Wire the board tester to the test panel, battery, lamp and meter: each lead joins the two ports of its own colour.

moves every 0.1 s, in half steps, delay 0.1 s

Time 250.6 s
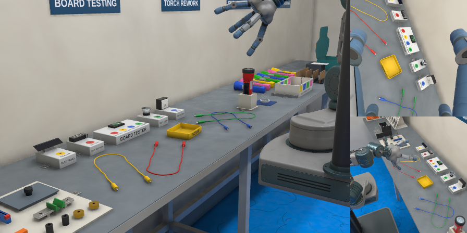C515 R553515604422562507505495600160t500407658i593500658m500593658r407500658e637487549

hold
R500494500
R500480500e500482500
R500466500e500464500
R500458500e500454500
R500460500e501456498
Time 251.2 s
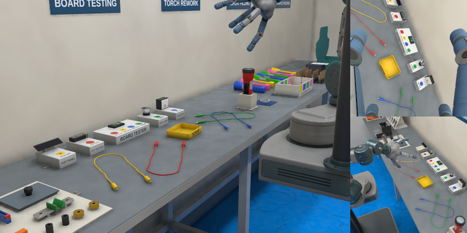C515 R553509604422562507505495600160t500407658i593500658m500593658r407500658e637481549

R500472500e501468498
hold
hold
hold
hold
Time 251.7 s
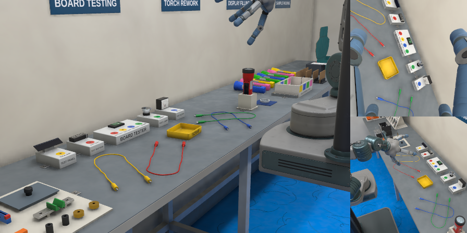C515 R553505604422562507505495600160t500407658i593500658m500593658r407500658e637477549

R490512497504498498500t500503500i497500500m500497500r503500500
R481526492510496498500t500512500i488500500m500488500r512500500
R475534489517492496500
R475536487525486492500t500511499i489500499m500489499r511500499
R472542487535482490500t500511499i490500499m500490499r510500499
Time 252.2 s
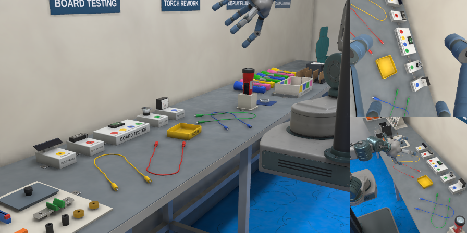C515 R548512602423564509498484599142t500419658i581500658m500581658r419500658e638478546

R469546484543478486500t500512500i489500500m500489500r511500500
R469544484548474483500t500513500i488500500m500488500r512500500
R470540486549472481500t500513500i488500500m500488500r512500500
R472538487551472480500t500512500i488500500m500488500r512500500
R475536487549470479500t500512500i488500500m500488500r512500500
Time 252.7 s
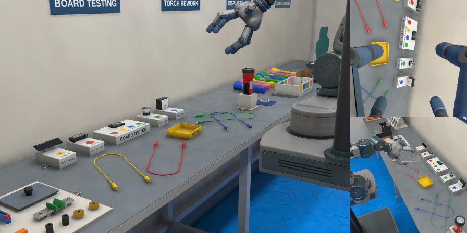C515 R540524598430569521468444576102t500441657i562500657m500562657r438500658e646482547

R476536488548470477500t500512500i488500500m500488500r512500500e522512570
R475534489546470476500t500512500i488500500m500488500r512500500e507502582
R476532488545470475500t500512500i488500500m500488500r512500500e487496583
R475532489545470475500t500512500i488500500m500488500r512500500e469488571
R475530489544470472500t500512500i488500500m500488500r512500500
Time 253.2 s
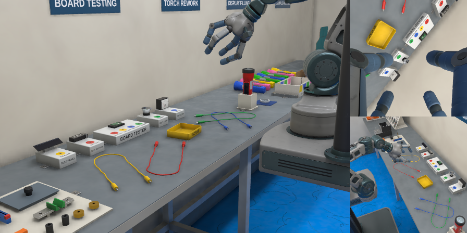C515 R534533596438572530440431541069t500458657i547500658m500547658r453500658e645483565

R476530488543468471500t500512500i488500500m500488500r512500500
R476530488543468471500t500512500i488500500m500488500r512500500
R476530491541468469500t500512500i488500500m500488500r512500500
R478530489540468468500t500505500i487500500m500487500r513500500
R478530489535468467500t500502500i492500500m500492500r508500500
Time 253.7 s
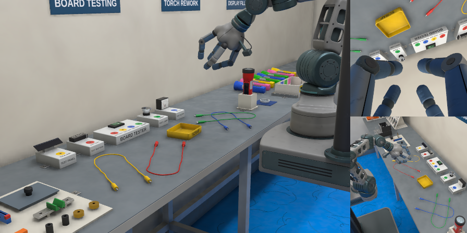C515 R529541594448575541417445494033t500476658i529500658m500529658r471500658e630479572

R479530490535466467500t500510496i486500494m500486494r514500494
R479530490535466464500t500502500i496500500m500496500r504500500
R479530490534466463500t500511494i481500491m500481491r519500491
R478530489534468463500t500497502i503500502m500503502r497500502e426498498
R479530490532468462500
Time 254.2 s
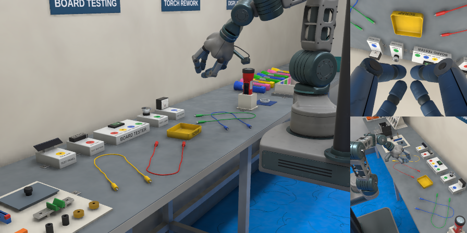C515 R524549591458576550413481455010t500484654i513500653m500513653r487500653e612477572

R478530492531466460500
R479530490529466459500i504500502m500504502r496500502
R481530489526468459500t500499500
R479530490525468458500
R479532490526466457500
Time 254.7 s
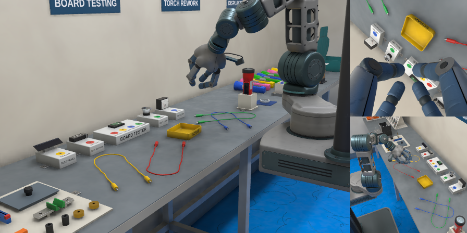C515 R518557589470575559432526431024t500478657i522500657m500522657r478500657e594478566

R479532490524466455500
R479534490522468456500
R479534490520468454500
R479534490519468453500
R479536490517468452500
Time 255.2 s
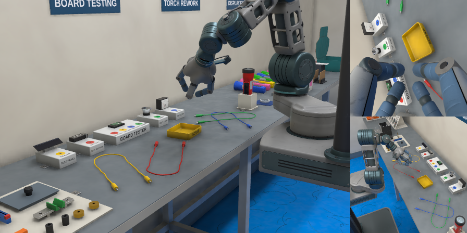C515 R513566587482573566473561425025t500478657i522500657m500522657r478500657e575481558

R479538490516468453500
R479540490514468452500
R481542492513470451500
R482544493513470451500
R482548493510470451500
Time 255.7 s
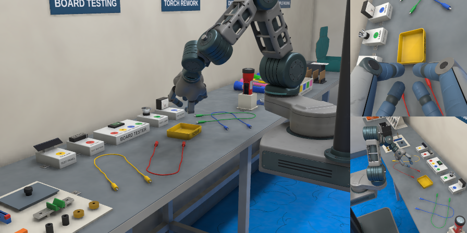C515 R508577585495569572525571434025t500478657i522500657m500522657r478500657e557487548

R487552494507470451500
R491556495506474453500
R493554496505478463500e449540470
R494550498503484471500e463538479
R500542500503490481500
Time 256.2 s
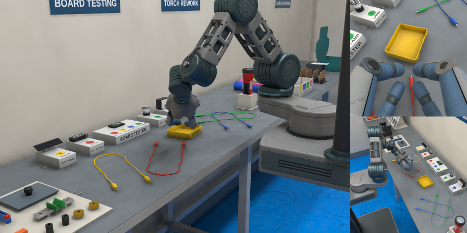C515 R506590584505565576563557447025t500478657i522500657m500522657r478500657e542496540

R500536500501494490500
R498520499498496496500
R500506500
R502500501500500500500
hold
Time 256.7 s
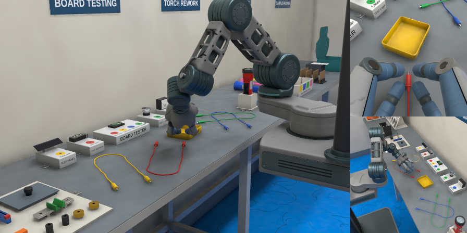C515 R506595584506564576567554449025t500478657i522500657m500522657r478500657e539499539

hold
R501516508
R501536517
R500552521
R502556520500502500500
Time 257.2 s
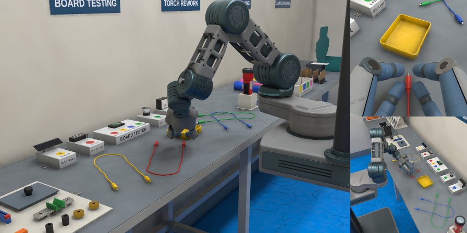C515 R506602587506564576567554449025t500478657i522500657m500522657r478500657e536503539

R501548511
R499536504
R500518500
R500506500
Rm500502501r498500501
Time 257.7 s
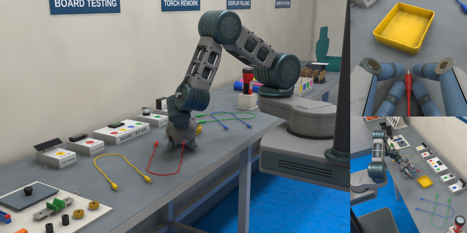C515 R506609588507564577567554449023t500478657i522500657m500520657r480500657e532508538

hold
hold
R500508500t500501499i498500499m500500501r500500501
R500512500t500504498i493500497m500495498r505500498
Rt500505498i493500497m500495498r505500498
hold
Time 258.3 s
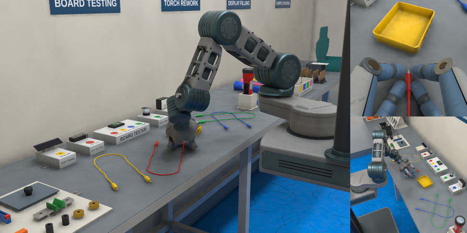C515 R506610588506564577566555449017t500481656i517500655m500518656r482500656e532509538

hold
Ri498500500m500496499r504500499
hold
Ri499500500
hold
R500504503
R500498503
R502492501t500501500
R502486501m500495498r505500498
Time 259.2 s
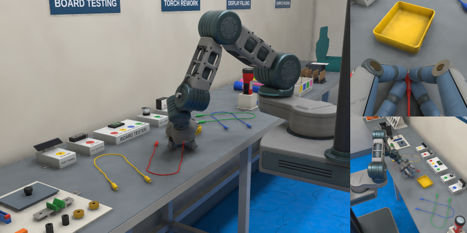C515 R506609588506564576567554449016t500483655i514500654m500518656r482500656e532508539

R500482500i499500500
R500482500
R500478500
R500472500m500494498
R500462500r506500498
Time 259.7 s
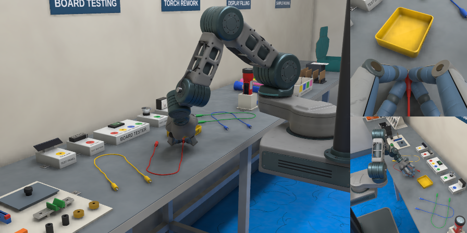C515 R506605588506564576567554449015t500484655i513500654m500518656r482500656e535504539

R500454500
R500462500t500501500e521478510
R500480500m500494497r506500497e512492507
Ri499500500
hold
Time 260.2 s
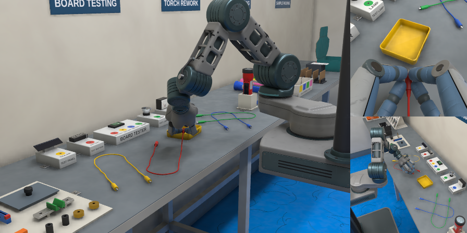C515 R506596588506564576567554449014t500485655i513500654m500518657r482500657e538500541

Rr506500497
hold
R500492500500498500500
R499472502500496500500
R489462517500492500500
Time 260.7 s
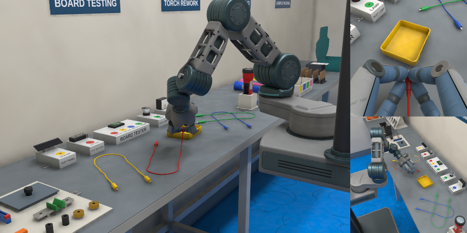C515 R506594588505564576568554450014t500485655i512500654m500518657r482500657e540498542

R469466540500488500500
R452480564500484500500
R442494579499478502500
R441502589499474502500
R446508596502474501500
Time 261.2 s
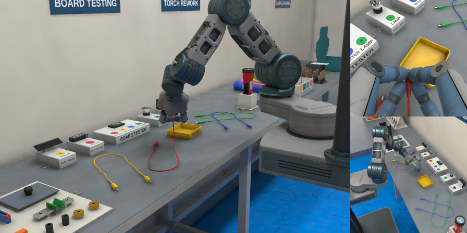C515 R494589605493565576575554461013t500485655i512500654m500518657r482500657e539496552

R456514599502478501500e494516560
R466516602502484501500e499520564
R476516603500490503500
R480516595
R482514581
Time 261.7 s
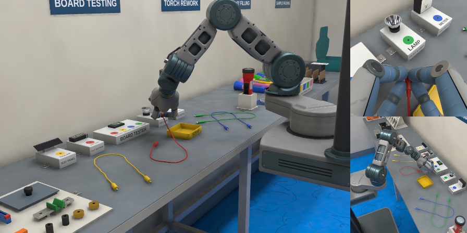C515 R485593631484564575579554470013t500485655i512500654m500518657r482500657e537501568

R486510564
R491506542
R497502519
R499500504
hold
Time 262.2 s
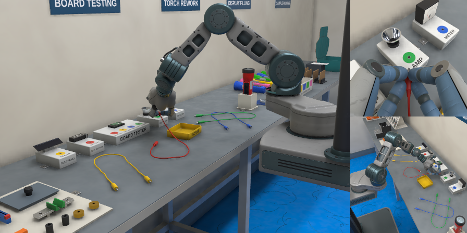C515 R482594640484564575578554471013t500485655i512500654m500518657r482500657e536503574

hold
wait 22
R497504516
R494510529e470492511
R497512526e462488508
hold
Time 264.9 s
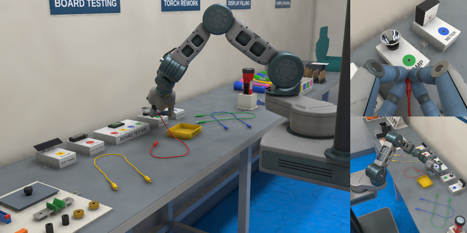C515 R482596644484564575578554470013t500485655i512500654m500518657r482500657e531502575

R502500501
hold
hold
hold
hold
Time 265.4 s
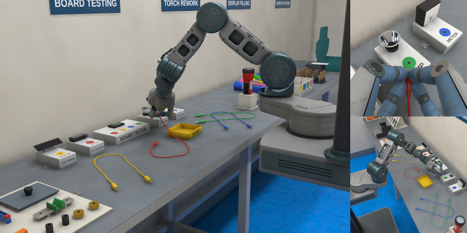C515 R481596645483564575578555471013t500485655i512500654m500518657r482500657e531502575

hold
hold
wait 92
R497506513501510498500
R494512526500518497500
R494520516498514499500
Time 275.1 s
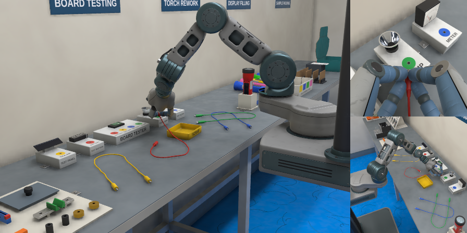C515 R481597646487564576577554467013t500485655i512500654m500518657r482500657e527505576

R500520500
R504514493
R501506496
hold
hold
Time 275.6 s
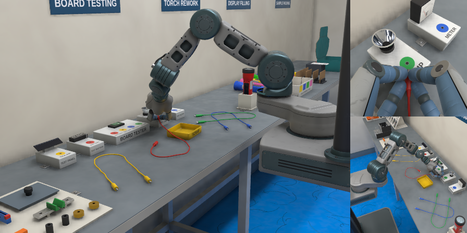C515 R481601647491564576576554464013t500485655i512500654m500518656r482500656e526507576

R501502498504500501500
R500502497510500501500i501500500m500495498r505500498
R501508493513500500500t500497502i505500502m500499500r501500500
R501510493514500502500t500495502i508500503m500502501r498500501
R501510493512500502500t500495502m500503501r497500501
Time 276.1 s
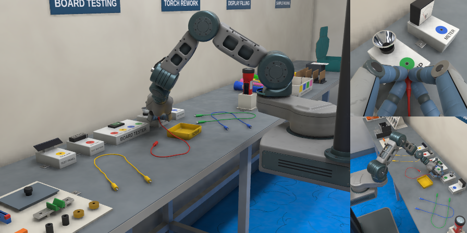C515 R481601646490559580576557468015t500483656i515500655m500518657r482500656e523510573

hold
Rr496500501
Rr498500501
hold
Rt500502500i498500500m500497500r501500501
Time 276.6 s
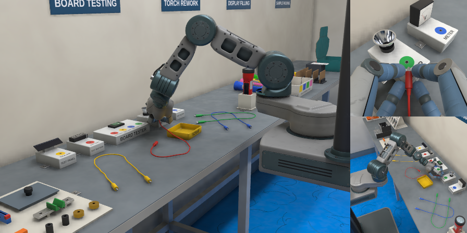C515 R481602646490556582575559470022t500480658i520500657m500521658r479500658e521512572

Rt500505500i495500500m500495500r505500500
R499502502t500505500m500497500r506500500
Rt500505500i495500500m500500499r501500499
R500502500t500505497i492500496m500489495r511500495
Rt500514490i477500485m500472484r527500483
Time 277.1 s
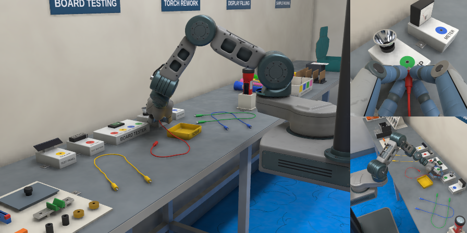C515 R481602646490556582575559470015t500486658i514500657m500520658r481500658e521512572

R500500500t500522484i466500473m500460471r539500471
R500496500t500518487i472500477m500463473r537500472
R502494501t500521484i467500471m500458465r542500465
R501488498t500526479i462500462m500453456r548500455
R502482494t500525480i462500463
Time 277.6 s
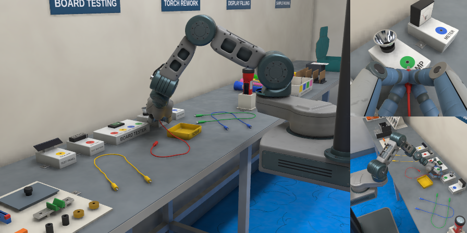C515 R481601646490556582575559470005t500491653i508500653m500515656r484500657e522511572

R502476488r547500456
R501470483
R500476487m500454457
R502488494
hold
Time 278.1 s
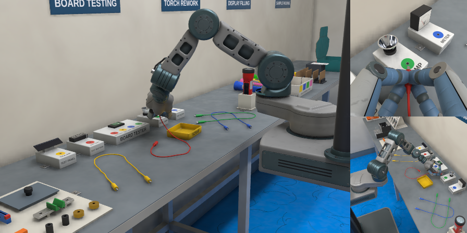C515 R482595643490556582575559470004t500491652i508500653m500515656r484500657e524507570

hold
R504476498
R505452494497502503500
R501430483489512525500
R492422470480526549500
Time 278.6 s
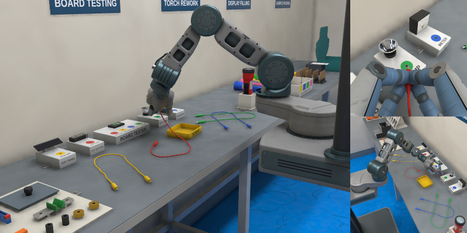C515 R482589642489557582573560468004t500491652i508500653m500515656r484500657e529500569

R476438457473536563500
R461460449468540567500e539472494
R451478449465542567500
R455484451464544564500
R456490453463546563500
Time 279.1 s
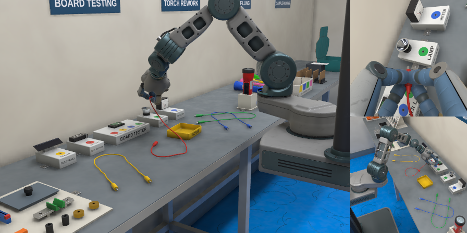C515 R474577630479568570515573434004t500491652i508500653m500515656r484500657e539491567

R456494453460548560500
R457494458458550559500
R457498458457552555500
R456500456454552552500
R455500454452554551500
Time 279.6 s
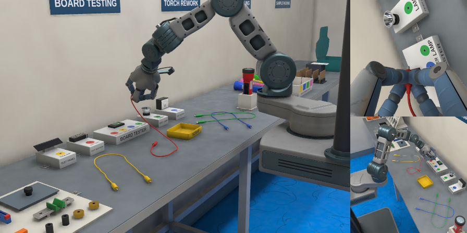C515 R462576617469577555450535421004t500491652i508500653m500515656r484500657e541490567

R455502454452556548500
R450508453450556544500
R447522451448556540500
R446536452449554536500
R458558470460542526500
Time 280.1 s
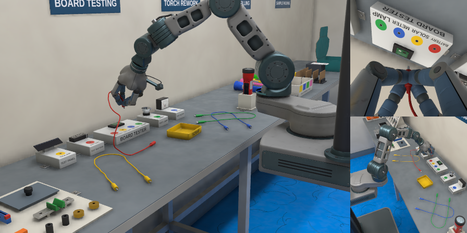C515 R447580603459584535412473461004t500491652i508500653m500515656r484500657e536492568

R473574485473528517500
R487566500487514510500
R493548502e487526510
R500524503
R502508501
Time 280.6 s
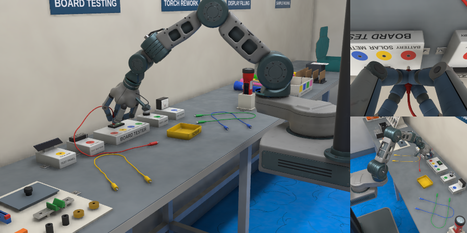C515 R443594601456585530411462477004t500491652i508500653m500515656r484500657e530499570

hold
hold
hold
hold
hold
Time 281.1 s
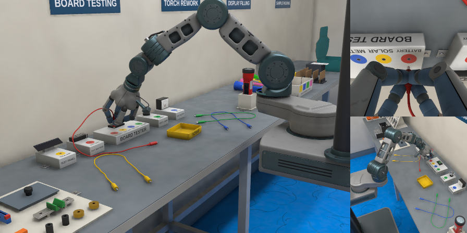C515 R443594601456585530411462476004t500491652i508500653m500515656r484500657e530499570

hold
R500508500
R497516500
R497518500
R498512499
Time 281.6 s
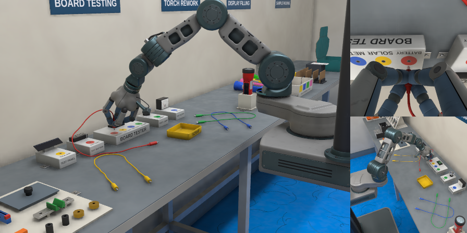C515 R443596601456585530411462476004t500491652i508500653m500515656r484500657e529500570

R500510500
R500508500
R500508500
R500508500
R500512500
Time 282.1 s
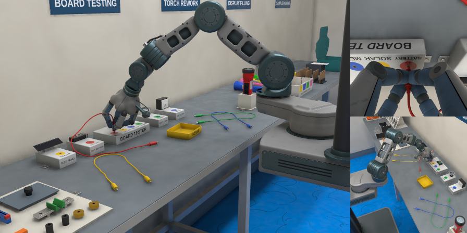C515 R443599601456584530411462476004t500491652i508500653m500515656r484500657e528501570

R500514500
R500512500500500500500
hold
hold
R500516500
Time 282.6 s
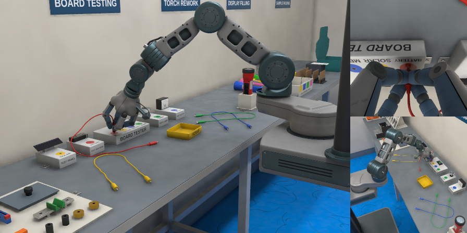C515 R443600601455584531411461476004t500491652i508500653m500515656r484500657e528502570

R500524500
R502528501
R502532501
hold
hold
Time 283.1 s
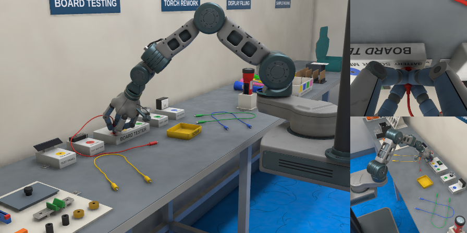C515 R443601601454583531411460476004t500491652i508500652m500515656r484500657e527503570

R500516500
R500510500
R500504500
R500498500
hold
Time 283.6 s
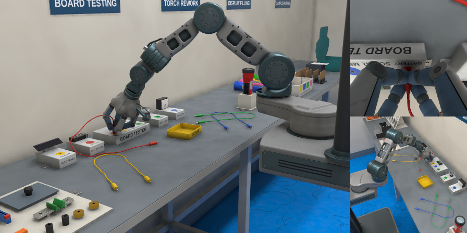C515 R443601601456584530411462476004t500491652i508500653m500515656r484500657e527502570

R500498500t500523483i464500467m500456461r545500460
Rt500519487i470500475m500461469r540500468
Rt500516490i473500479m500465474r537500473
hold
Rr537500472
Rt500513492i479500485m500472482r529500481
Rt500504498i492500496m500490495r511500495
R500500500t500499500i501500500m500501500r499500500
R501498498t500497500i503500500m500503500r497500500
R503496500
R507486495r499500499
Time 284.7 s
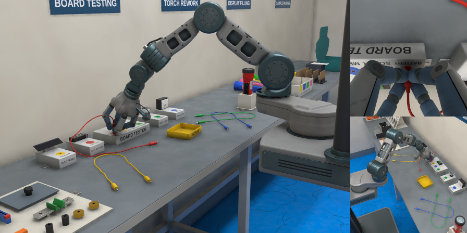C515 R443600601456584530411462476012t500487653i512500654m500519657r480500658e528502570

R512476492m500501499
R515466489m500500499
R516458490497502497500t500497501i504500501m500501500r499500500
R520440488489508491500t500494503i507500503m500502501
R530428486480512483500t500493503i508500503r498500500
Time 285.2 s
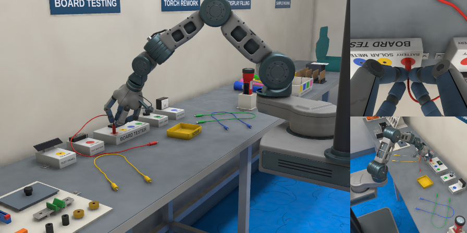C515 R447590598458586529409463480016t500484654i515500654m500520656r479500657e534495569

R551434486474518475500t500495503m500502501
R576454488466524469500t500497502i504500502
R592488493464528465500t500498501
R595520499467528465500
R580548502473524467500
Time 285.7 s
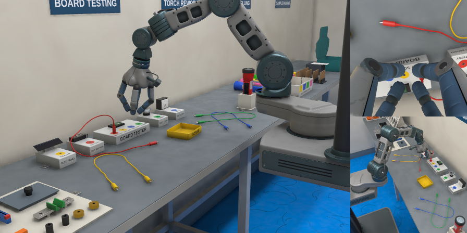C515 R467583595486599509401486507023t500478657i521500657m500521657r478500657e540490573

R556560502481518473500m500501500
R528560500489512483500
R510550501
R503530500
hold
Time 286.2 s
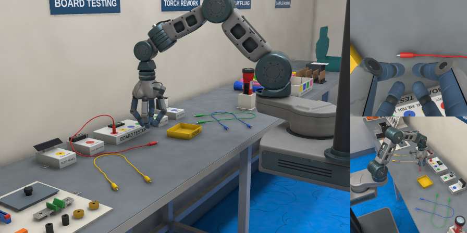C515 R475596595500600500401500517024t500478657i521500658m500522657r478500657e535495577

hold
hold
R505518497
R511536493
R513552490
R511560491
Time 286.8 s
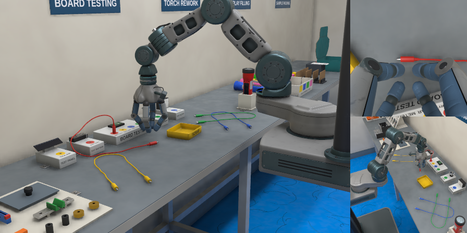C515 R476601594500600500401500517024t500478657i521500658m500522657r478500657e534497577

R507554495
R503538497
R501520498
hold
hold
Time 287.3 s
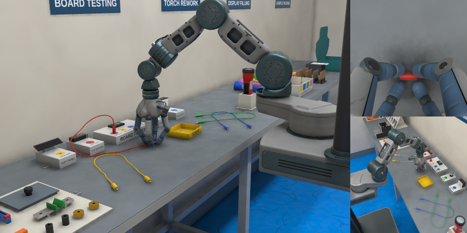C515 R478611593500600500401500517024t500478657i521500657m500522657r478500657e531500578

Ri501500500
hold
Rt500502499i497500499m500498499r502500499
Rt500504498i493500497m500494498r505500498
Rt500501500i498500500m500498500r501500500
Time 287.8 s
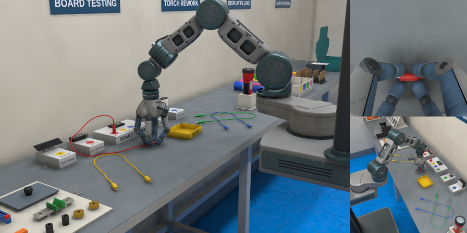C515 R478611593500600500401500517021t500480657i519500657m500520657r480500656e531500578

Rt500502499i496500498m500496498r504500498
Rr503500499
R502500501t500503499m500496498
R503500503500486500500i497500499e508506506
R505500504500462500500
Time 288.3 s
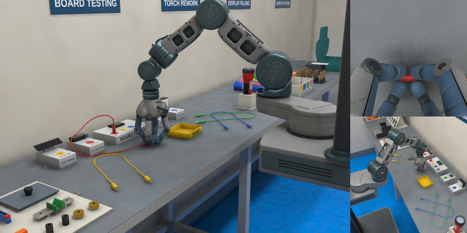C515 R478611593500600500401500513016t500482656i517500656m500518655r482500655e532500578

R505500507500444500500t500501500
R505502507498438499500
R505502507498436499500
R507500511500436500500
R505500512500436500500
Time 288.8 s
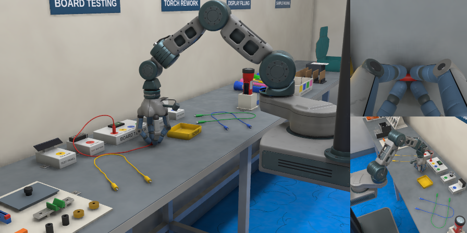C515 R479611595500600500409500459015t500482656i516500656m500517655r483500655e534501580

R502502510500438500500
R499502510500438500500
R499500510500436500500
R500502513500436500500
R497502510500436500500
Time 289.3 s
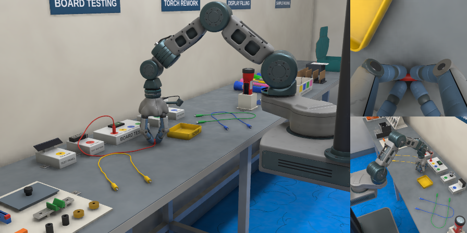C515 R479611598500600500451500413016t500482656i516500655m500517655r483500655e534502582

R494500513500450500500m500499500
R492500519500476500500
R488502527i499500500
R487502528t500501499m500497499r502500499
R490502521
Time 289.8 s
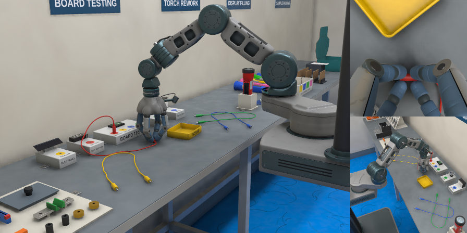C515 R477611603501600500466500406015t500483656i516500656m500518656r483500655e533505584

R495502512i498500499
Rt500501500
hold
hold
R500500500i499500500m500499500r501500500
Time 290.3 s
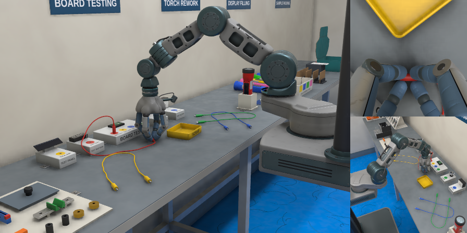C515 R476611604500600500466500406015t500483656i516500655m500517656r483500655e533505585

R500498500t500500499i501500500m500499500r501500500
R500492500t500499500m500501500r499500500
R500484500502498501500
R500470497504492501500r500500499
R500458497511484499500t500498501i503500501m500502501r498500501
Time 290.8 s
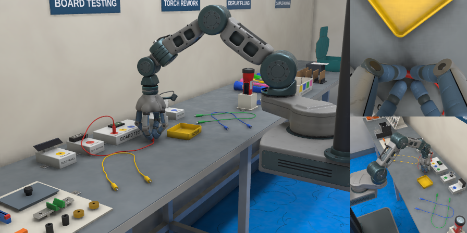C515 R476607604500600501468501405017t500482656i517500656m500518656r483500655e534503584

R500460494527468496500t500497501i504500501m500503501r497500502
R500470494539450494500t500497501r496500502
R499476492544442488500i503500501m500502501r497500502
R501478493547442485500m500502501
R501480490548442480500t500499501
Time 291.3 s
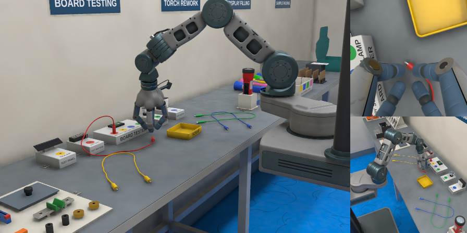C515 R476599604500595532510532406023t500479657i521500657m500521657r479500657e534498570

R500482484547444475500
R500488479550448469500
R499494476550450466500
R500496472548452462500e457540420
R502498470544460464500
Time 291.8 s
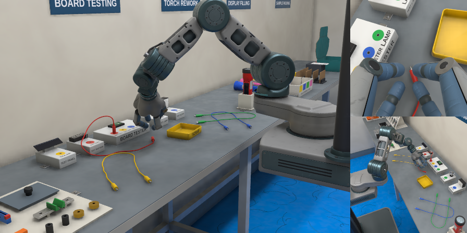C515 R476596600499573568560555442024t500478658i521500657m500522657r478500658e525502551

R501500477529476475500
hold
hold
hold
hold
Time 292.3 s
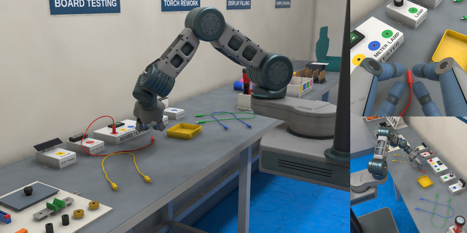C515 R477595597499564577572554456024t500478658i521500657m500522657r478500658e522506544

hold
R503516515500494500500
R504534527500488500500
R506550534500486500500
R504558529499486502500
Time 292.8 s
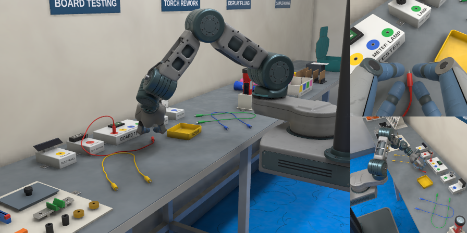C515 R477601602494564577575554461024t500478658i521500657m500522657r478500658e521508547

R501552517499490502500
R502538507
R500520500
R500508500r499500500
R500506500
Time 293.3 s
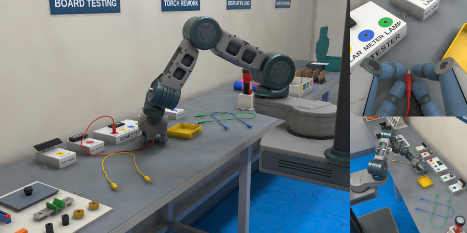C515 R477609604490564576576554464023t500478658i521500657m500520656r480500657e520512548

Rr497500501
Rm500503502
R500508500t500502499i499500499m500501500r500500501
R500510500t500505498i494500498m500496498r505500498
R500512500t500506498i493500498m500495498r506500498
Rt500504498i495500498
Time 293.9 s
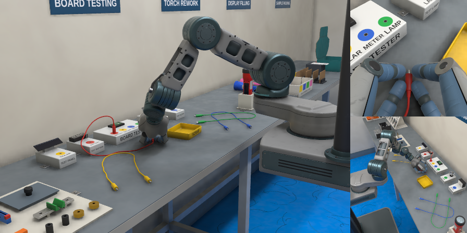C515 R477610604490564576576555464016t500482656i517500655m500518655r482500656e519513548

hold
hold
R500502500m500497499r503500499
R500496500
R500490500r504500498
R500484500
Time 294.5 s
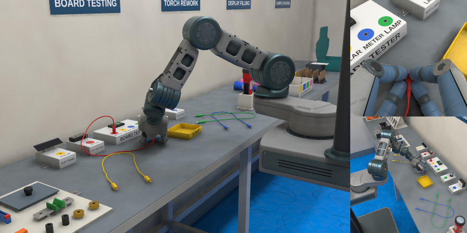C515 R477609604490565576576554464015t500484655i515500654m500519656r482500656e520512548

R500480500m500496498
R500480500
R500476500
R500468500
R500458500
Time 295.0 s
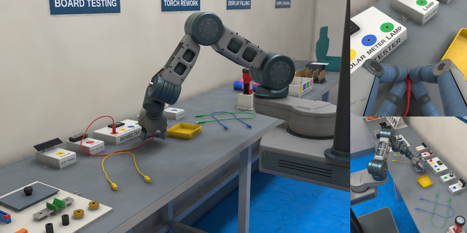C515 R477604604490565576576554464015t500484655i515500654m500519656r482500656e522508549

R500454500
R500470500
hold
Rr504500498
R500500500
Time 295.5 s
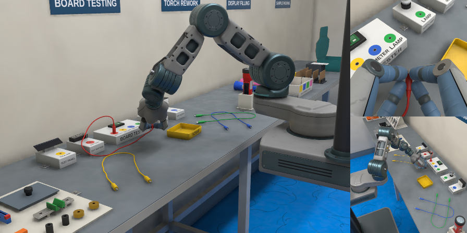C515 R477597604490565576576554464015t500484655i515500654m500519656r482500656e525504549

hold
Rm500495498
R500496500
R503478503
R510458506500496500500
R538462524500492500500
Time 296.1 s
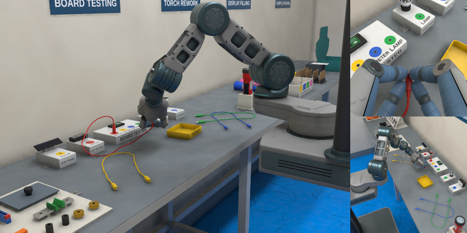C515 R478592604489564576576554465015t500484655i515500654m500518656r482500656e528500550

R564482548500490500500e560466540
R550504584500490500500e545488559
R515516609500492500500e519508571
R490520617
R480516611500498500500
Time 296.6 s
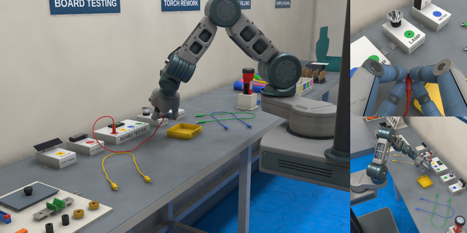C515 R485593626484564575579554470015t500484655i515500654m500518656r482500656e536498565

R481512591
R485508568
R490504536
R495500512
hold
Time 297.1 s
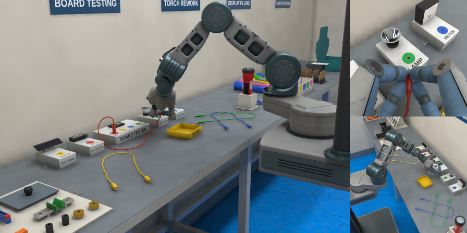C515 R482594641484564575579554471015t500484655i515500654m500518656r482500656e534502574

hold
hold
R500500500
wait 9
R496506515500504500500
R494512529500508500500
R492520535500512500500
R494524529500512500500
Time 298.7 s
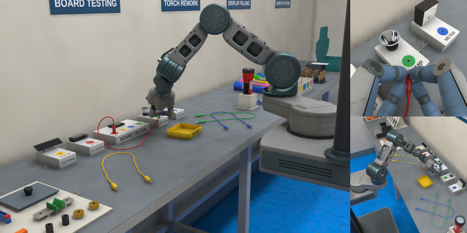C515 R481596645487564575578554467015t500484655i515500654m500518656r482500656e531506576

R497522513
R498518499
R500510494
hold
hold
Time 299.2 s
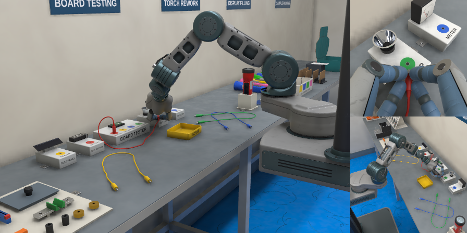C515 R481601647490564576576554464015t500484655i515500654m500518656r482500656e528509577

hold
R501502498504500501500
R501504496509500502500t500495503i506500503m500503502r497500502
R501508493514500502500r496500502
R501512493514500502500m500503502
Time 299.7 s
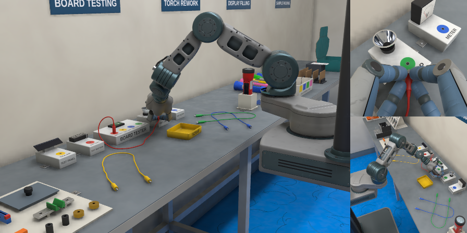C515 R481601647489561579575556467018t500482657i517500656m500519656r481500657e526511575

R501510496510500501500t500499500i502500501r497500501
Rr499500501
Rm500499500
hold
Rr499500500
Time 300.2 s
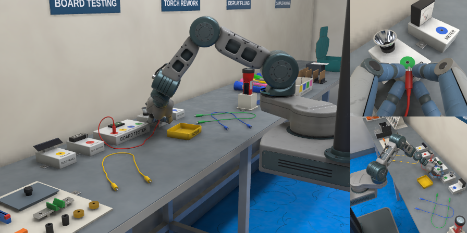C515 R481602646489556582575559470022t500480657i520500657m500521658r479500658e524513573

Rt500502500i499500500m500497499r503500499
Rt500504500i496500500m500494499r506500499
Rt500504500m500499499r501500499
R500502500t500505500i496500500
R500502500i496500500
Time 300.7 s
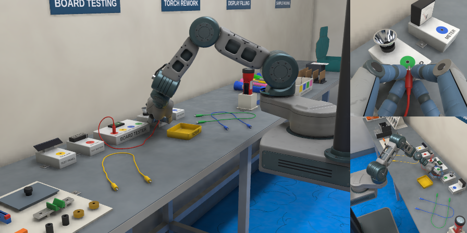C515 R481602646489556582575559470017t500483657i517500657m500520658r481500658e524513573

Rt500505497i492500496m500488495r511500495
Rt500515490i476500484m500470483r528500484
R500498500t500525481i462500468m500456467r543500467
R500494500t500522483i466500470m500456464r543500464
R500488497i467500471r543500464
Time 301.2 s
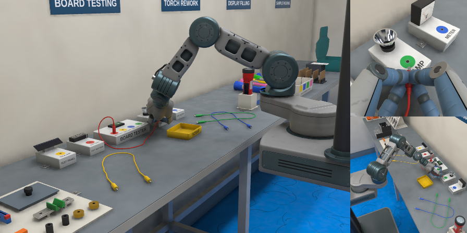C515 R481602646489556582575559470005t500493652i508500652m500517656r485500656e524513573

R502482494t500521484i466500470m500456463r543500463
R502476488i465500469m500455462r544500462
R502470486t500522483i465500468m500455461r544500461
R500476487t500523482i464500466m500454459r545500460
R501488496i463500465r545500459
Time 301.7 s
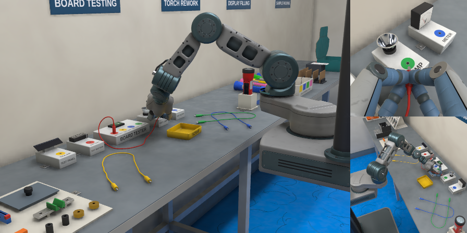C515 R481596643489556582575559470005t500492652i508500653m500516656r485500656e526508571

Rt500524481i462500464m500453457r546500458
Ri462500463r546500457
hold
R501492498
R504472495
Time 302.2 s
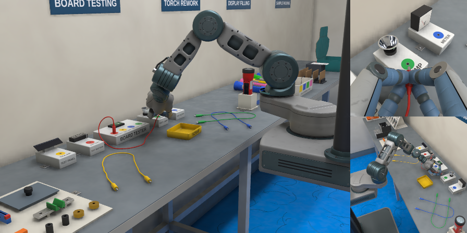C515 R481595643489556582575559470005t500492652i508500653m500516656r485500656e527508571

R505448488498504506500
R495428472490510521500
R477426452482516540500
R456442432473524553500e547460482
R439464417466530563500
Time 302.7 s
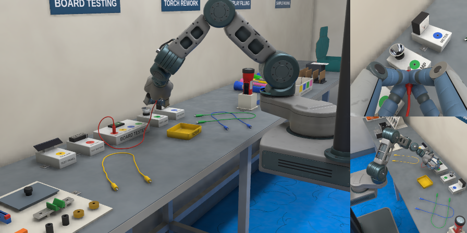C515 R477580633482562577554571455005t500492652i508500653m500516656r485500656e537496568

R432478417459536565500
R432486419456538565500
R435492425454540561500
R438494427451542558500
R438496430448544556500
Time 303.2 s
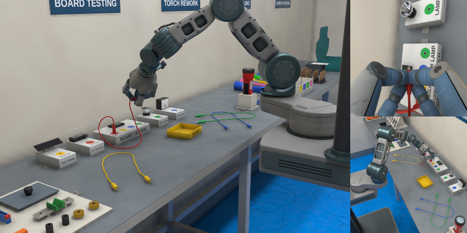C515 R458576610466575556485554417005t500492652i508500653m500516656r485500656e540493564

R438498430445546553500
R437498429442546548500
R434502426440546544500
R431506424440548541500
R428514421438548537500e477526502
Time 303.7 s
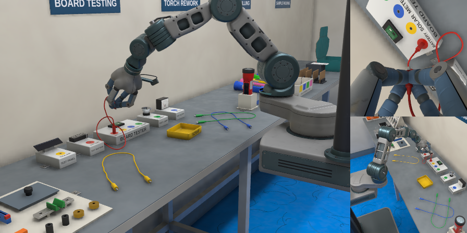C515 R442577592453582534441500419005t500492652i508500653m500516656r485500656e537494564

R425526419440544531500
R430542431447538523500
R449564458464526514500
R472574484479514509500
R488562498
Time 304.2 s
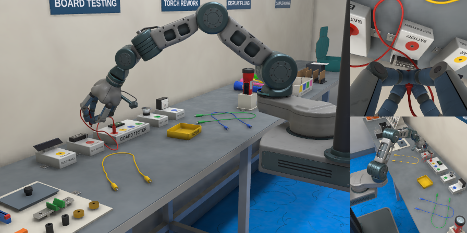C515 R427589576446583517424461447005t500492652i508500653m500516656r485500656e527504563

R495542503
R499520502
R500506503500500500500
hold
hold
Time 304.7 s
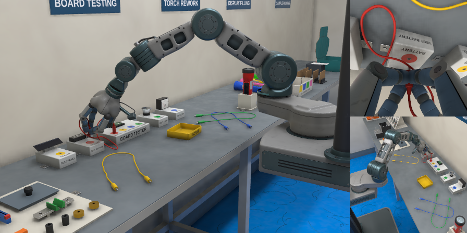C515 R426595577445582516424460448005t500492652i508500653m500516656r485500656e525507564

R484506516502498501500
R471512528502498504500
R475520523502498504500
R492518506
R508510494
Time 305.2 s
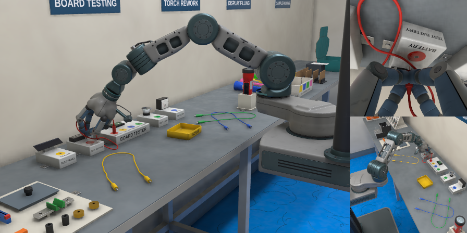C515 R422598581444581516426459447005t500492652i508500653m500516656r485500656e522511566

R519506487
R529502475
R538500467
R542500465
R540500471
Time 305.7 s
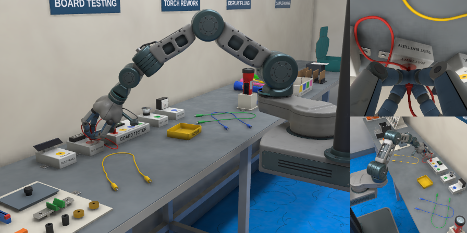C515 R430599574443581516426459447005t500492652i508500653m500516656r485500656e526506563

R536502476
R528498479
R514484493
R495472509
R475474521
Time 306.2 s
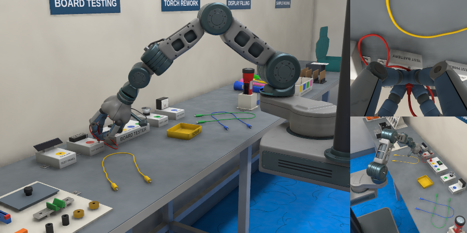C515 R435596571443581516426459447005t500492652i508500653m500516656r485500656e531502561

R460486526
R457500527
R464504522
R478504513
hold
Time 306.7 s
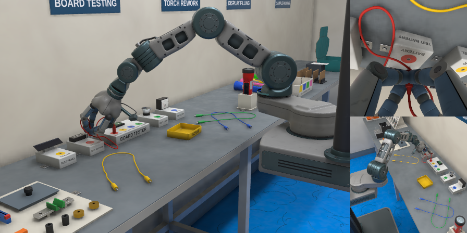C515 R426595577444581516426459447005t500492652i508500653m500516656r485500656e525506564

hold
hold
hold
R486504517500502497500
R473508529498504496500
R476516522
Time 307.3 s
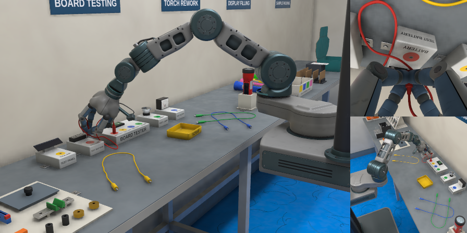C515 R423596580445582517424460448005t500492652i508500653m500516656r485500656e522509565

R492518506e493518505
R508512494e507508501
R519506487
R531502476
R541500464
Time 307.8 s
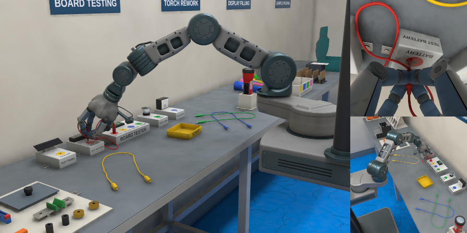C515 R425599578445582517424460448005t500492652i508500653m500516656r485500656e523509564

R556498461
R567500460
R562500466
R547498475
R519486490
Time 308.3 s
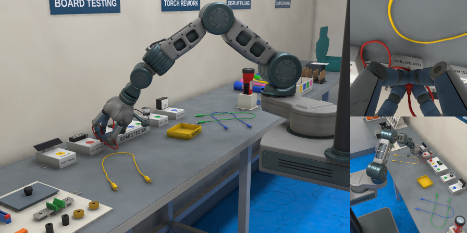C515 R440598569445582517425460448005t500492652i508500653m500516656r485500656e533501561

R491474508
R453474528
R425486539
R431500536
R455506525
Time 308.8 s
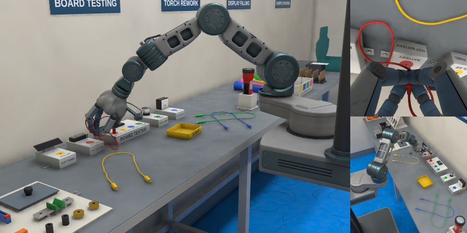C515 R427595576446582517424460448005t500492652i508500653m500516656r485500656e526505563

R478502513
hold
hold
hold
R502508501
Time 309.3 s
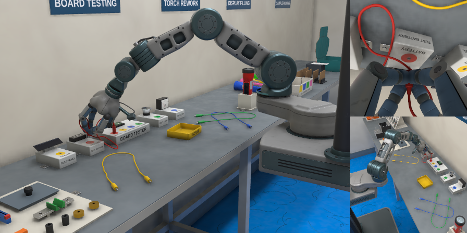C515 R426595577445582517424460448005t500492652i508500653m500516656r485500656e524507563

R502518501
R500518500
R500514500
R500508500
R500508500
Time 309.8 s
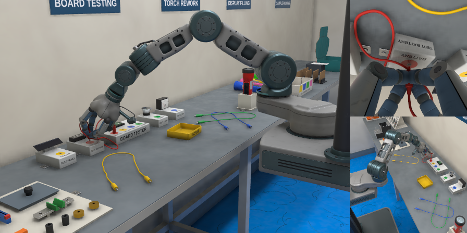C515 R426598577445582517424460448005t500492652i508500653m500516656r485500656e523508563

R500508500
R500510500
R500512500
R500514500
hold
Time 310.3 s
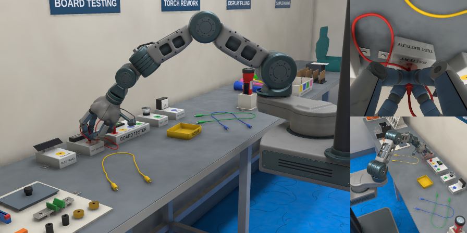C515 R426600577445582517424460448005t500492652i508500653m500516656r485500656e523509563

hold
hold
R500516500
R500524500
R500528500
R500532500
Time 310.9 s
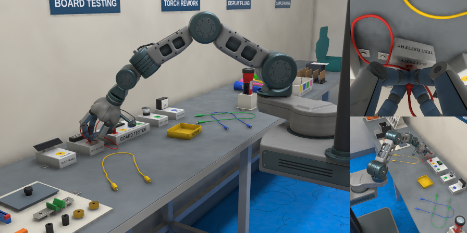C515 R426601577445582517425459448005t500492652i508500653m500516656r485500656e522510563

hold
hold
R499518502
R499510502
R499504502
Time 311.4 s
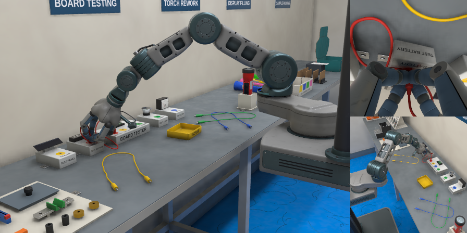C515 R426601577444581517425459448005t500492652i508500653m500516656r485500656e522510563

R499498502
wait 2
R500500500i463500464r546500458
Rt500516489i471500477m500462471r537500472
R503498500t500500499i493500495m500484491r514500491
R504494498t500488505i511500504m500503500r495500501
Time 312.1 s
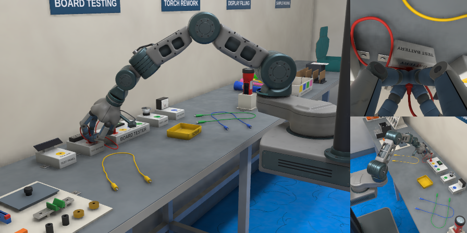C515 R426601577445582517424460448006t500492652i509500653m500517656r485500656e523509563

R510486498t500487505i513500505m500506501r493500502e514494502
R514474496m500505501r493500501
R519466495i509500503m500504501r495500501
R518460494i504500501m500501500r499500500
R518450494i501500500
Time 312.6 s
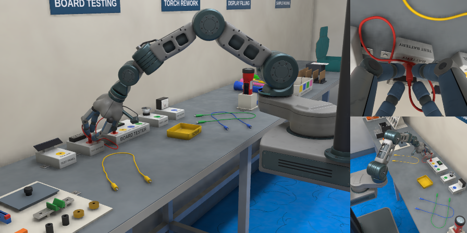C515 R429596576445582517424460448025t500478657i522500658m500523658r477500658e528505564

R519440493m500499500
R519436493
R518434494
R517436496
R515442497
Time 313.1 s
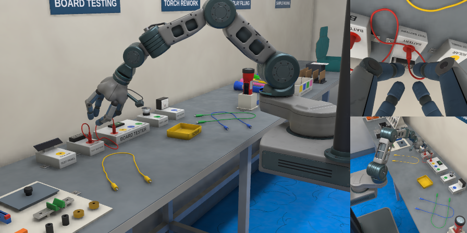C515 R434579574445582517424460448025t500478657i523500658m500522658r477500657e536496563

R510466498
R503488500
hold
hold
hold
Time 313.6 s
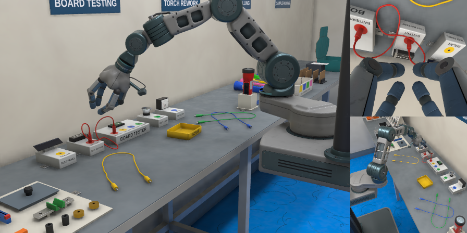C515 R436573574445582517424460448025t500478657i523500658m500522658r478500657e538494563

R505500478
R512502455496502499500
R519504427490510494500
R524506413485518487500
R525506398480526483500
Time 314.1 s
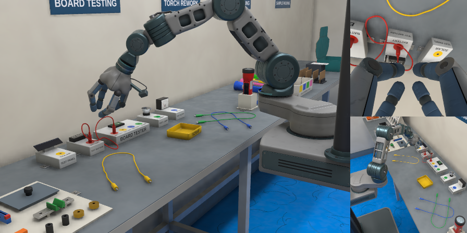C515 R439574560450585515419460456025t500478657i523500658m500522658r478500657e538492557

R524506390475534479500
R527508387475540474500
R527510387475542471500e463520451
R526512388476544472500
R529516391478546471500
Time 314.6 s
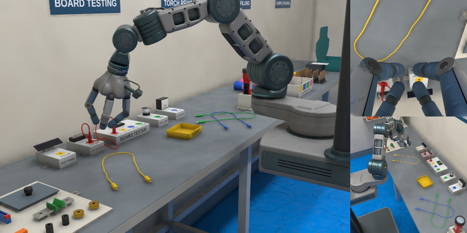C515 R447576531474596508403474496025t500478657i523500658m500522658r478500657e531495544

R526524391482544472500
R524536397486540473500
R519554422488534477500
R513570451491526482500
R505568478496516489500
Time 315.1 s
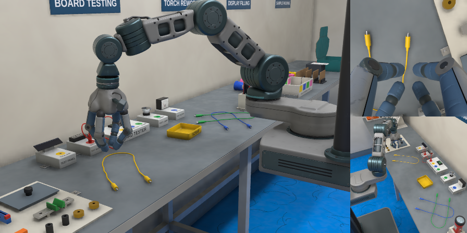C515 R453588508498600501405497531025t500478657i523500658m500522658r478500657e519503533

R501556493497506495500
R500532500
hold
hold
hold
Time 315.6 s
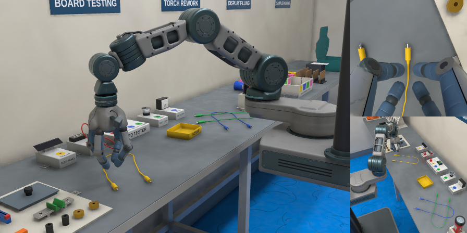C515 R454596507500600500406500533025t500478657i523500658m500522658r478500657e517507533

hold
R505516491
R510536485
R511554481500498500500
R510560485
R508554491500498500500
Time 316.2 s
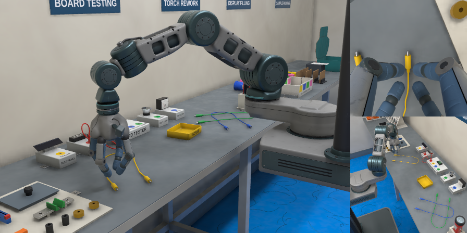C515 R455604504500600500405500532025t500478657i523500658m500522658r478500657e515510530

R503540497
R500522500
hold
hold
Rt500501500i499500500m500499500r501500500
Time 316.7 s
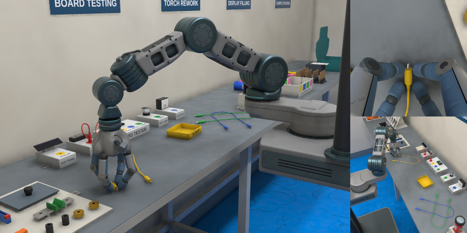C515 R456611503500600500405500532024t500478657i522500658m500522658r478500657e514512529

Rt500504499i494500498m500494498r506500498
Rt500504498i493500497m500493497r506500497
R501500498t500504499r506500498
R503500497500504500500t500503499
R507500495500524500500i497500499m500497499e509500502
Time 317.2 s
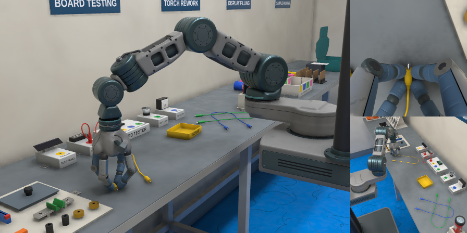C515 R456611503500600500406500533016t500482657i518500656m500517656r482500656e514512529

R509500495500544500500
R513500497500554500500
R514500502500556500500
R516500503500558500500
R516500506500558500500
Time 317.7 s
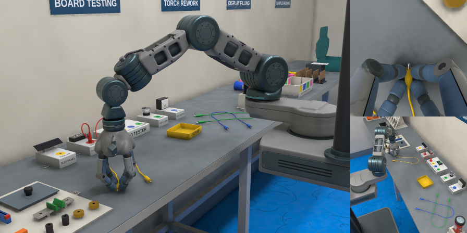C515 R459611502500600500431500572016t500482656i518500656m500517656r482500656e516510529

R513500506500556500500
R510500506500556500500
R507500504500558500500
R503500500500554500500
R495500491500534500500e497506495
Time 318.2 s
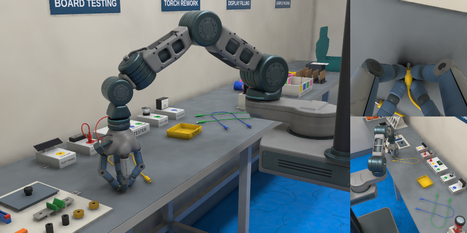C515 R462611503500600500475500597016t500482656i518500656m500517656r482500656e517508530

R488500480e493514489
R485500474
R484500476
R489500485
hold
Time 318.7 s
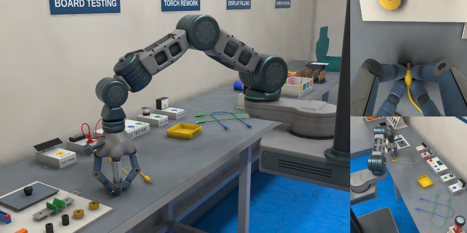C515 R459611498500600500480500598016t500482656i517500656m500517656r482500656e515511527

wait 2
R500500500t500501500i499500500m500499500r502500500
R500498500t500499500i501500500m500501500r499500500
R500492500t500498500m500502500r498500500
R500482500i501500500m500501500
R502466501492498504500m500501500
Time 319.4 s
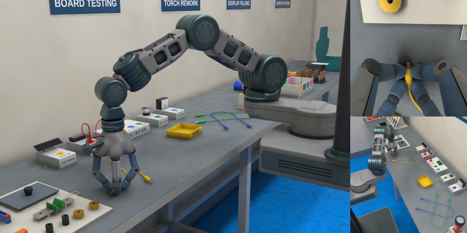C515 R459609498500600500480500598019t500481656i518500656m500519656r481500656e516510527

R500454503479494506500t500499501i502500501m500502501r498500501
R501454508459484515500t500498501i503500501m500503501
R503460513439478522500r498500501
R507466519430476527500i502500501
R508472525427476531500
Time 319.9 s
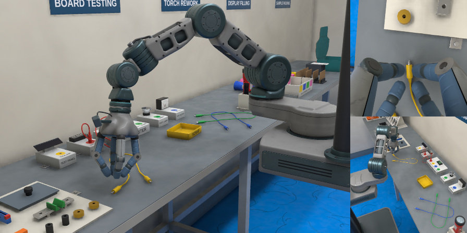C515 R459599500488591462464532588023t500479657i521500657m500521657r479500657e523503547

R510484532432478532500r499500500
R512492539440484531500
R510496529462492520500e503544565
R505498512482496509500e498526530
Re496508507
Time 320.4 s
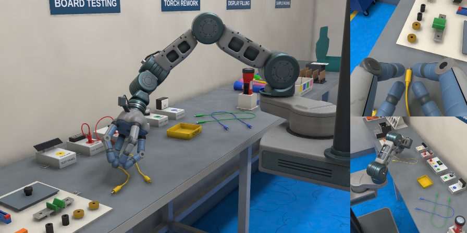C515 R461595505478565427445554564024t500478657i522500657m500521657r478500657e525511567

hold
R499502502
R497510495500504500500
R494524479500510500500
R493542471500516500500
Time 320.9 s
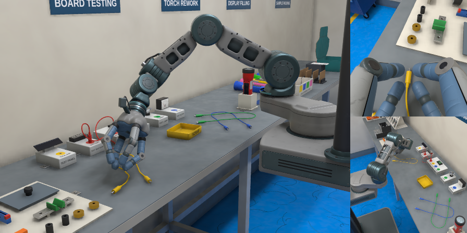C515 R460598503476564427447554565024t500478657i522500657m500521657r478500657e524511565

R492556470500518500500
R494556479500514500500
R498546490500508500500
R500530497
hold
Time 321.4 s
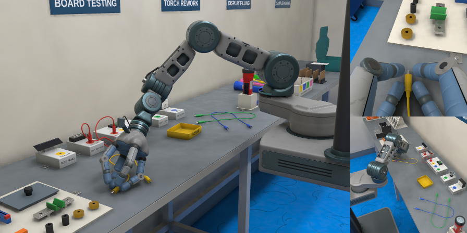C515 R458609499469564430454554570023t500478657i522500657m500520657r480500657e521516561

Rm500502501r498500501
hold
Rm500503502r497500502
Rt500502500i499500500m500503501r497500501
R500510500t500503499i495500498m500497499r502500499
R500514500t500505498i492500497m500495498r505500498
Ri493500497m500495498r505500498
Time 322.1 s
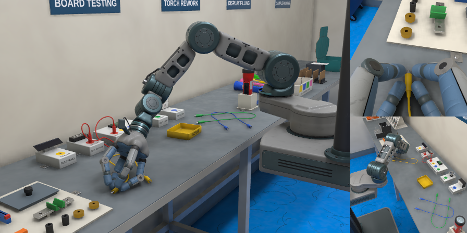C515 R458610499468564430454554570017t500481657i518500656m500518656r482500655e521517561

Rt500503499i495500498m500496499r504500499
hold
Rm500496499
hold
R501506498t500499500i501500500m500497499r503500499
R501500498t500500499i501500500m500496499
R501494498i499500500r504500499
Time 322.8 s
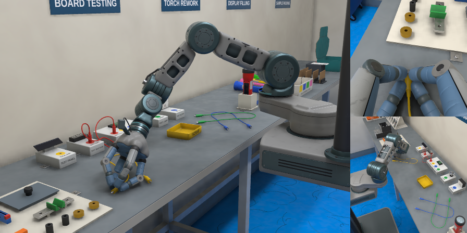C515 R458610499468564430454554570015t500484655i514500654m500518656r482500656e521516561

R501488498i499500500m500496498
R500482500t500500501
R502480501t500500501
R500478500m500495498
R500472500e517490504
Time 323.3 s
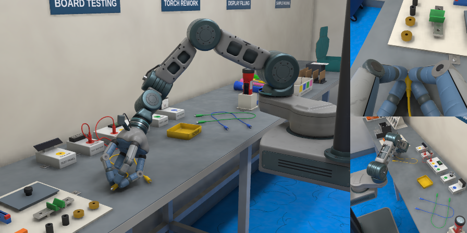C515 R458605499469564430454554570015t500484656i513500654m500518656r482500656e523514561

R500462500e520482504
R502452501
R500462500
R500482500
R500496500
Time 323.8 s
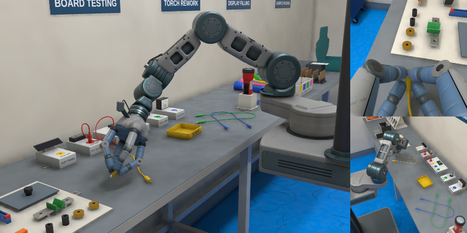C515 R458597499469564430454554570015t500484656i513500654m500518656r482500656e527509561

hold
hold
R500480506501506498500
R501460517503512497500
R501460548504522498500
R503474581505532497500
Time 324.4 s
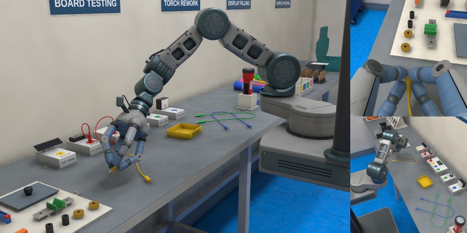C515 R458592501465565433459554573015t500484656i513500654m500518656r482500656e532503563

R504486605505542497500
R503494612505550497500
R503498615504556498500
R500500615503558500500
R496504614502558501500
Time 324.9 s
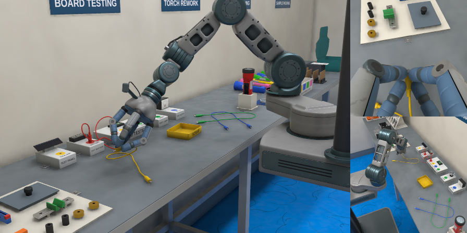C515 R458589530443569455495552585014t500484656i513500654m500518656r482500656e546494568

R486506611500556503500
R463508600498552506500e502510504
R439512585499546507500
R413516545499532507500
R391518505499520504500
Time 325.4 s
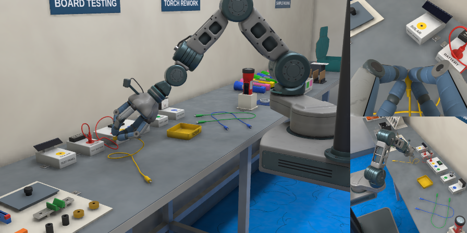C515 R449591556426565485531554578015t500484656i513500654m500518656r482500656e543496569

R389516486
R401512485
R422508487
R441506487
R466502490
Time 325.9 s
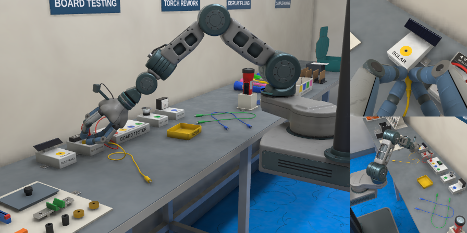C515 R424594554425565489535554576015t500484656i513500654m500518656r482500656e527506564

hold
hold
R500500500
hold
hold
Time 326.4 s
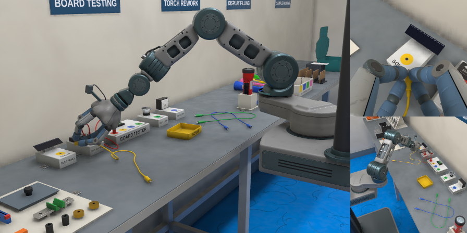C515 R421595554424564489535554576015t500484656i513500654m500518656r482500656e526506564

hold
hold
hold
hold
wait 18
R487504497
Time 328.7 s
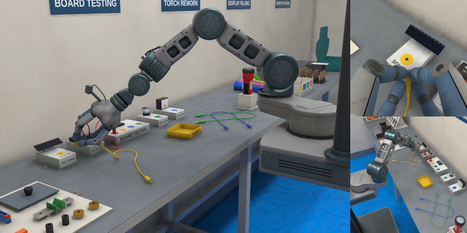C515 R421595553424564489535554576015t500484656i513500654m500518656r482500656e526506564

R474510494
R467520493
R473524495
R488524498
R503520500
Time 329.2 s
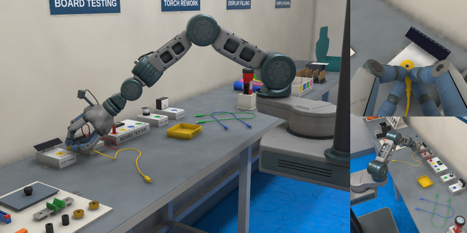C515 R415600552425565489535554576014t500484656i513500654m500518656r482500656e520512563

R507510501
hold
hold
hold
R503502500500500503500
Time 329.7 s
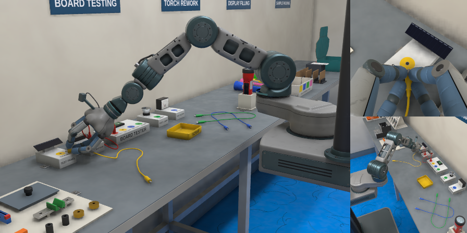C515 R416601552424564489535554576014t500484656i513500654m500518656r482500656e521512563

R503504500499500507500i501500500m500496498r503500498
R504508501498500514500t500497501i504500502m500499500r501500500
R507512501497500516500t500496502i507500503m500502501r498500501
R507512501498500512500t500496502r497500502
Rm500503501
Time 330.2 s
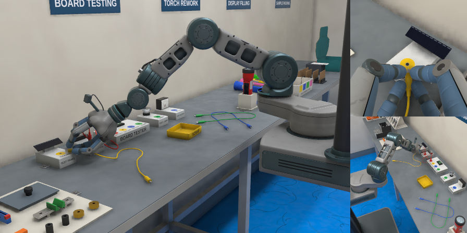C515 R417601552418556488529559576020t500481657i518500657m500520657r480500657e521514564

R500506500500500500500i502500501m500502501r498500501
hold
Rm500500501r500500499
Rm500499500r501500500
hold
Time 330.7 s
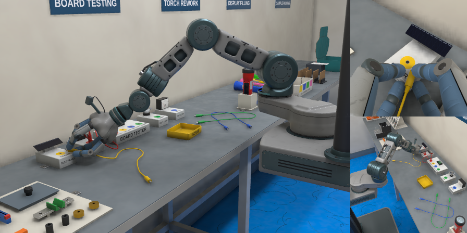C515 R417602552418556488529559576022t500480658i520500657m500521658r479500657e521514563

Rt500505500i495500500m500493499r505500500
R500500500r506500500
R500502500t500506500i495500500m500499500r501500500
Rt500506497i491500496m500490495r511500495
R500502500t500515490i477500485m500474484r527500483
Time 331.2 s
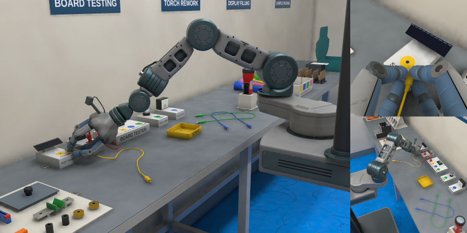C515 R417602552418556488529559576012t500487657i514500657m500518658r482500658e521515563

Rt500521484i467500474m500462472r538500472
R500498500t500519486i468500475m500463472r537500472
R499494502t500521484i466500470m500459466r540500467
R500490500t500525481i462500465m500455460r544500461
R504484501t500526479i460500461m500453456r546500457
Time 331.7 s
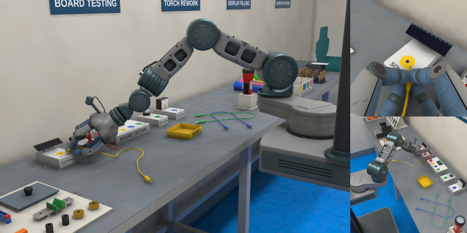C515 R417602552418556488529559576004t500491653i510500654m500515656r485500656e521514564

R509476502i460500462
R514470502
R514472502t500523483i464500468m500457462r542500464
R509484502t500518488i470500476m500462471r536500472
Rt500517489i472500478m500464473r535500474
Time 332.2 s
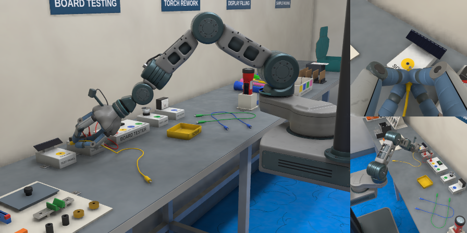C515 R420595553418556488529559576004t500491653i510500654m500515656r485500656e525509564

hold
hold
R504476498
R508452496503498500500
R519430505524488496500
R526424522548474493500
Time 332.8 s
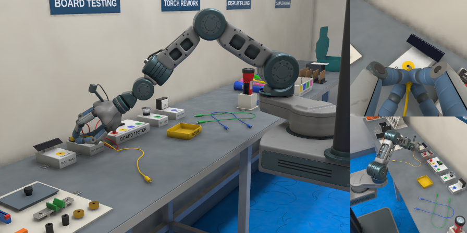C515 R421589552418556488528557578005t500491653i510500654m500515656r485500656e530503564

R531436541563464490500t500519487i469500476m500462470r537500472
R535458558570458488500t500522483i466500471m500458464r541500466
R535476564570454485500t500525480i462500465m500455458r544500460
R533484564568452484500t500526479i461500463m500453456r546500458e527490520
R530488561567448483500
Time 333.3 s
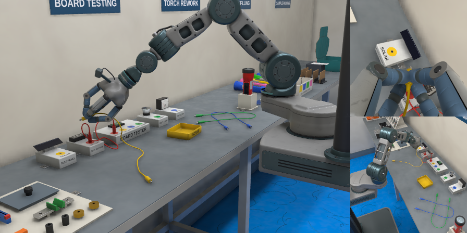C515 R430577565427568497498501600004t500491653i510500654m500515656r485500656e540495568

R528492560565448481500
R526494559564446480500
R526494556560444478500
R525496557559442476500i460500461r546500457
R525498557557442475500
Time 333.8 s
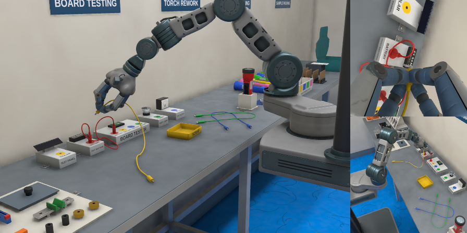C515 R438575581439579507449454572004t500491653i510500654m500515656r485500656e543493571

R526500559554440472500
R528500560553438471500
R527504564550438469500
R528510566548436467500
R529522571544436466500
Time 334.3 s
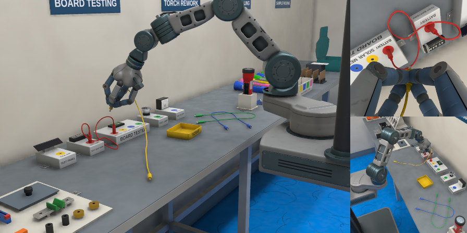C515 R445576598454587517412452508004t500491653i510500654m500515656r485500656e541494575

R529536571540438468500
R516558553529452475500
R503570531518470484500
R497562513509486492500
R496544505
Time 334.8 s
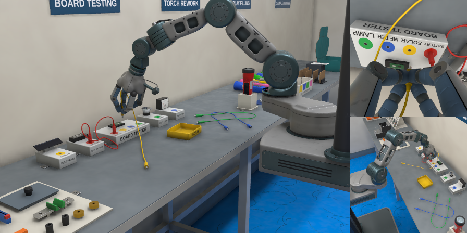C515 R450589611465591523412476459004t500491653i510500654m500515656r485500656e535500578

R499522502
hold
hold
hold
R500508500500502500500
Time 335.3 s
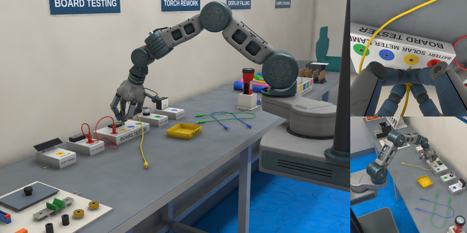C515 R450594612465591524412477459004t500491653i510500654m500515656r485500656e534502579

R500516500499504502500
R498516499
R500512500e502512504
R500508500
R502508501
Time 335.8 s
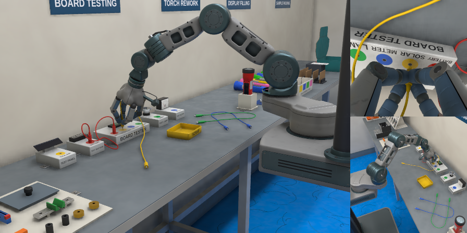C515 R450597612465591524411476461004t500491653i510500654m500515656r485500656e533504579

R498508499
R501510498
R500510500t500524482i462500464m500455460r544500461
R500514500t500520486i467500472m500461468r539500469
Rt500521484i465500469m500458465r541500466
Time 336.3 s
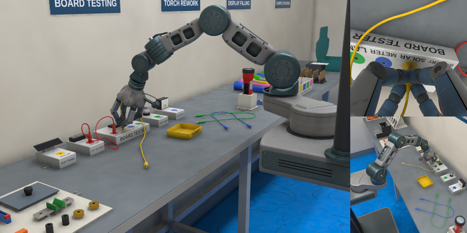C515 R449599612465590524411476461004t500491653i510500654m500515656r485500656e533505579

Rt500524481i461500464m500455459r544500460
Rt500526480i460500461m500454456r546500457
hold
hold
R500516500
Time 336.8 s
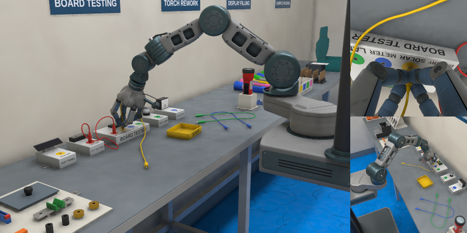C515 R449599612464590524411476461004t500492653i509500654m500515656r485500656e533505579

R500522500
R500528500
R500532500
R502532501
R500522500
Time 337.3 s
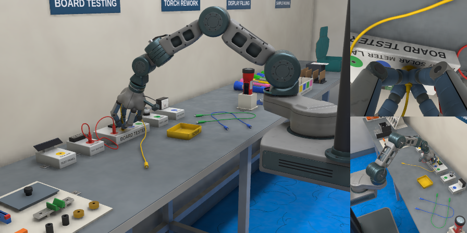C515 R449600612464590524412475460004t500492653i509500653m500515656r485500656e532506579

R500516500
R500508500
R500502500
R500496500
hold
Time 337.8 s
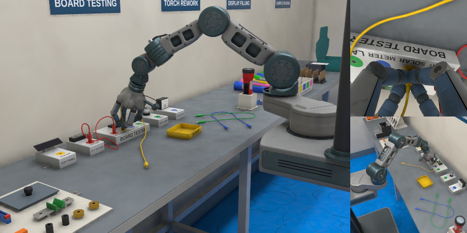C515 R449600612465591524411476461004t500492653i509500654m500515656r485500656e532505579

R500496500t500522484i465500469m500458464r541500465
Rt500520486i467500472m500460468r539500468
Rt500523483i463500467m500457463r543500463
Rt500526480i460500461m500454457r546500457
Rt500523483i463500467m500457462r543500463
R500498500t500510494i480500485m500473482r526500482
R501498498t500493502i503500500m500497497r502500497
R501496498t500487505i512500504m500507502r493500502
R505488497t500488505i512500504m500507502r492500502
R509478495t500492503i509500503m500507501r493500502
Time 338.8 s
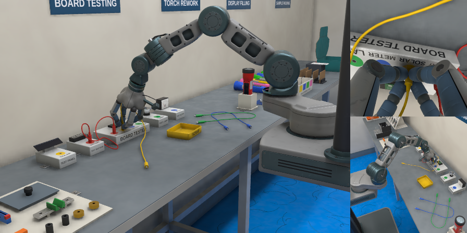C515 R450599611465591524411476460020t500480657i518500656m500520657r480500657e533504579

R512468492m500503500r495500501
R512458492498502499500
R515442489494508498500m500499500r498500500
R521426478490516497500r499500500
R527426455485526496500r502500500
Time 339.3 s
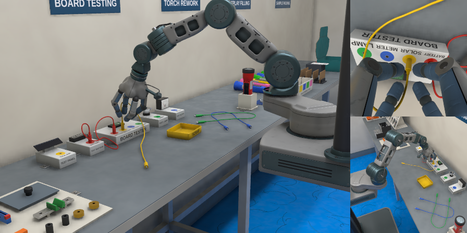C515 R454586608467592523409475467025t500478658i522500658m500522657r475500658e539497577

R532440425481534495500
R533462402480540493500
R533480392478544492500
R536492389476548491500
R534500388476550488500
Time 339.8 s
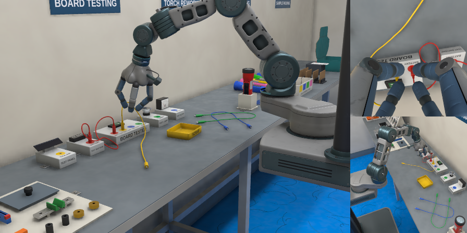C515 R463576584479597515403478506025t500478658i522500658m500522658r478500658e544489568

R533506386478550486500
R533510386480550486500
R531516388483548486500e493504471
R531526388485546487500
R527544408486540488500
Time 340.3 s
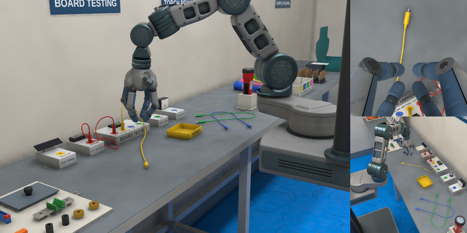C515 R472580555494600505414492550025t500478658i522500658m500522658r478500658e542489559

R518564434491530489500
R510572464494520492500
R504564485495512496500
R503542497
R502518501
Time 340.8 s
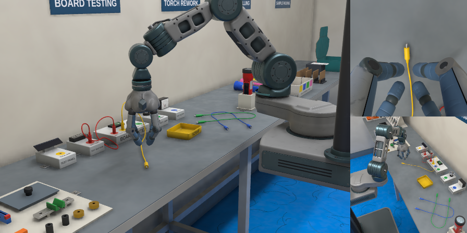C515 R474595545500600501424500564025t500478658i522500658m500522658r478500658e536493556

hold
hold
R504518493500498500500
R504538485500494500500
R504554480500494500500
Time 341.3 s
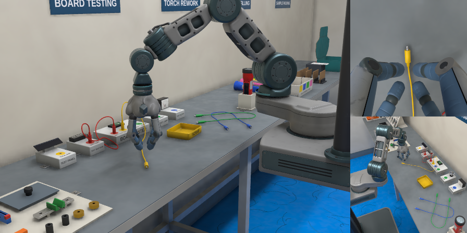C515 R475599544500600500422500563025t500478658i522500658m500522658r478500658e534495555

R504560483500494500500
R503554490
R501540498
R502520501
hold
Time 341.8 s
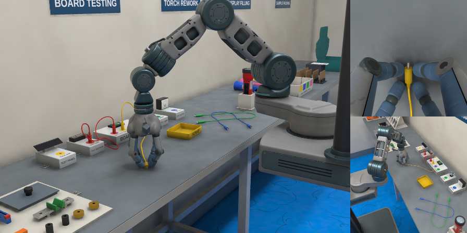C515 R476611542500600500421500561025t500478658i522500658m500522658r478500658e529499553

hold
hold
hold
R500500500t500502499i498500499m500498499r503500499
Rt500505498i493500497m500493497r508500497
Rt500501499i499500499m500499499r502500499
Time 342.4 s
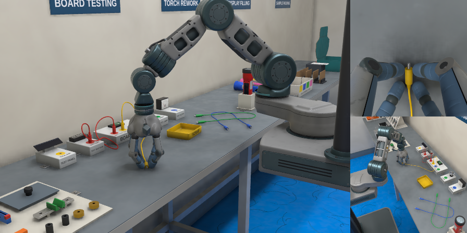C515 R476611541500600500421500561021t500480657i520500657m500520657r480500657e530499553

R500500497t500503499i496500498m500496498r505500498
R500500494500508500500i497500499m500497499
R501500490500530500500t500501500i498500500m500498500r502500499
R500500487500552500500
R499500483500562500500
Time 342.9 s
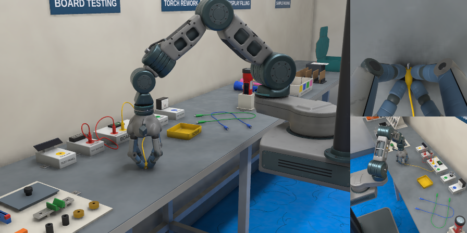C515 R476611540500600500435500576018t500481656i518500656m500518656r483500656e529499552

R495500481500564500500t500502499i497500499m500497498r503500499e498502490
R494500482500564500500m500496498e496506492
R491500482500556500500
R487500478499532502500
R484500476
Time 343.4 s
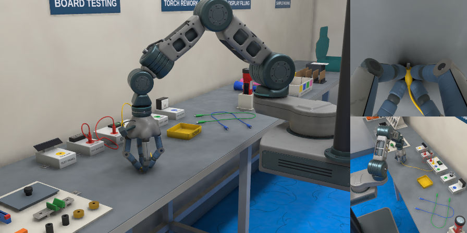C515 R474611535500600500478500598016t500482656i517500656m500517656r483500656e527500549

R485500474t500501500i499500499m500498499r501500499
R487502478500500500500m500499500r501500500
R492502488
hold
Rm500498499r502500499
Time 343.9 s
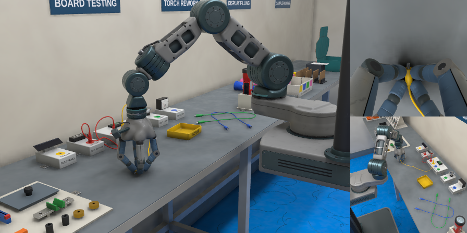C515 R471611530500600500479500598016t500482656i517500655m500517656r483500656e525501546

Ri498500500m500497499
hold
R500500500i499500500m500499500r501500500
R500498500t500499500i501500500m500501500r499500500
R500494500m500501500
R500486500m500501500r499500500
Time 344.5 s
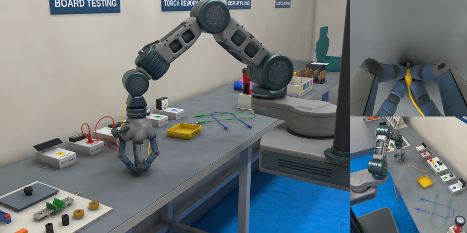C515 R471610530500600500478500598017t500481656i517500656m500518656r483500656e526501546

R502472501494498500500t500499500m500501500r498500500
R502458501486498504500t500498501i502500501m500502501r497500501
R502454507467494514500t500498501i503500501m500503501r496500501
R502458510447488526500t500498501i504500501
R507464516433486533500i503500501m500502501
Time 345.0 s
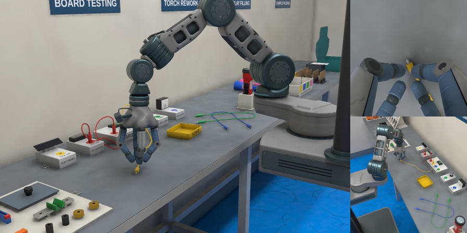C515 R471601530490597478472518594022t500479657i520500657m500520657r479500657e534495558

R510472522429486535500
R514480530432488534500t500499500
R515490538438490534500
R513496532455494525500
R507498516477498512500
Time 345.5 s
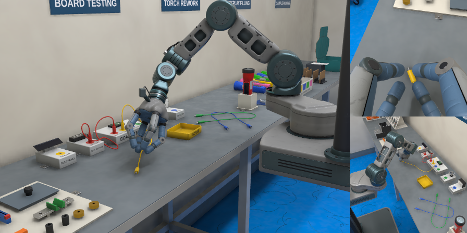C515 R473595537471567432454553571024t500478657i521500657m500522657r478500657e539503583

R502500501
hold
hold
R489516488500480500500
R478532476500460500500
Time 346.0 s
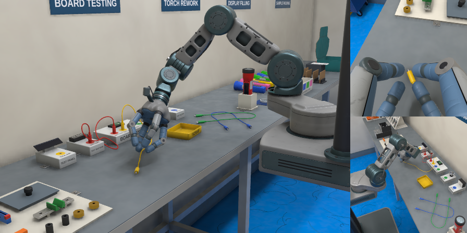C515 R473596536474564428449554567024t500478657i521500657m500522657r478500657e536507585

R472552474501450498500
R477558478500454500500
R487552487499470502500e449576496
R495542496e479548500
R502522501e496520502
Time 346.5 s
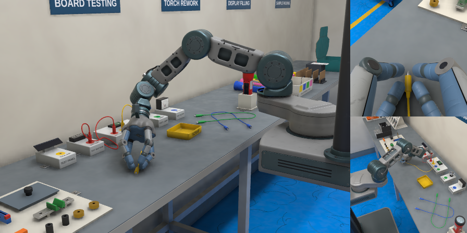C515 R469609531498564423431554548024t500478657i521500657m500521657r479500657e519526584

Rm500501500
Rm500503501r498500501
Rr497500502
hold
R500506500t500501499i498500499m500501500r499500500
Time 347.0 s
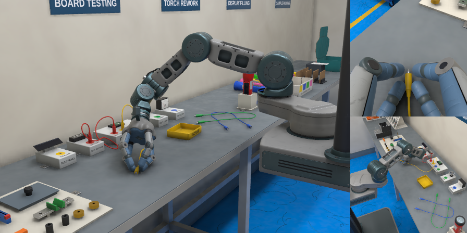C515 R469609531497564423431554548022t500478657i521500657m500520656r480500656e520526584

R498510499t500504498i494500497m500495498r504500498
R498512499t500504498i493500497m500494498r505500498
R501510498
hold
hold
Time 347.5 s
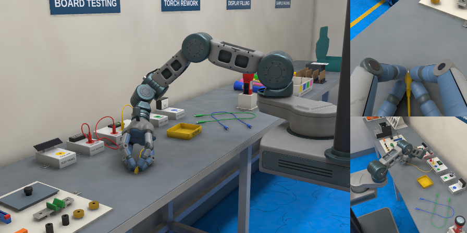C515 R469610532497564423430554548016t500482655i515500654m500517656r482500655e520526584

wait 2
R501502498t500500501i501500501m500498499r501500500
R501496498i500500501m500497498r502500499
R501490498i499500500r503500499
R501484498t500501499m500496498
R500480500t500502499i498500499m500495498r505500498
R500480500
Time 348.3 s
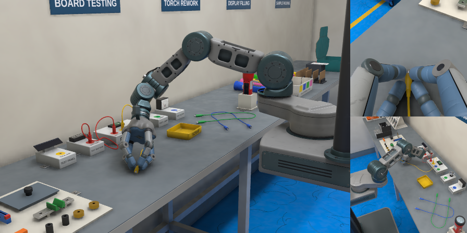C515 R469608531497564423431554548016t500483655i514500655m500518656r481500656e520524584

R500476500
R500468500
R500458500
R500454500
R500470500
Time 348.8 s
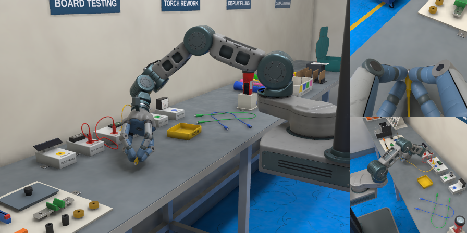C515 R469599531497564423431554548015t500484655i513500654m500518656r482500656e522518583

R500488500
hold
hold
hold
R499478504504514498500
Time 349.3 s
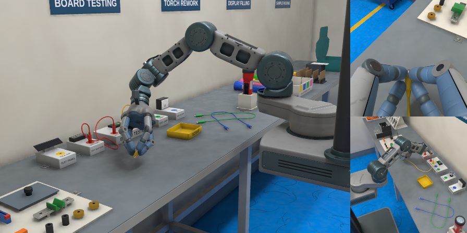C515 R469596531497564423431554548015t500484655i513500654m500518656r482500656e522517583

R495458512509530495500
R492458535514550496500
R482474558515564494500
R481488570512574495500e583438494
R479496566510578498500
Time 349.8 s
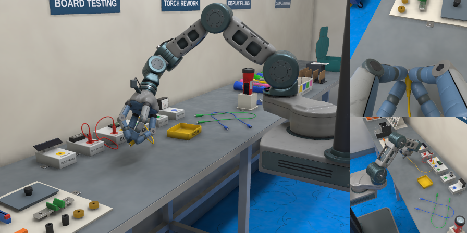C515 R465589542468572439464550579015t500484655i513500654m500518656r482500656e539500582

R476502560506578502500
R465506554502578507500
R448510543498578512500
R433510530496574515500
R410514508494562513500
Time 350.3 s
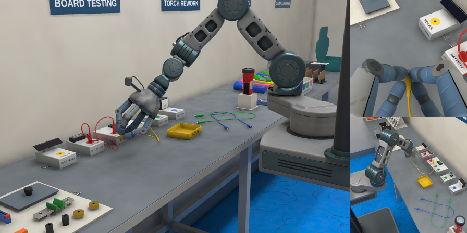C515 R453590556432569475520551584015t500484655i513500654m500518656r482500656e545493574

R393518491495546512500
R389518483498526509500
R396514481
R415510486
R437508489500500500500
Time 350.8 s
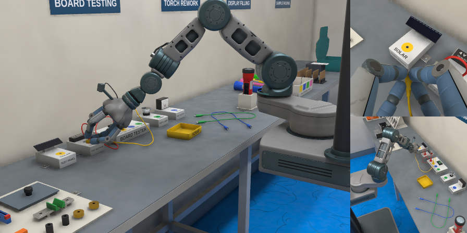C515 R425594554424564489535554577015t500484655i513500654m500518656r482500656e528502564

R465504492
hold
R498500499
hold
hold
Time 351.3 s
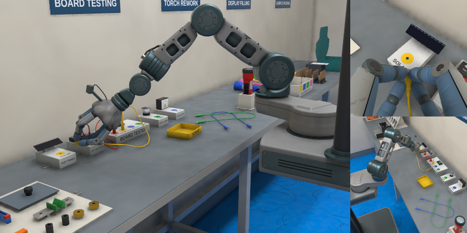C515 R422594553424564489535554577015t500484655i513500654m500518656r482500656e525504563

hold
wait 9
R497500500
R486504498
R473510495
R467518493
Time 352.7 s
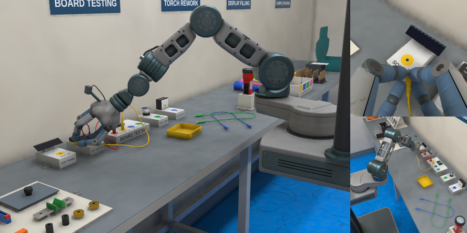C515 R419595553424564489535554577015t500484655i513500654m500518656r482500656e522506562

R470524496e477532496
R486522498e487526500
R503518500
R506510500
hold
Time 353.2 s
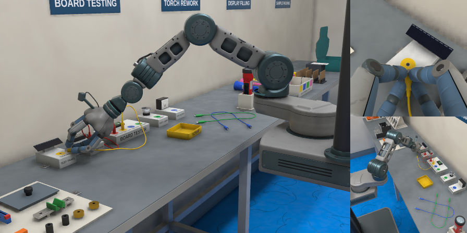C515 R416601552424564489535554577015t500484655i513500654m500518656r482500656e519511562

hold
hold
hold
R503502500499500504500t500496502i507500503m500503502r498500502
R504502501499500507500r497500502
R507508501498500512500m500503502r497500502
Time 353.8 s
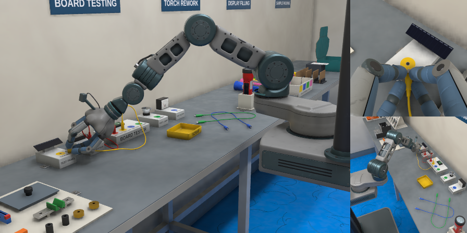C515 R416600552422562488533556576019t500481656i517500656m500519657r480500657e519511562

R507512501497500516500m500503502
R504508501498500512500
Rm500500501
Rm500499499r501500499
hold
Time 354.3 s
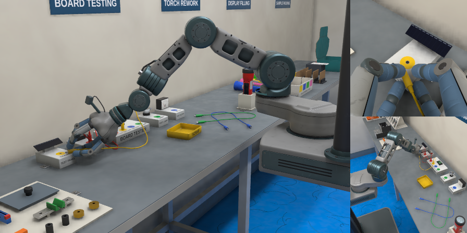C515 R417602552418556488529559576022t500480657i520500657m500522659r479500658e520513563

Rm500499499
Rt500503500i496500500m500494499r505500500
R500502500t500504500
Ri496500500m500499499r499500500
Rt500504500i496500500m500501499
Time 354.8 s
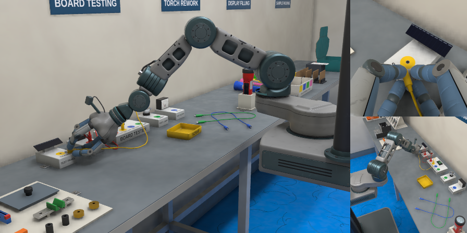C515 R417602552418556488529559576016t500484657i516500657m500519658r480500658e519513563

R500500500t500506497i490500495m500486494r514500494
Rt500517489i473500482m500468481r533500481
Rt500526480i461500465m500455464r546500463
R500496500t500528478i460500461m500453456r548500455
R501492498t500525481i463500465m500455460r546500458
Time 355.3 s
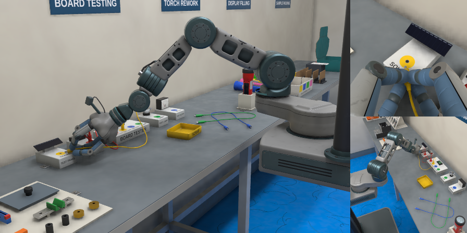C515 R417602553418556488529559576005t500490653i508500653m500514656r484500657e520513563

R504486498t500520486i469500474m500461469r541500467
R508480499t500521484i467500471m500460466r543500464
R513474503t500518488i472500477m500464473r538500471
R515470504t500517488i473500478m500466474r537500472
R510478503t500517489
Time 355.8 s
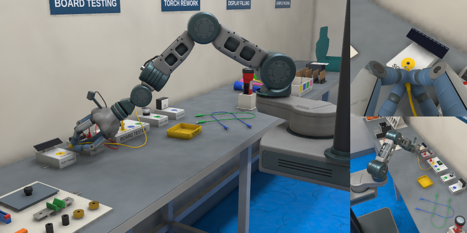C515 R420596553418556488529559576005t500490653i508500653m500514656r484500657e523508563

hold
hold
hold
hold
R505476497
R508454494506498500500
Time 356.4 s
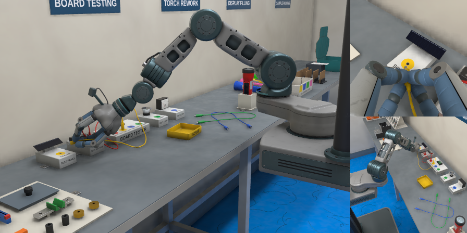C515 R420595553418556488529559576005t500490653i508500653m500514656r484500657e525506563

R508444494530482499500t500519487i471500476m500463472r540500469
R505448494556464495500t500517489i473500479m500466475r537500472
R502456494569454493500t500519487i471500476m500464472r539500469
R499460492570450491500t500522485i467500471m500460467r543500464
R494466495569448490500t500525481i463500466m500456461r547500458
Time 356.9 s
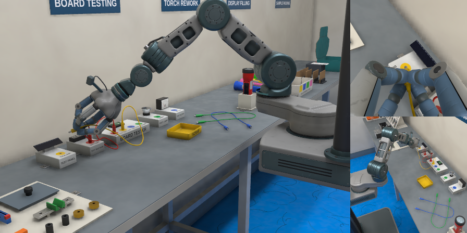C515 R422582551423563491507523597005t500490653i508500653m500514656r484500657e530498561

R488470495569446490500t500526480i462500463m500455458r548500455
R484476494566444490500
R478480492564442489500
R475486495563442487500
R472492492561440486500
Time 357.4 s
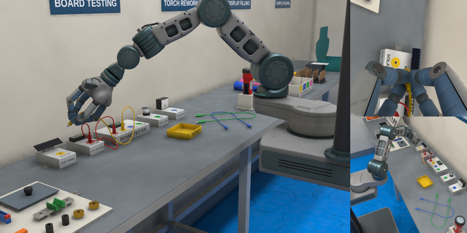C515 R418576550433574496458466584004t500490653i508500653m500514656r484500657e526498557

R471496494557438485500
R471502494555436484500m499455459
R473510495555434484500m499455459
R477518496554432482500m499455459r548499455
R480528499551432483500m500455457
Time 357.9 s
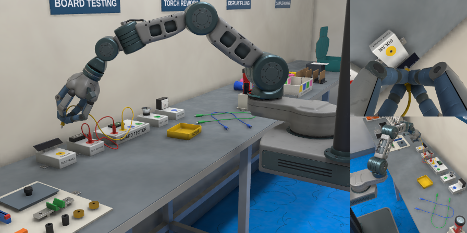C515 R411577548445584502419446522004t500490653i508500653m500514656r484500657e515505551

R484536500547432482500
R487548503538444485500
R492558504526460491500
R493556505512478495500e480536499
R495544503e487530503
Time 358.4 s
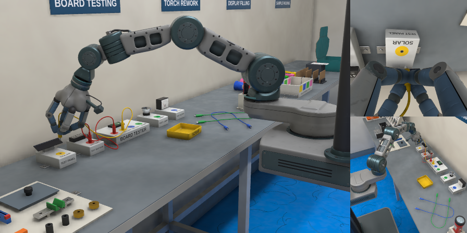C515 R408589549455589506416460464004t500490653i508500653m500514656r484500657e507514548

R496524502t500522484i467500470m500459465r543500463e496514502
Rt500517489i472500478m500465473r537500472e500502500
Ri473500479m500465474
hold
hold
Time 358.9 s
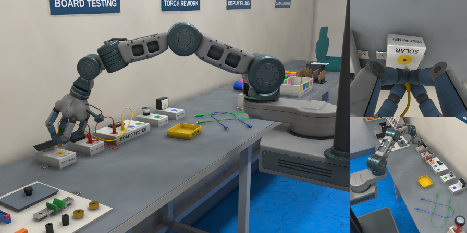C515 R407594549455589506416460463005t500490653i508500653m500514656r484500657e506516548

R500508500503498500500
R499516502504498498500
R497516500503498497500
R497512500
R500508503
R502508501
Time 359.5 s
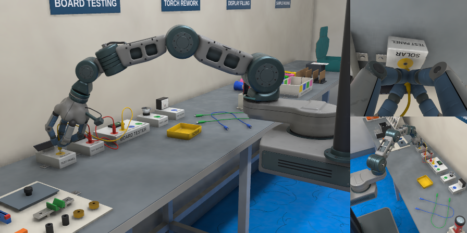C515 R407597549456590507416462461005t500490653i508500653m500514656r484500657e505519547

R500508500
R500510500
R500510500
R500514500t500520486i469500474m500461469r541500467
Rt500523483i465500468m500458463r545500461
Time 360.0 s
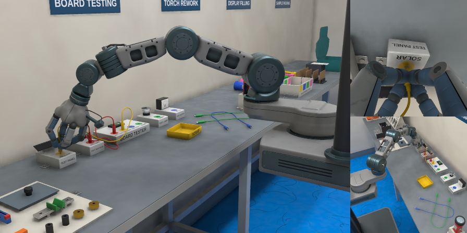C515 R407598549456589507416462461005t500490653i508500653m500514656r484500657e505519547

Rt500526480i462500463m500455457r548500455
hold
hold
R500516500
R500522500
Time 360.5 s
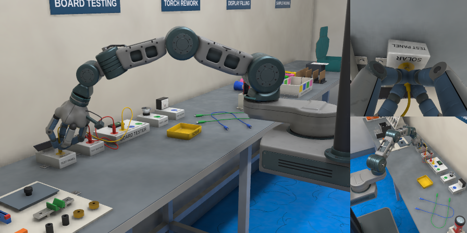C515 R407599549456589507416461461004t500490653i508500652m500514656r484500657e505520547

R500528500
R502532501
R500528500
R500524500m500455458
R500516500
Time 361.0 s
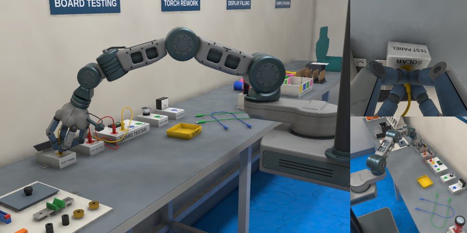C515 R407600549455589507417461461004t500490653i507500652m500514655r484500657e504520547

R500510500
R500502500
R500498500
R500498500
Rt500524482i464500467m500457461r546500459
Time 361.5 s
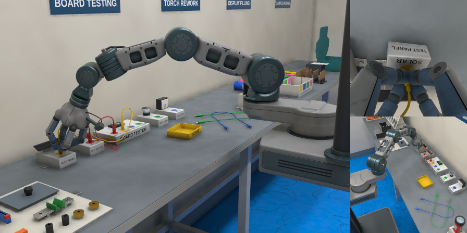C515 R407600549456590507416462461005t500490653i508500653m500514656r484500657e504520547

Rt500519487i470500475m500462470r540500468
R500498500t500517489i473500479m500466474r537500472
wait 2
Rt500517489i473500479r537500473
Rt500511494i481500487m500474483r528500482
R503498500t500498500i499500498m500492495r510500494
R504494501t500489504i512500504m500506501r496500500
R508484499t500489504i513500504m500508501r494500500
R514472499i511500504m500508501
R517458499499502502500m500505501r496500501
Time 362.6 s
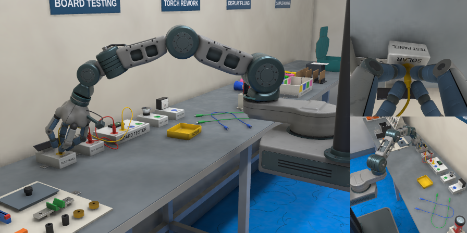C515 R409597549456590507416462461023t500479657i520500656m500521657r479500657e506517547

R518448500496504502500m500501501r499500501
R534436510493512502500
R551430527487520503500m500499500r501500500e558444533
R570440551482526506500
R586460569478530508500
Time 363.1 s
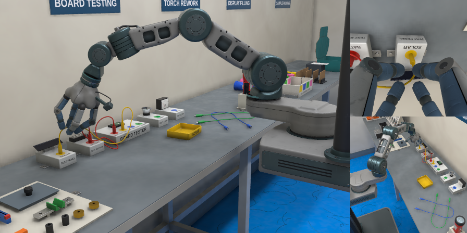C515 R419581554453588505414456476025t500478657i522500657m500523658r478500658e519503554

R593476578474534507500
R591484581472536505500
R591492584471538507500
R591496584468540507500
R591496584465542507500
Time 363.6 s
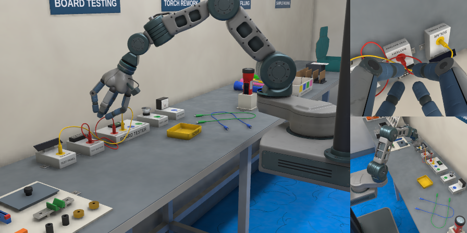C515 R443577575448585500416448518025t500478657i522500657m500522657r478500658e542491570

R590496583464544506500
R588498584462544505500
R590500586459544505500
R590502586459544505500
R590502586459544505500
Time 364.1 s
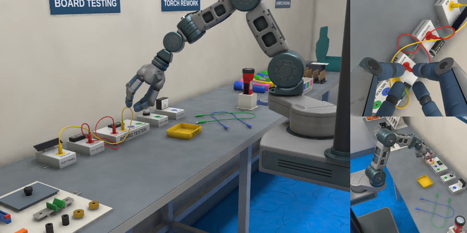C515 R467577598442581494436459565025t500478657i522500657m500522657r478500658e562486583

R588502585458544504500
R588502584455544504500
R590504586455542504500e560512556
R590504586455540501500e559516557
R590506586456538500500
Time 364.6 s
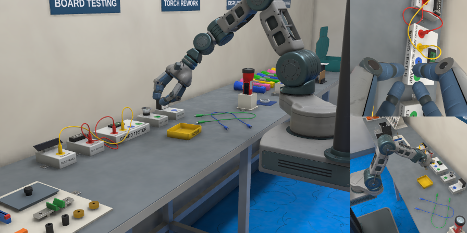C515 R493577622435574486473495596025t500478657i522500657m500522657r478500658e578487596

R586506585457538501500
R586508585459536499500
R588508585459534499500
R588510585462530499500
R588514585463528498500
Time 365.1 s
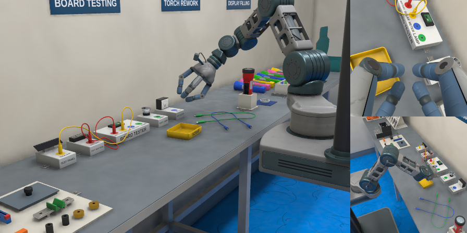C515 R513579642430569481502528596025t500478657i522500657m500522657r478500658e591494612

R587520583464526499500
R584528581469524500500
R571544568474520499500
R553558549478516498500
R526562525486510498500
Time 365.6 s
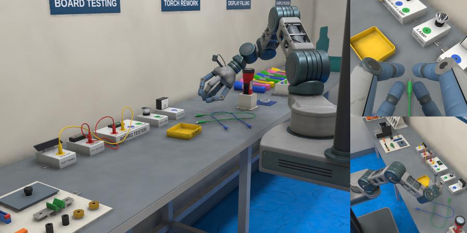C515 R533588661427565477521552583025t500478657i522500657m500522657r478500658e602510627

R508554509
R499532502
hold
R498500499
hold
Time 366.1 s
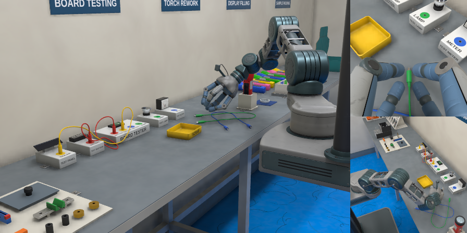C515 R534595662427564477522554581025t500478657i522500657m500522657r478500658e602515630

hold
R487516497
R472532492500498500500
R465550492
R471558494500498500500
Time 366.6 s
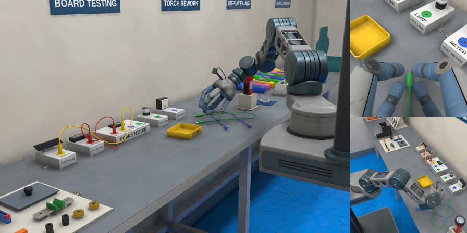C515 R529601661427564476521554581025t500478657i522500657m500522657r478500658e599518632

R483552496
R493538499
R500520500
hold
Rr498500501
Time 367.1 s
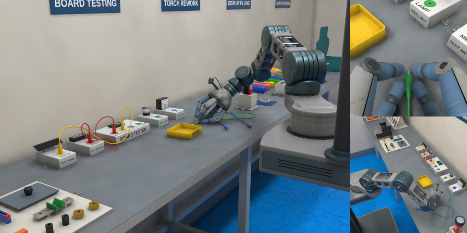C515 R527609660427564476520554582023t500478657i522500657m500520657r480500657e597524634

Rm500502501r497500501
hold
R500506500t500501499i498500499m500500501r501500500
R500510500t500504498i493500497m500495498r505500498
R501512498t500505498i492500497m500494498r506500498
Rr505500498
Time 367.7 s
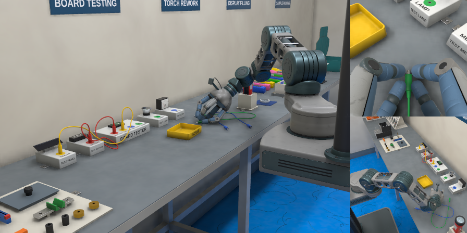C515 R527610660427564476520554582017t500481656i517500655m500518656r482500656e597524634

Ri497500499
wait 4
R500502500t500499500i502500500m500498499r502500499
R500496500i501500500m500497499r503500499
R500488500t500500501i500500499r504500498e507494495
R500482497t500501500i499500500m500496498
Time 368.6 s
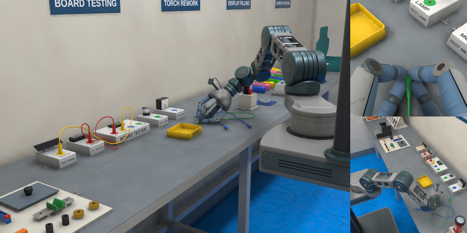C515 R527609660427564476521554581017t500482655i515500654m500518656r482500656e597524633

R501482498r505500498
R500482500i499500500m500495498r506500498
R500476500
R500466500
R500458500r505500498
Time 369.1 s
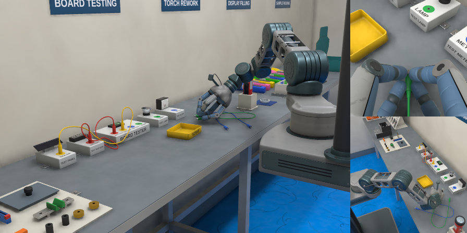C515 R527604660427564476521554581016t500483655i514500654m500519656r482500656e598519632

R500456500
R500470500
R500488500
hold
hold
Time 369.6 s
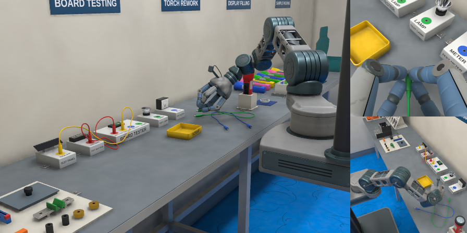C515 R527596660427564476521554581016t500483655i514500654m500518656r482500656e598516630

hold
R500480497500502500500
R495460491500504500500
R478458464500506500500
R459474437498510499500
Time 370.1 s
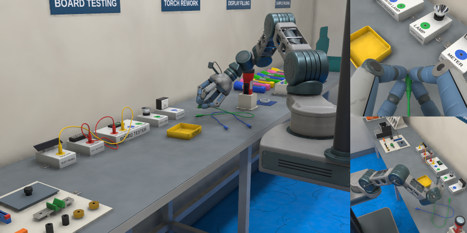C515 R526590657426564478523554581016t500483655i514500654m500518656r482500656e597509627

R442490420500512500500
R432500417500514500500
R419508429500514500500
R406514444501512498500e436484467
R395516464501510498500
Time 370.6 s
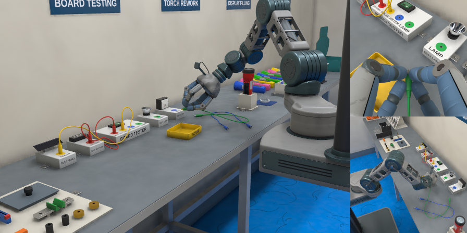C515 R506591639425564487533554578016t500483655i514500654m500518656r482500656e585498615

R391514477500506500500
R396514484
R407512487
R427506491
R447504492
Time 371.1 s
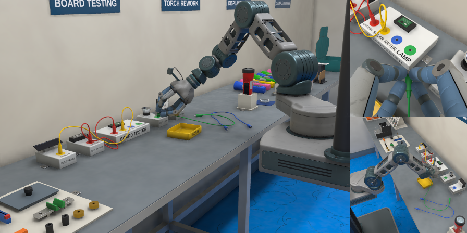C515 R481594634424564488535554577016t500483655i514500654m500518656r482500656e566502613

R471502497
hold
hold
hold
hold
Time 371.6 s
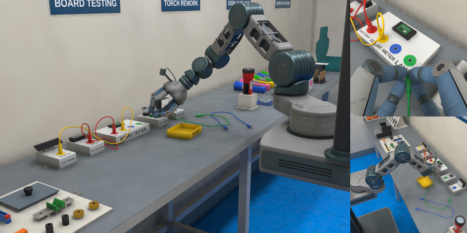C515 R477594634424564489535554577016t500483655i514500654m500518656r482500656e564502612

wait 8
R497502500
R486506498
R473510495
R465518495
R470524496
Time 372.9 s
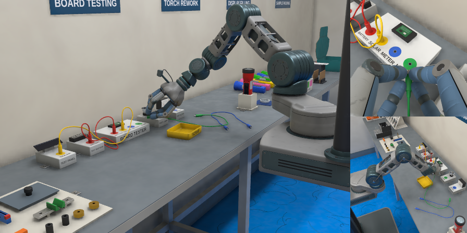C515 R472597633424564489534554577016t500483655i514500654m500518656r482500656e560505612

R486524498
R502520501
R506510502
hold
hold
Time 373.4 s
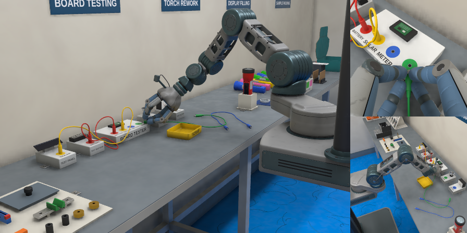C515 R471601633424564489535554577015t500483655i514500654m500518656r482500656e558508614

hold
R503502500499500504500
R503504500498500509500t500499501i502500501m500497499r503500499
R507508501497500513500t500497502i505500503m500500501r499500501
R509510502498500514500t500496502i507500503m500502501r497500501
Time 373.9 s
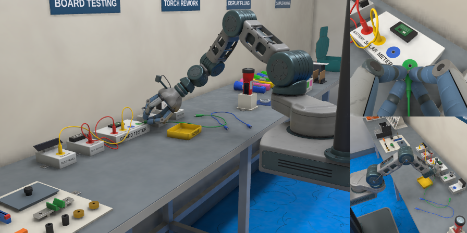C515 R471601633421560488531557576017t500482656i515500655m500518656r482500656e559510616

R507510501499500510500
Ri503500501m500503501r497500501
R501504498499500502500
hold
hold
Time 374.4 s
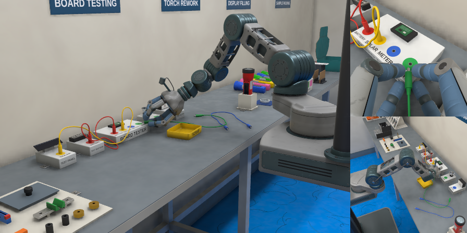C515 R472602633418556488529559576022t500479657i520500657m500521658r479500658e560512618

Rm500499500r501500500
hold
Rt500505500i496500500m500495500r505500500
Rm500495500r506500500
R500502500t500505500i496500500m500499500r501500500
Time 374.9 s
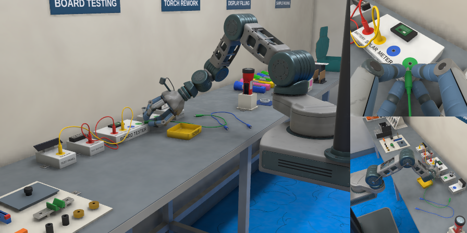C515 R472602633418556488529559576017t500483658i518500657m500519658r481500658e560512618

Rt500502500m500498499r502500499
Rt500507496i489500494m500485493r515500492
Rt500518488i473500482m500469480r532500480
R498498499t500526480i462500468m500456465r544500465
R498494499t500527478i462500463m500451454r549500454
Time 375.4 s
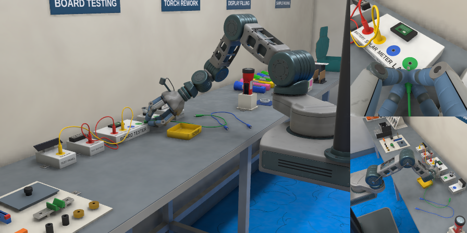C515 R472602633418556488529559576005t500492653i508500652m500516657r484500657e560512618

R502490501t500525480i463500464m500452455r548500455
R507484501m500453456
R512478502
R514470502
R512472502
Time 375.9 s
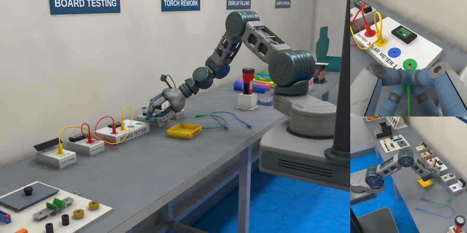C515 R474597633418556488529559576004t500492653i508500652m500515657r485500657e563508616

R507484501
hold
hold
hold
R503478497
R507456495506498500500
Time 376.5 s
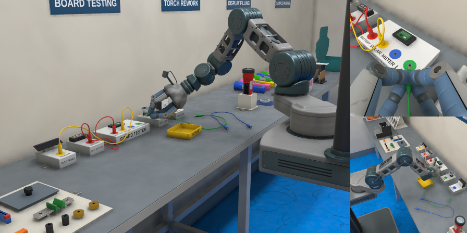C515 R475595633418556488529559576004t500492653i508500652m500515657r485500657e564506615

R508446494529486496500
R506448492556470492500
R504456493569462490500
R500462494573458488500e517460449
R494466495573456485500
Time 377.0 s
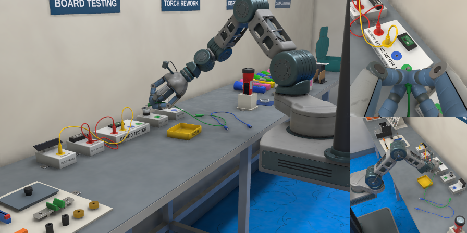C515 R477583632423564495512522597004t500492653i508500652m500515657r485500657e568493604

R490468494571454484500
R482476493568452481500
R480482493566450480500
R475486495563450477500
R471492494562448476500
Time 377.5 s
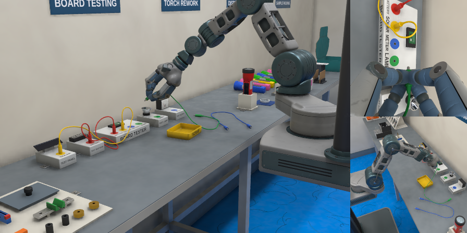C515 R474576631434574507468463587004t500492653i508500652m500515657r485500657e566488593

R468498494562446473500
R473506495558446471500
R475512495557444469500
R478520498554442467500
R482530500552442466500
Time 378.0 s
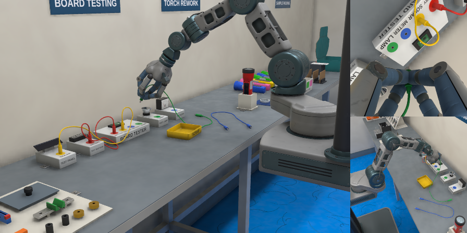C515 R467578630447582519424443531004t500492653i508500652m500515657r485500657e557490588

R484536500547444466500
R489548501537454471500
R492558504525466479500
R493556505515482489500
R497544503
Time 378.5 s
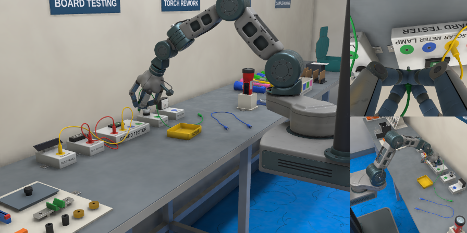C515 R464590631458586528409463480004t500492653i508500652m500515657r485500657e546496587

R499522502
R500508500
R500500500
hold
hold
R498508499
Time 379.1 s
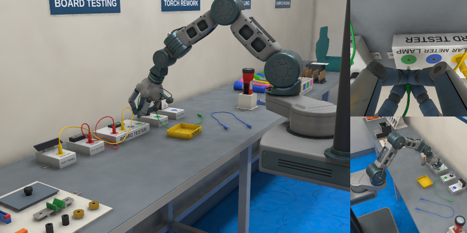C515 R464594631459586529409464479004t500492653i508500652m500515657r485500657e544497587

R497514500
R497516500
R500512500
R500508500
R500508500
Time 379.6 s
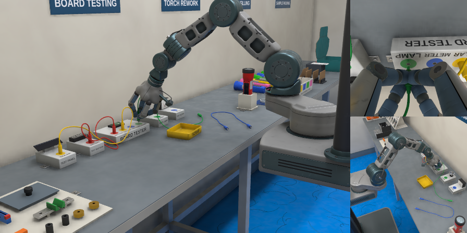C515 R463598631459586529409464479004t500492653i508500652m500515657r485500657e543498588

R500508500
R501510498
R501510498
R500512500
R500512500
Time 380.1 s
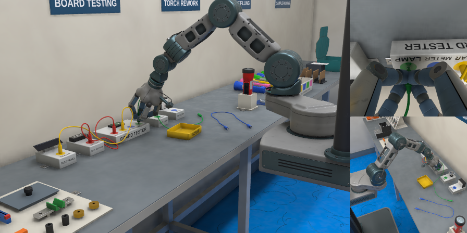C515 R463599631458586529409463479004t500492653i508500652m500515657r485500657e542499588

hold
hold
R500516500
R500522500
R501526498
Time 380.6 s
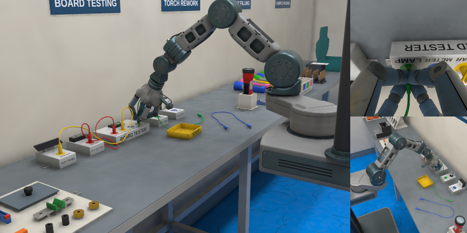C515 R463600631457586530410463478004t500492653i508500652m500515657r485500657e542500588

R501532498
hold
hold
R500516500
R500508500
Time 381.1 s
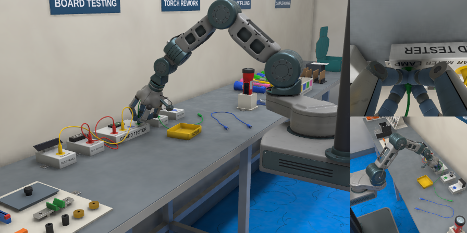C515 R463601631457585530410463478004t500492653i508500652m500515656r485500657e541500588

R500502500
R500498500
R500496500
hold
hold
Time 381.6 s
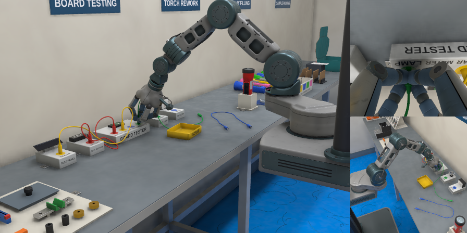C515 R463601631459586529409464479005t500491653i508500652m500515656r485500657e542500588

R500498500t500523483i466500469m500456461r544500461
Rt500510494i482500487m500473481r528500481
R501496498t500493502i505500501m500497497r503500496
R503492497t500487505i514500505m500506501r494500501
R507484495m500507501r493500501
R512474492m500506501r494500501
R515464489499504502500m500503500r497500500
R517452489495514503500t500499500m500501500r499500500e534476487
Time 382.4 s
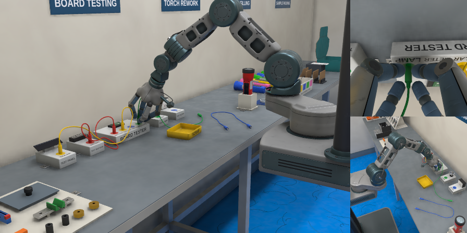C515 R465597630458586529409463479025t500479658i521500657m500523658r477500658e545496586

R529436490488536511500m500499500r501500500
R543426492482556519500
R556436495477570525500
R567454501476578529500
R574472508475580533500
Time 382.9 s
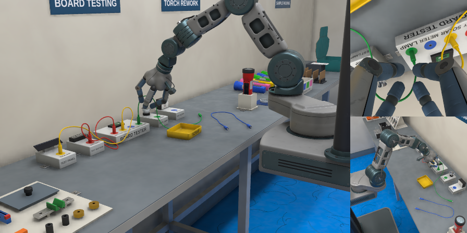C515 R475581628459584535417450525025t500478658i522500657m500522657r478500658e559486581

R573480509475578533500
R568488510473576535500
R566490511475578536500
R566492511475576539500
R565494510477576540500
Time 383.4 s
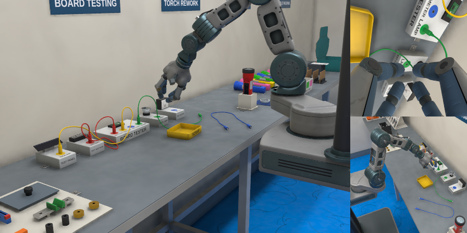C515 R494576631460580545474444579025t500478658i522500657m500522657r478500658e573480577

R563496511477574543500
R561496512477574543500
R563498511477574546500
R563498511477572546500e541496495
R565498513477570549500e548500501
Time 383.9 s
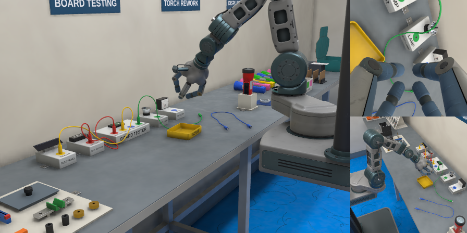C515 R511575634462575554550467580025t500478658i522500657m500522657r478500658e583478574

R568498512478570552500e550502503
R571500512479570553500e550504500
R572502514479568553500e551504498
R577502515479566556500e551504496
R581504516479564556500
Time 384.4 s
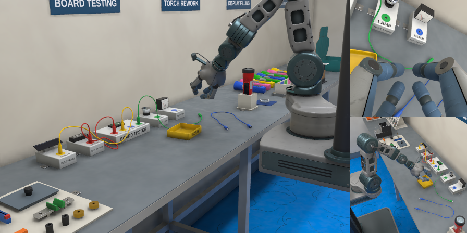C515 R529574638465569563592515535025t500478658i522500657m500522657r478500658e597479574

R585510517481560554500
R581518516485552550500e545516483
R558532509490534534500
R533540501494518516500e494530495
R506530502498506506500e489518501
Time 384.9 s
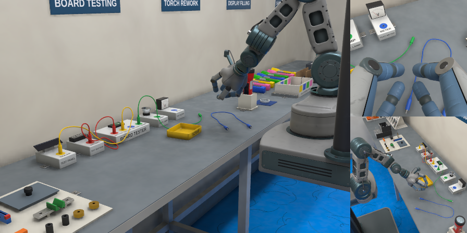C515 R549579641467564569584554491025t500478658i522500657m500522657r478500658e604482572

R502512501e497506500
R503502500500500500500e501502498
hold
R498500499
hold
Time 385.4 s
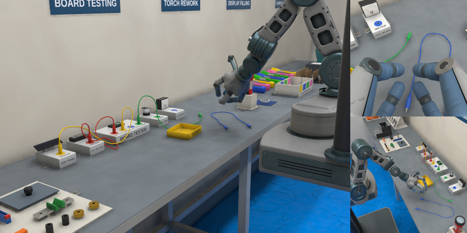C515 R549582641467564569583554489025t500478658i522500657m500522657r478500658e603483572

R495500509
R485500527
R475500549500504500500
R466502565498510499500
R457504579498516499500
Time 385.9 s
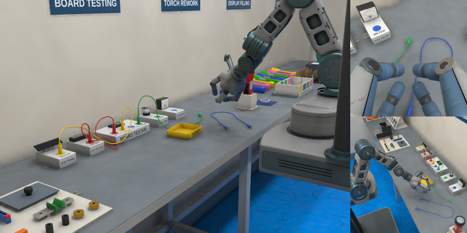C515 R543582653471565570583554485025t500478658i522500657m500522657r478500658e598486577

R451506589500522500500
R449508595500524500500
R447512597502524501500
R452522588502522501500
R461536572503520500500
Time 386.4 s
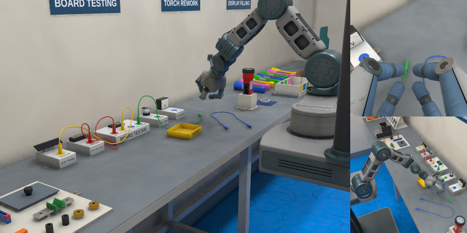C515 R531586675484565574578554469025t500478658i522500657m500522657r478500658e579496591

R476546548503514500500
R489548522
R498536506
R500518497
R500506497
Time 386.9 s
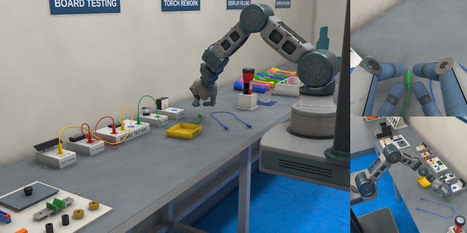C515 R528595681489564576577554465025t500478658i522500657m500522657r478500658e570504597

hold
hold
R498514514
R495532527
R496550533
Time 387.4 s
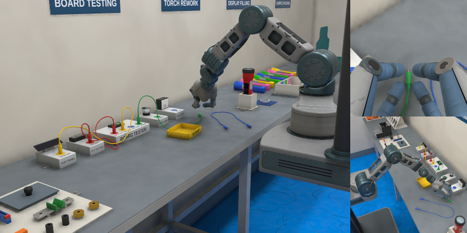C515 R528598684489564576577554465025t500478658i522500657m500522657r478500658e569507599

R495558527
R499552517
R499538507e495530509
R502520501
hold
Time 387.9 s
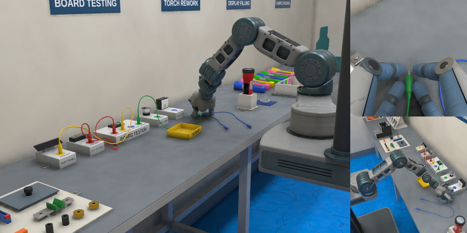C515 R527609688489564576576555465023t500478658i522500657m500521657r479500657e565516604

hold
R501508498t500504500i496500500m500498501r502500501
R501512498t500503499i496500499m500497499r503500499
Rt500505498i493500497m500494498r506500498
Rt500503498m500495497r505500497
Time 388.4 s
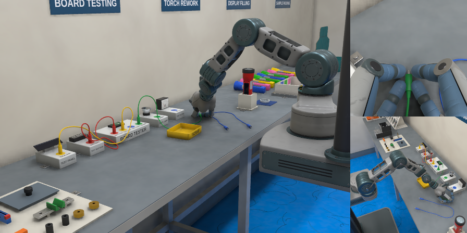C515 R527610688489564576576555466017t500481657i518500656m500518656r482500656e565516604

Rt500504499i495500498m500494498r506500498
Rr506500498
hold
R500506500m500495498r505500498
R500498500
R500492500r506500498
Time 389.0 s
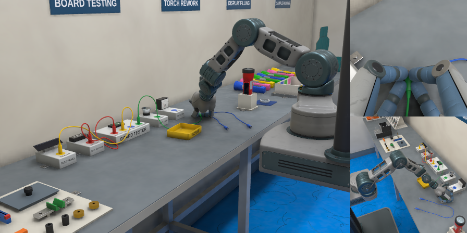C515 R527610688489564576576554465013t500485656i513500654m500518656r482500656e565516604

R501486498
R501482498
R500482500m500494497r506500497
R500478500
R500470500
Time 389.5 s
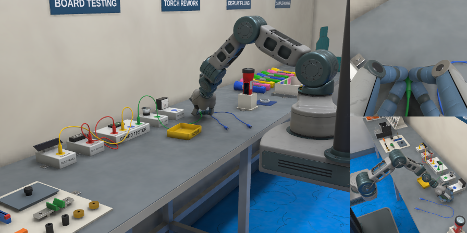C515 R527606688489564576577554465013t500485656i513500654m500518657r482500657e567513603

R500462500
R500456500
R500462500
R500478500
hold
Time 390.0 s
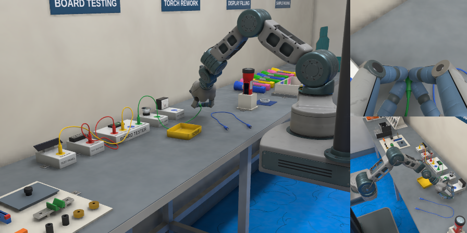C515 R527596688489564576577554466013t500485656i513500654m500518656r482500657e570507601

hold
hold
R501478498494484498500
R505460494488464493500
R515458479484448491500
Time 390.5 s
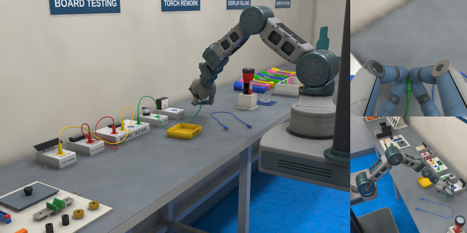C515 R527592687482568572582551473013t500485656i513500654m500518656r482500657e576503601

R515472460482436490500
R514486452485428493500
R514494452487424497500
R512500455489424501500
R506500455493424505500e567524532
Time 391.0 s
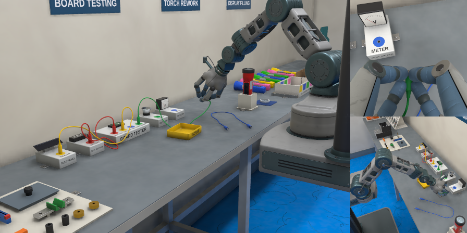C515 R530589675451576541587545521013t500485656i513500654m500518656r482500657e597496603

R495504456498424509500
R482506459500424513500
R463510469501426517500
R447512476502430520500
R427514481503444518500
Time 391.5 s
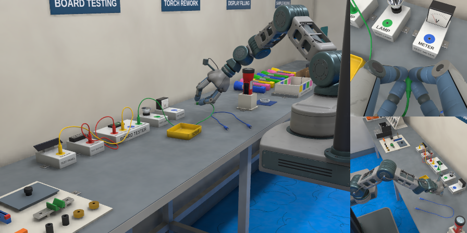C515 R523591665428569501551552568013t500485656i513500654m500518656r482500657e603509617

R406516484503462515500
R399514483501482508500
R406512484499494504500
R424508488e450522500
R443506494
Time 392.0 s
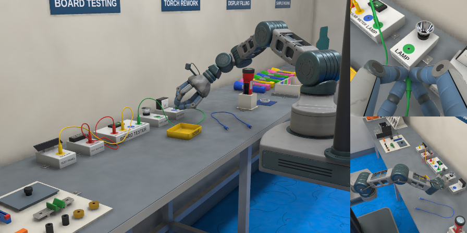C515 R499594661424564488535555576013t500485656i513500654m500518656r482500657e587521624

R470502496
hold
hold
hold
hold
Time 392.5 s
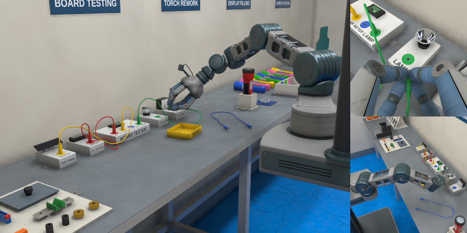C515 R495594660424564489535555576013t500485656i513500654m500518656r482500657e585521624

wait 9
R486506498
R471512497
R464520496
R470524496
R486522498
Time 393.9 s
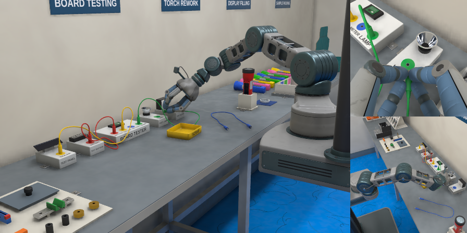C515 R489598659424564488535555576013t500485656i513500654m500518656r482500657e580524624

R500520500
R506510502
hold
R501500498
R501500498501500498500
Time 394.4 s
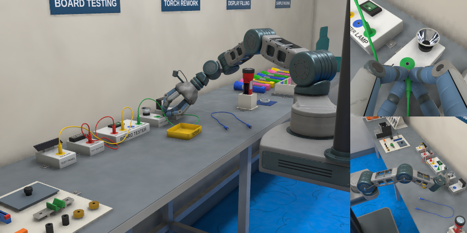C515 R489601660424564489535555576013t500485656i513500654m500518656r482500657e580526625

hold
hold
R502502501499500504500
R504504501499500510500t500499500i501500500m500495498r504500498
R507508501498500514500t500496501i504500502m500499500r501500500
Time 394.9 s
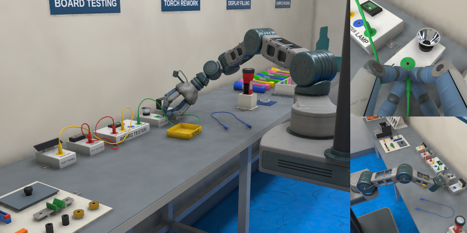C515 R490601660422562489533555576013t500485656i513500654m500518656r482500657e581526625

R509510502497500516500t500495502i507500503m500502501r498500501
R507510501t500495502m500503501r497500501
R504510501
Rt500499500i502500501m500502501r498500500
hold
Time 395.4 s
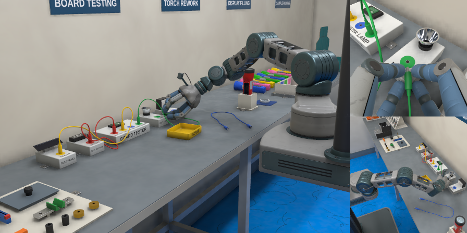C515 R491602660418556488529558576022t500479658i520500657m500521658r479500658e583530627

Rm500500501r500500499
Rt500502500i498500500m500497500r502500500
R500500500t500505500i495500500m500493499r505500500
Ri495500500m500493499
R500502500m500497499r502500500
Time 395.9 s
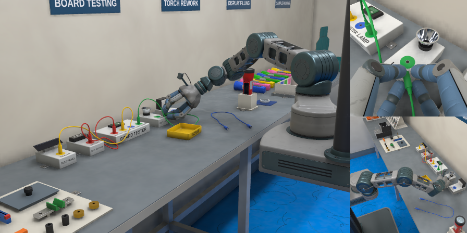C515 R491602660418556488529558576015t500484657i516500658m500518658r480500658e583530627

Rt500509494i485500491m500483490r517500490
Rt500520486i469500477m500466476r534500476
Rt500528478i460500463m500455460r546500460
R500498500t500527479i462500463m500454457r547500457
R498494499t500526480
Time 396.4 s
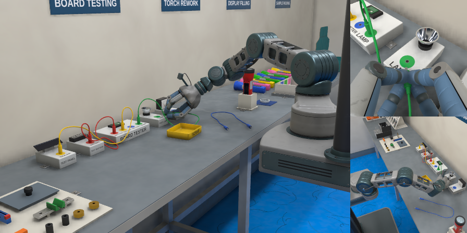C515 R491602660418556488529558576004t500490653i507500652m500514656r483500656e583530627

R501488498t500525481i463500465m500456459r546500459
R507482498t500521485i469500473m500461467r541500467
R513474500t500517489i474500479m500466475r536500474
R516468503
R513476503
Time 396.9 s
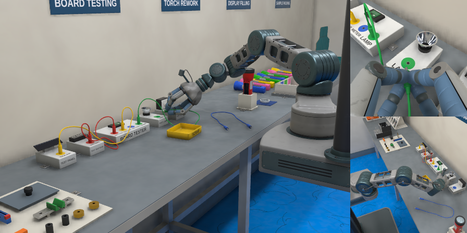C515 R493596660418556488529558576004t500490653i508500652m500514656r483500656e585526626

R507490501
hold
hold
R504476498e509494495
R507454495506498500500
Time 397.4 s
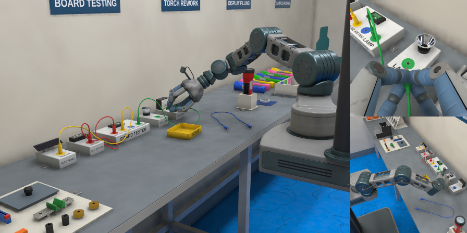C515 R494594660418556488529558576004t500490653i508500652m500514656r483500656e586524625

R508442494531486494500
R505444491559472489500
R501448490573464485500
R496456489574460484500t500520486i470500474m500462469r540500468
R488466490572458479500t500523483i466500469m500458464r544500463
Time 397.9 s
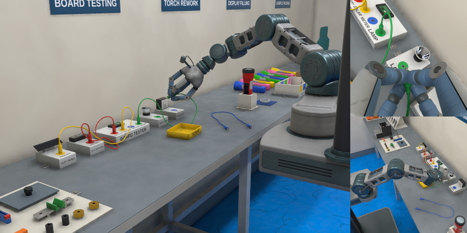C515 R495580658425567499511513599004t500490653i508500652m500514656r483500656e589510614

R479472490570456475500t500526480i463500464m500455458r547500457e483470452
R475478489567454473500e474480460
R469484490567452470500e468488460
R464492490564450467500
R465500489561448465500
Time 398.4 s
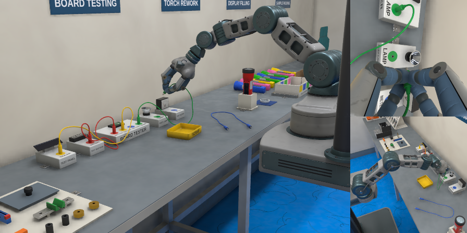C515 R488576656442580517460454579004t500490653i507500652m500514655r483500656e582505604

R465510492558446462500
R470520493555446460500
R474530494552444457500
R478540498547446456500
R483554501538456464500
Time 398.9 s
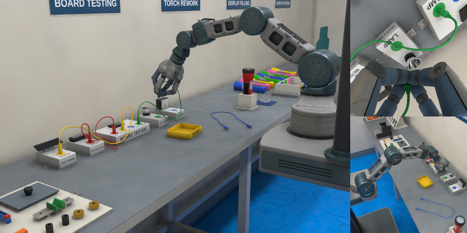C515 R482581655459586530418451528004t500490653i507500652m500514655r483500656e568507598

R487566503526468472500e454536496
R493560505513484485500
R495546503
R496526502t500524482i465500467m500457461r545500461
Rt500519486i470500475m500462469r539500469
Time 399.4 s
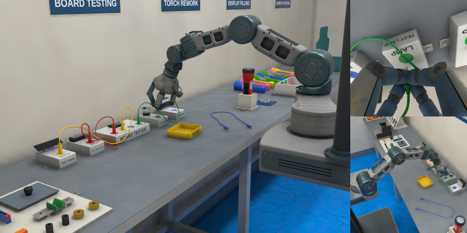C515 R480595656465587535409460510004t500490653i507500652m500514655r483500656e561514598

Rt500517489i474500479m500466474r536500474
hold
hold
R497504513
R492510525501500498500
R493516520
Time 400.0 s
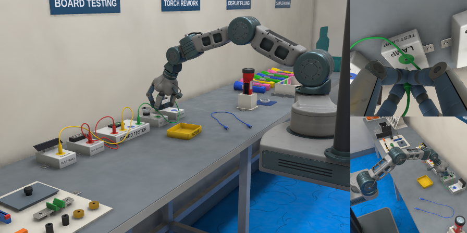C515 R479595658466587535409460511004t500490653i508500652m500514656r483500656e559515599

R498518506
R506512492500500500500
R511508483
R510502472
R510500464
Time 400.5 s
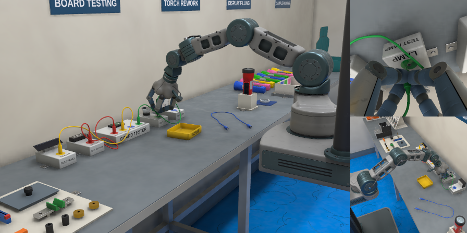C515 R480598656466587535409460510004t500490653i508500652m500514656r483500656e560515598

R513498459
R519500456
R519500461
R516498469
R506484487
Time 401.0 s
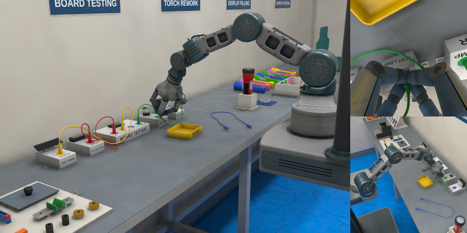C515 R485598646466587535409460510004t500490653i508500652m500514656r483500656e564510592

R499472507e507498501
R488474529
R481486544
R476500545
R478506539
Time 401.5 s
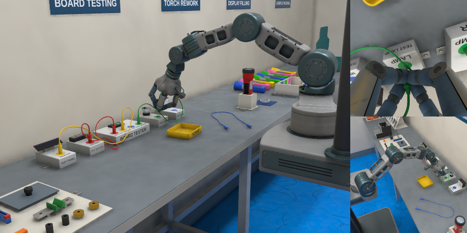C515 R481594653466587535409460510004t500490653i508500652m500514656r483500656e562512596

R488504521
hold
hold
R502500501
hold
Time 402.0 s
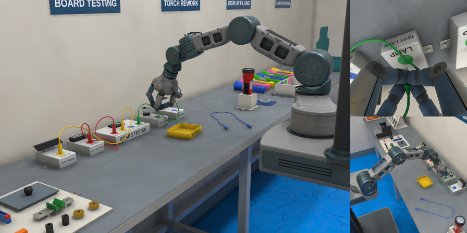C515 R480594656466587535409460510004t500490653i508500652m500514656r483500656e560514598

R498502509
R493508520
R492516522
R495520512
R504516498
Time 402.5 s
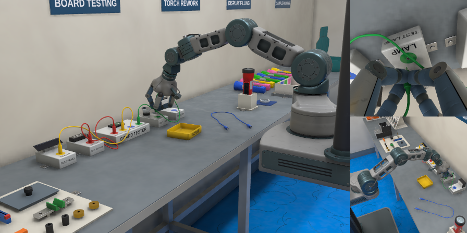C515 R479597659466587535409460510004t500490653i508500652m500514656r483500656e558516600

R509508486
R511502478
R510500469
R517500454498500499500
R533500439
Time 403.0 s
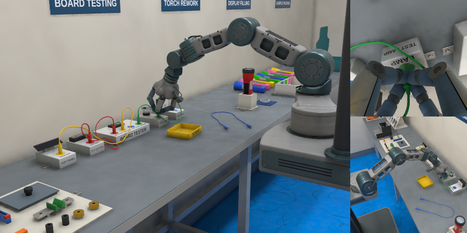C515 R482599653466587535409460511004t500490653i508500652m500514656r483500656e561514596

R540500437e539474462
R535500446
R521492468
R505478497
R484472531t500519487i472500477m500463471r538500471
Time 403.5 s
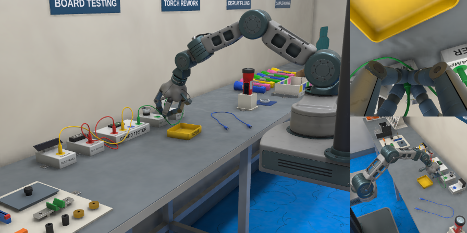C515 R489596642466587535409460511004t500490653i508500652m500514656r483500656e568508590

R460480563
R453494568
R462504554t500517489i474500479m500466474r536500474
R480504533t500520486i470500474m500462469r540500468
Ri470500475r540500469
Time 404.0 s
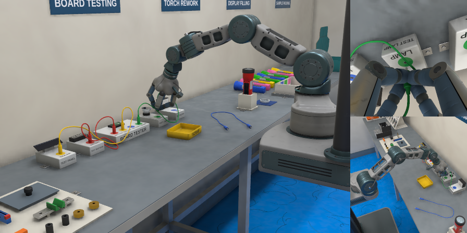C515 R480595656467588534409461511004t500490653i507500652m500514656r483500656e560513598

Rt500517489i474500479m500466474r536500474
hold
hold
R500508500
R498516499
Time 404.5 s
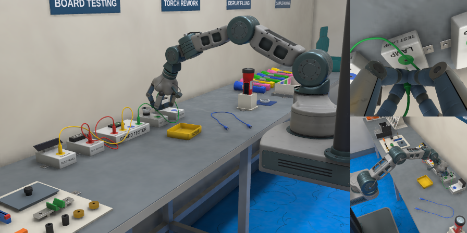C515 R480595656466588534409461511004t500490653i508500652m500514656r483500656e560514598

R498518499
R500512500
R500508500
R500508500
R500510500e503514500
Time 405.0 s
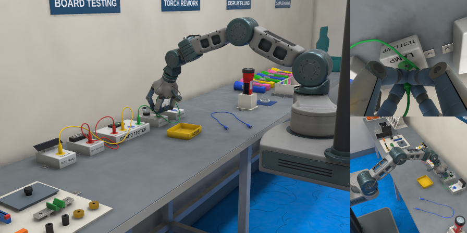C515 R479598656466588534409461511004t500490653i508500652m500514656r483500656e559515599

R500510500e504510498
R500510500t500519487i472500477m500463471r538500471
R500514500t500522485i468500472m500460466r542500466
Rt500525481i464500466m500456460r545500460
Rt500526480i463500464m500455458r547500457
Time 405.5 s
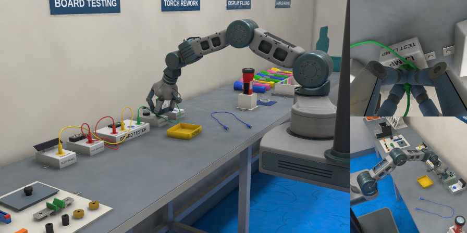C515 R480600656466587535409460511004t500490653i507500652m500514655r483500656e559517599

hold
hold
R500516500
R500522500
R500528500
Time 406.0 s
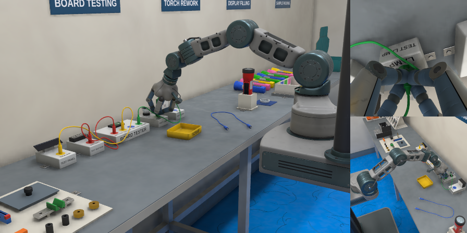C515 R480601656466587535409460511004t500490653i507500652m500513655r483500656e559517599

R500530500
hold
hold
R500516500
R500510500
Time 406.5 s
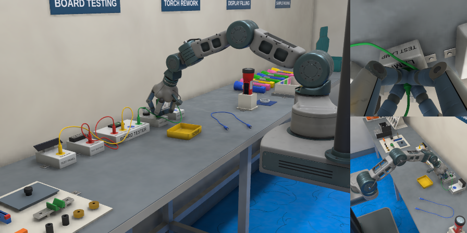C515 R480601656465587535409460510004t500490653i507500652m500513655r483500656e559517599

R499502502
R500498500
R500498500
Rt500524482i465500468m500457461r545500461
Rt500519486i471500475m500462469r539500469
Rt500517489i474500480m500466474r536500474
hold
Rt500515491i477500483m500469478r533500477
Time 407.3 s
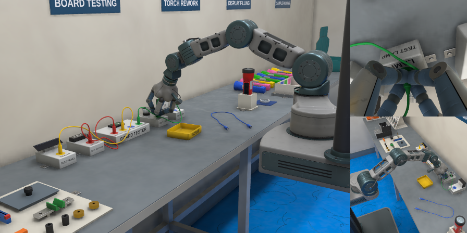C515 R480601656466588534409461511005t500489653i508500652m500514656r483500656e559517599

Rt500505497i491500493m500483489r520500488
Rt500493503i508500503m500501500r502500499
R501496498t500489504i514500505m500508502r495500501
R503490497t500490504m500509502
R508482491m500508502r496500501
R510468488m500503500
R512454486r499500500
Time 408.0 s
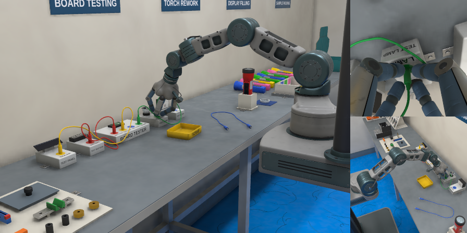C515 R481597654466588535409461511026t500478658i521500657m500523658r478500658e561514597

R524438486496502499500m500499500r501500500
R541424482493504496500m500499500r501500500
R568426481490508494500e555454484
R595444483485510493500
R617466488484512492500
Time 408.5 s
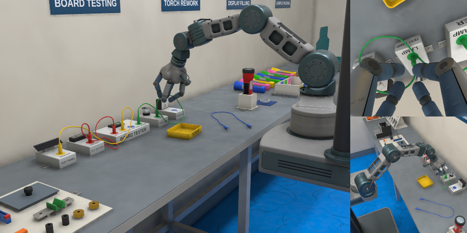C515 R495580650470591530408464518025t500478658i522500657m500522658r478500658e573502593

R624480492482512490500
R626490490481512489500
R627496492479514488500
R627500494480516486500
R626502496480516486500e561484496
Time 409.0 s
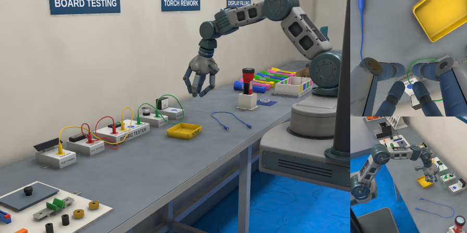C515 R528577647482597518409477534025t500478658i522500657m500522658r478500658e592493591

R627504494482514487500e562492495
R629506496483514486500
R627512494485514487500
R623520493485512487500
R610536493486512488500
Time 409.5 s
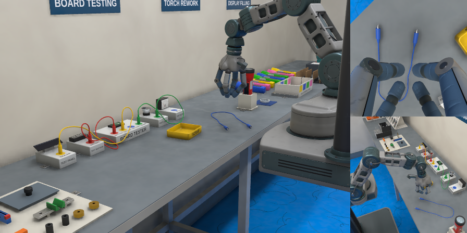C515 R561580645494600506412492547025t500478658i522500657m500522658r478500658e607490589

R586558497489510491500
R552568500494506492500
R524564499497504495500
R507546498
R500522500
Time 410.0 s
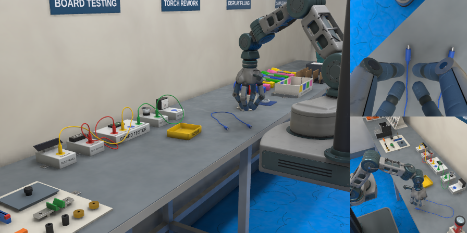C515 R574595645500600500415500552025t500478658i522500657m500522658r478500658e609494593

hold
hold
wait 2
R501518493500502500500e500512500
R503538487500506500500
R504554485500508500500
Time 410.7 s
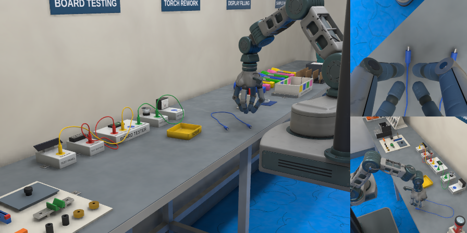C515 R574598644500600500415500553025t500478658i522500657m500522658r478500658e609496593

R502560488500506500500
R501552493500504500500
R501538496
R500520500
hold
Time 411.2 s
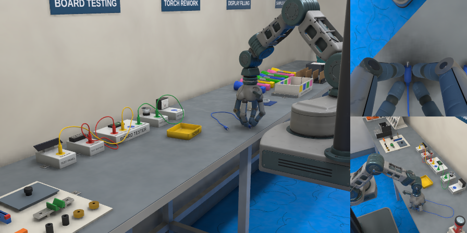C515 R575611642500600500417500556025t500478658i522500657m500522658r478500658e606500596

R500500500
hold
hold
Rt500502500i498500500m500498500r502500500
Rt500503499i496500498m500495498r505500498
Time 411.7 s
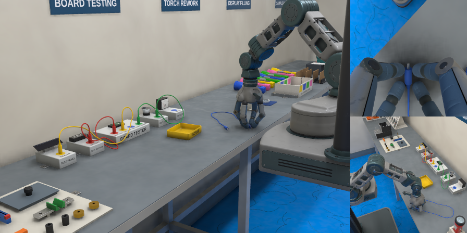C515 R575611642500600500417500556025t500478658i522500657m500522658r478500658e606500596

Rt500501500i499500500m500498500r501500500
hold
R500500497
R497500495500512500500
R494500492500528500500
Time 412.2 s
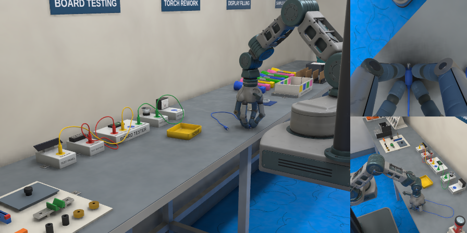C515 R575611642500600500418500557021t500480658i520500657m500520657r480500657e606499596

R486500488500536500500
R480500486500538500500
R474500484500538500500
R472500484500538500500e491504492
R470500483500538500500
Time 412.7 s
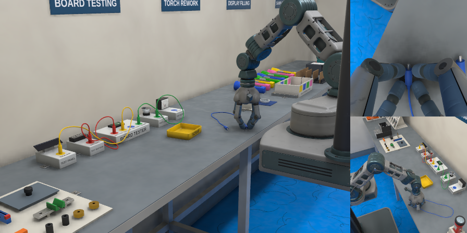C515 R570611638500600500441500581021t500480658i520500657m500520658r480500658e603499594

R470500483500538500500
R472500484500538500500
R476500485500536500500
R478498476500524500500
R477500465500510500500
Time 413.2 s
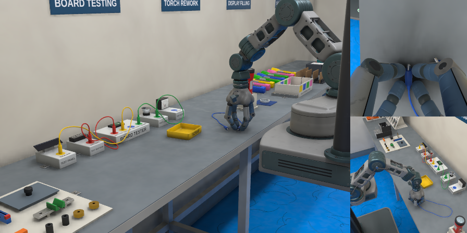C515 R563611634500600500471500596021t500480658i520500657m500520658r480500658e600499593

R473500457
R473500454
R475500455
R475500455
R475500455e490498478
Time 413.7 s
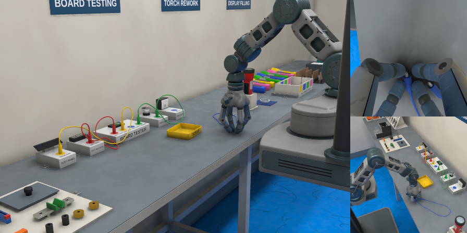C515 R556611623500600500473500596021t500480658i520500657m500520658r480500658e596497587

R475500455e491500477
R478500455
R475500455
R475500455
R475500455
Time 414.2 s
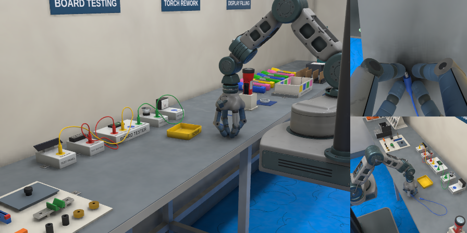C515 R550611611500600501473500596021t500480658i520500657m500520658r480500658e593496582

R483500470
hold
hold
hold
Rt500499500i501500500m500501500r499500500
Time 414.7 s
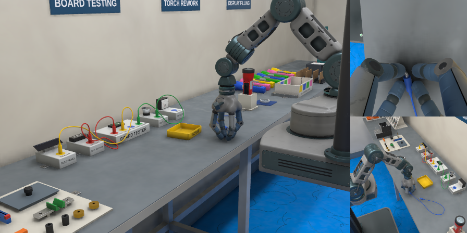C515 R547611606500600500473500596021t500480658i520500657m500520658r480500658e592495580

R500498500t500498500m500502500
R500496500r499500500
R500490500i501500500r499500500
R500482500499500502500
R500468500492500504500
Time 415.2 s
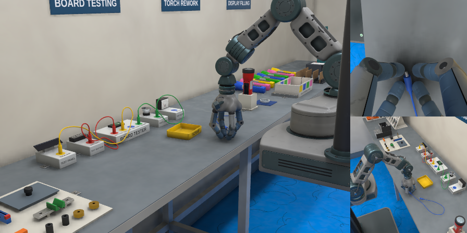C515 R547609606500600500473500596025t500478658i522500657m500522658r478500658e593494580

R500456503481498507500
R500454506460492516500
R502462510440488525500
R507468519430488530500
R511474527429488532500e514582645
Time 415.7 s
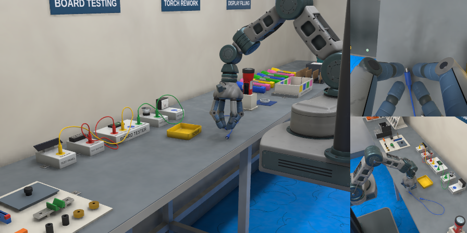C515 R547599606488594468465526590025t500478658i522500657m500522658r478500658e600497596

R513486532437488531500
R516496534446492527500
R512500526459494521500
R505500512478496510500
hold
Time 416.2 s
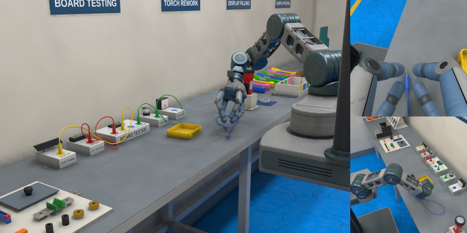C515 R549595613474566429450553568025t500478658i522500657m500522658r478500658e599515623

R500500497
hold
R500504500
R498516493
R497534487499498502500
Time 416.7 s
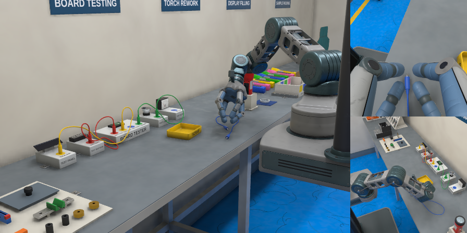C515 R549596612474565428449554567025t500478658i522500657m500522658r478500658e599516624

R497550485499496502500e488518505
R499558489500496500500e486524507
R499552492e495528503
R500536497
R500518500
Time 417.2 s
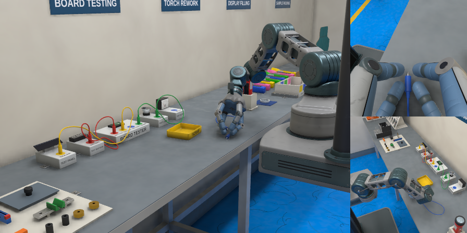C515 R549608609475564427447554565025t500478658i522500657m500522658r478500658e597523625

R500508500
hold
Rm500503501r497500501
Rr496500501
R500506500t500502499i498500499m500501500r499500500
R500510500t500505498i494500497m500496498r504500498
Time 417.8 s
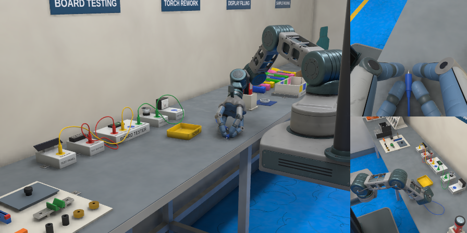C515 R549609609475564427447554566023t500478658i522500657m500520656r481500656e597523625

R500512500t500505498i492500497m500495498r506500498
hold
Ri497500499
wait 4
R498502499t500499500i501500501m500498500r502500500
R498494499t500500499i501500500m500497499r503500499
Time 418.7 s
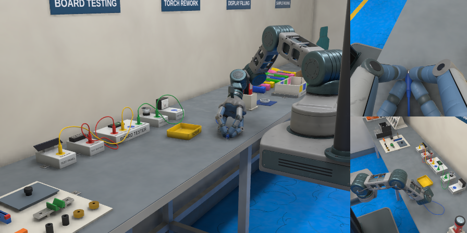C515 R549610609475564428447554566016t500483655i514500654m500518655r483500655e597523625

R500488500t500501500i500500499
R500484500t500501500i499500499
R500482500i499500500
R500482500m500495498r505500498
R500476500
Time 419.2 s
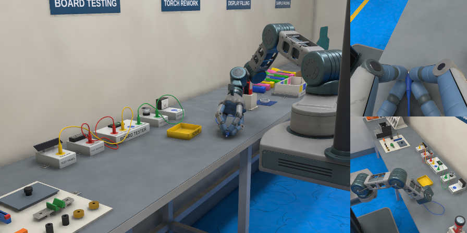C515 R549606609475564427448554566016t500483655i514500654m500519656r482500656e597521625

R500466500
R500458500
R500456500
R498470499
hold
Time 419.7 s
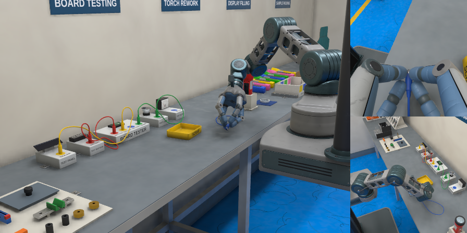C515 R549597609475564428448554566016t500483655i514500654m500519656r482500656e597514623

R501498498
hold
hold
R493478502506512490500
R485458506514528478500
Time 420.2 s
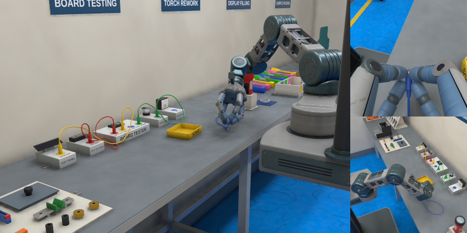C515 R549596609475565428449554566016t500483655i514500654m500519656r482500656e598512622

R470460511520544467500
R454474521524556462500
R447486526525562464500
R449492523524566468500
R454496521525568474500
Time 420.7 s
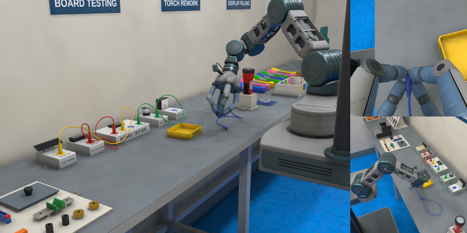C515 R539589615471584455501548588016t500483655i514500654m500519656r482500656e597494604

R455496522525570477500
R455498520525572482500
R456500518526572488500
R458500519525574492500
R458500519525574498500
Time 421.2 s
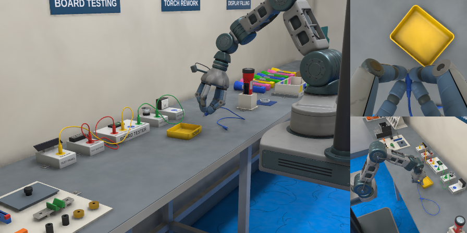C515 R527589621469595494562525574016t500483655i514500654m500519656r482500656e593485589

R456502521526574503500
R458504522525572508500
R458504525525572513500
R458504528527570517500e437518476
R459506531529568522500
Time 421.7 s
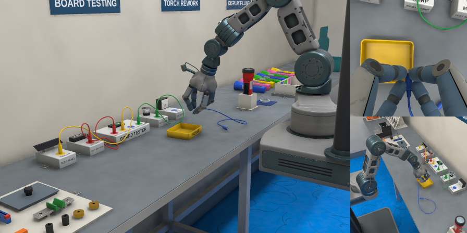C515 R517590629473590534595520524016t500483655i514500654m500519656r482500656e581485581

R460508532528566526500
R467508530523552525500
R476506529520538520500e454540490
R480506530517532517500
R483508530514530517500e505598478
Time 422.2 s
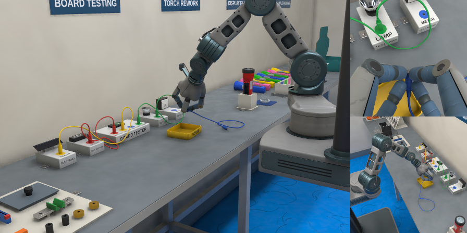C515 R508590638479575563591539484016t500483655i514500654m500519656r482500656e567495577

R480512551515528520500e507610488
R481516578516528521500e488608508
R475520599511518515500e479582535
R476518600
R485510584
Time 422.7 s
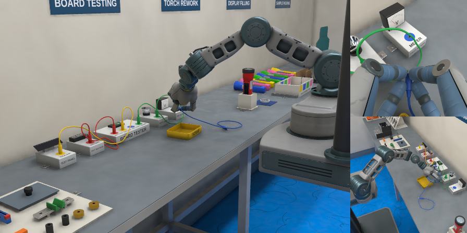C515 R503593656485565574579554470016t500483655i514500654m500519656r482500656e564518582

R486506564
R490504536
hold
hold
hold
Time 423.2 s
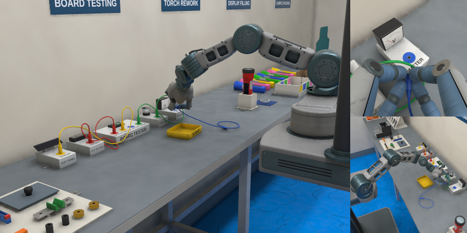C515 R501595668484565575579554470016t500483655i514500654m500519656r482500656e563520587

hold
hold
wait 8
R496504515
R493510530
R490518536
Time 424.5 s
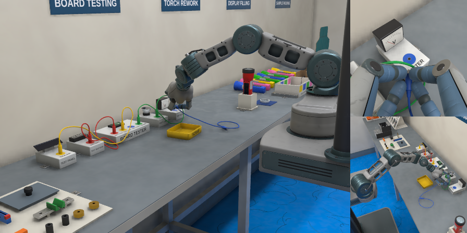C515 R500596671484565575579554470016t500483655i514500654m500519656r482500656e561522589

R491522532502500501500
R497524516
R501520498
R502510494
hold
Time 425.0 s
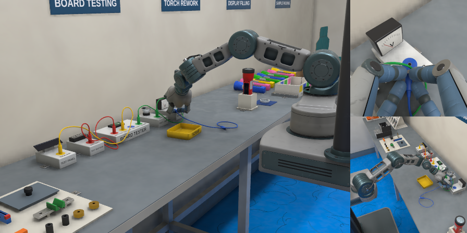C515 R499601674484564575579555471016t500483655i514500654m500519656r482500656e560525592

R500502500
hold
hold
R500502497503500500500t500503499i495500498m500490496r509500496
R501502496507500501500t500506497i491500495m500486493r514500493
R501506496513500503500t500506497
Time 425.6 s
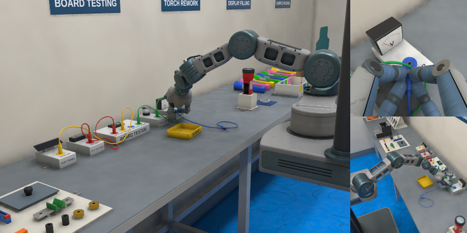C515 R499601674484563576578555471014t500485655i512500654m500518656r483500656e559526591

R502510494516500503500t500494503i510500505m500503502r496500502
R501510496512500502500t500492504m500504503r494500503
R500510497m500504503r494500503
Rm500504502r495500502
Rm500501500
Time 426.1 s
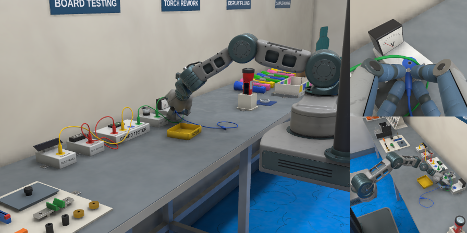C515 R499602673482556581577559476022t500480657i519500657m500521658r478500658e559529589

Rm500499499r501500499
Rr502500499
hold
Rt500505500i495500500m500494500r506500500
R500500500
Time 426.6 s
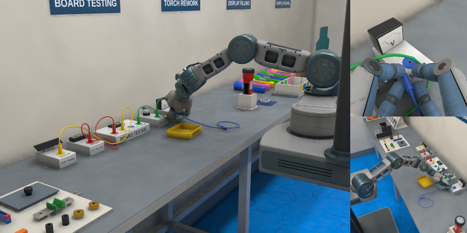C515 R499602673482556581577559476022t500480657i520500658m500521658r479500658e558529589

R500502500t500505500i495500500m500494500r506500500
Rt500505497i492500496m500490495r509500495
R500502500t500519489i471500482m500469480r531500481
Rt500529480i459500466m500454463r544500464
R499498502t500528479i458500461m500453458r546500459
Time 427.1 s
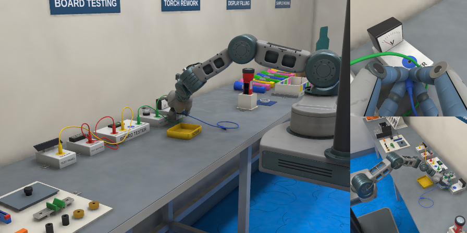C515 R499602673483556581577559476005t500490654i510500655m500515657r485500657e559529589

R499494502i459500461m500453457r546500458
R499488502i460500462m500454458r546500459
R500480497
R502476491
R504472485
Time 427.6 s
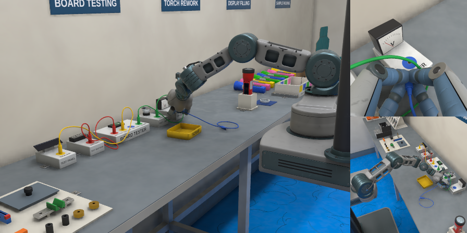C515 R499600672482556581577559476004t500491653i509500655m500514657r486500657e559526588

R503472487
R501484493
hold
hold
hold
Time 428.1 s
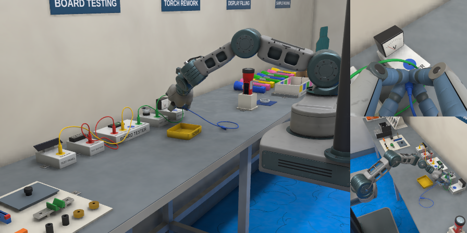C515 R500595670482556581577559476004t500491653i509500655m500514657r486500657e561524586

R502474501500496500500
R506452508498490499500
R530452538493474496500e570452525
R552470572488454493500e609454550
R574490599488436493500e633468578
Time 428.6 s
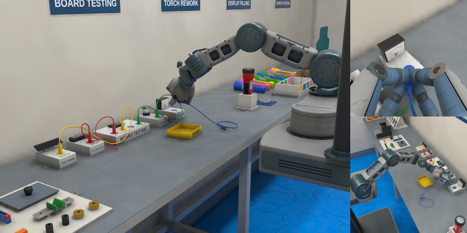C515 R503588675474559576581556485004t500491653i509500655m500514657r486500657e574516591

R579508602488426495500e631496599
R572530594491428498500e613532605
R563544581496440502500
R541554550499460504500
R516554518499478504500
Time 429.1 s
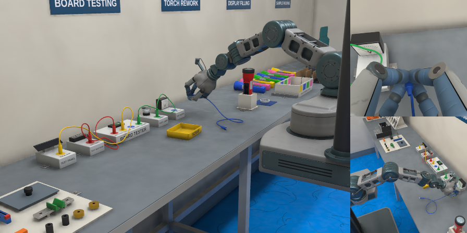C515 R520596698439565546579553529004t500491653i509500655m500514657r486500656e597523615

R502536501
hold
hold
hold
hold
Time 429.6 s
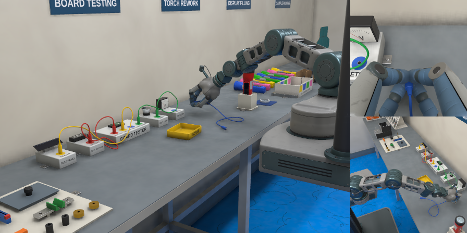C515 R520600698437564544577554532004t500491653i509500655m500514657r486500656e598526617

R500516500
R500532500
R500534500
R500526500
R500518500
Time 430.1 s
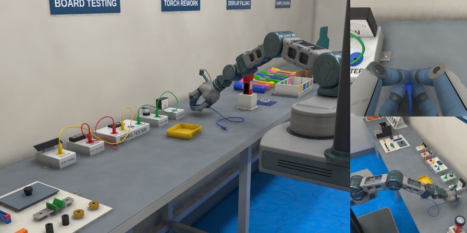C515 R520606698437564544577554532004t500491653i509500655m500514657r486500656e597529619

R500512500
hold
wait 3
Rt500514491i477500484m500473483r526500483
Rt500501500i499500500m500501500r499500500
Rt500498500i502500500m500502500r498500500
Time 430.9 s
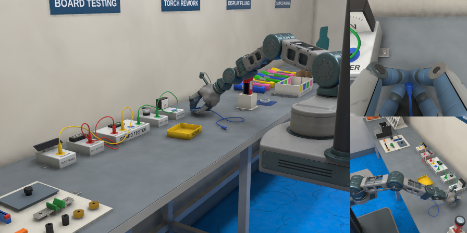C515 R521608698437564544577554532005t500491654i509500655m500515657r485500657e597530619

Rt500496500i504500500m500504500r496500500
Rt500488500i513500500m500510499r491500499
Rt500484502i517500501m500511499r489500500
Rt500489503i512500502m500508500r492500500
Rt500495503
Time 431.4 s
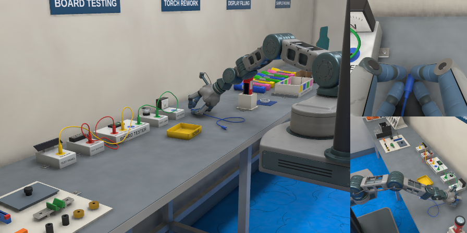C515 R521608698437564544577554532033t500475656i525500656m500527657r473500657e597530619

Rt500498501i502500501
hold
Rt500499500
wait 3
R500496500
R500492500
R500482500
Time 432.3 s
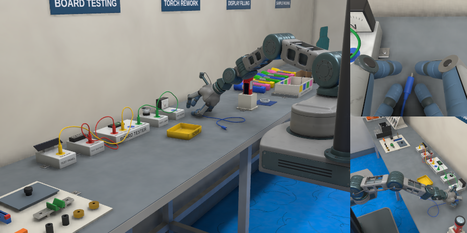C515 R521607698437564544577554532036t500472657i527500657m500528657r472500657e597530619

R500472500
R511458493e516476484
R531444479e532458472
R535448477e534458469
R519472487
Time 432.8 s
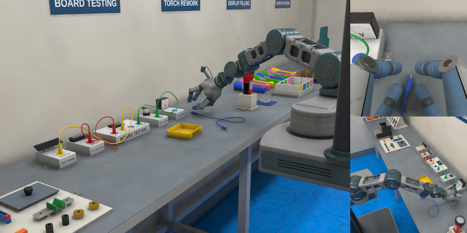C515 R525597696437564544578554532036t500472657i527500657m500528657r472500657e602522614

R501496496
hold
hold
Rt500504500i496500500m500496500r504500500
hold
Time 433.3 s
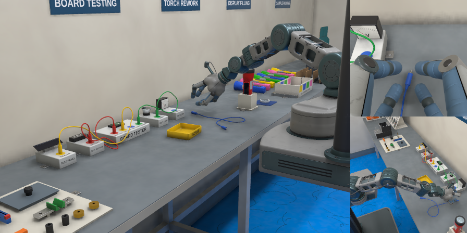C515 R526595695437564544577554532036t500473657i527500657m500528657r472500657e603521613

Rt500504500i496500500m500496500
Rt500501500i499500500m500499500r501500500
Rt500509496i486500494m500486494r514500494
Rt500501500i499500500m500498500r502500500
Rt500509496i486500493m500486493r514500494
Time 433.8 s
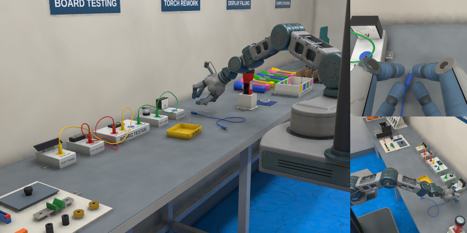C515 R526595695437564544577554532016t500481655i517500655m500517655r483500654e602521613

Rt500496501i504500502m500504502r495500502
Rt500497502i506500503m500505503r495500503
Rt500495503
hold
hold
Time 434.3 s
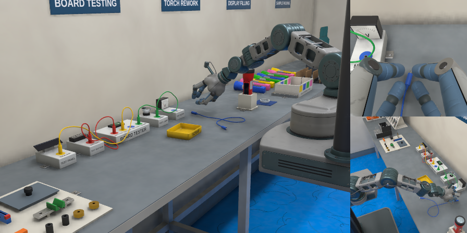C515 R526595695437564544577554532024t500478657i522500657m500521657r478500657e602521613

hold
R489516507500514500500
R478534510498530499500
R471552510500536497500
R478558510501536498500
R489552507502524501500
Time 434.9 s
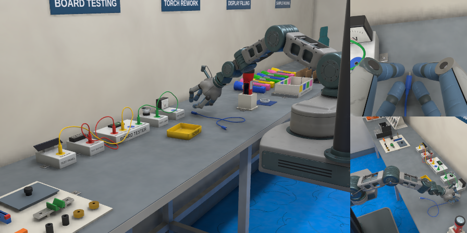C515 R522603697447565555583554516024t500478657i522500658m500521658r478500657e592524612

R497538503
R502520501
R500508500501502498500
hold
Rm500502501r498500501
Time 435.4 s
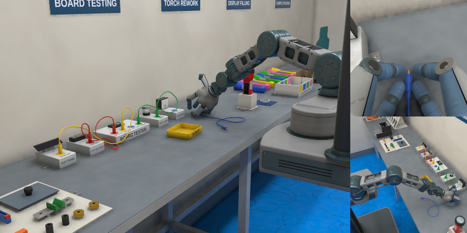C515 R521609698451564559583554510023t500478657i522500658m500520657r479500657e590527612

Rm500503501
R500508500t500501500i497500499m500499500r501500500
R500512500t500504498i493500497m500494498r506500498
R500514500t500505498i492500497m500493497r506500497
hold
hold
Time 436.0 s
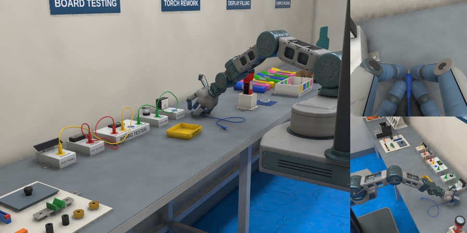C515 R521610698451564560583554510016t500482656i516500655m500518656r482500656e589527612

hold
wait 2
R501502498t500499500i501500500m500497499r502500499
R501496498t500499500i501500500m500496499r504500499
R500490500t500500499i500500499m500496498
R500484500t500501500i499500500m500495498
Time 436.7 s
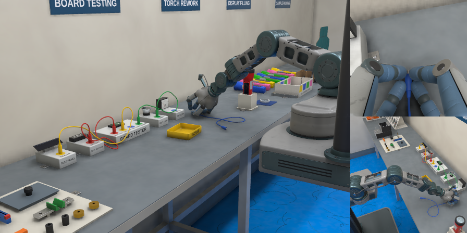C515 R521609698451564559584554510016t500482655i515500654m500518656r481500656e590526612

R500482500i499500500r505500498
R500480500
R500474500
R500466500e508486491
R500458500e510482488
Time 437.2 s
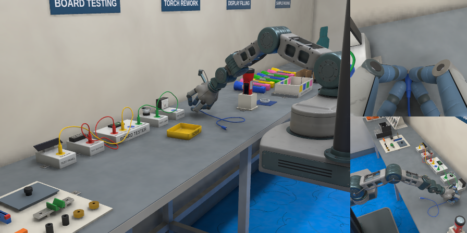C515 R521603698451564559584554510015t500483655i514500654m500518656r482500656e591523611

R500454500e509478489
R500468500e505482494
Re503496500
hold
hold
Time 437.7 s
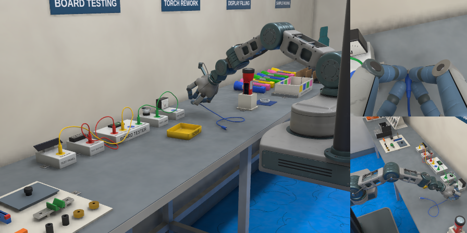C515 R521596698451564559584554510015t500483655i514500654m500518656r482500656e592520609

hold
hold
hold
R501476496498490499500
R506458487495476496500
R522458458495458493500
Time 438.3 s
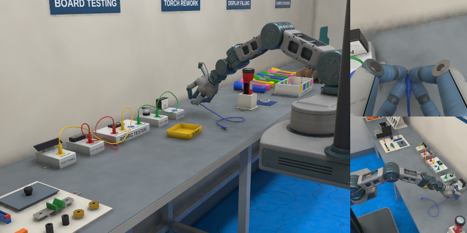C515 R521593697449565556583554514015t500483655i514500654m500518656r482500656e595517609

R533476426494442492500
R535488409494430495500
R529498407496422499500e560510522
R507508407499418504500e538534539
R479512410498422509500e507550550
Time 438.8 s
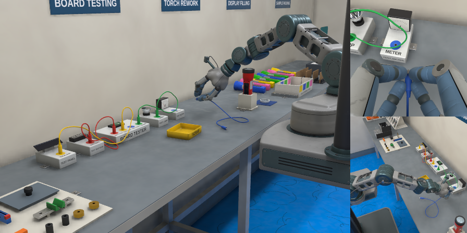C515 R527589676430569519566551556015t500483655i514500654m500518656r482500656e609516613

R433516431498438509500
R400520458499456507500
R386518475500476506500
R395514482
R415508486499500502500
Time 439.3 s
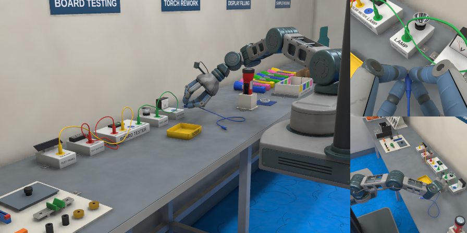C515 R506593662424565489535554577015t500483655i514500654m500518656r482500656e594526622

R438506490e459516499
R467504496
R490500499
hold
hold
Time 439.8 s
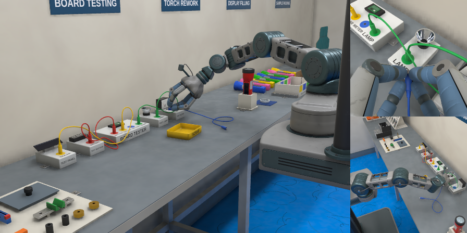C515 R495594660424564489535554576015t500483655i514500654m500518656r482500656e588529623

hold
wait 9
R486506498
R473512495
R464520493
R467522496
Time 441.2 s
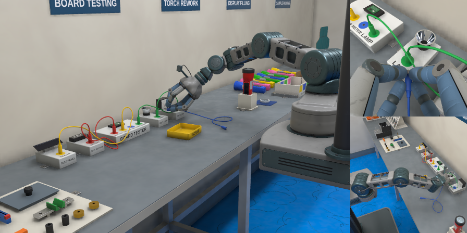C515 R492596660424564489535554576015t500483655i514500654m500518656r482500656e585530623

R484522497
R502522501
R507512501t500501500i499500500m500494498r506500498
hold
hold
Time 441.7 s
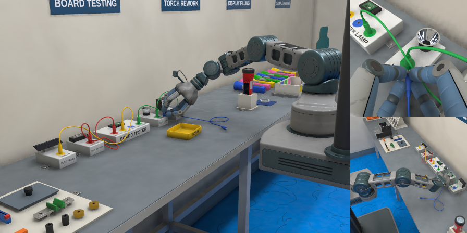C515 R489601660424564489535554576014t500484655i513500654m500518656r482500656e583532623

Rt500501500i499500500
Rm500494498
Rr506500498
R501502498500500503500t500499500i501500500m500495498r505500498
R503504500499500507500t500497501i504500502m500499499r501500500
R504508501498500512500t500495502i507500503m500502501r498500501
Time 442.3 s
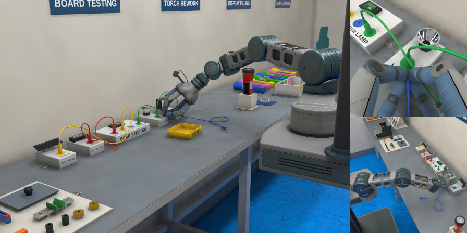C515 R490601659423562489534555576015t500484656i514500655m500518657r482500657e584533623

R507512501497500516500i507500503m500503501
R507512501498500512500r497500501
Rm500504501
hold
hold
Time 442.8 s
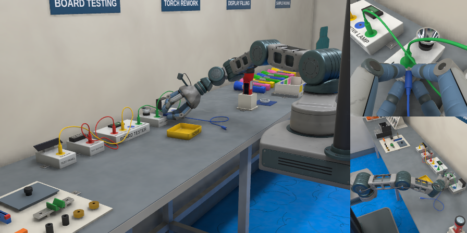C515 R490602659418556488529558576022t500480657i520500658m500521658r479500658e586536624

Rm500499500r501500500
Rt500501500i499500500m500498500r502500500
Rt500505500i495500500m500494500r506500500
R500500500r506500500
R500502500t500505500i495500500m500499499r501500499
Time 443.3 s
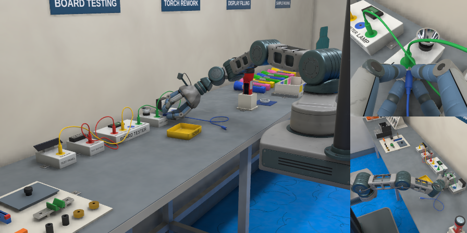C515 R490602660418556488529558576016t500484657i517500658m500519659r481500659e586536624

Rt500505498i492500496m500489495r511500495
R500502500t500515491i477500486m500473485r527500484
R500500500t500522485i467500475m500461474r539500473
R500496500t500521485i467500474m500459470r541500469
R500494500t500521485i466500472m500458467r543500466
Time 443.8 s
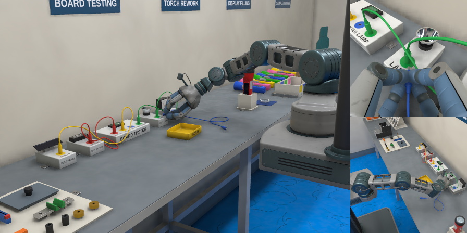C515 R491602660418556488529558576005t500491654i509500654m500516657r484500657e586536625

R503488500t500517489i472500479m500464474r537500474
R506482500t500515491i474500482m500466477r534500477
R512476502
R514470502t500515490e514492499
R512474502i475500482m500467477e513494497
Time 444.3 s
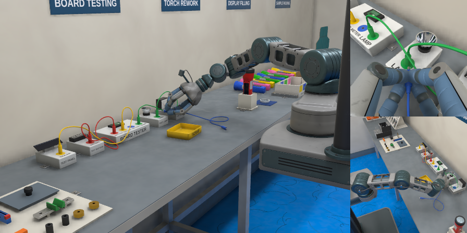C515 R493597660418556488529558576005t500491654i509500654m500516657r484500657e588534624

R507488501t500515491m500468478r533500478e507496498
R501498498t500514491i476500483m500468479e501498498
R500500500499500502500e499500504
Rr532500479
Rm500469479
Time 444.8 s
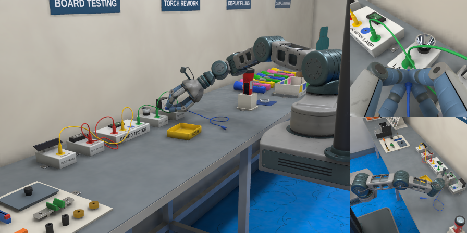C515 R494595660418556488529559576006t500491654i509500654m500516657r484500657e589533624

hold
hold
R505476497
R509452495507498498500
R511436496535486493500
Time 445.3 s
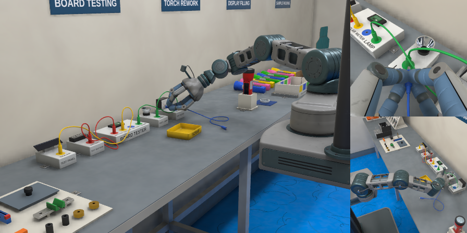C515 R494591660418556489529557577006t500491654i509500654m500516657r484500657e590529622

R510436498563472487500e514450455
R509442505577462483500t500515490i475500482m500467477r534500477e511458452
R510454513578460479500t500517488i471500478m500464473r537500473e505470457
R508468525575458476500t500520486i468500474m500460469r540500469e496484471
R506476531573456472500t500521485i466500472m500458467r542500467e488492477
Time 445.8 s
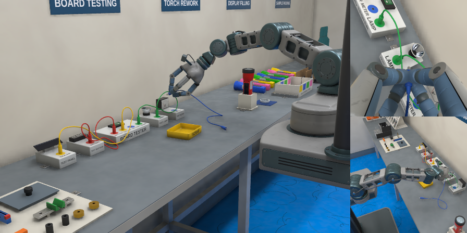C515 R497578663429570505503496600005t500491654i509500654m500516657r484500657e592520612

R506484534570454470500t500522484i465500470m500458465r543500465e482500485
R506490534568452466500
R506496536565450463500
R503498537562448460500
R502506538559446458500
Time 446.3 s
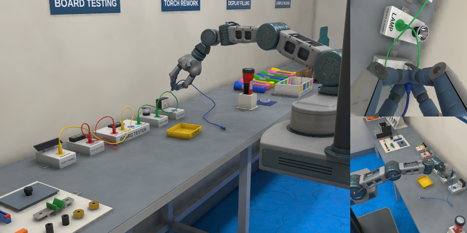C515 R499576672446581523453448571005t500491654i509500654m500515657r484500657e587521609

R502514538556446455500
R500526534552446450500
R497538529548446449500
R493558520537456456500
R494570513527468468500
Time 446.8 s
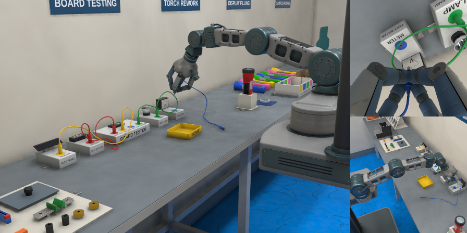C515 R500583681466586538411458515005t500491654i509500654m500515657r484500657e575525607

R494566508515482482500
R495550503506494492500
R497528503t500520486i468500473m500460468r541500468e493526502
Rt500515490i474500481m500466476r535500476
R500500500t500514491i475500482m500468478r533500477
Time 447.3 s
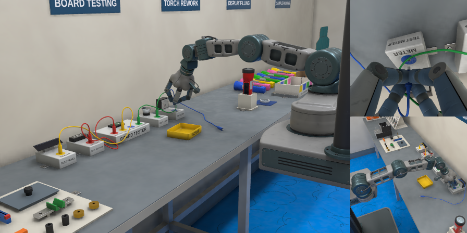C515 R499594682470586542406465505005t500491654i509500654m500515657r484500657e571531607

hold
Rt500515491
Rr534500477
R500500500
R497502503
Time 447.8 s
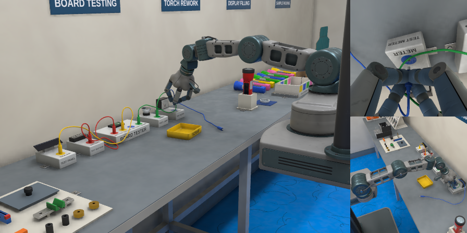C515 R499594682470586542406465505005t500491654i509500654m500516657r484500657e572531607

R487506513502500501500r533500477
R478510520r533500478
R482516516502500501500i476500483
R496518505t500514491
R508512494m500468479
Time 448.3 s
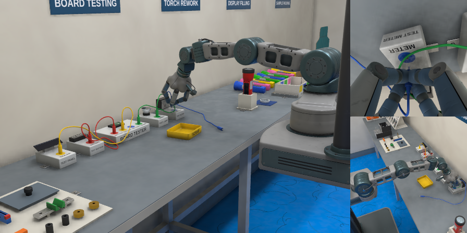C515 R496597685470585542407464505005t500491654i509500654m500516657r484500658e568533609

R516506484
R524502478
R533498476m500468478
R537500474
R539502472
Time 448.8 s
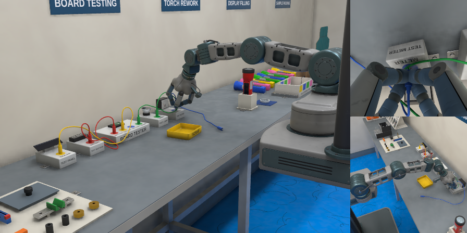C515 R504598679469585543407464505005t500491654i509500654m500516657r484500657e575531604

R536500476e535494474
R527496481e524500481
R509484492
R489472504
R469476518
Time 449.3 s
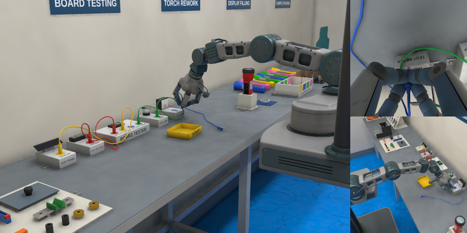C515 R507595676469585543407464505005t500491654i509500654m500516657r484500657e580529601

R458486528
R459500531
R468506526
R484504516
hold
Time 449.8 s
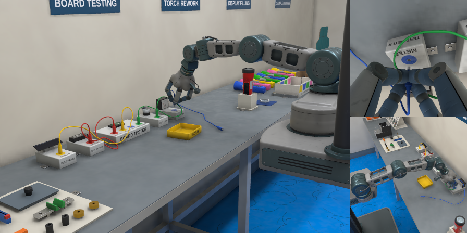C515 R498594683470585542407464505005t500491654i509500654m500516657r484500657e571531607

hold
hold
R498502499
R498508499
R500514500
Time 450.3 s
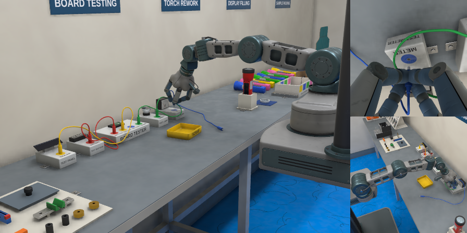C515 R498595683469585543407464505005t500491654i509500654m500516657r484500657e571531607

R500514500
R501512498
R501510498
R500508500
R500508500
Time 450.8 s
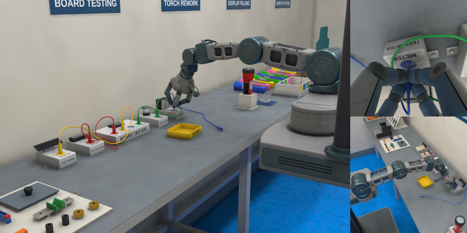C515 R498598683469585543407464505005t500491654i509500654m500516657r484500657e571532607

R500510500
R500512500
R500514500
Rt500517489i472500479m500464474r537500474
Rt500520487i468500475m500461470r540500470
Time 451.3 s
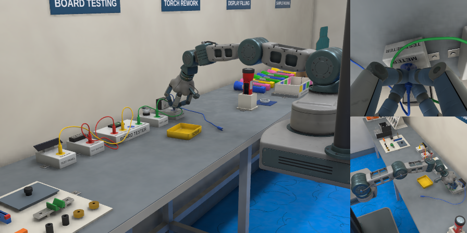C515 R498599683469585543407464505005t500491654i509500654m500516657r484500657e571533607

Rt500522484i465500470m500457465r543500464
Rm500458465r543500465
Ri466500471m500458466
R500514500i465500470m500457465r543500464
R500520500t500523484i465500469m500457464r544500463
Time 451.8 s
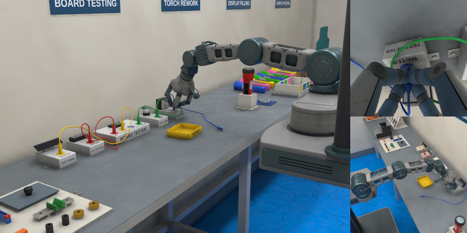C515 R498600683469585543407464505005t500491654i509500654m500515657r484500657e571533607

R500524500i464500469e497518503
R500530500t500523483m500456463
R500532500
hold
R500520500i464500468r545500462
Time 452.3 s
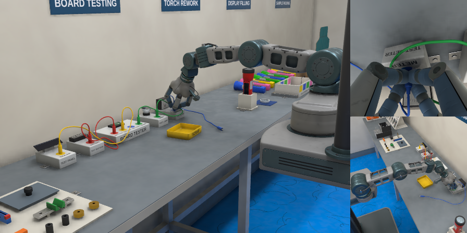C515 R498601683468584544407463505004t500491653i508500654m500515657r484500657e572535607

R500512500m500456462
R500504500i463500467r545500461
R500498500
R500496500
Rt500522484i466500470m500458465r543500464
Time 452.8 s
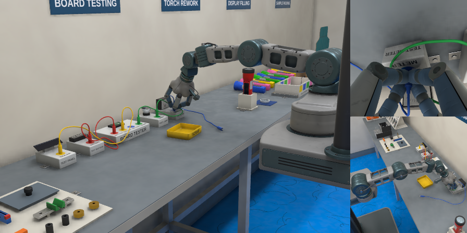C515 R498601683469585542407464505004t500491653i508500654m500515657r484500657e571534607

Rt500517489i472500478m500464473r537500473
Rt500515490i474500481m500466476r535500476
Rt500518488i470500477m500462472r539500471
Rt500520487i469500475m500461470r540500469
R498498499t500513492i477500484m500470479r531500479
R498500499t500498500i497500497m500489493r511500493
R500498500t500488504i511500503m500505500r496500500
R503494497t500488503i513500503m500507500r494500500
R504484493t500491503m500507500r494500500
R509476486r495500500
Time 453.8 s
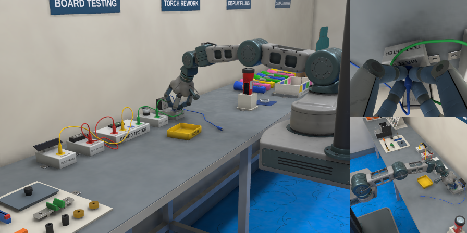C515 R499600682469585543407464505021t500480657i518500656m500520657r480500658e572533607

R510464485498502499500m500501501r498500500
R513452485497502497500m500499500r501500500
R518434476493502496500r501500500e514464486
R530424465487504494500m500499500e518456484
R549430447481508492500e526450478
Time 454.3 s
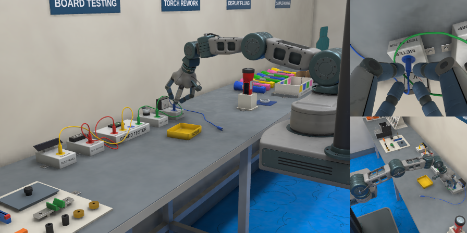C515 R503587677471587540406466507025t500478658i522500657m500522657r478500657e575525603

R568448432476510488500e539448472
R581470422473510485500e545456468
R584486419472510484500e544464469
R584496419472512484500e544468469
R585506417472512484500e542474472
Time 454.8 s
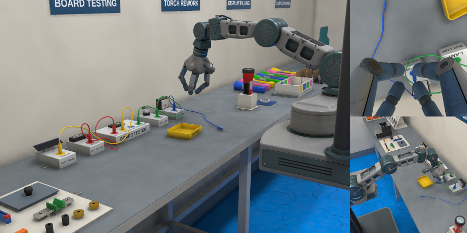C515 R521577658484596523405479522024t500478658i522500657m500522658r478500657e587513594

R587516419473510483500e544480469
R581528425474510484500e539490472
R562552442478508486500
R541572461483506489500
R520576480490504494500
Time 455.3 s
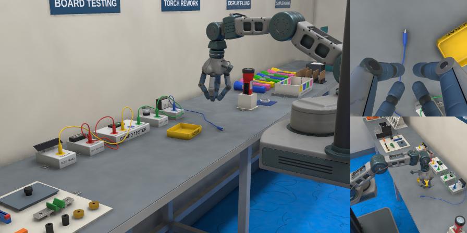C515 R541585640498600504405497532024t500478658i522500657m500522658r478500657e595512589

R505558494495502496500
R503530500
R500512500
hold
hold
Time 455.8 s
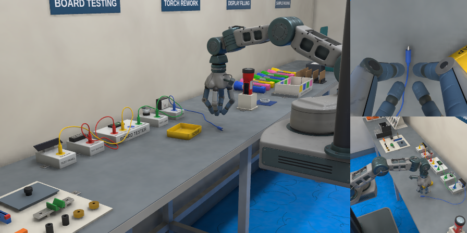C515 R543596638500600501406500534024t500478658i522500657m500522658r478500657e594515590

hold
R504518495499502502500
R506538490
R507554488500502500500e501526493
R506560490500504500500
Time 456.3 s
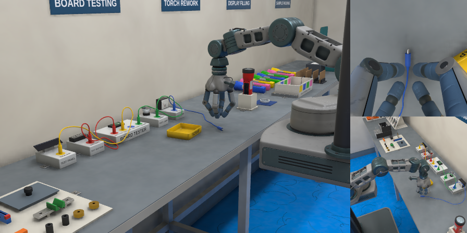C515 R543601637500600500406500535024t500478658i522500657m500522658r478500657e594517589

R504552493
R501538498
R500520500
R500508500
hold
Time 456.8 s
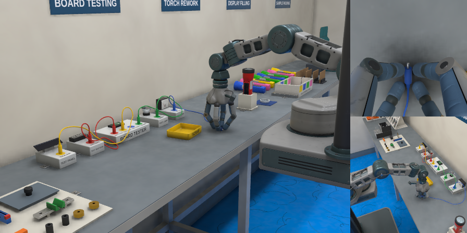C515 R544611636500600500407500536024t500478658i522500657m500522658r478500657e594521589

hold
hold
Rt500502500i498500500m500498500r502500500
Rt500504498i496500498m500495498r505500498
Rt500505498i494500497m500493497r507500497
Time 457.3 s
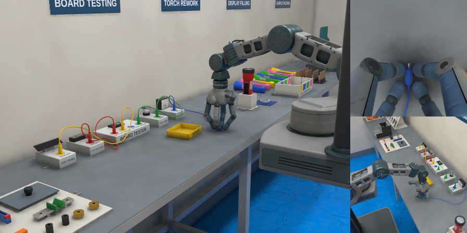C515 R544611635500600500407500536022t500479658i522500657m500521658r479500657e594521589

R501500498t500500501i499500500m500499500r501500500
R503500497500502500500t500498501i502500501m500502501r498500501
R503500490500520500500t500501499i498500499m500497499r502500499
R504500480500542500500r504500498
R504500470500554500500i497500499
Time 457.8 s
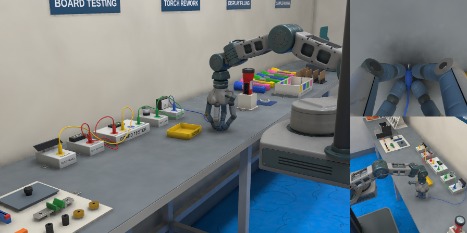C515 R544611634500600500411500545018t500481657i519500656m500518657r481500656e594520587

R507500464500558500500i497500499e506494471
R505500460500558500500t500501500e506482471
R503500456500556500500e501470477
R502500454500556500500e500458482
R500500456498558499500e499462486
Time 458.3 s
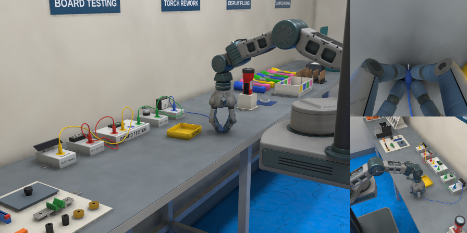C515 R546611624500600501445499583016t500482656i518500656m500517656r482500656e595513581

R498500459498558499500m500497498e495468491
R494500466500554500500e492472494
R487500468500536500500i499500500m500497499e490474497
R480500468e486478498
R476500467e485482496
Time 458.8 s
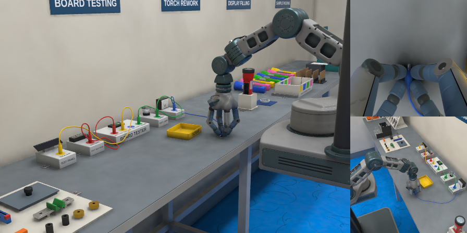C515 R544611614500600501484499599015t500482656i518500656m500517656r483500656e593506579

R476500467i501500500m500499500r501500500e483486496
R476502467i500500499e483486496
R474502465
R474500465i499500500
R476500467
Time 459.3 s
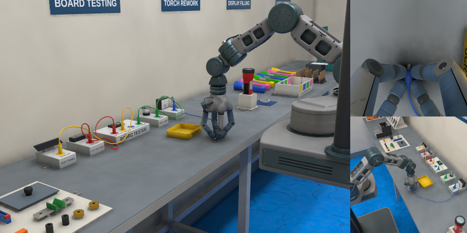C515 R537611605500600500484500599015t500482656i518500655m500517656r482500656e589503577

R484502479
hold
hold
Rm500498499
Rr502500499
R500500500
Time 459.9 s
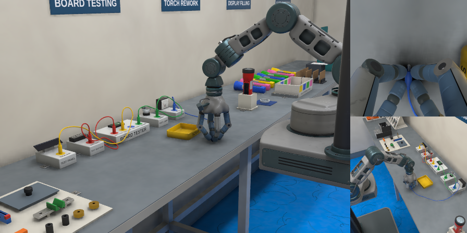C515 R535611602500600500484500599015t500482656i518500656m500517656r482500656e587503576

Rr501500500
R500498500t500499500i501500500m500501500r499500500
R500494500t500498500m500502500r498500500
R500488500i501500500
R500474500495500503500m500502500r499500500
R500458503486498507500t500499501i501500501m500502501r499500501
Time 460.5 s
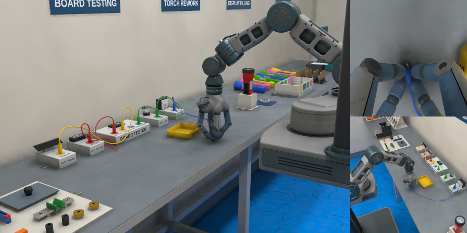C515 R535608601499600499484501599019t500480656i519500656m500519656r481500656e589502576

R503454505469494516500t500498501i502500501m500503501r498500501
R504458508450488526500i502500501
R507466516436486535500i502500501
R511472525433486540500t500499500
R515480528435488540500
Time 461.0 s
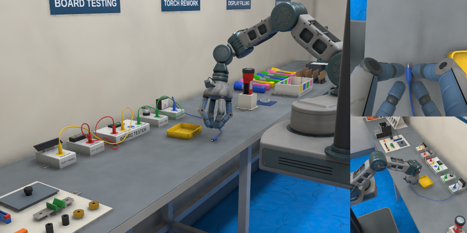C515 R536597604477585452468540586024t500478657i521500657m500522657r479500657e597506598

R519490534441490536500
R517496530454492530500
R507500516475496518500
R502500501
hold
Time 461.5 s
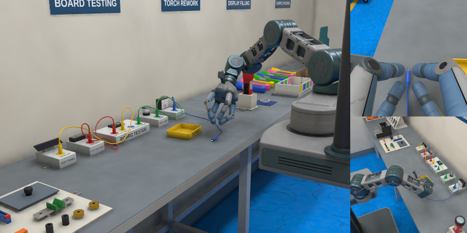C515 R538595608466565432456554572024t500478657i521500657m500522657r479500657e597518619

hold
R493518489498502499500
R489534475500504500500e492500491
R488550471500506500500e495510488
R491556477500506500500
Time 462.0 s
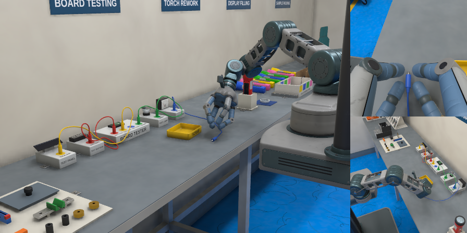C515 R536602604465564432458554573024t500478657i521500657m500522657r479500657e596520618

R495552488500504500500
R498538496
R500520500
hold
Rm500502501r498500501
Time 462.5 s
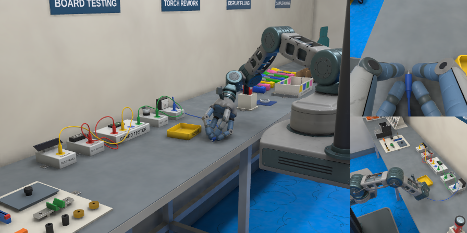C515 R535609602463564432459554573022t500478657i521500657m500520656r480500656e595524618

Rm500503501r497500501
Rm500503502r497500502
R500506500t500501499i498500499m500501500r499500500
R500510500t500504498i493500497m500496498r504500498
R500512500t500504498i492500497m500495498r505500498
hold
Ri497500499
Rt500501500
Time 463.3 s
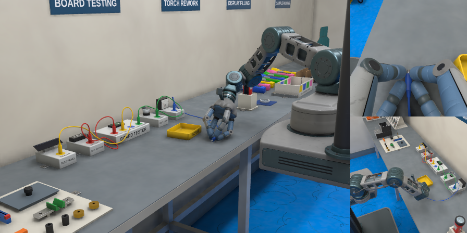C515 R535610602463564433459554574016t500483655i514500654m500518655r482500655e595524618

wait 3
R500502500
R500494500t500499500i501500500
R500488500t500499500i500500499
R501484498t500501500i499500500m500495498r505500498
R500482500t500501500i499500500
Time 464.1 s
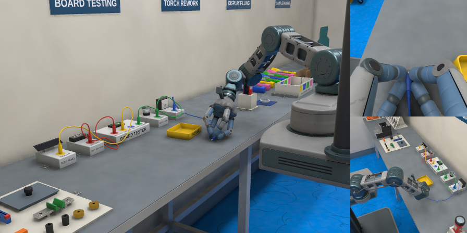C515 R535608602463564433460554574017t500482655i514500654m500518656r482500656e595523618

R500480500
R500476500
R500468500
R500458500
R500454500
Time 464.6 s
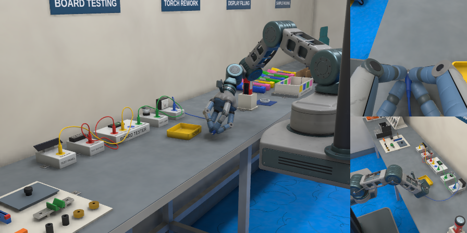C515 R535600602463564433460554574016t500483655i513500654m500518656r482500656e596517617

R500470500
R500488500500500500500
hold
hold
hold
R497480503501506498500e508488491
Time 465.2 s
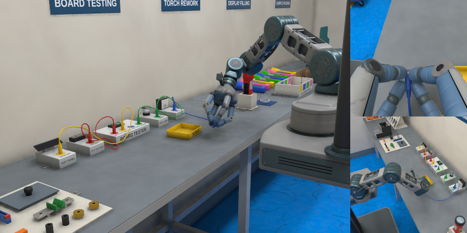C515 R535596603463564433460554574016t500483655i513500654m500518656r482500656e597515616

R493462512503514497500e517478483
R479460537504526498500
R463474566505538497500
R452488588504550495500
R444496594503560497500
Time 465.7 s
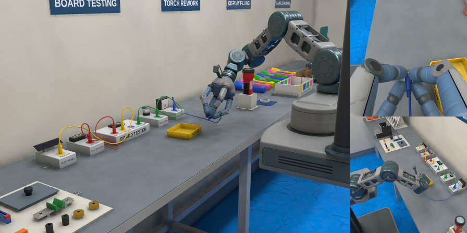C515 R529589613452567444479553582016t500483655i513500654m500518656r482500656e600509614

R437502594502564501500
R431506588502566504500e495496488
R417510571500562506500e479498482
R404512550499554507500e460500482
R391514521500538506500e442502482
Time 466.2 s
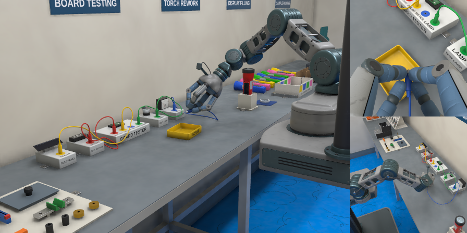C515 R510590635429566478524553581016t500483655i513500654m500518656r482500656e595509612

R388516497502524504500e429508485
R391516484500512503500e428518489
R400514482
R421510489
R442506491
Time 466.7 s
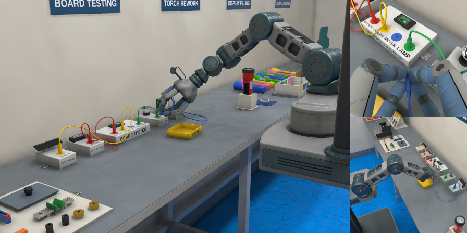C515 R483594635424564488535555576016t500483655i513500654m500518656r482500656e577513610

R468504494
hold
hold
hold
hold
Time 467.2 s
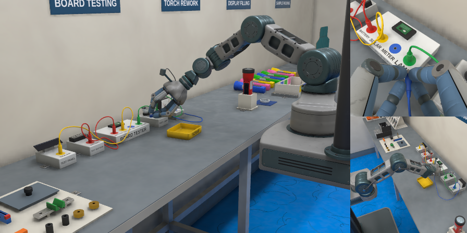C515 R477595634424564489535555576016t500483655i513500654m500518656r482500656e575514610

hold
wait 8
R486504498
R473510495
R464518493
R470524496
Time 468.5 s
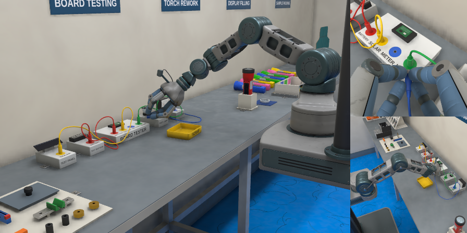C515 R472597633424564488535555576016t500483655i513500654m500518656r482500656e571516610

R486522498
R503520500
R507510501
R504504501
hold
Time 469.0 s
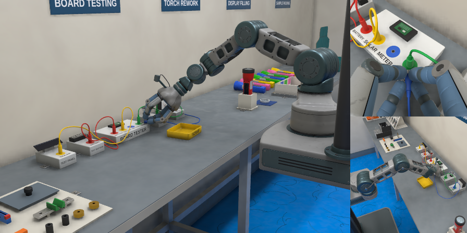C515 R471601633424564489535554576016t500483655i513500654m500518656r482500656e569518611

hold
hold
R500500500500500503500
R503502500501500508500t500496502i507500503m500503502r497500502
R506508500498500514500
R507510501497500516500t500497502m500503502r497500502
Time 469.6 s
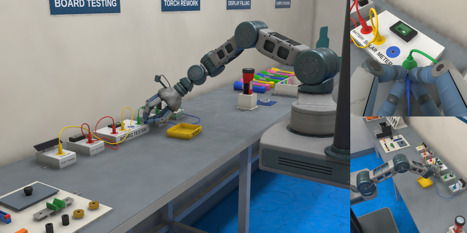C515 R471600633422561489532556576019t500481656i516500656m500519657r481500657e570520612

R506510502498500512500i503500501m500502501
hold
hold
Rm500499500r501500500
hold
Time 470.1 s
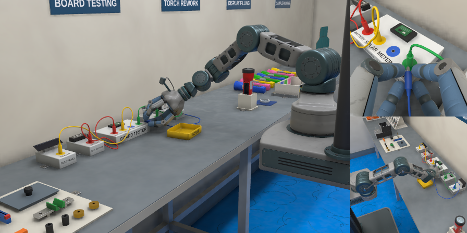C515 R472602633418556488529558576023t500479658i520500657m500521658r478500658e571522613

Rt500505499i496500500m500494499r507500499
Rt500505499
R500502500t500505500i496500500m500499499r502500499
Rt500500501i499500500m500498499r503500499
Rt500507496i487500493m500484492r517500491
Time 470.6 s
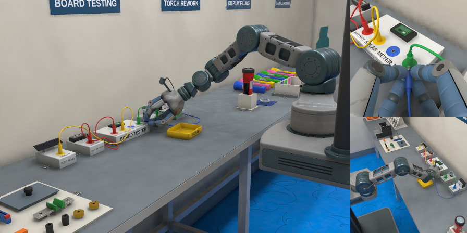C515 R472602633418556488529559576016t500484657i516500657m500520658r481500658e571522613

Rt500519487i470500479m500466478r534500477
R500498500t500529478i458500463m500453460r547500459
R500494500t500525480i463500464m500451454r550500452
R503490500t500522483i466500468m500455460r547500457
R506484500t500517488i471500476m500461469r542500466
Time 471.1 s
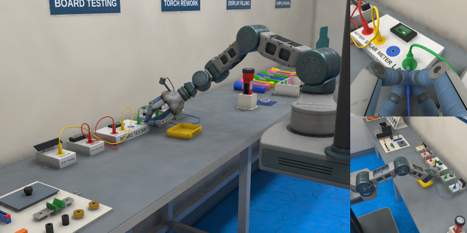C515 R472601633418556488529559576004t500492652i507500652m500515656r484500657e572522613

R512476502t500515490i475500480m500464473r538500471
R516468503
R514474502i474500480
R506486500
hold
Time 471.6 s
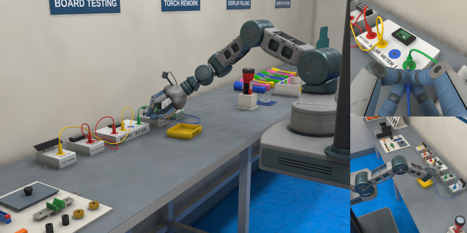C515 R475595633418556488529558576005t500491652i508500652m500515656r484500657e575517612

R500500500
hold
R501496498e505504497
R504478498
R507456495506498500500
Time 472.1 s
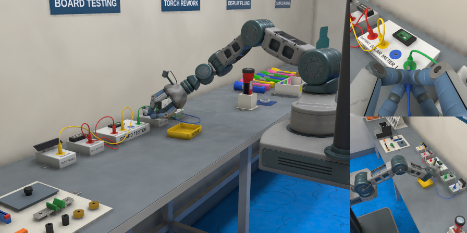C515 R476594633418556488529559576005t500491652i508500652m500515656r484500657e576517611

R506442492531486497500m499464474
R505442488558472496500m499464474r539499471
R499446486573464494500t500518488i472500477m499462471r541499468
R492456485576462490500t500521485i468500472m499458465r544499462
R481468482576460488500t500523482i464500467m499455459r548499456e495472454
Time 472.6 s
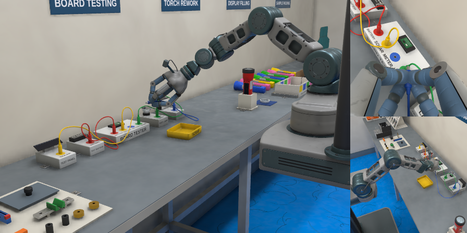C515 R476580631422563498509514599005t500491652i508500652m500515656r484500657e579504601

R477476481573458485500t500525481i463500465m499454457r549499454e493482455
R474482478572456482500m499454457r549499454
R471488478571454481500m499454457r549499454
R468494479569454480500t500524481m499454457r549499454
R470496480569454477500m499454457r549499454
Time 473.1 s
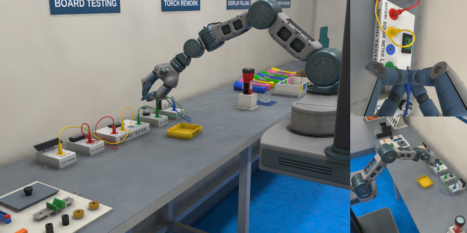C515 R469576626430571512467453582004t500491652i508500652m500515656r484500657e575500591

R470500480569452474500m499454457r549499454
R468502479566450472500m499454457r549499454
R467510480563450469500m499454457r549499454
R467516480561450468500m499454457r549499454
R470526486560448466500m499454457r549499454
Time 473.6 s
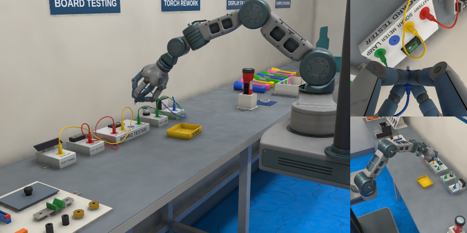C515 R461578621441576526427435522004t500491652i508500652m500515656r484500657e564501584

R476540491556450464500m500454456e451526480
R484556497544460469500e453536487
R487564500531472479500
R492558504517486489500
R495546503
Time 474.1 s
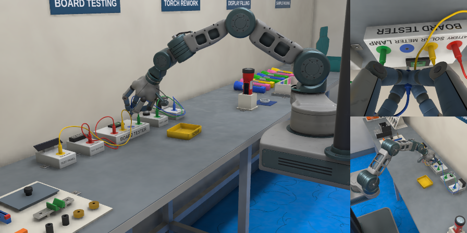C515 R457591621449578535414455476004t500491652i508500652m500515656r484500657e553508581

R497526500
hold
hold
hold
R498508499
R497514500497500500500
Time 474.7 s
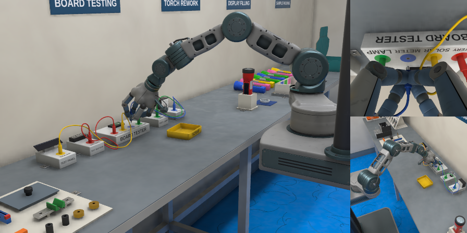C515 R457595621449578536414455476004t500491652i507500652m500515656r484500657e551510581

R497516500
R500512500
R501510498
R500508500
R500508500
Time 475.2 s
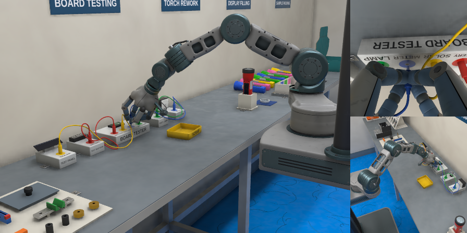C515 R457598620449579535414455477004t500491652i508500652m500515656r484500657e550512581

R500510500
R500510500
R500512500
R501512498
hold
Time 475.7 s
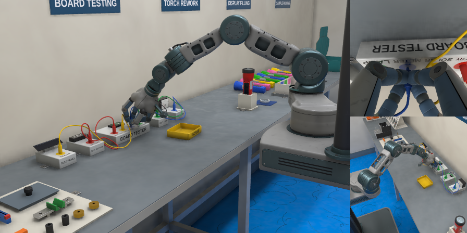C515 R456600621448578535414454476004t500491652i507500652m500515656r484500657e549512582

hold
hold
R500514500
R500522500
R501526498
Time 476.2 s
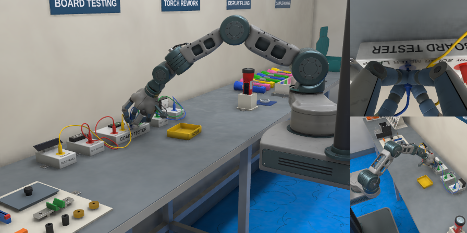C515 R456600621448578535415454476004t500491652i507500652m500515656r484500657e549513582

R501530498
R501524498
hold
R501516498
R501508498
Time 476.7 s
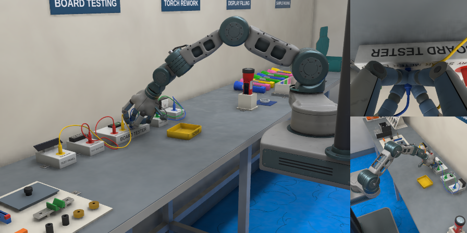C515 R456602621448577536415453476004t500491652i507500652m500515656r484500657e549513582

R501502498
R501496498
hold
hold
Rt500524482i464500466m500455458r548500456
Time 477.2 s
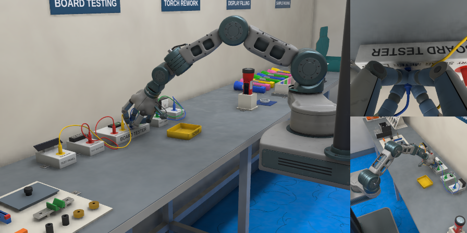C515 R456601621449579535414455477004t500491652i507500652m500515656r484500657e549513582

R501498498t500511491i477500481m500468474r535500472
R503496497t500486502i509500500m500500495r502500494
R504494495t500470505i534500505m500526501r475500500
R509484492t500467506i536500506m500531502r470500501
R516476490t500474504m500532502r469500501
R521468491t500480503i514500502m500523500r478500500
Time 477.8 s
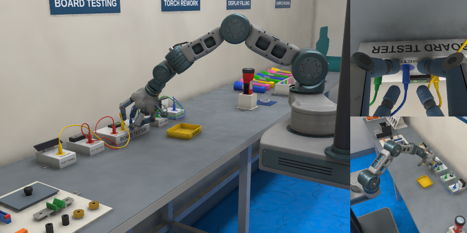C515 R458598619449578535414454476061t500461656i539500657m500542657r458500657e551510581

R522454487t500486501i505500501m500515499r486500499e532474487
R529432478t500498500r493500499
R541422469500498497500t500504500m500503500r501500500
R560426456498496496500t500506500m500499501r504500501
R577436442500494494500m500492501r509500501
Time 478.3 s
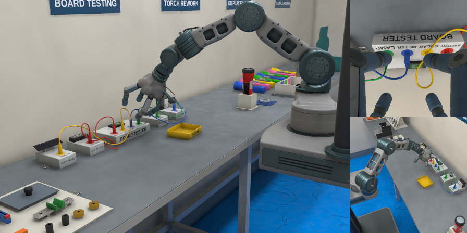C515 R468582612449579534414455475082t500454658i544500658m500556657r447500657e564498576

R589448434500494494500m500490501r508500501
R592460431498496493500m500491500
R593470429498496493500e588456464
R595472431498496493500e588460467
R591474432497496495500e580460476
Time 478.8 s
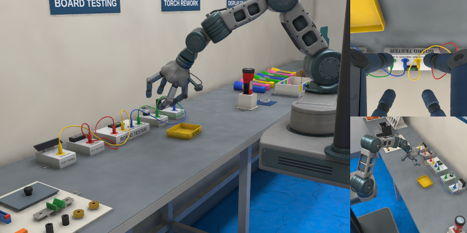C515 R492571594451581531413459472071t500455658i544500658m500545657r455500658e587485567

R580478439498496496500e571460487
R565484450e554468495
R548490465e538478501
R527496481
hold
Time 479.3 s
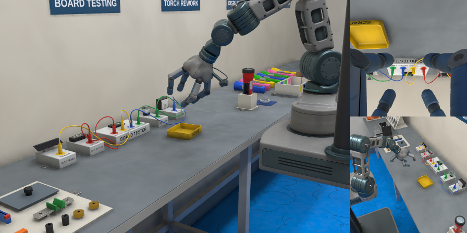C515 R507567583451582530414459470070t500455658i544500658m500545657r455500658e600478565

hold
hold
R500500500498500499500
hold
hold
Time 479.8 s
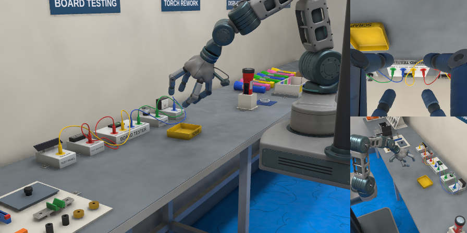C515 R507567583452583529413460471070t500455658i544500658m500545657r455500658e600478565

hold
hold
hold
hold
hold
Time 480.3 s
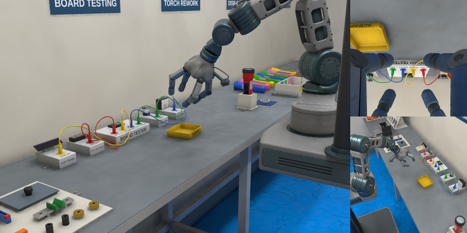C515 R507567583452583529413460471070t500455658i544500658m500545657r455500658e600478565

hold
hold
hold
hold
hold
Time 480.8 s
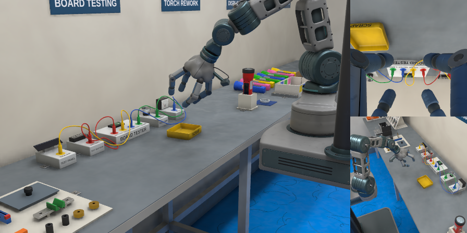C515 R507567583452583529413460471070t500455658i544500658m500545657r455500658e600478565

done
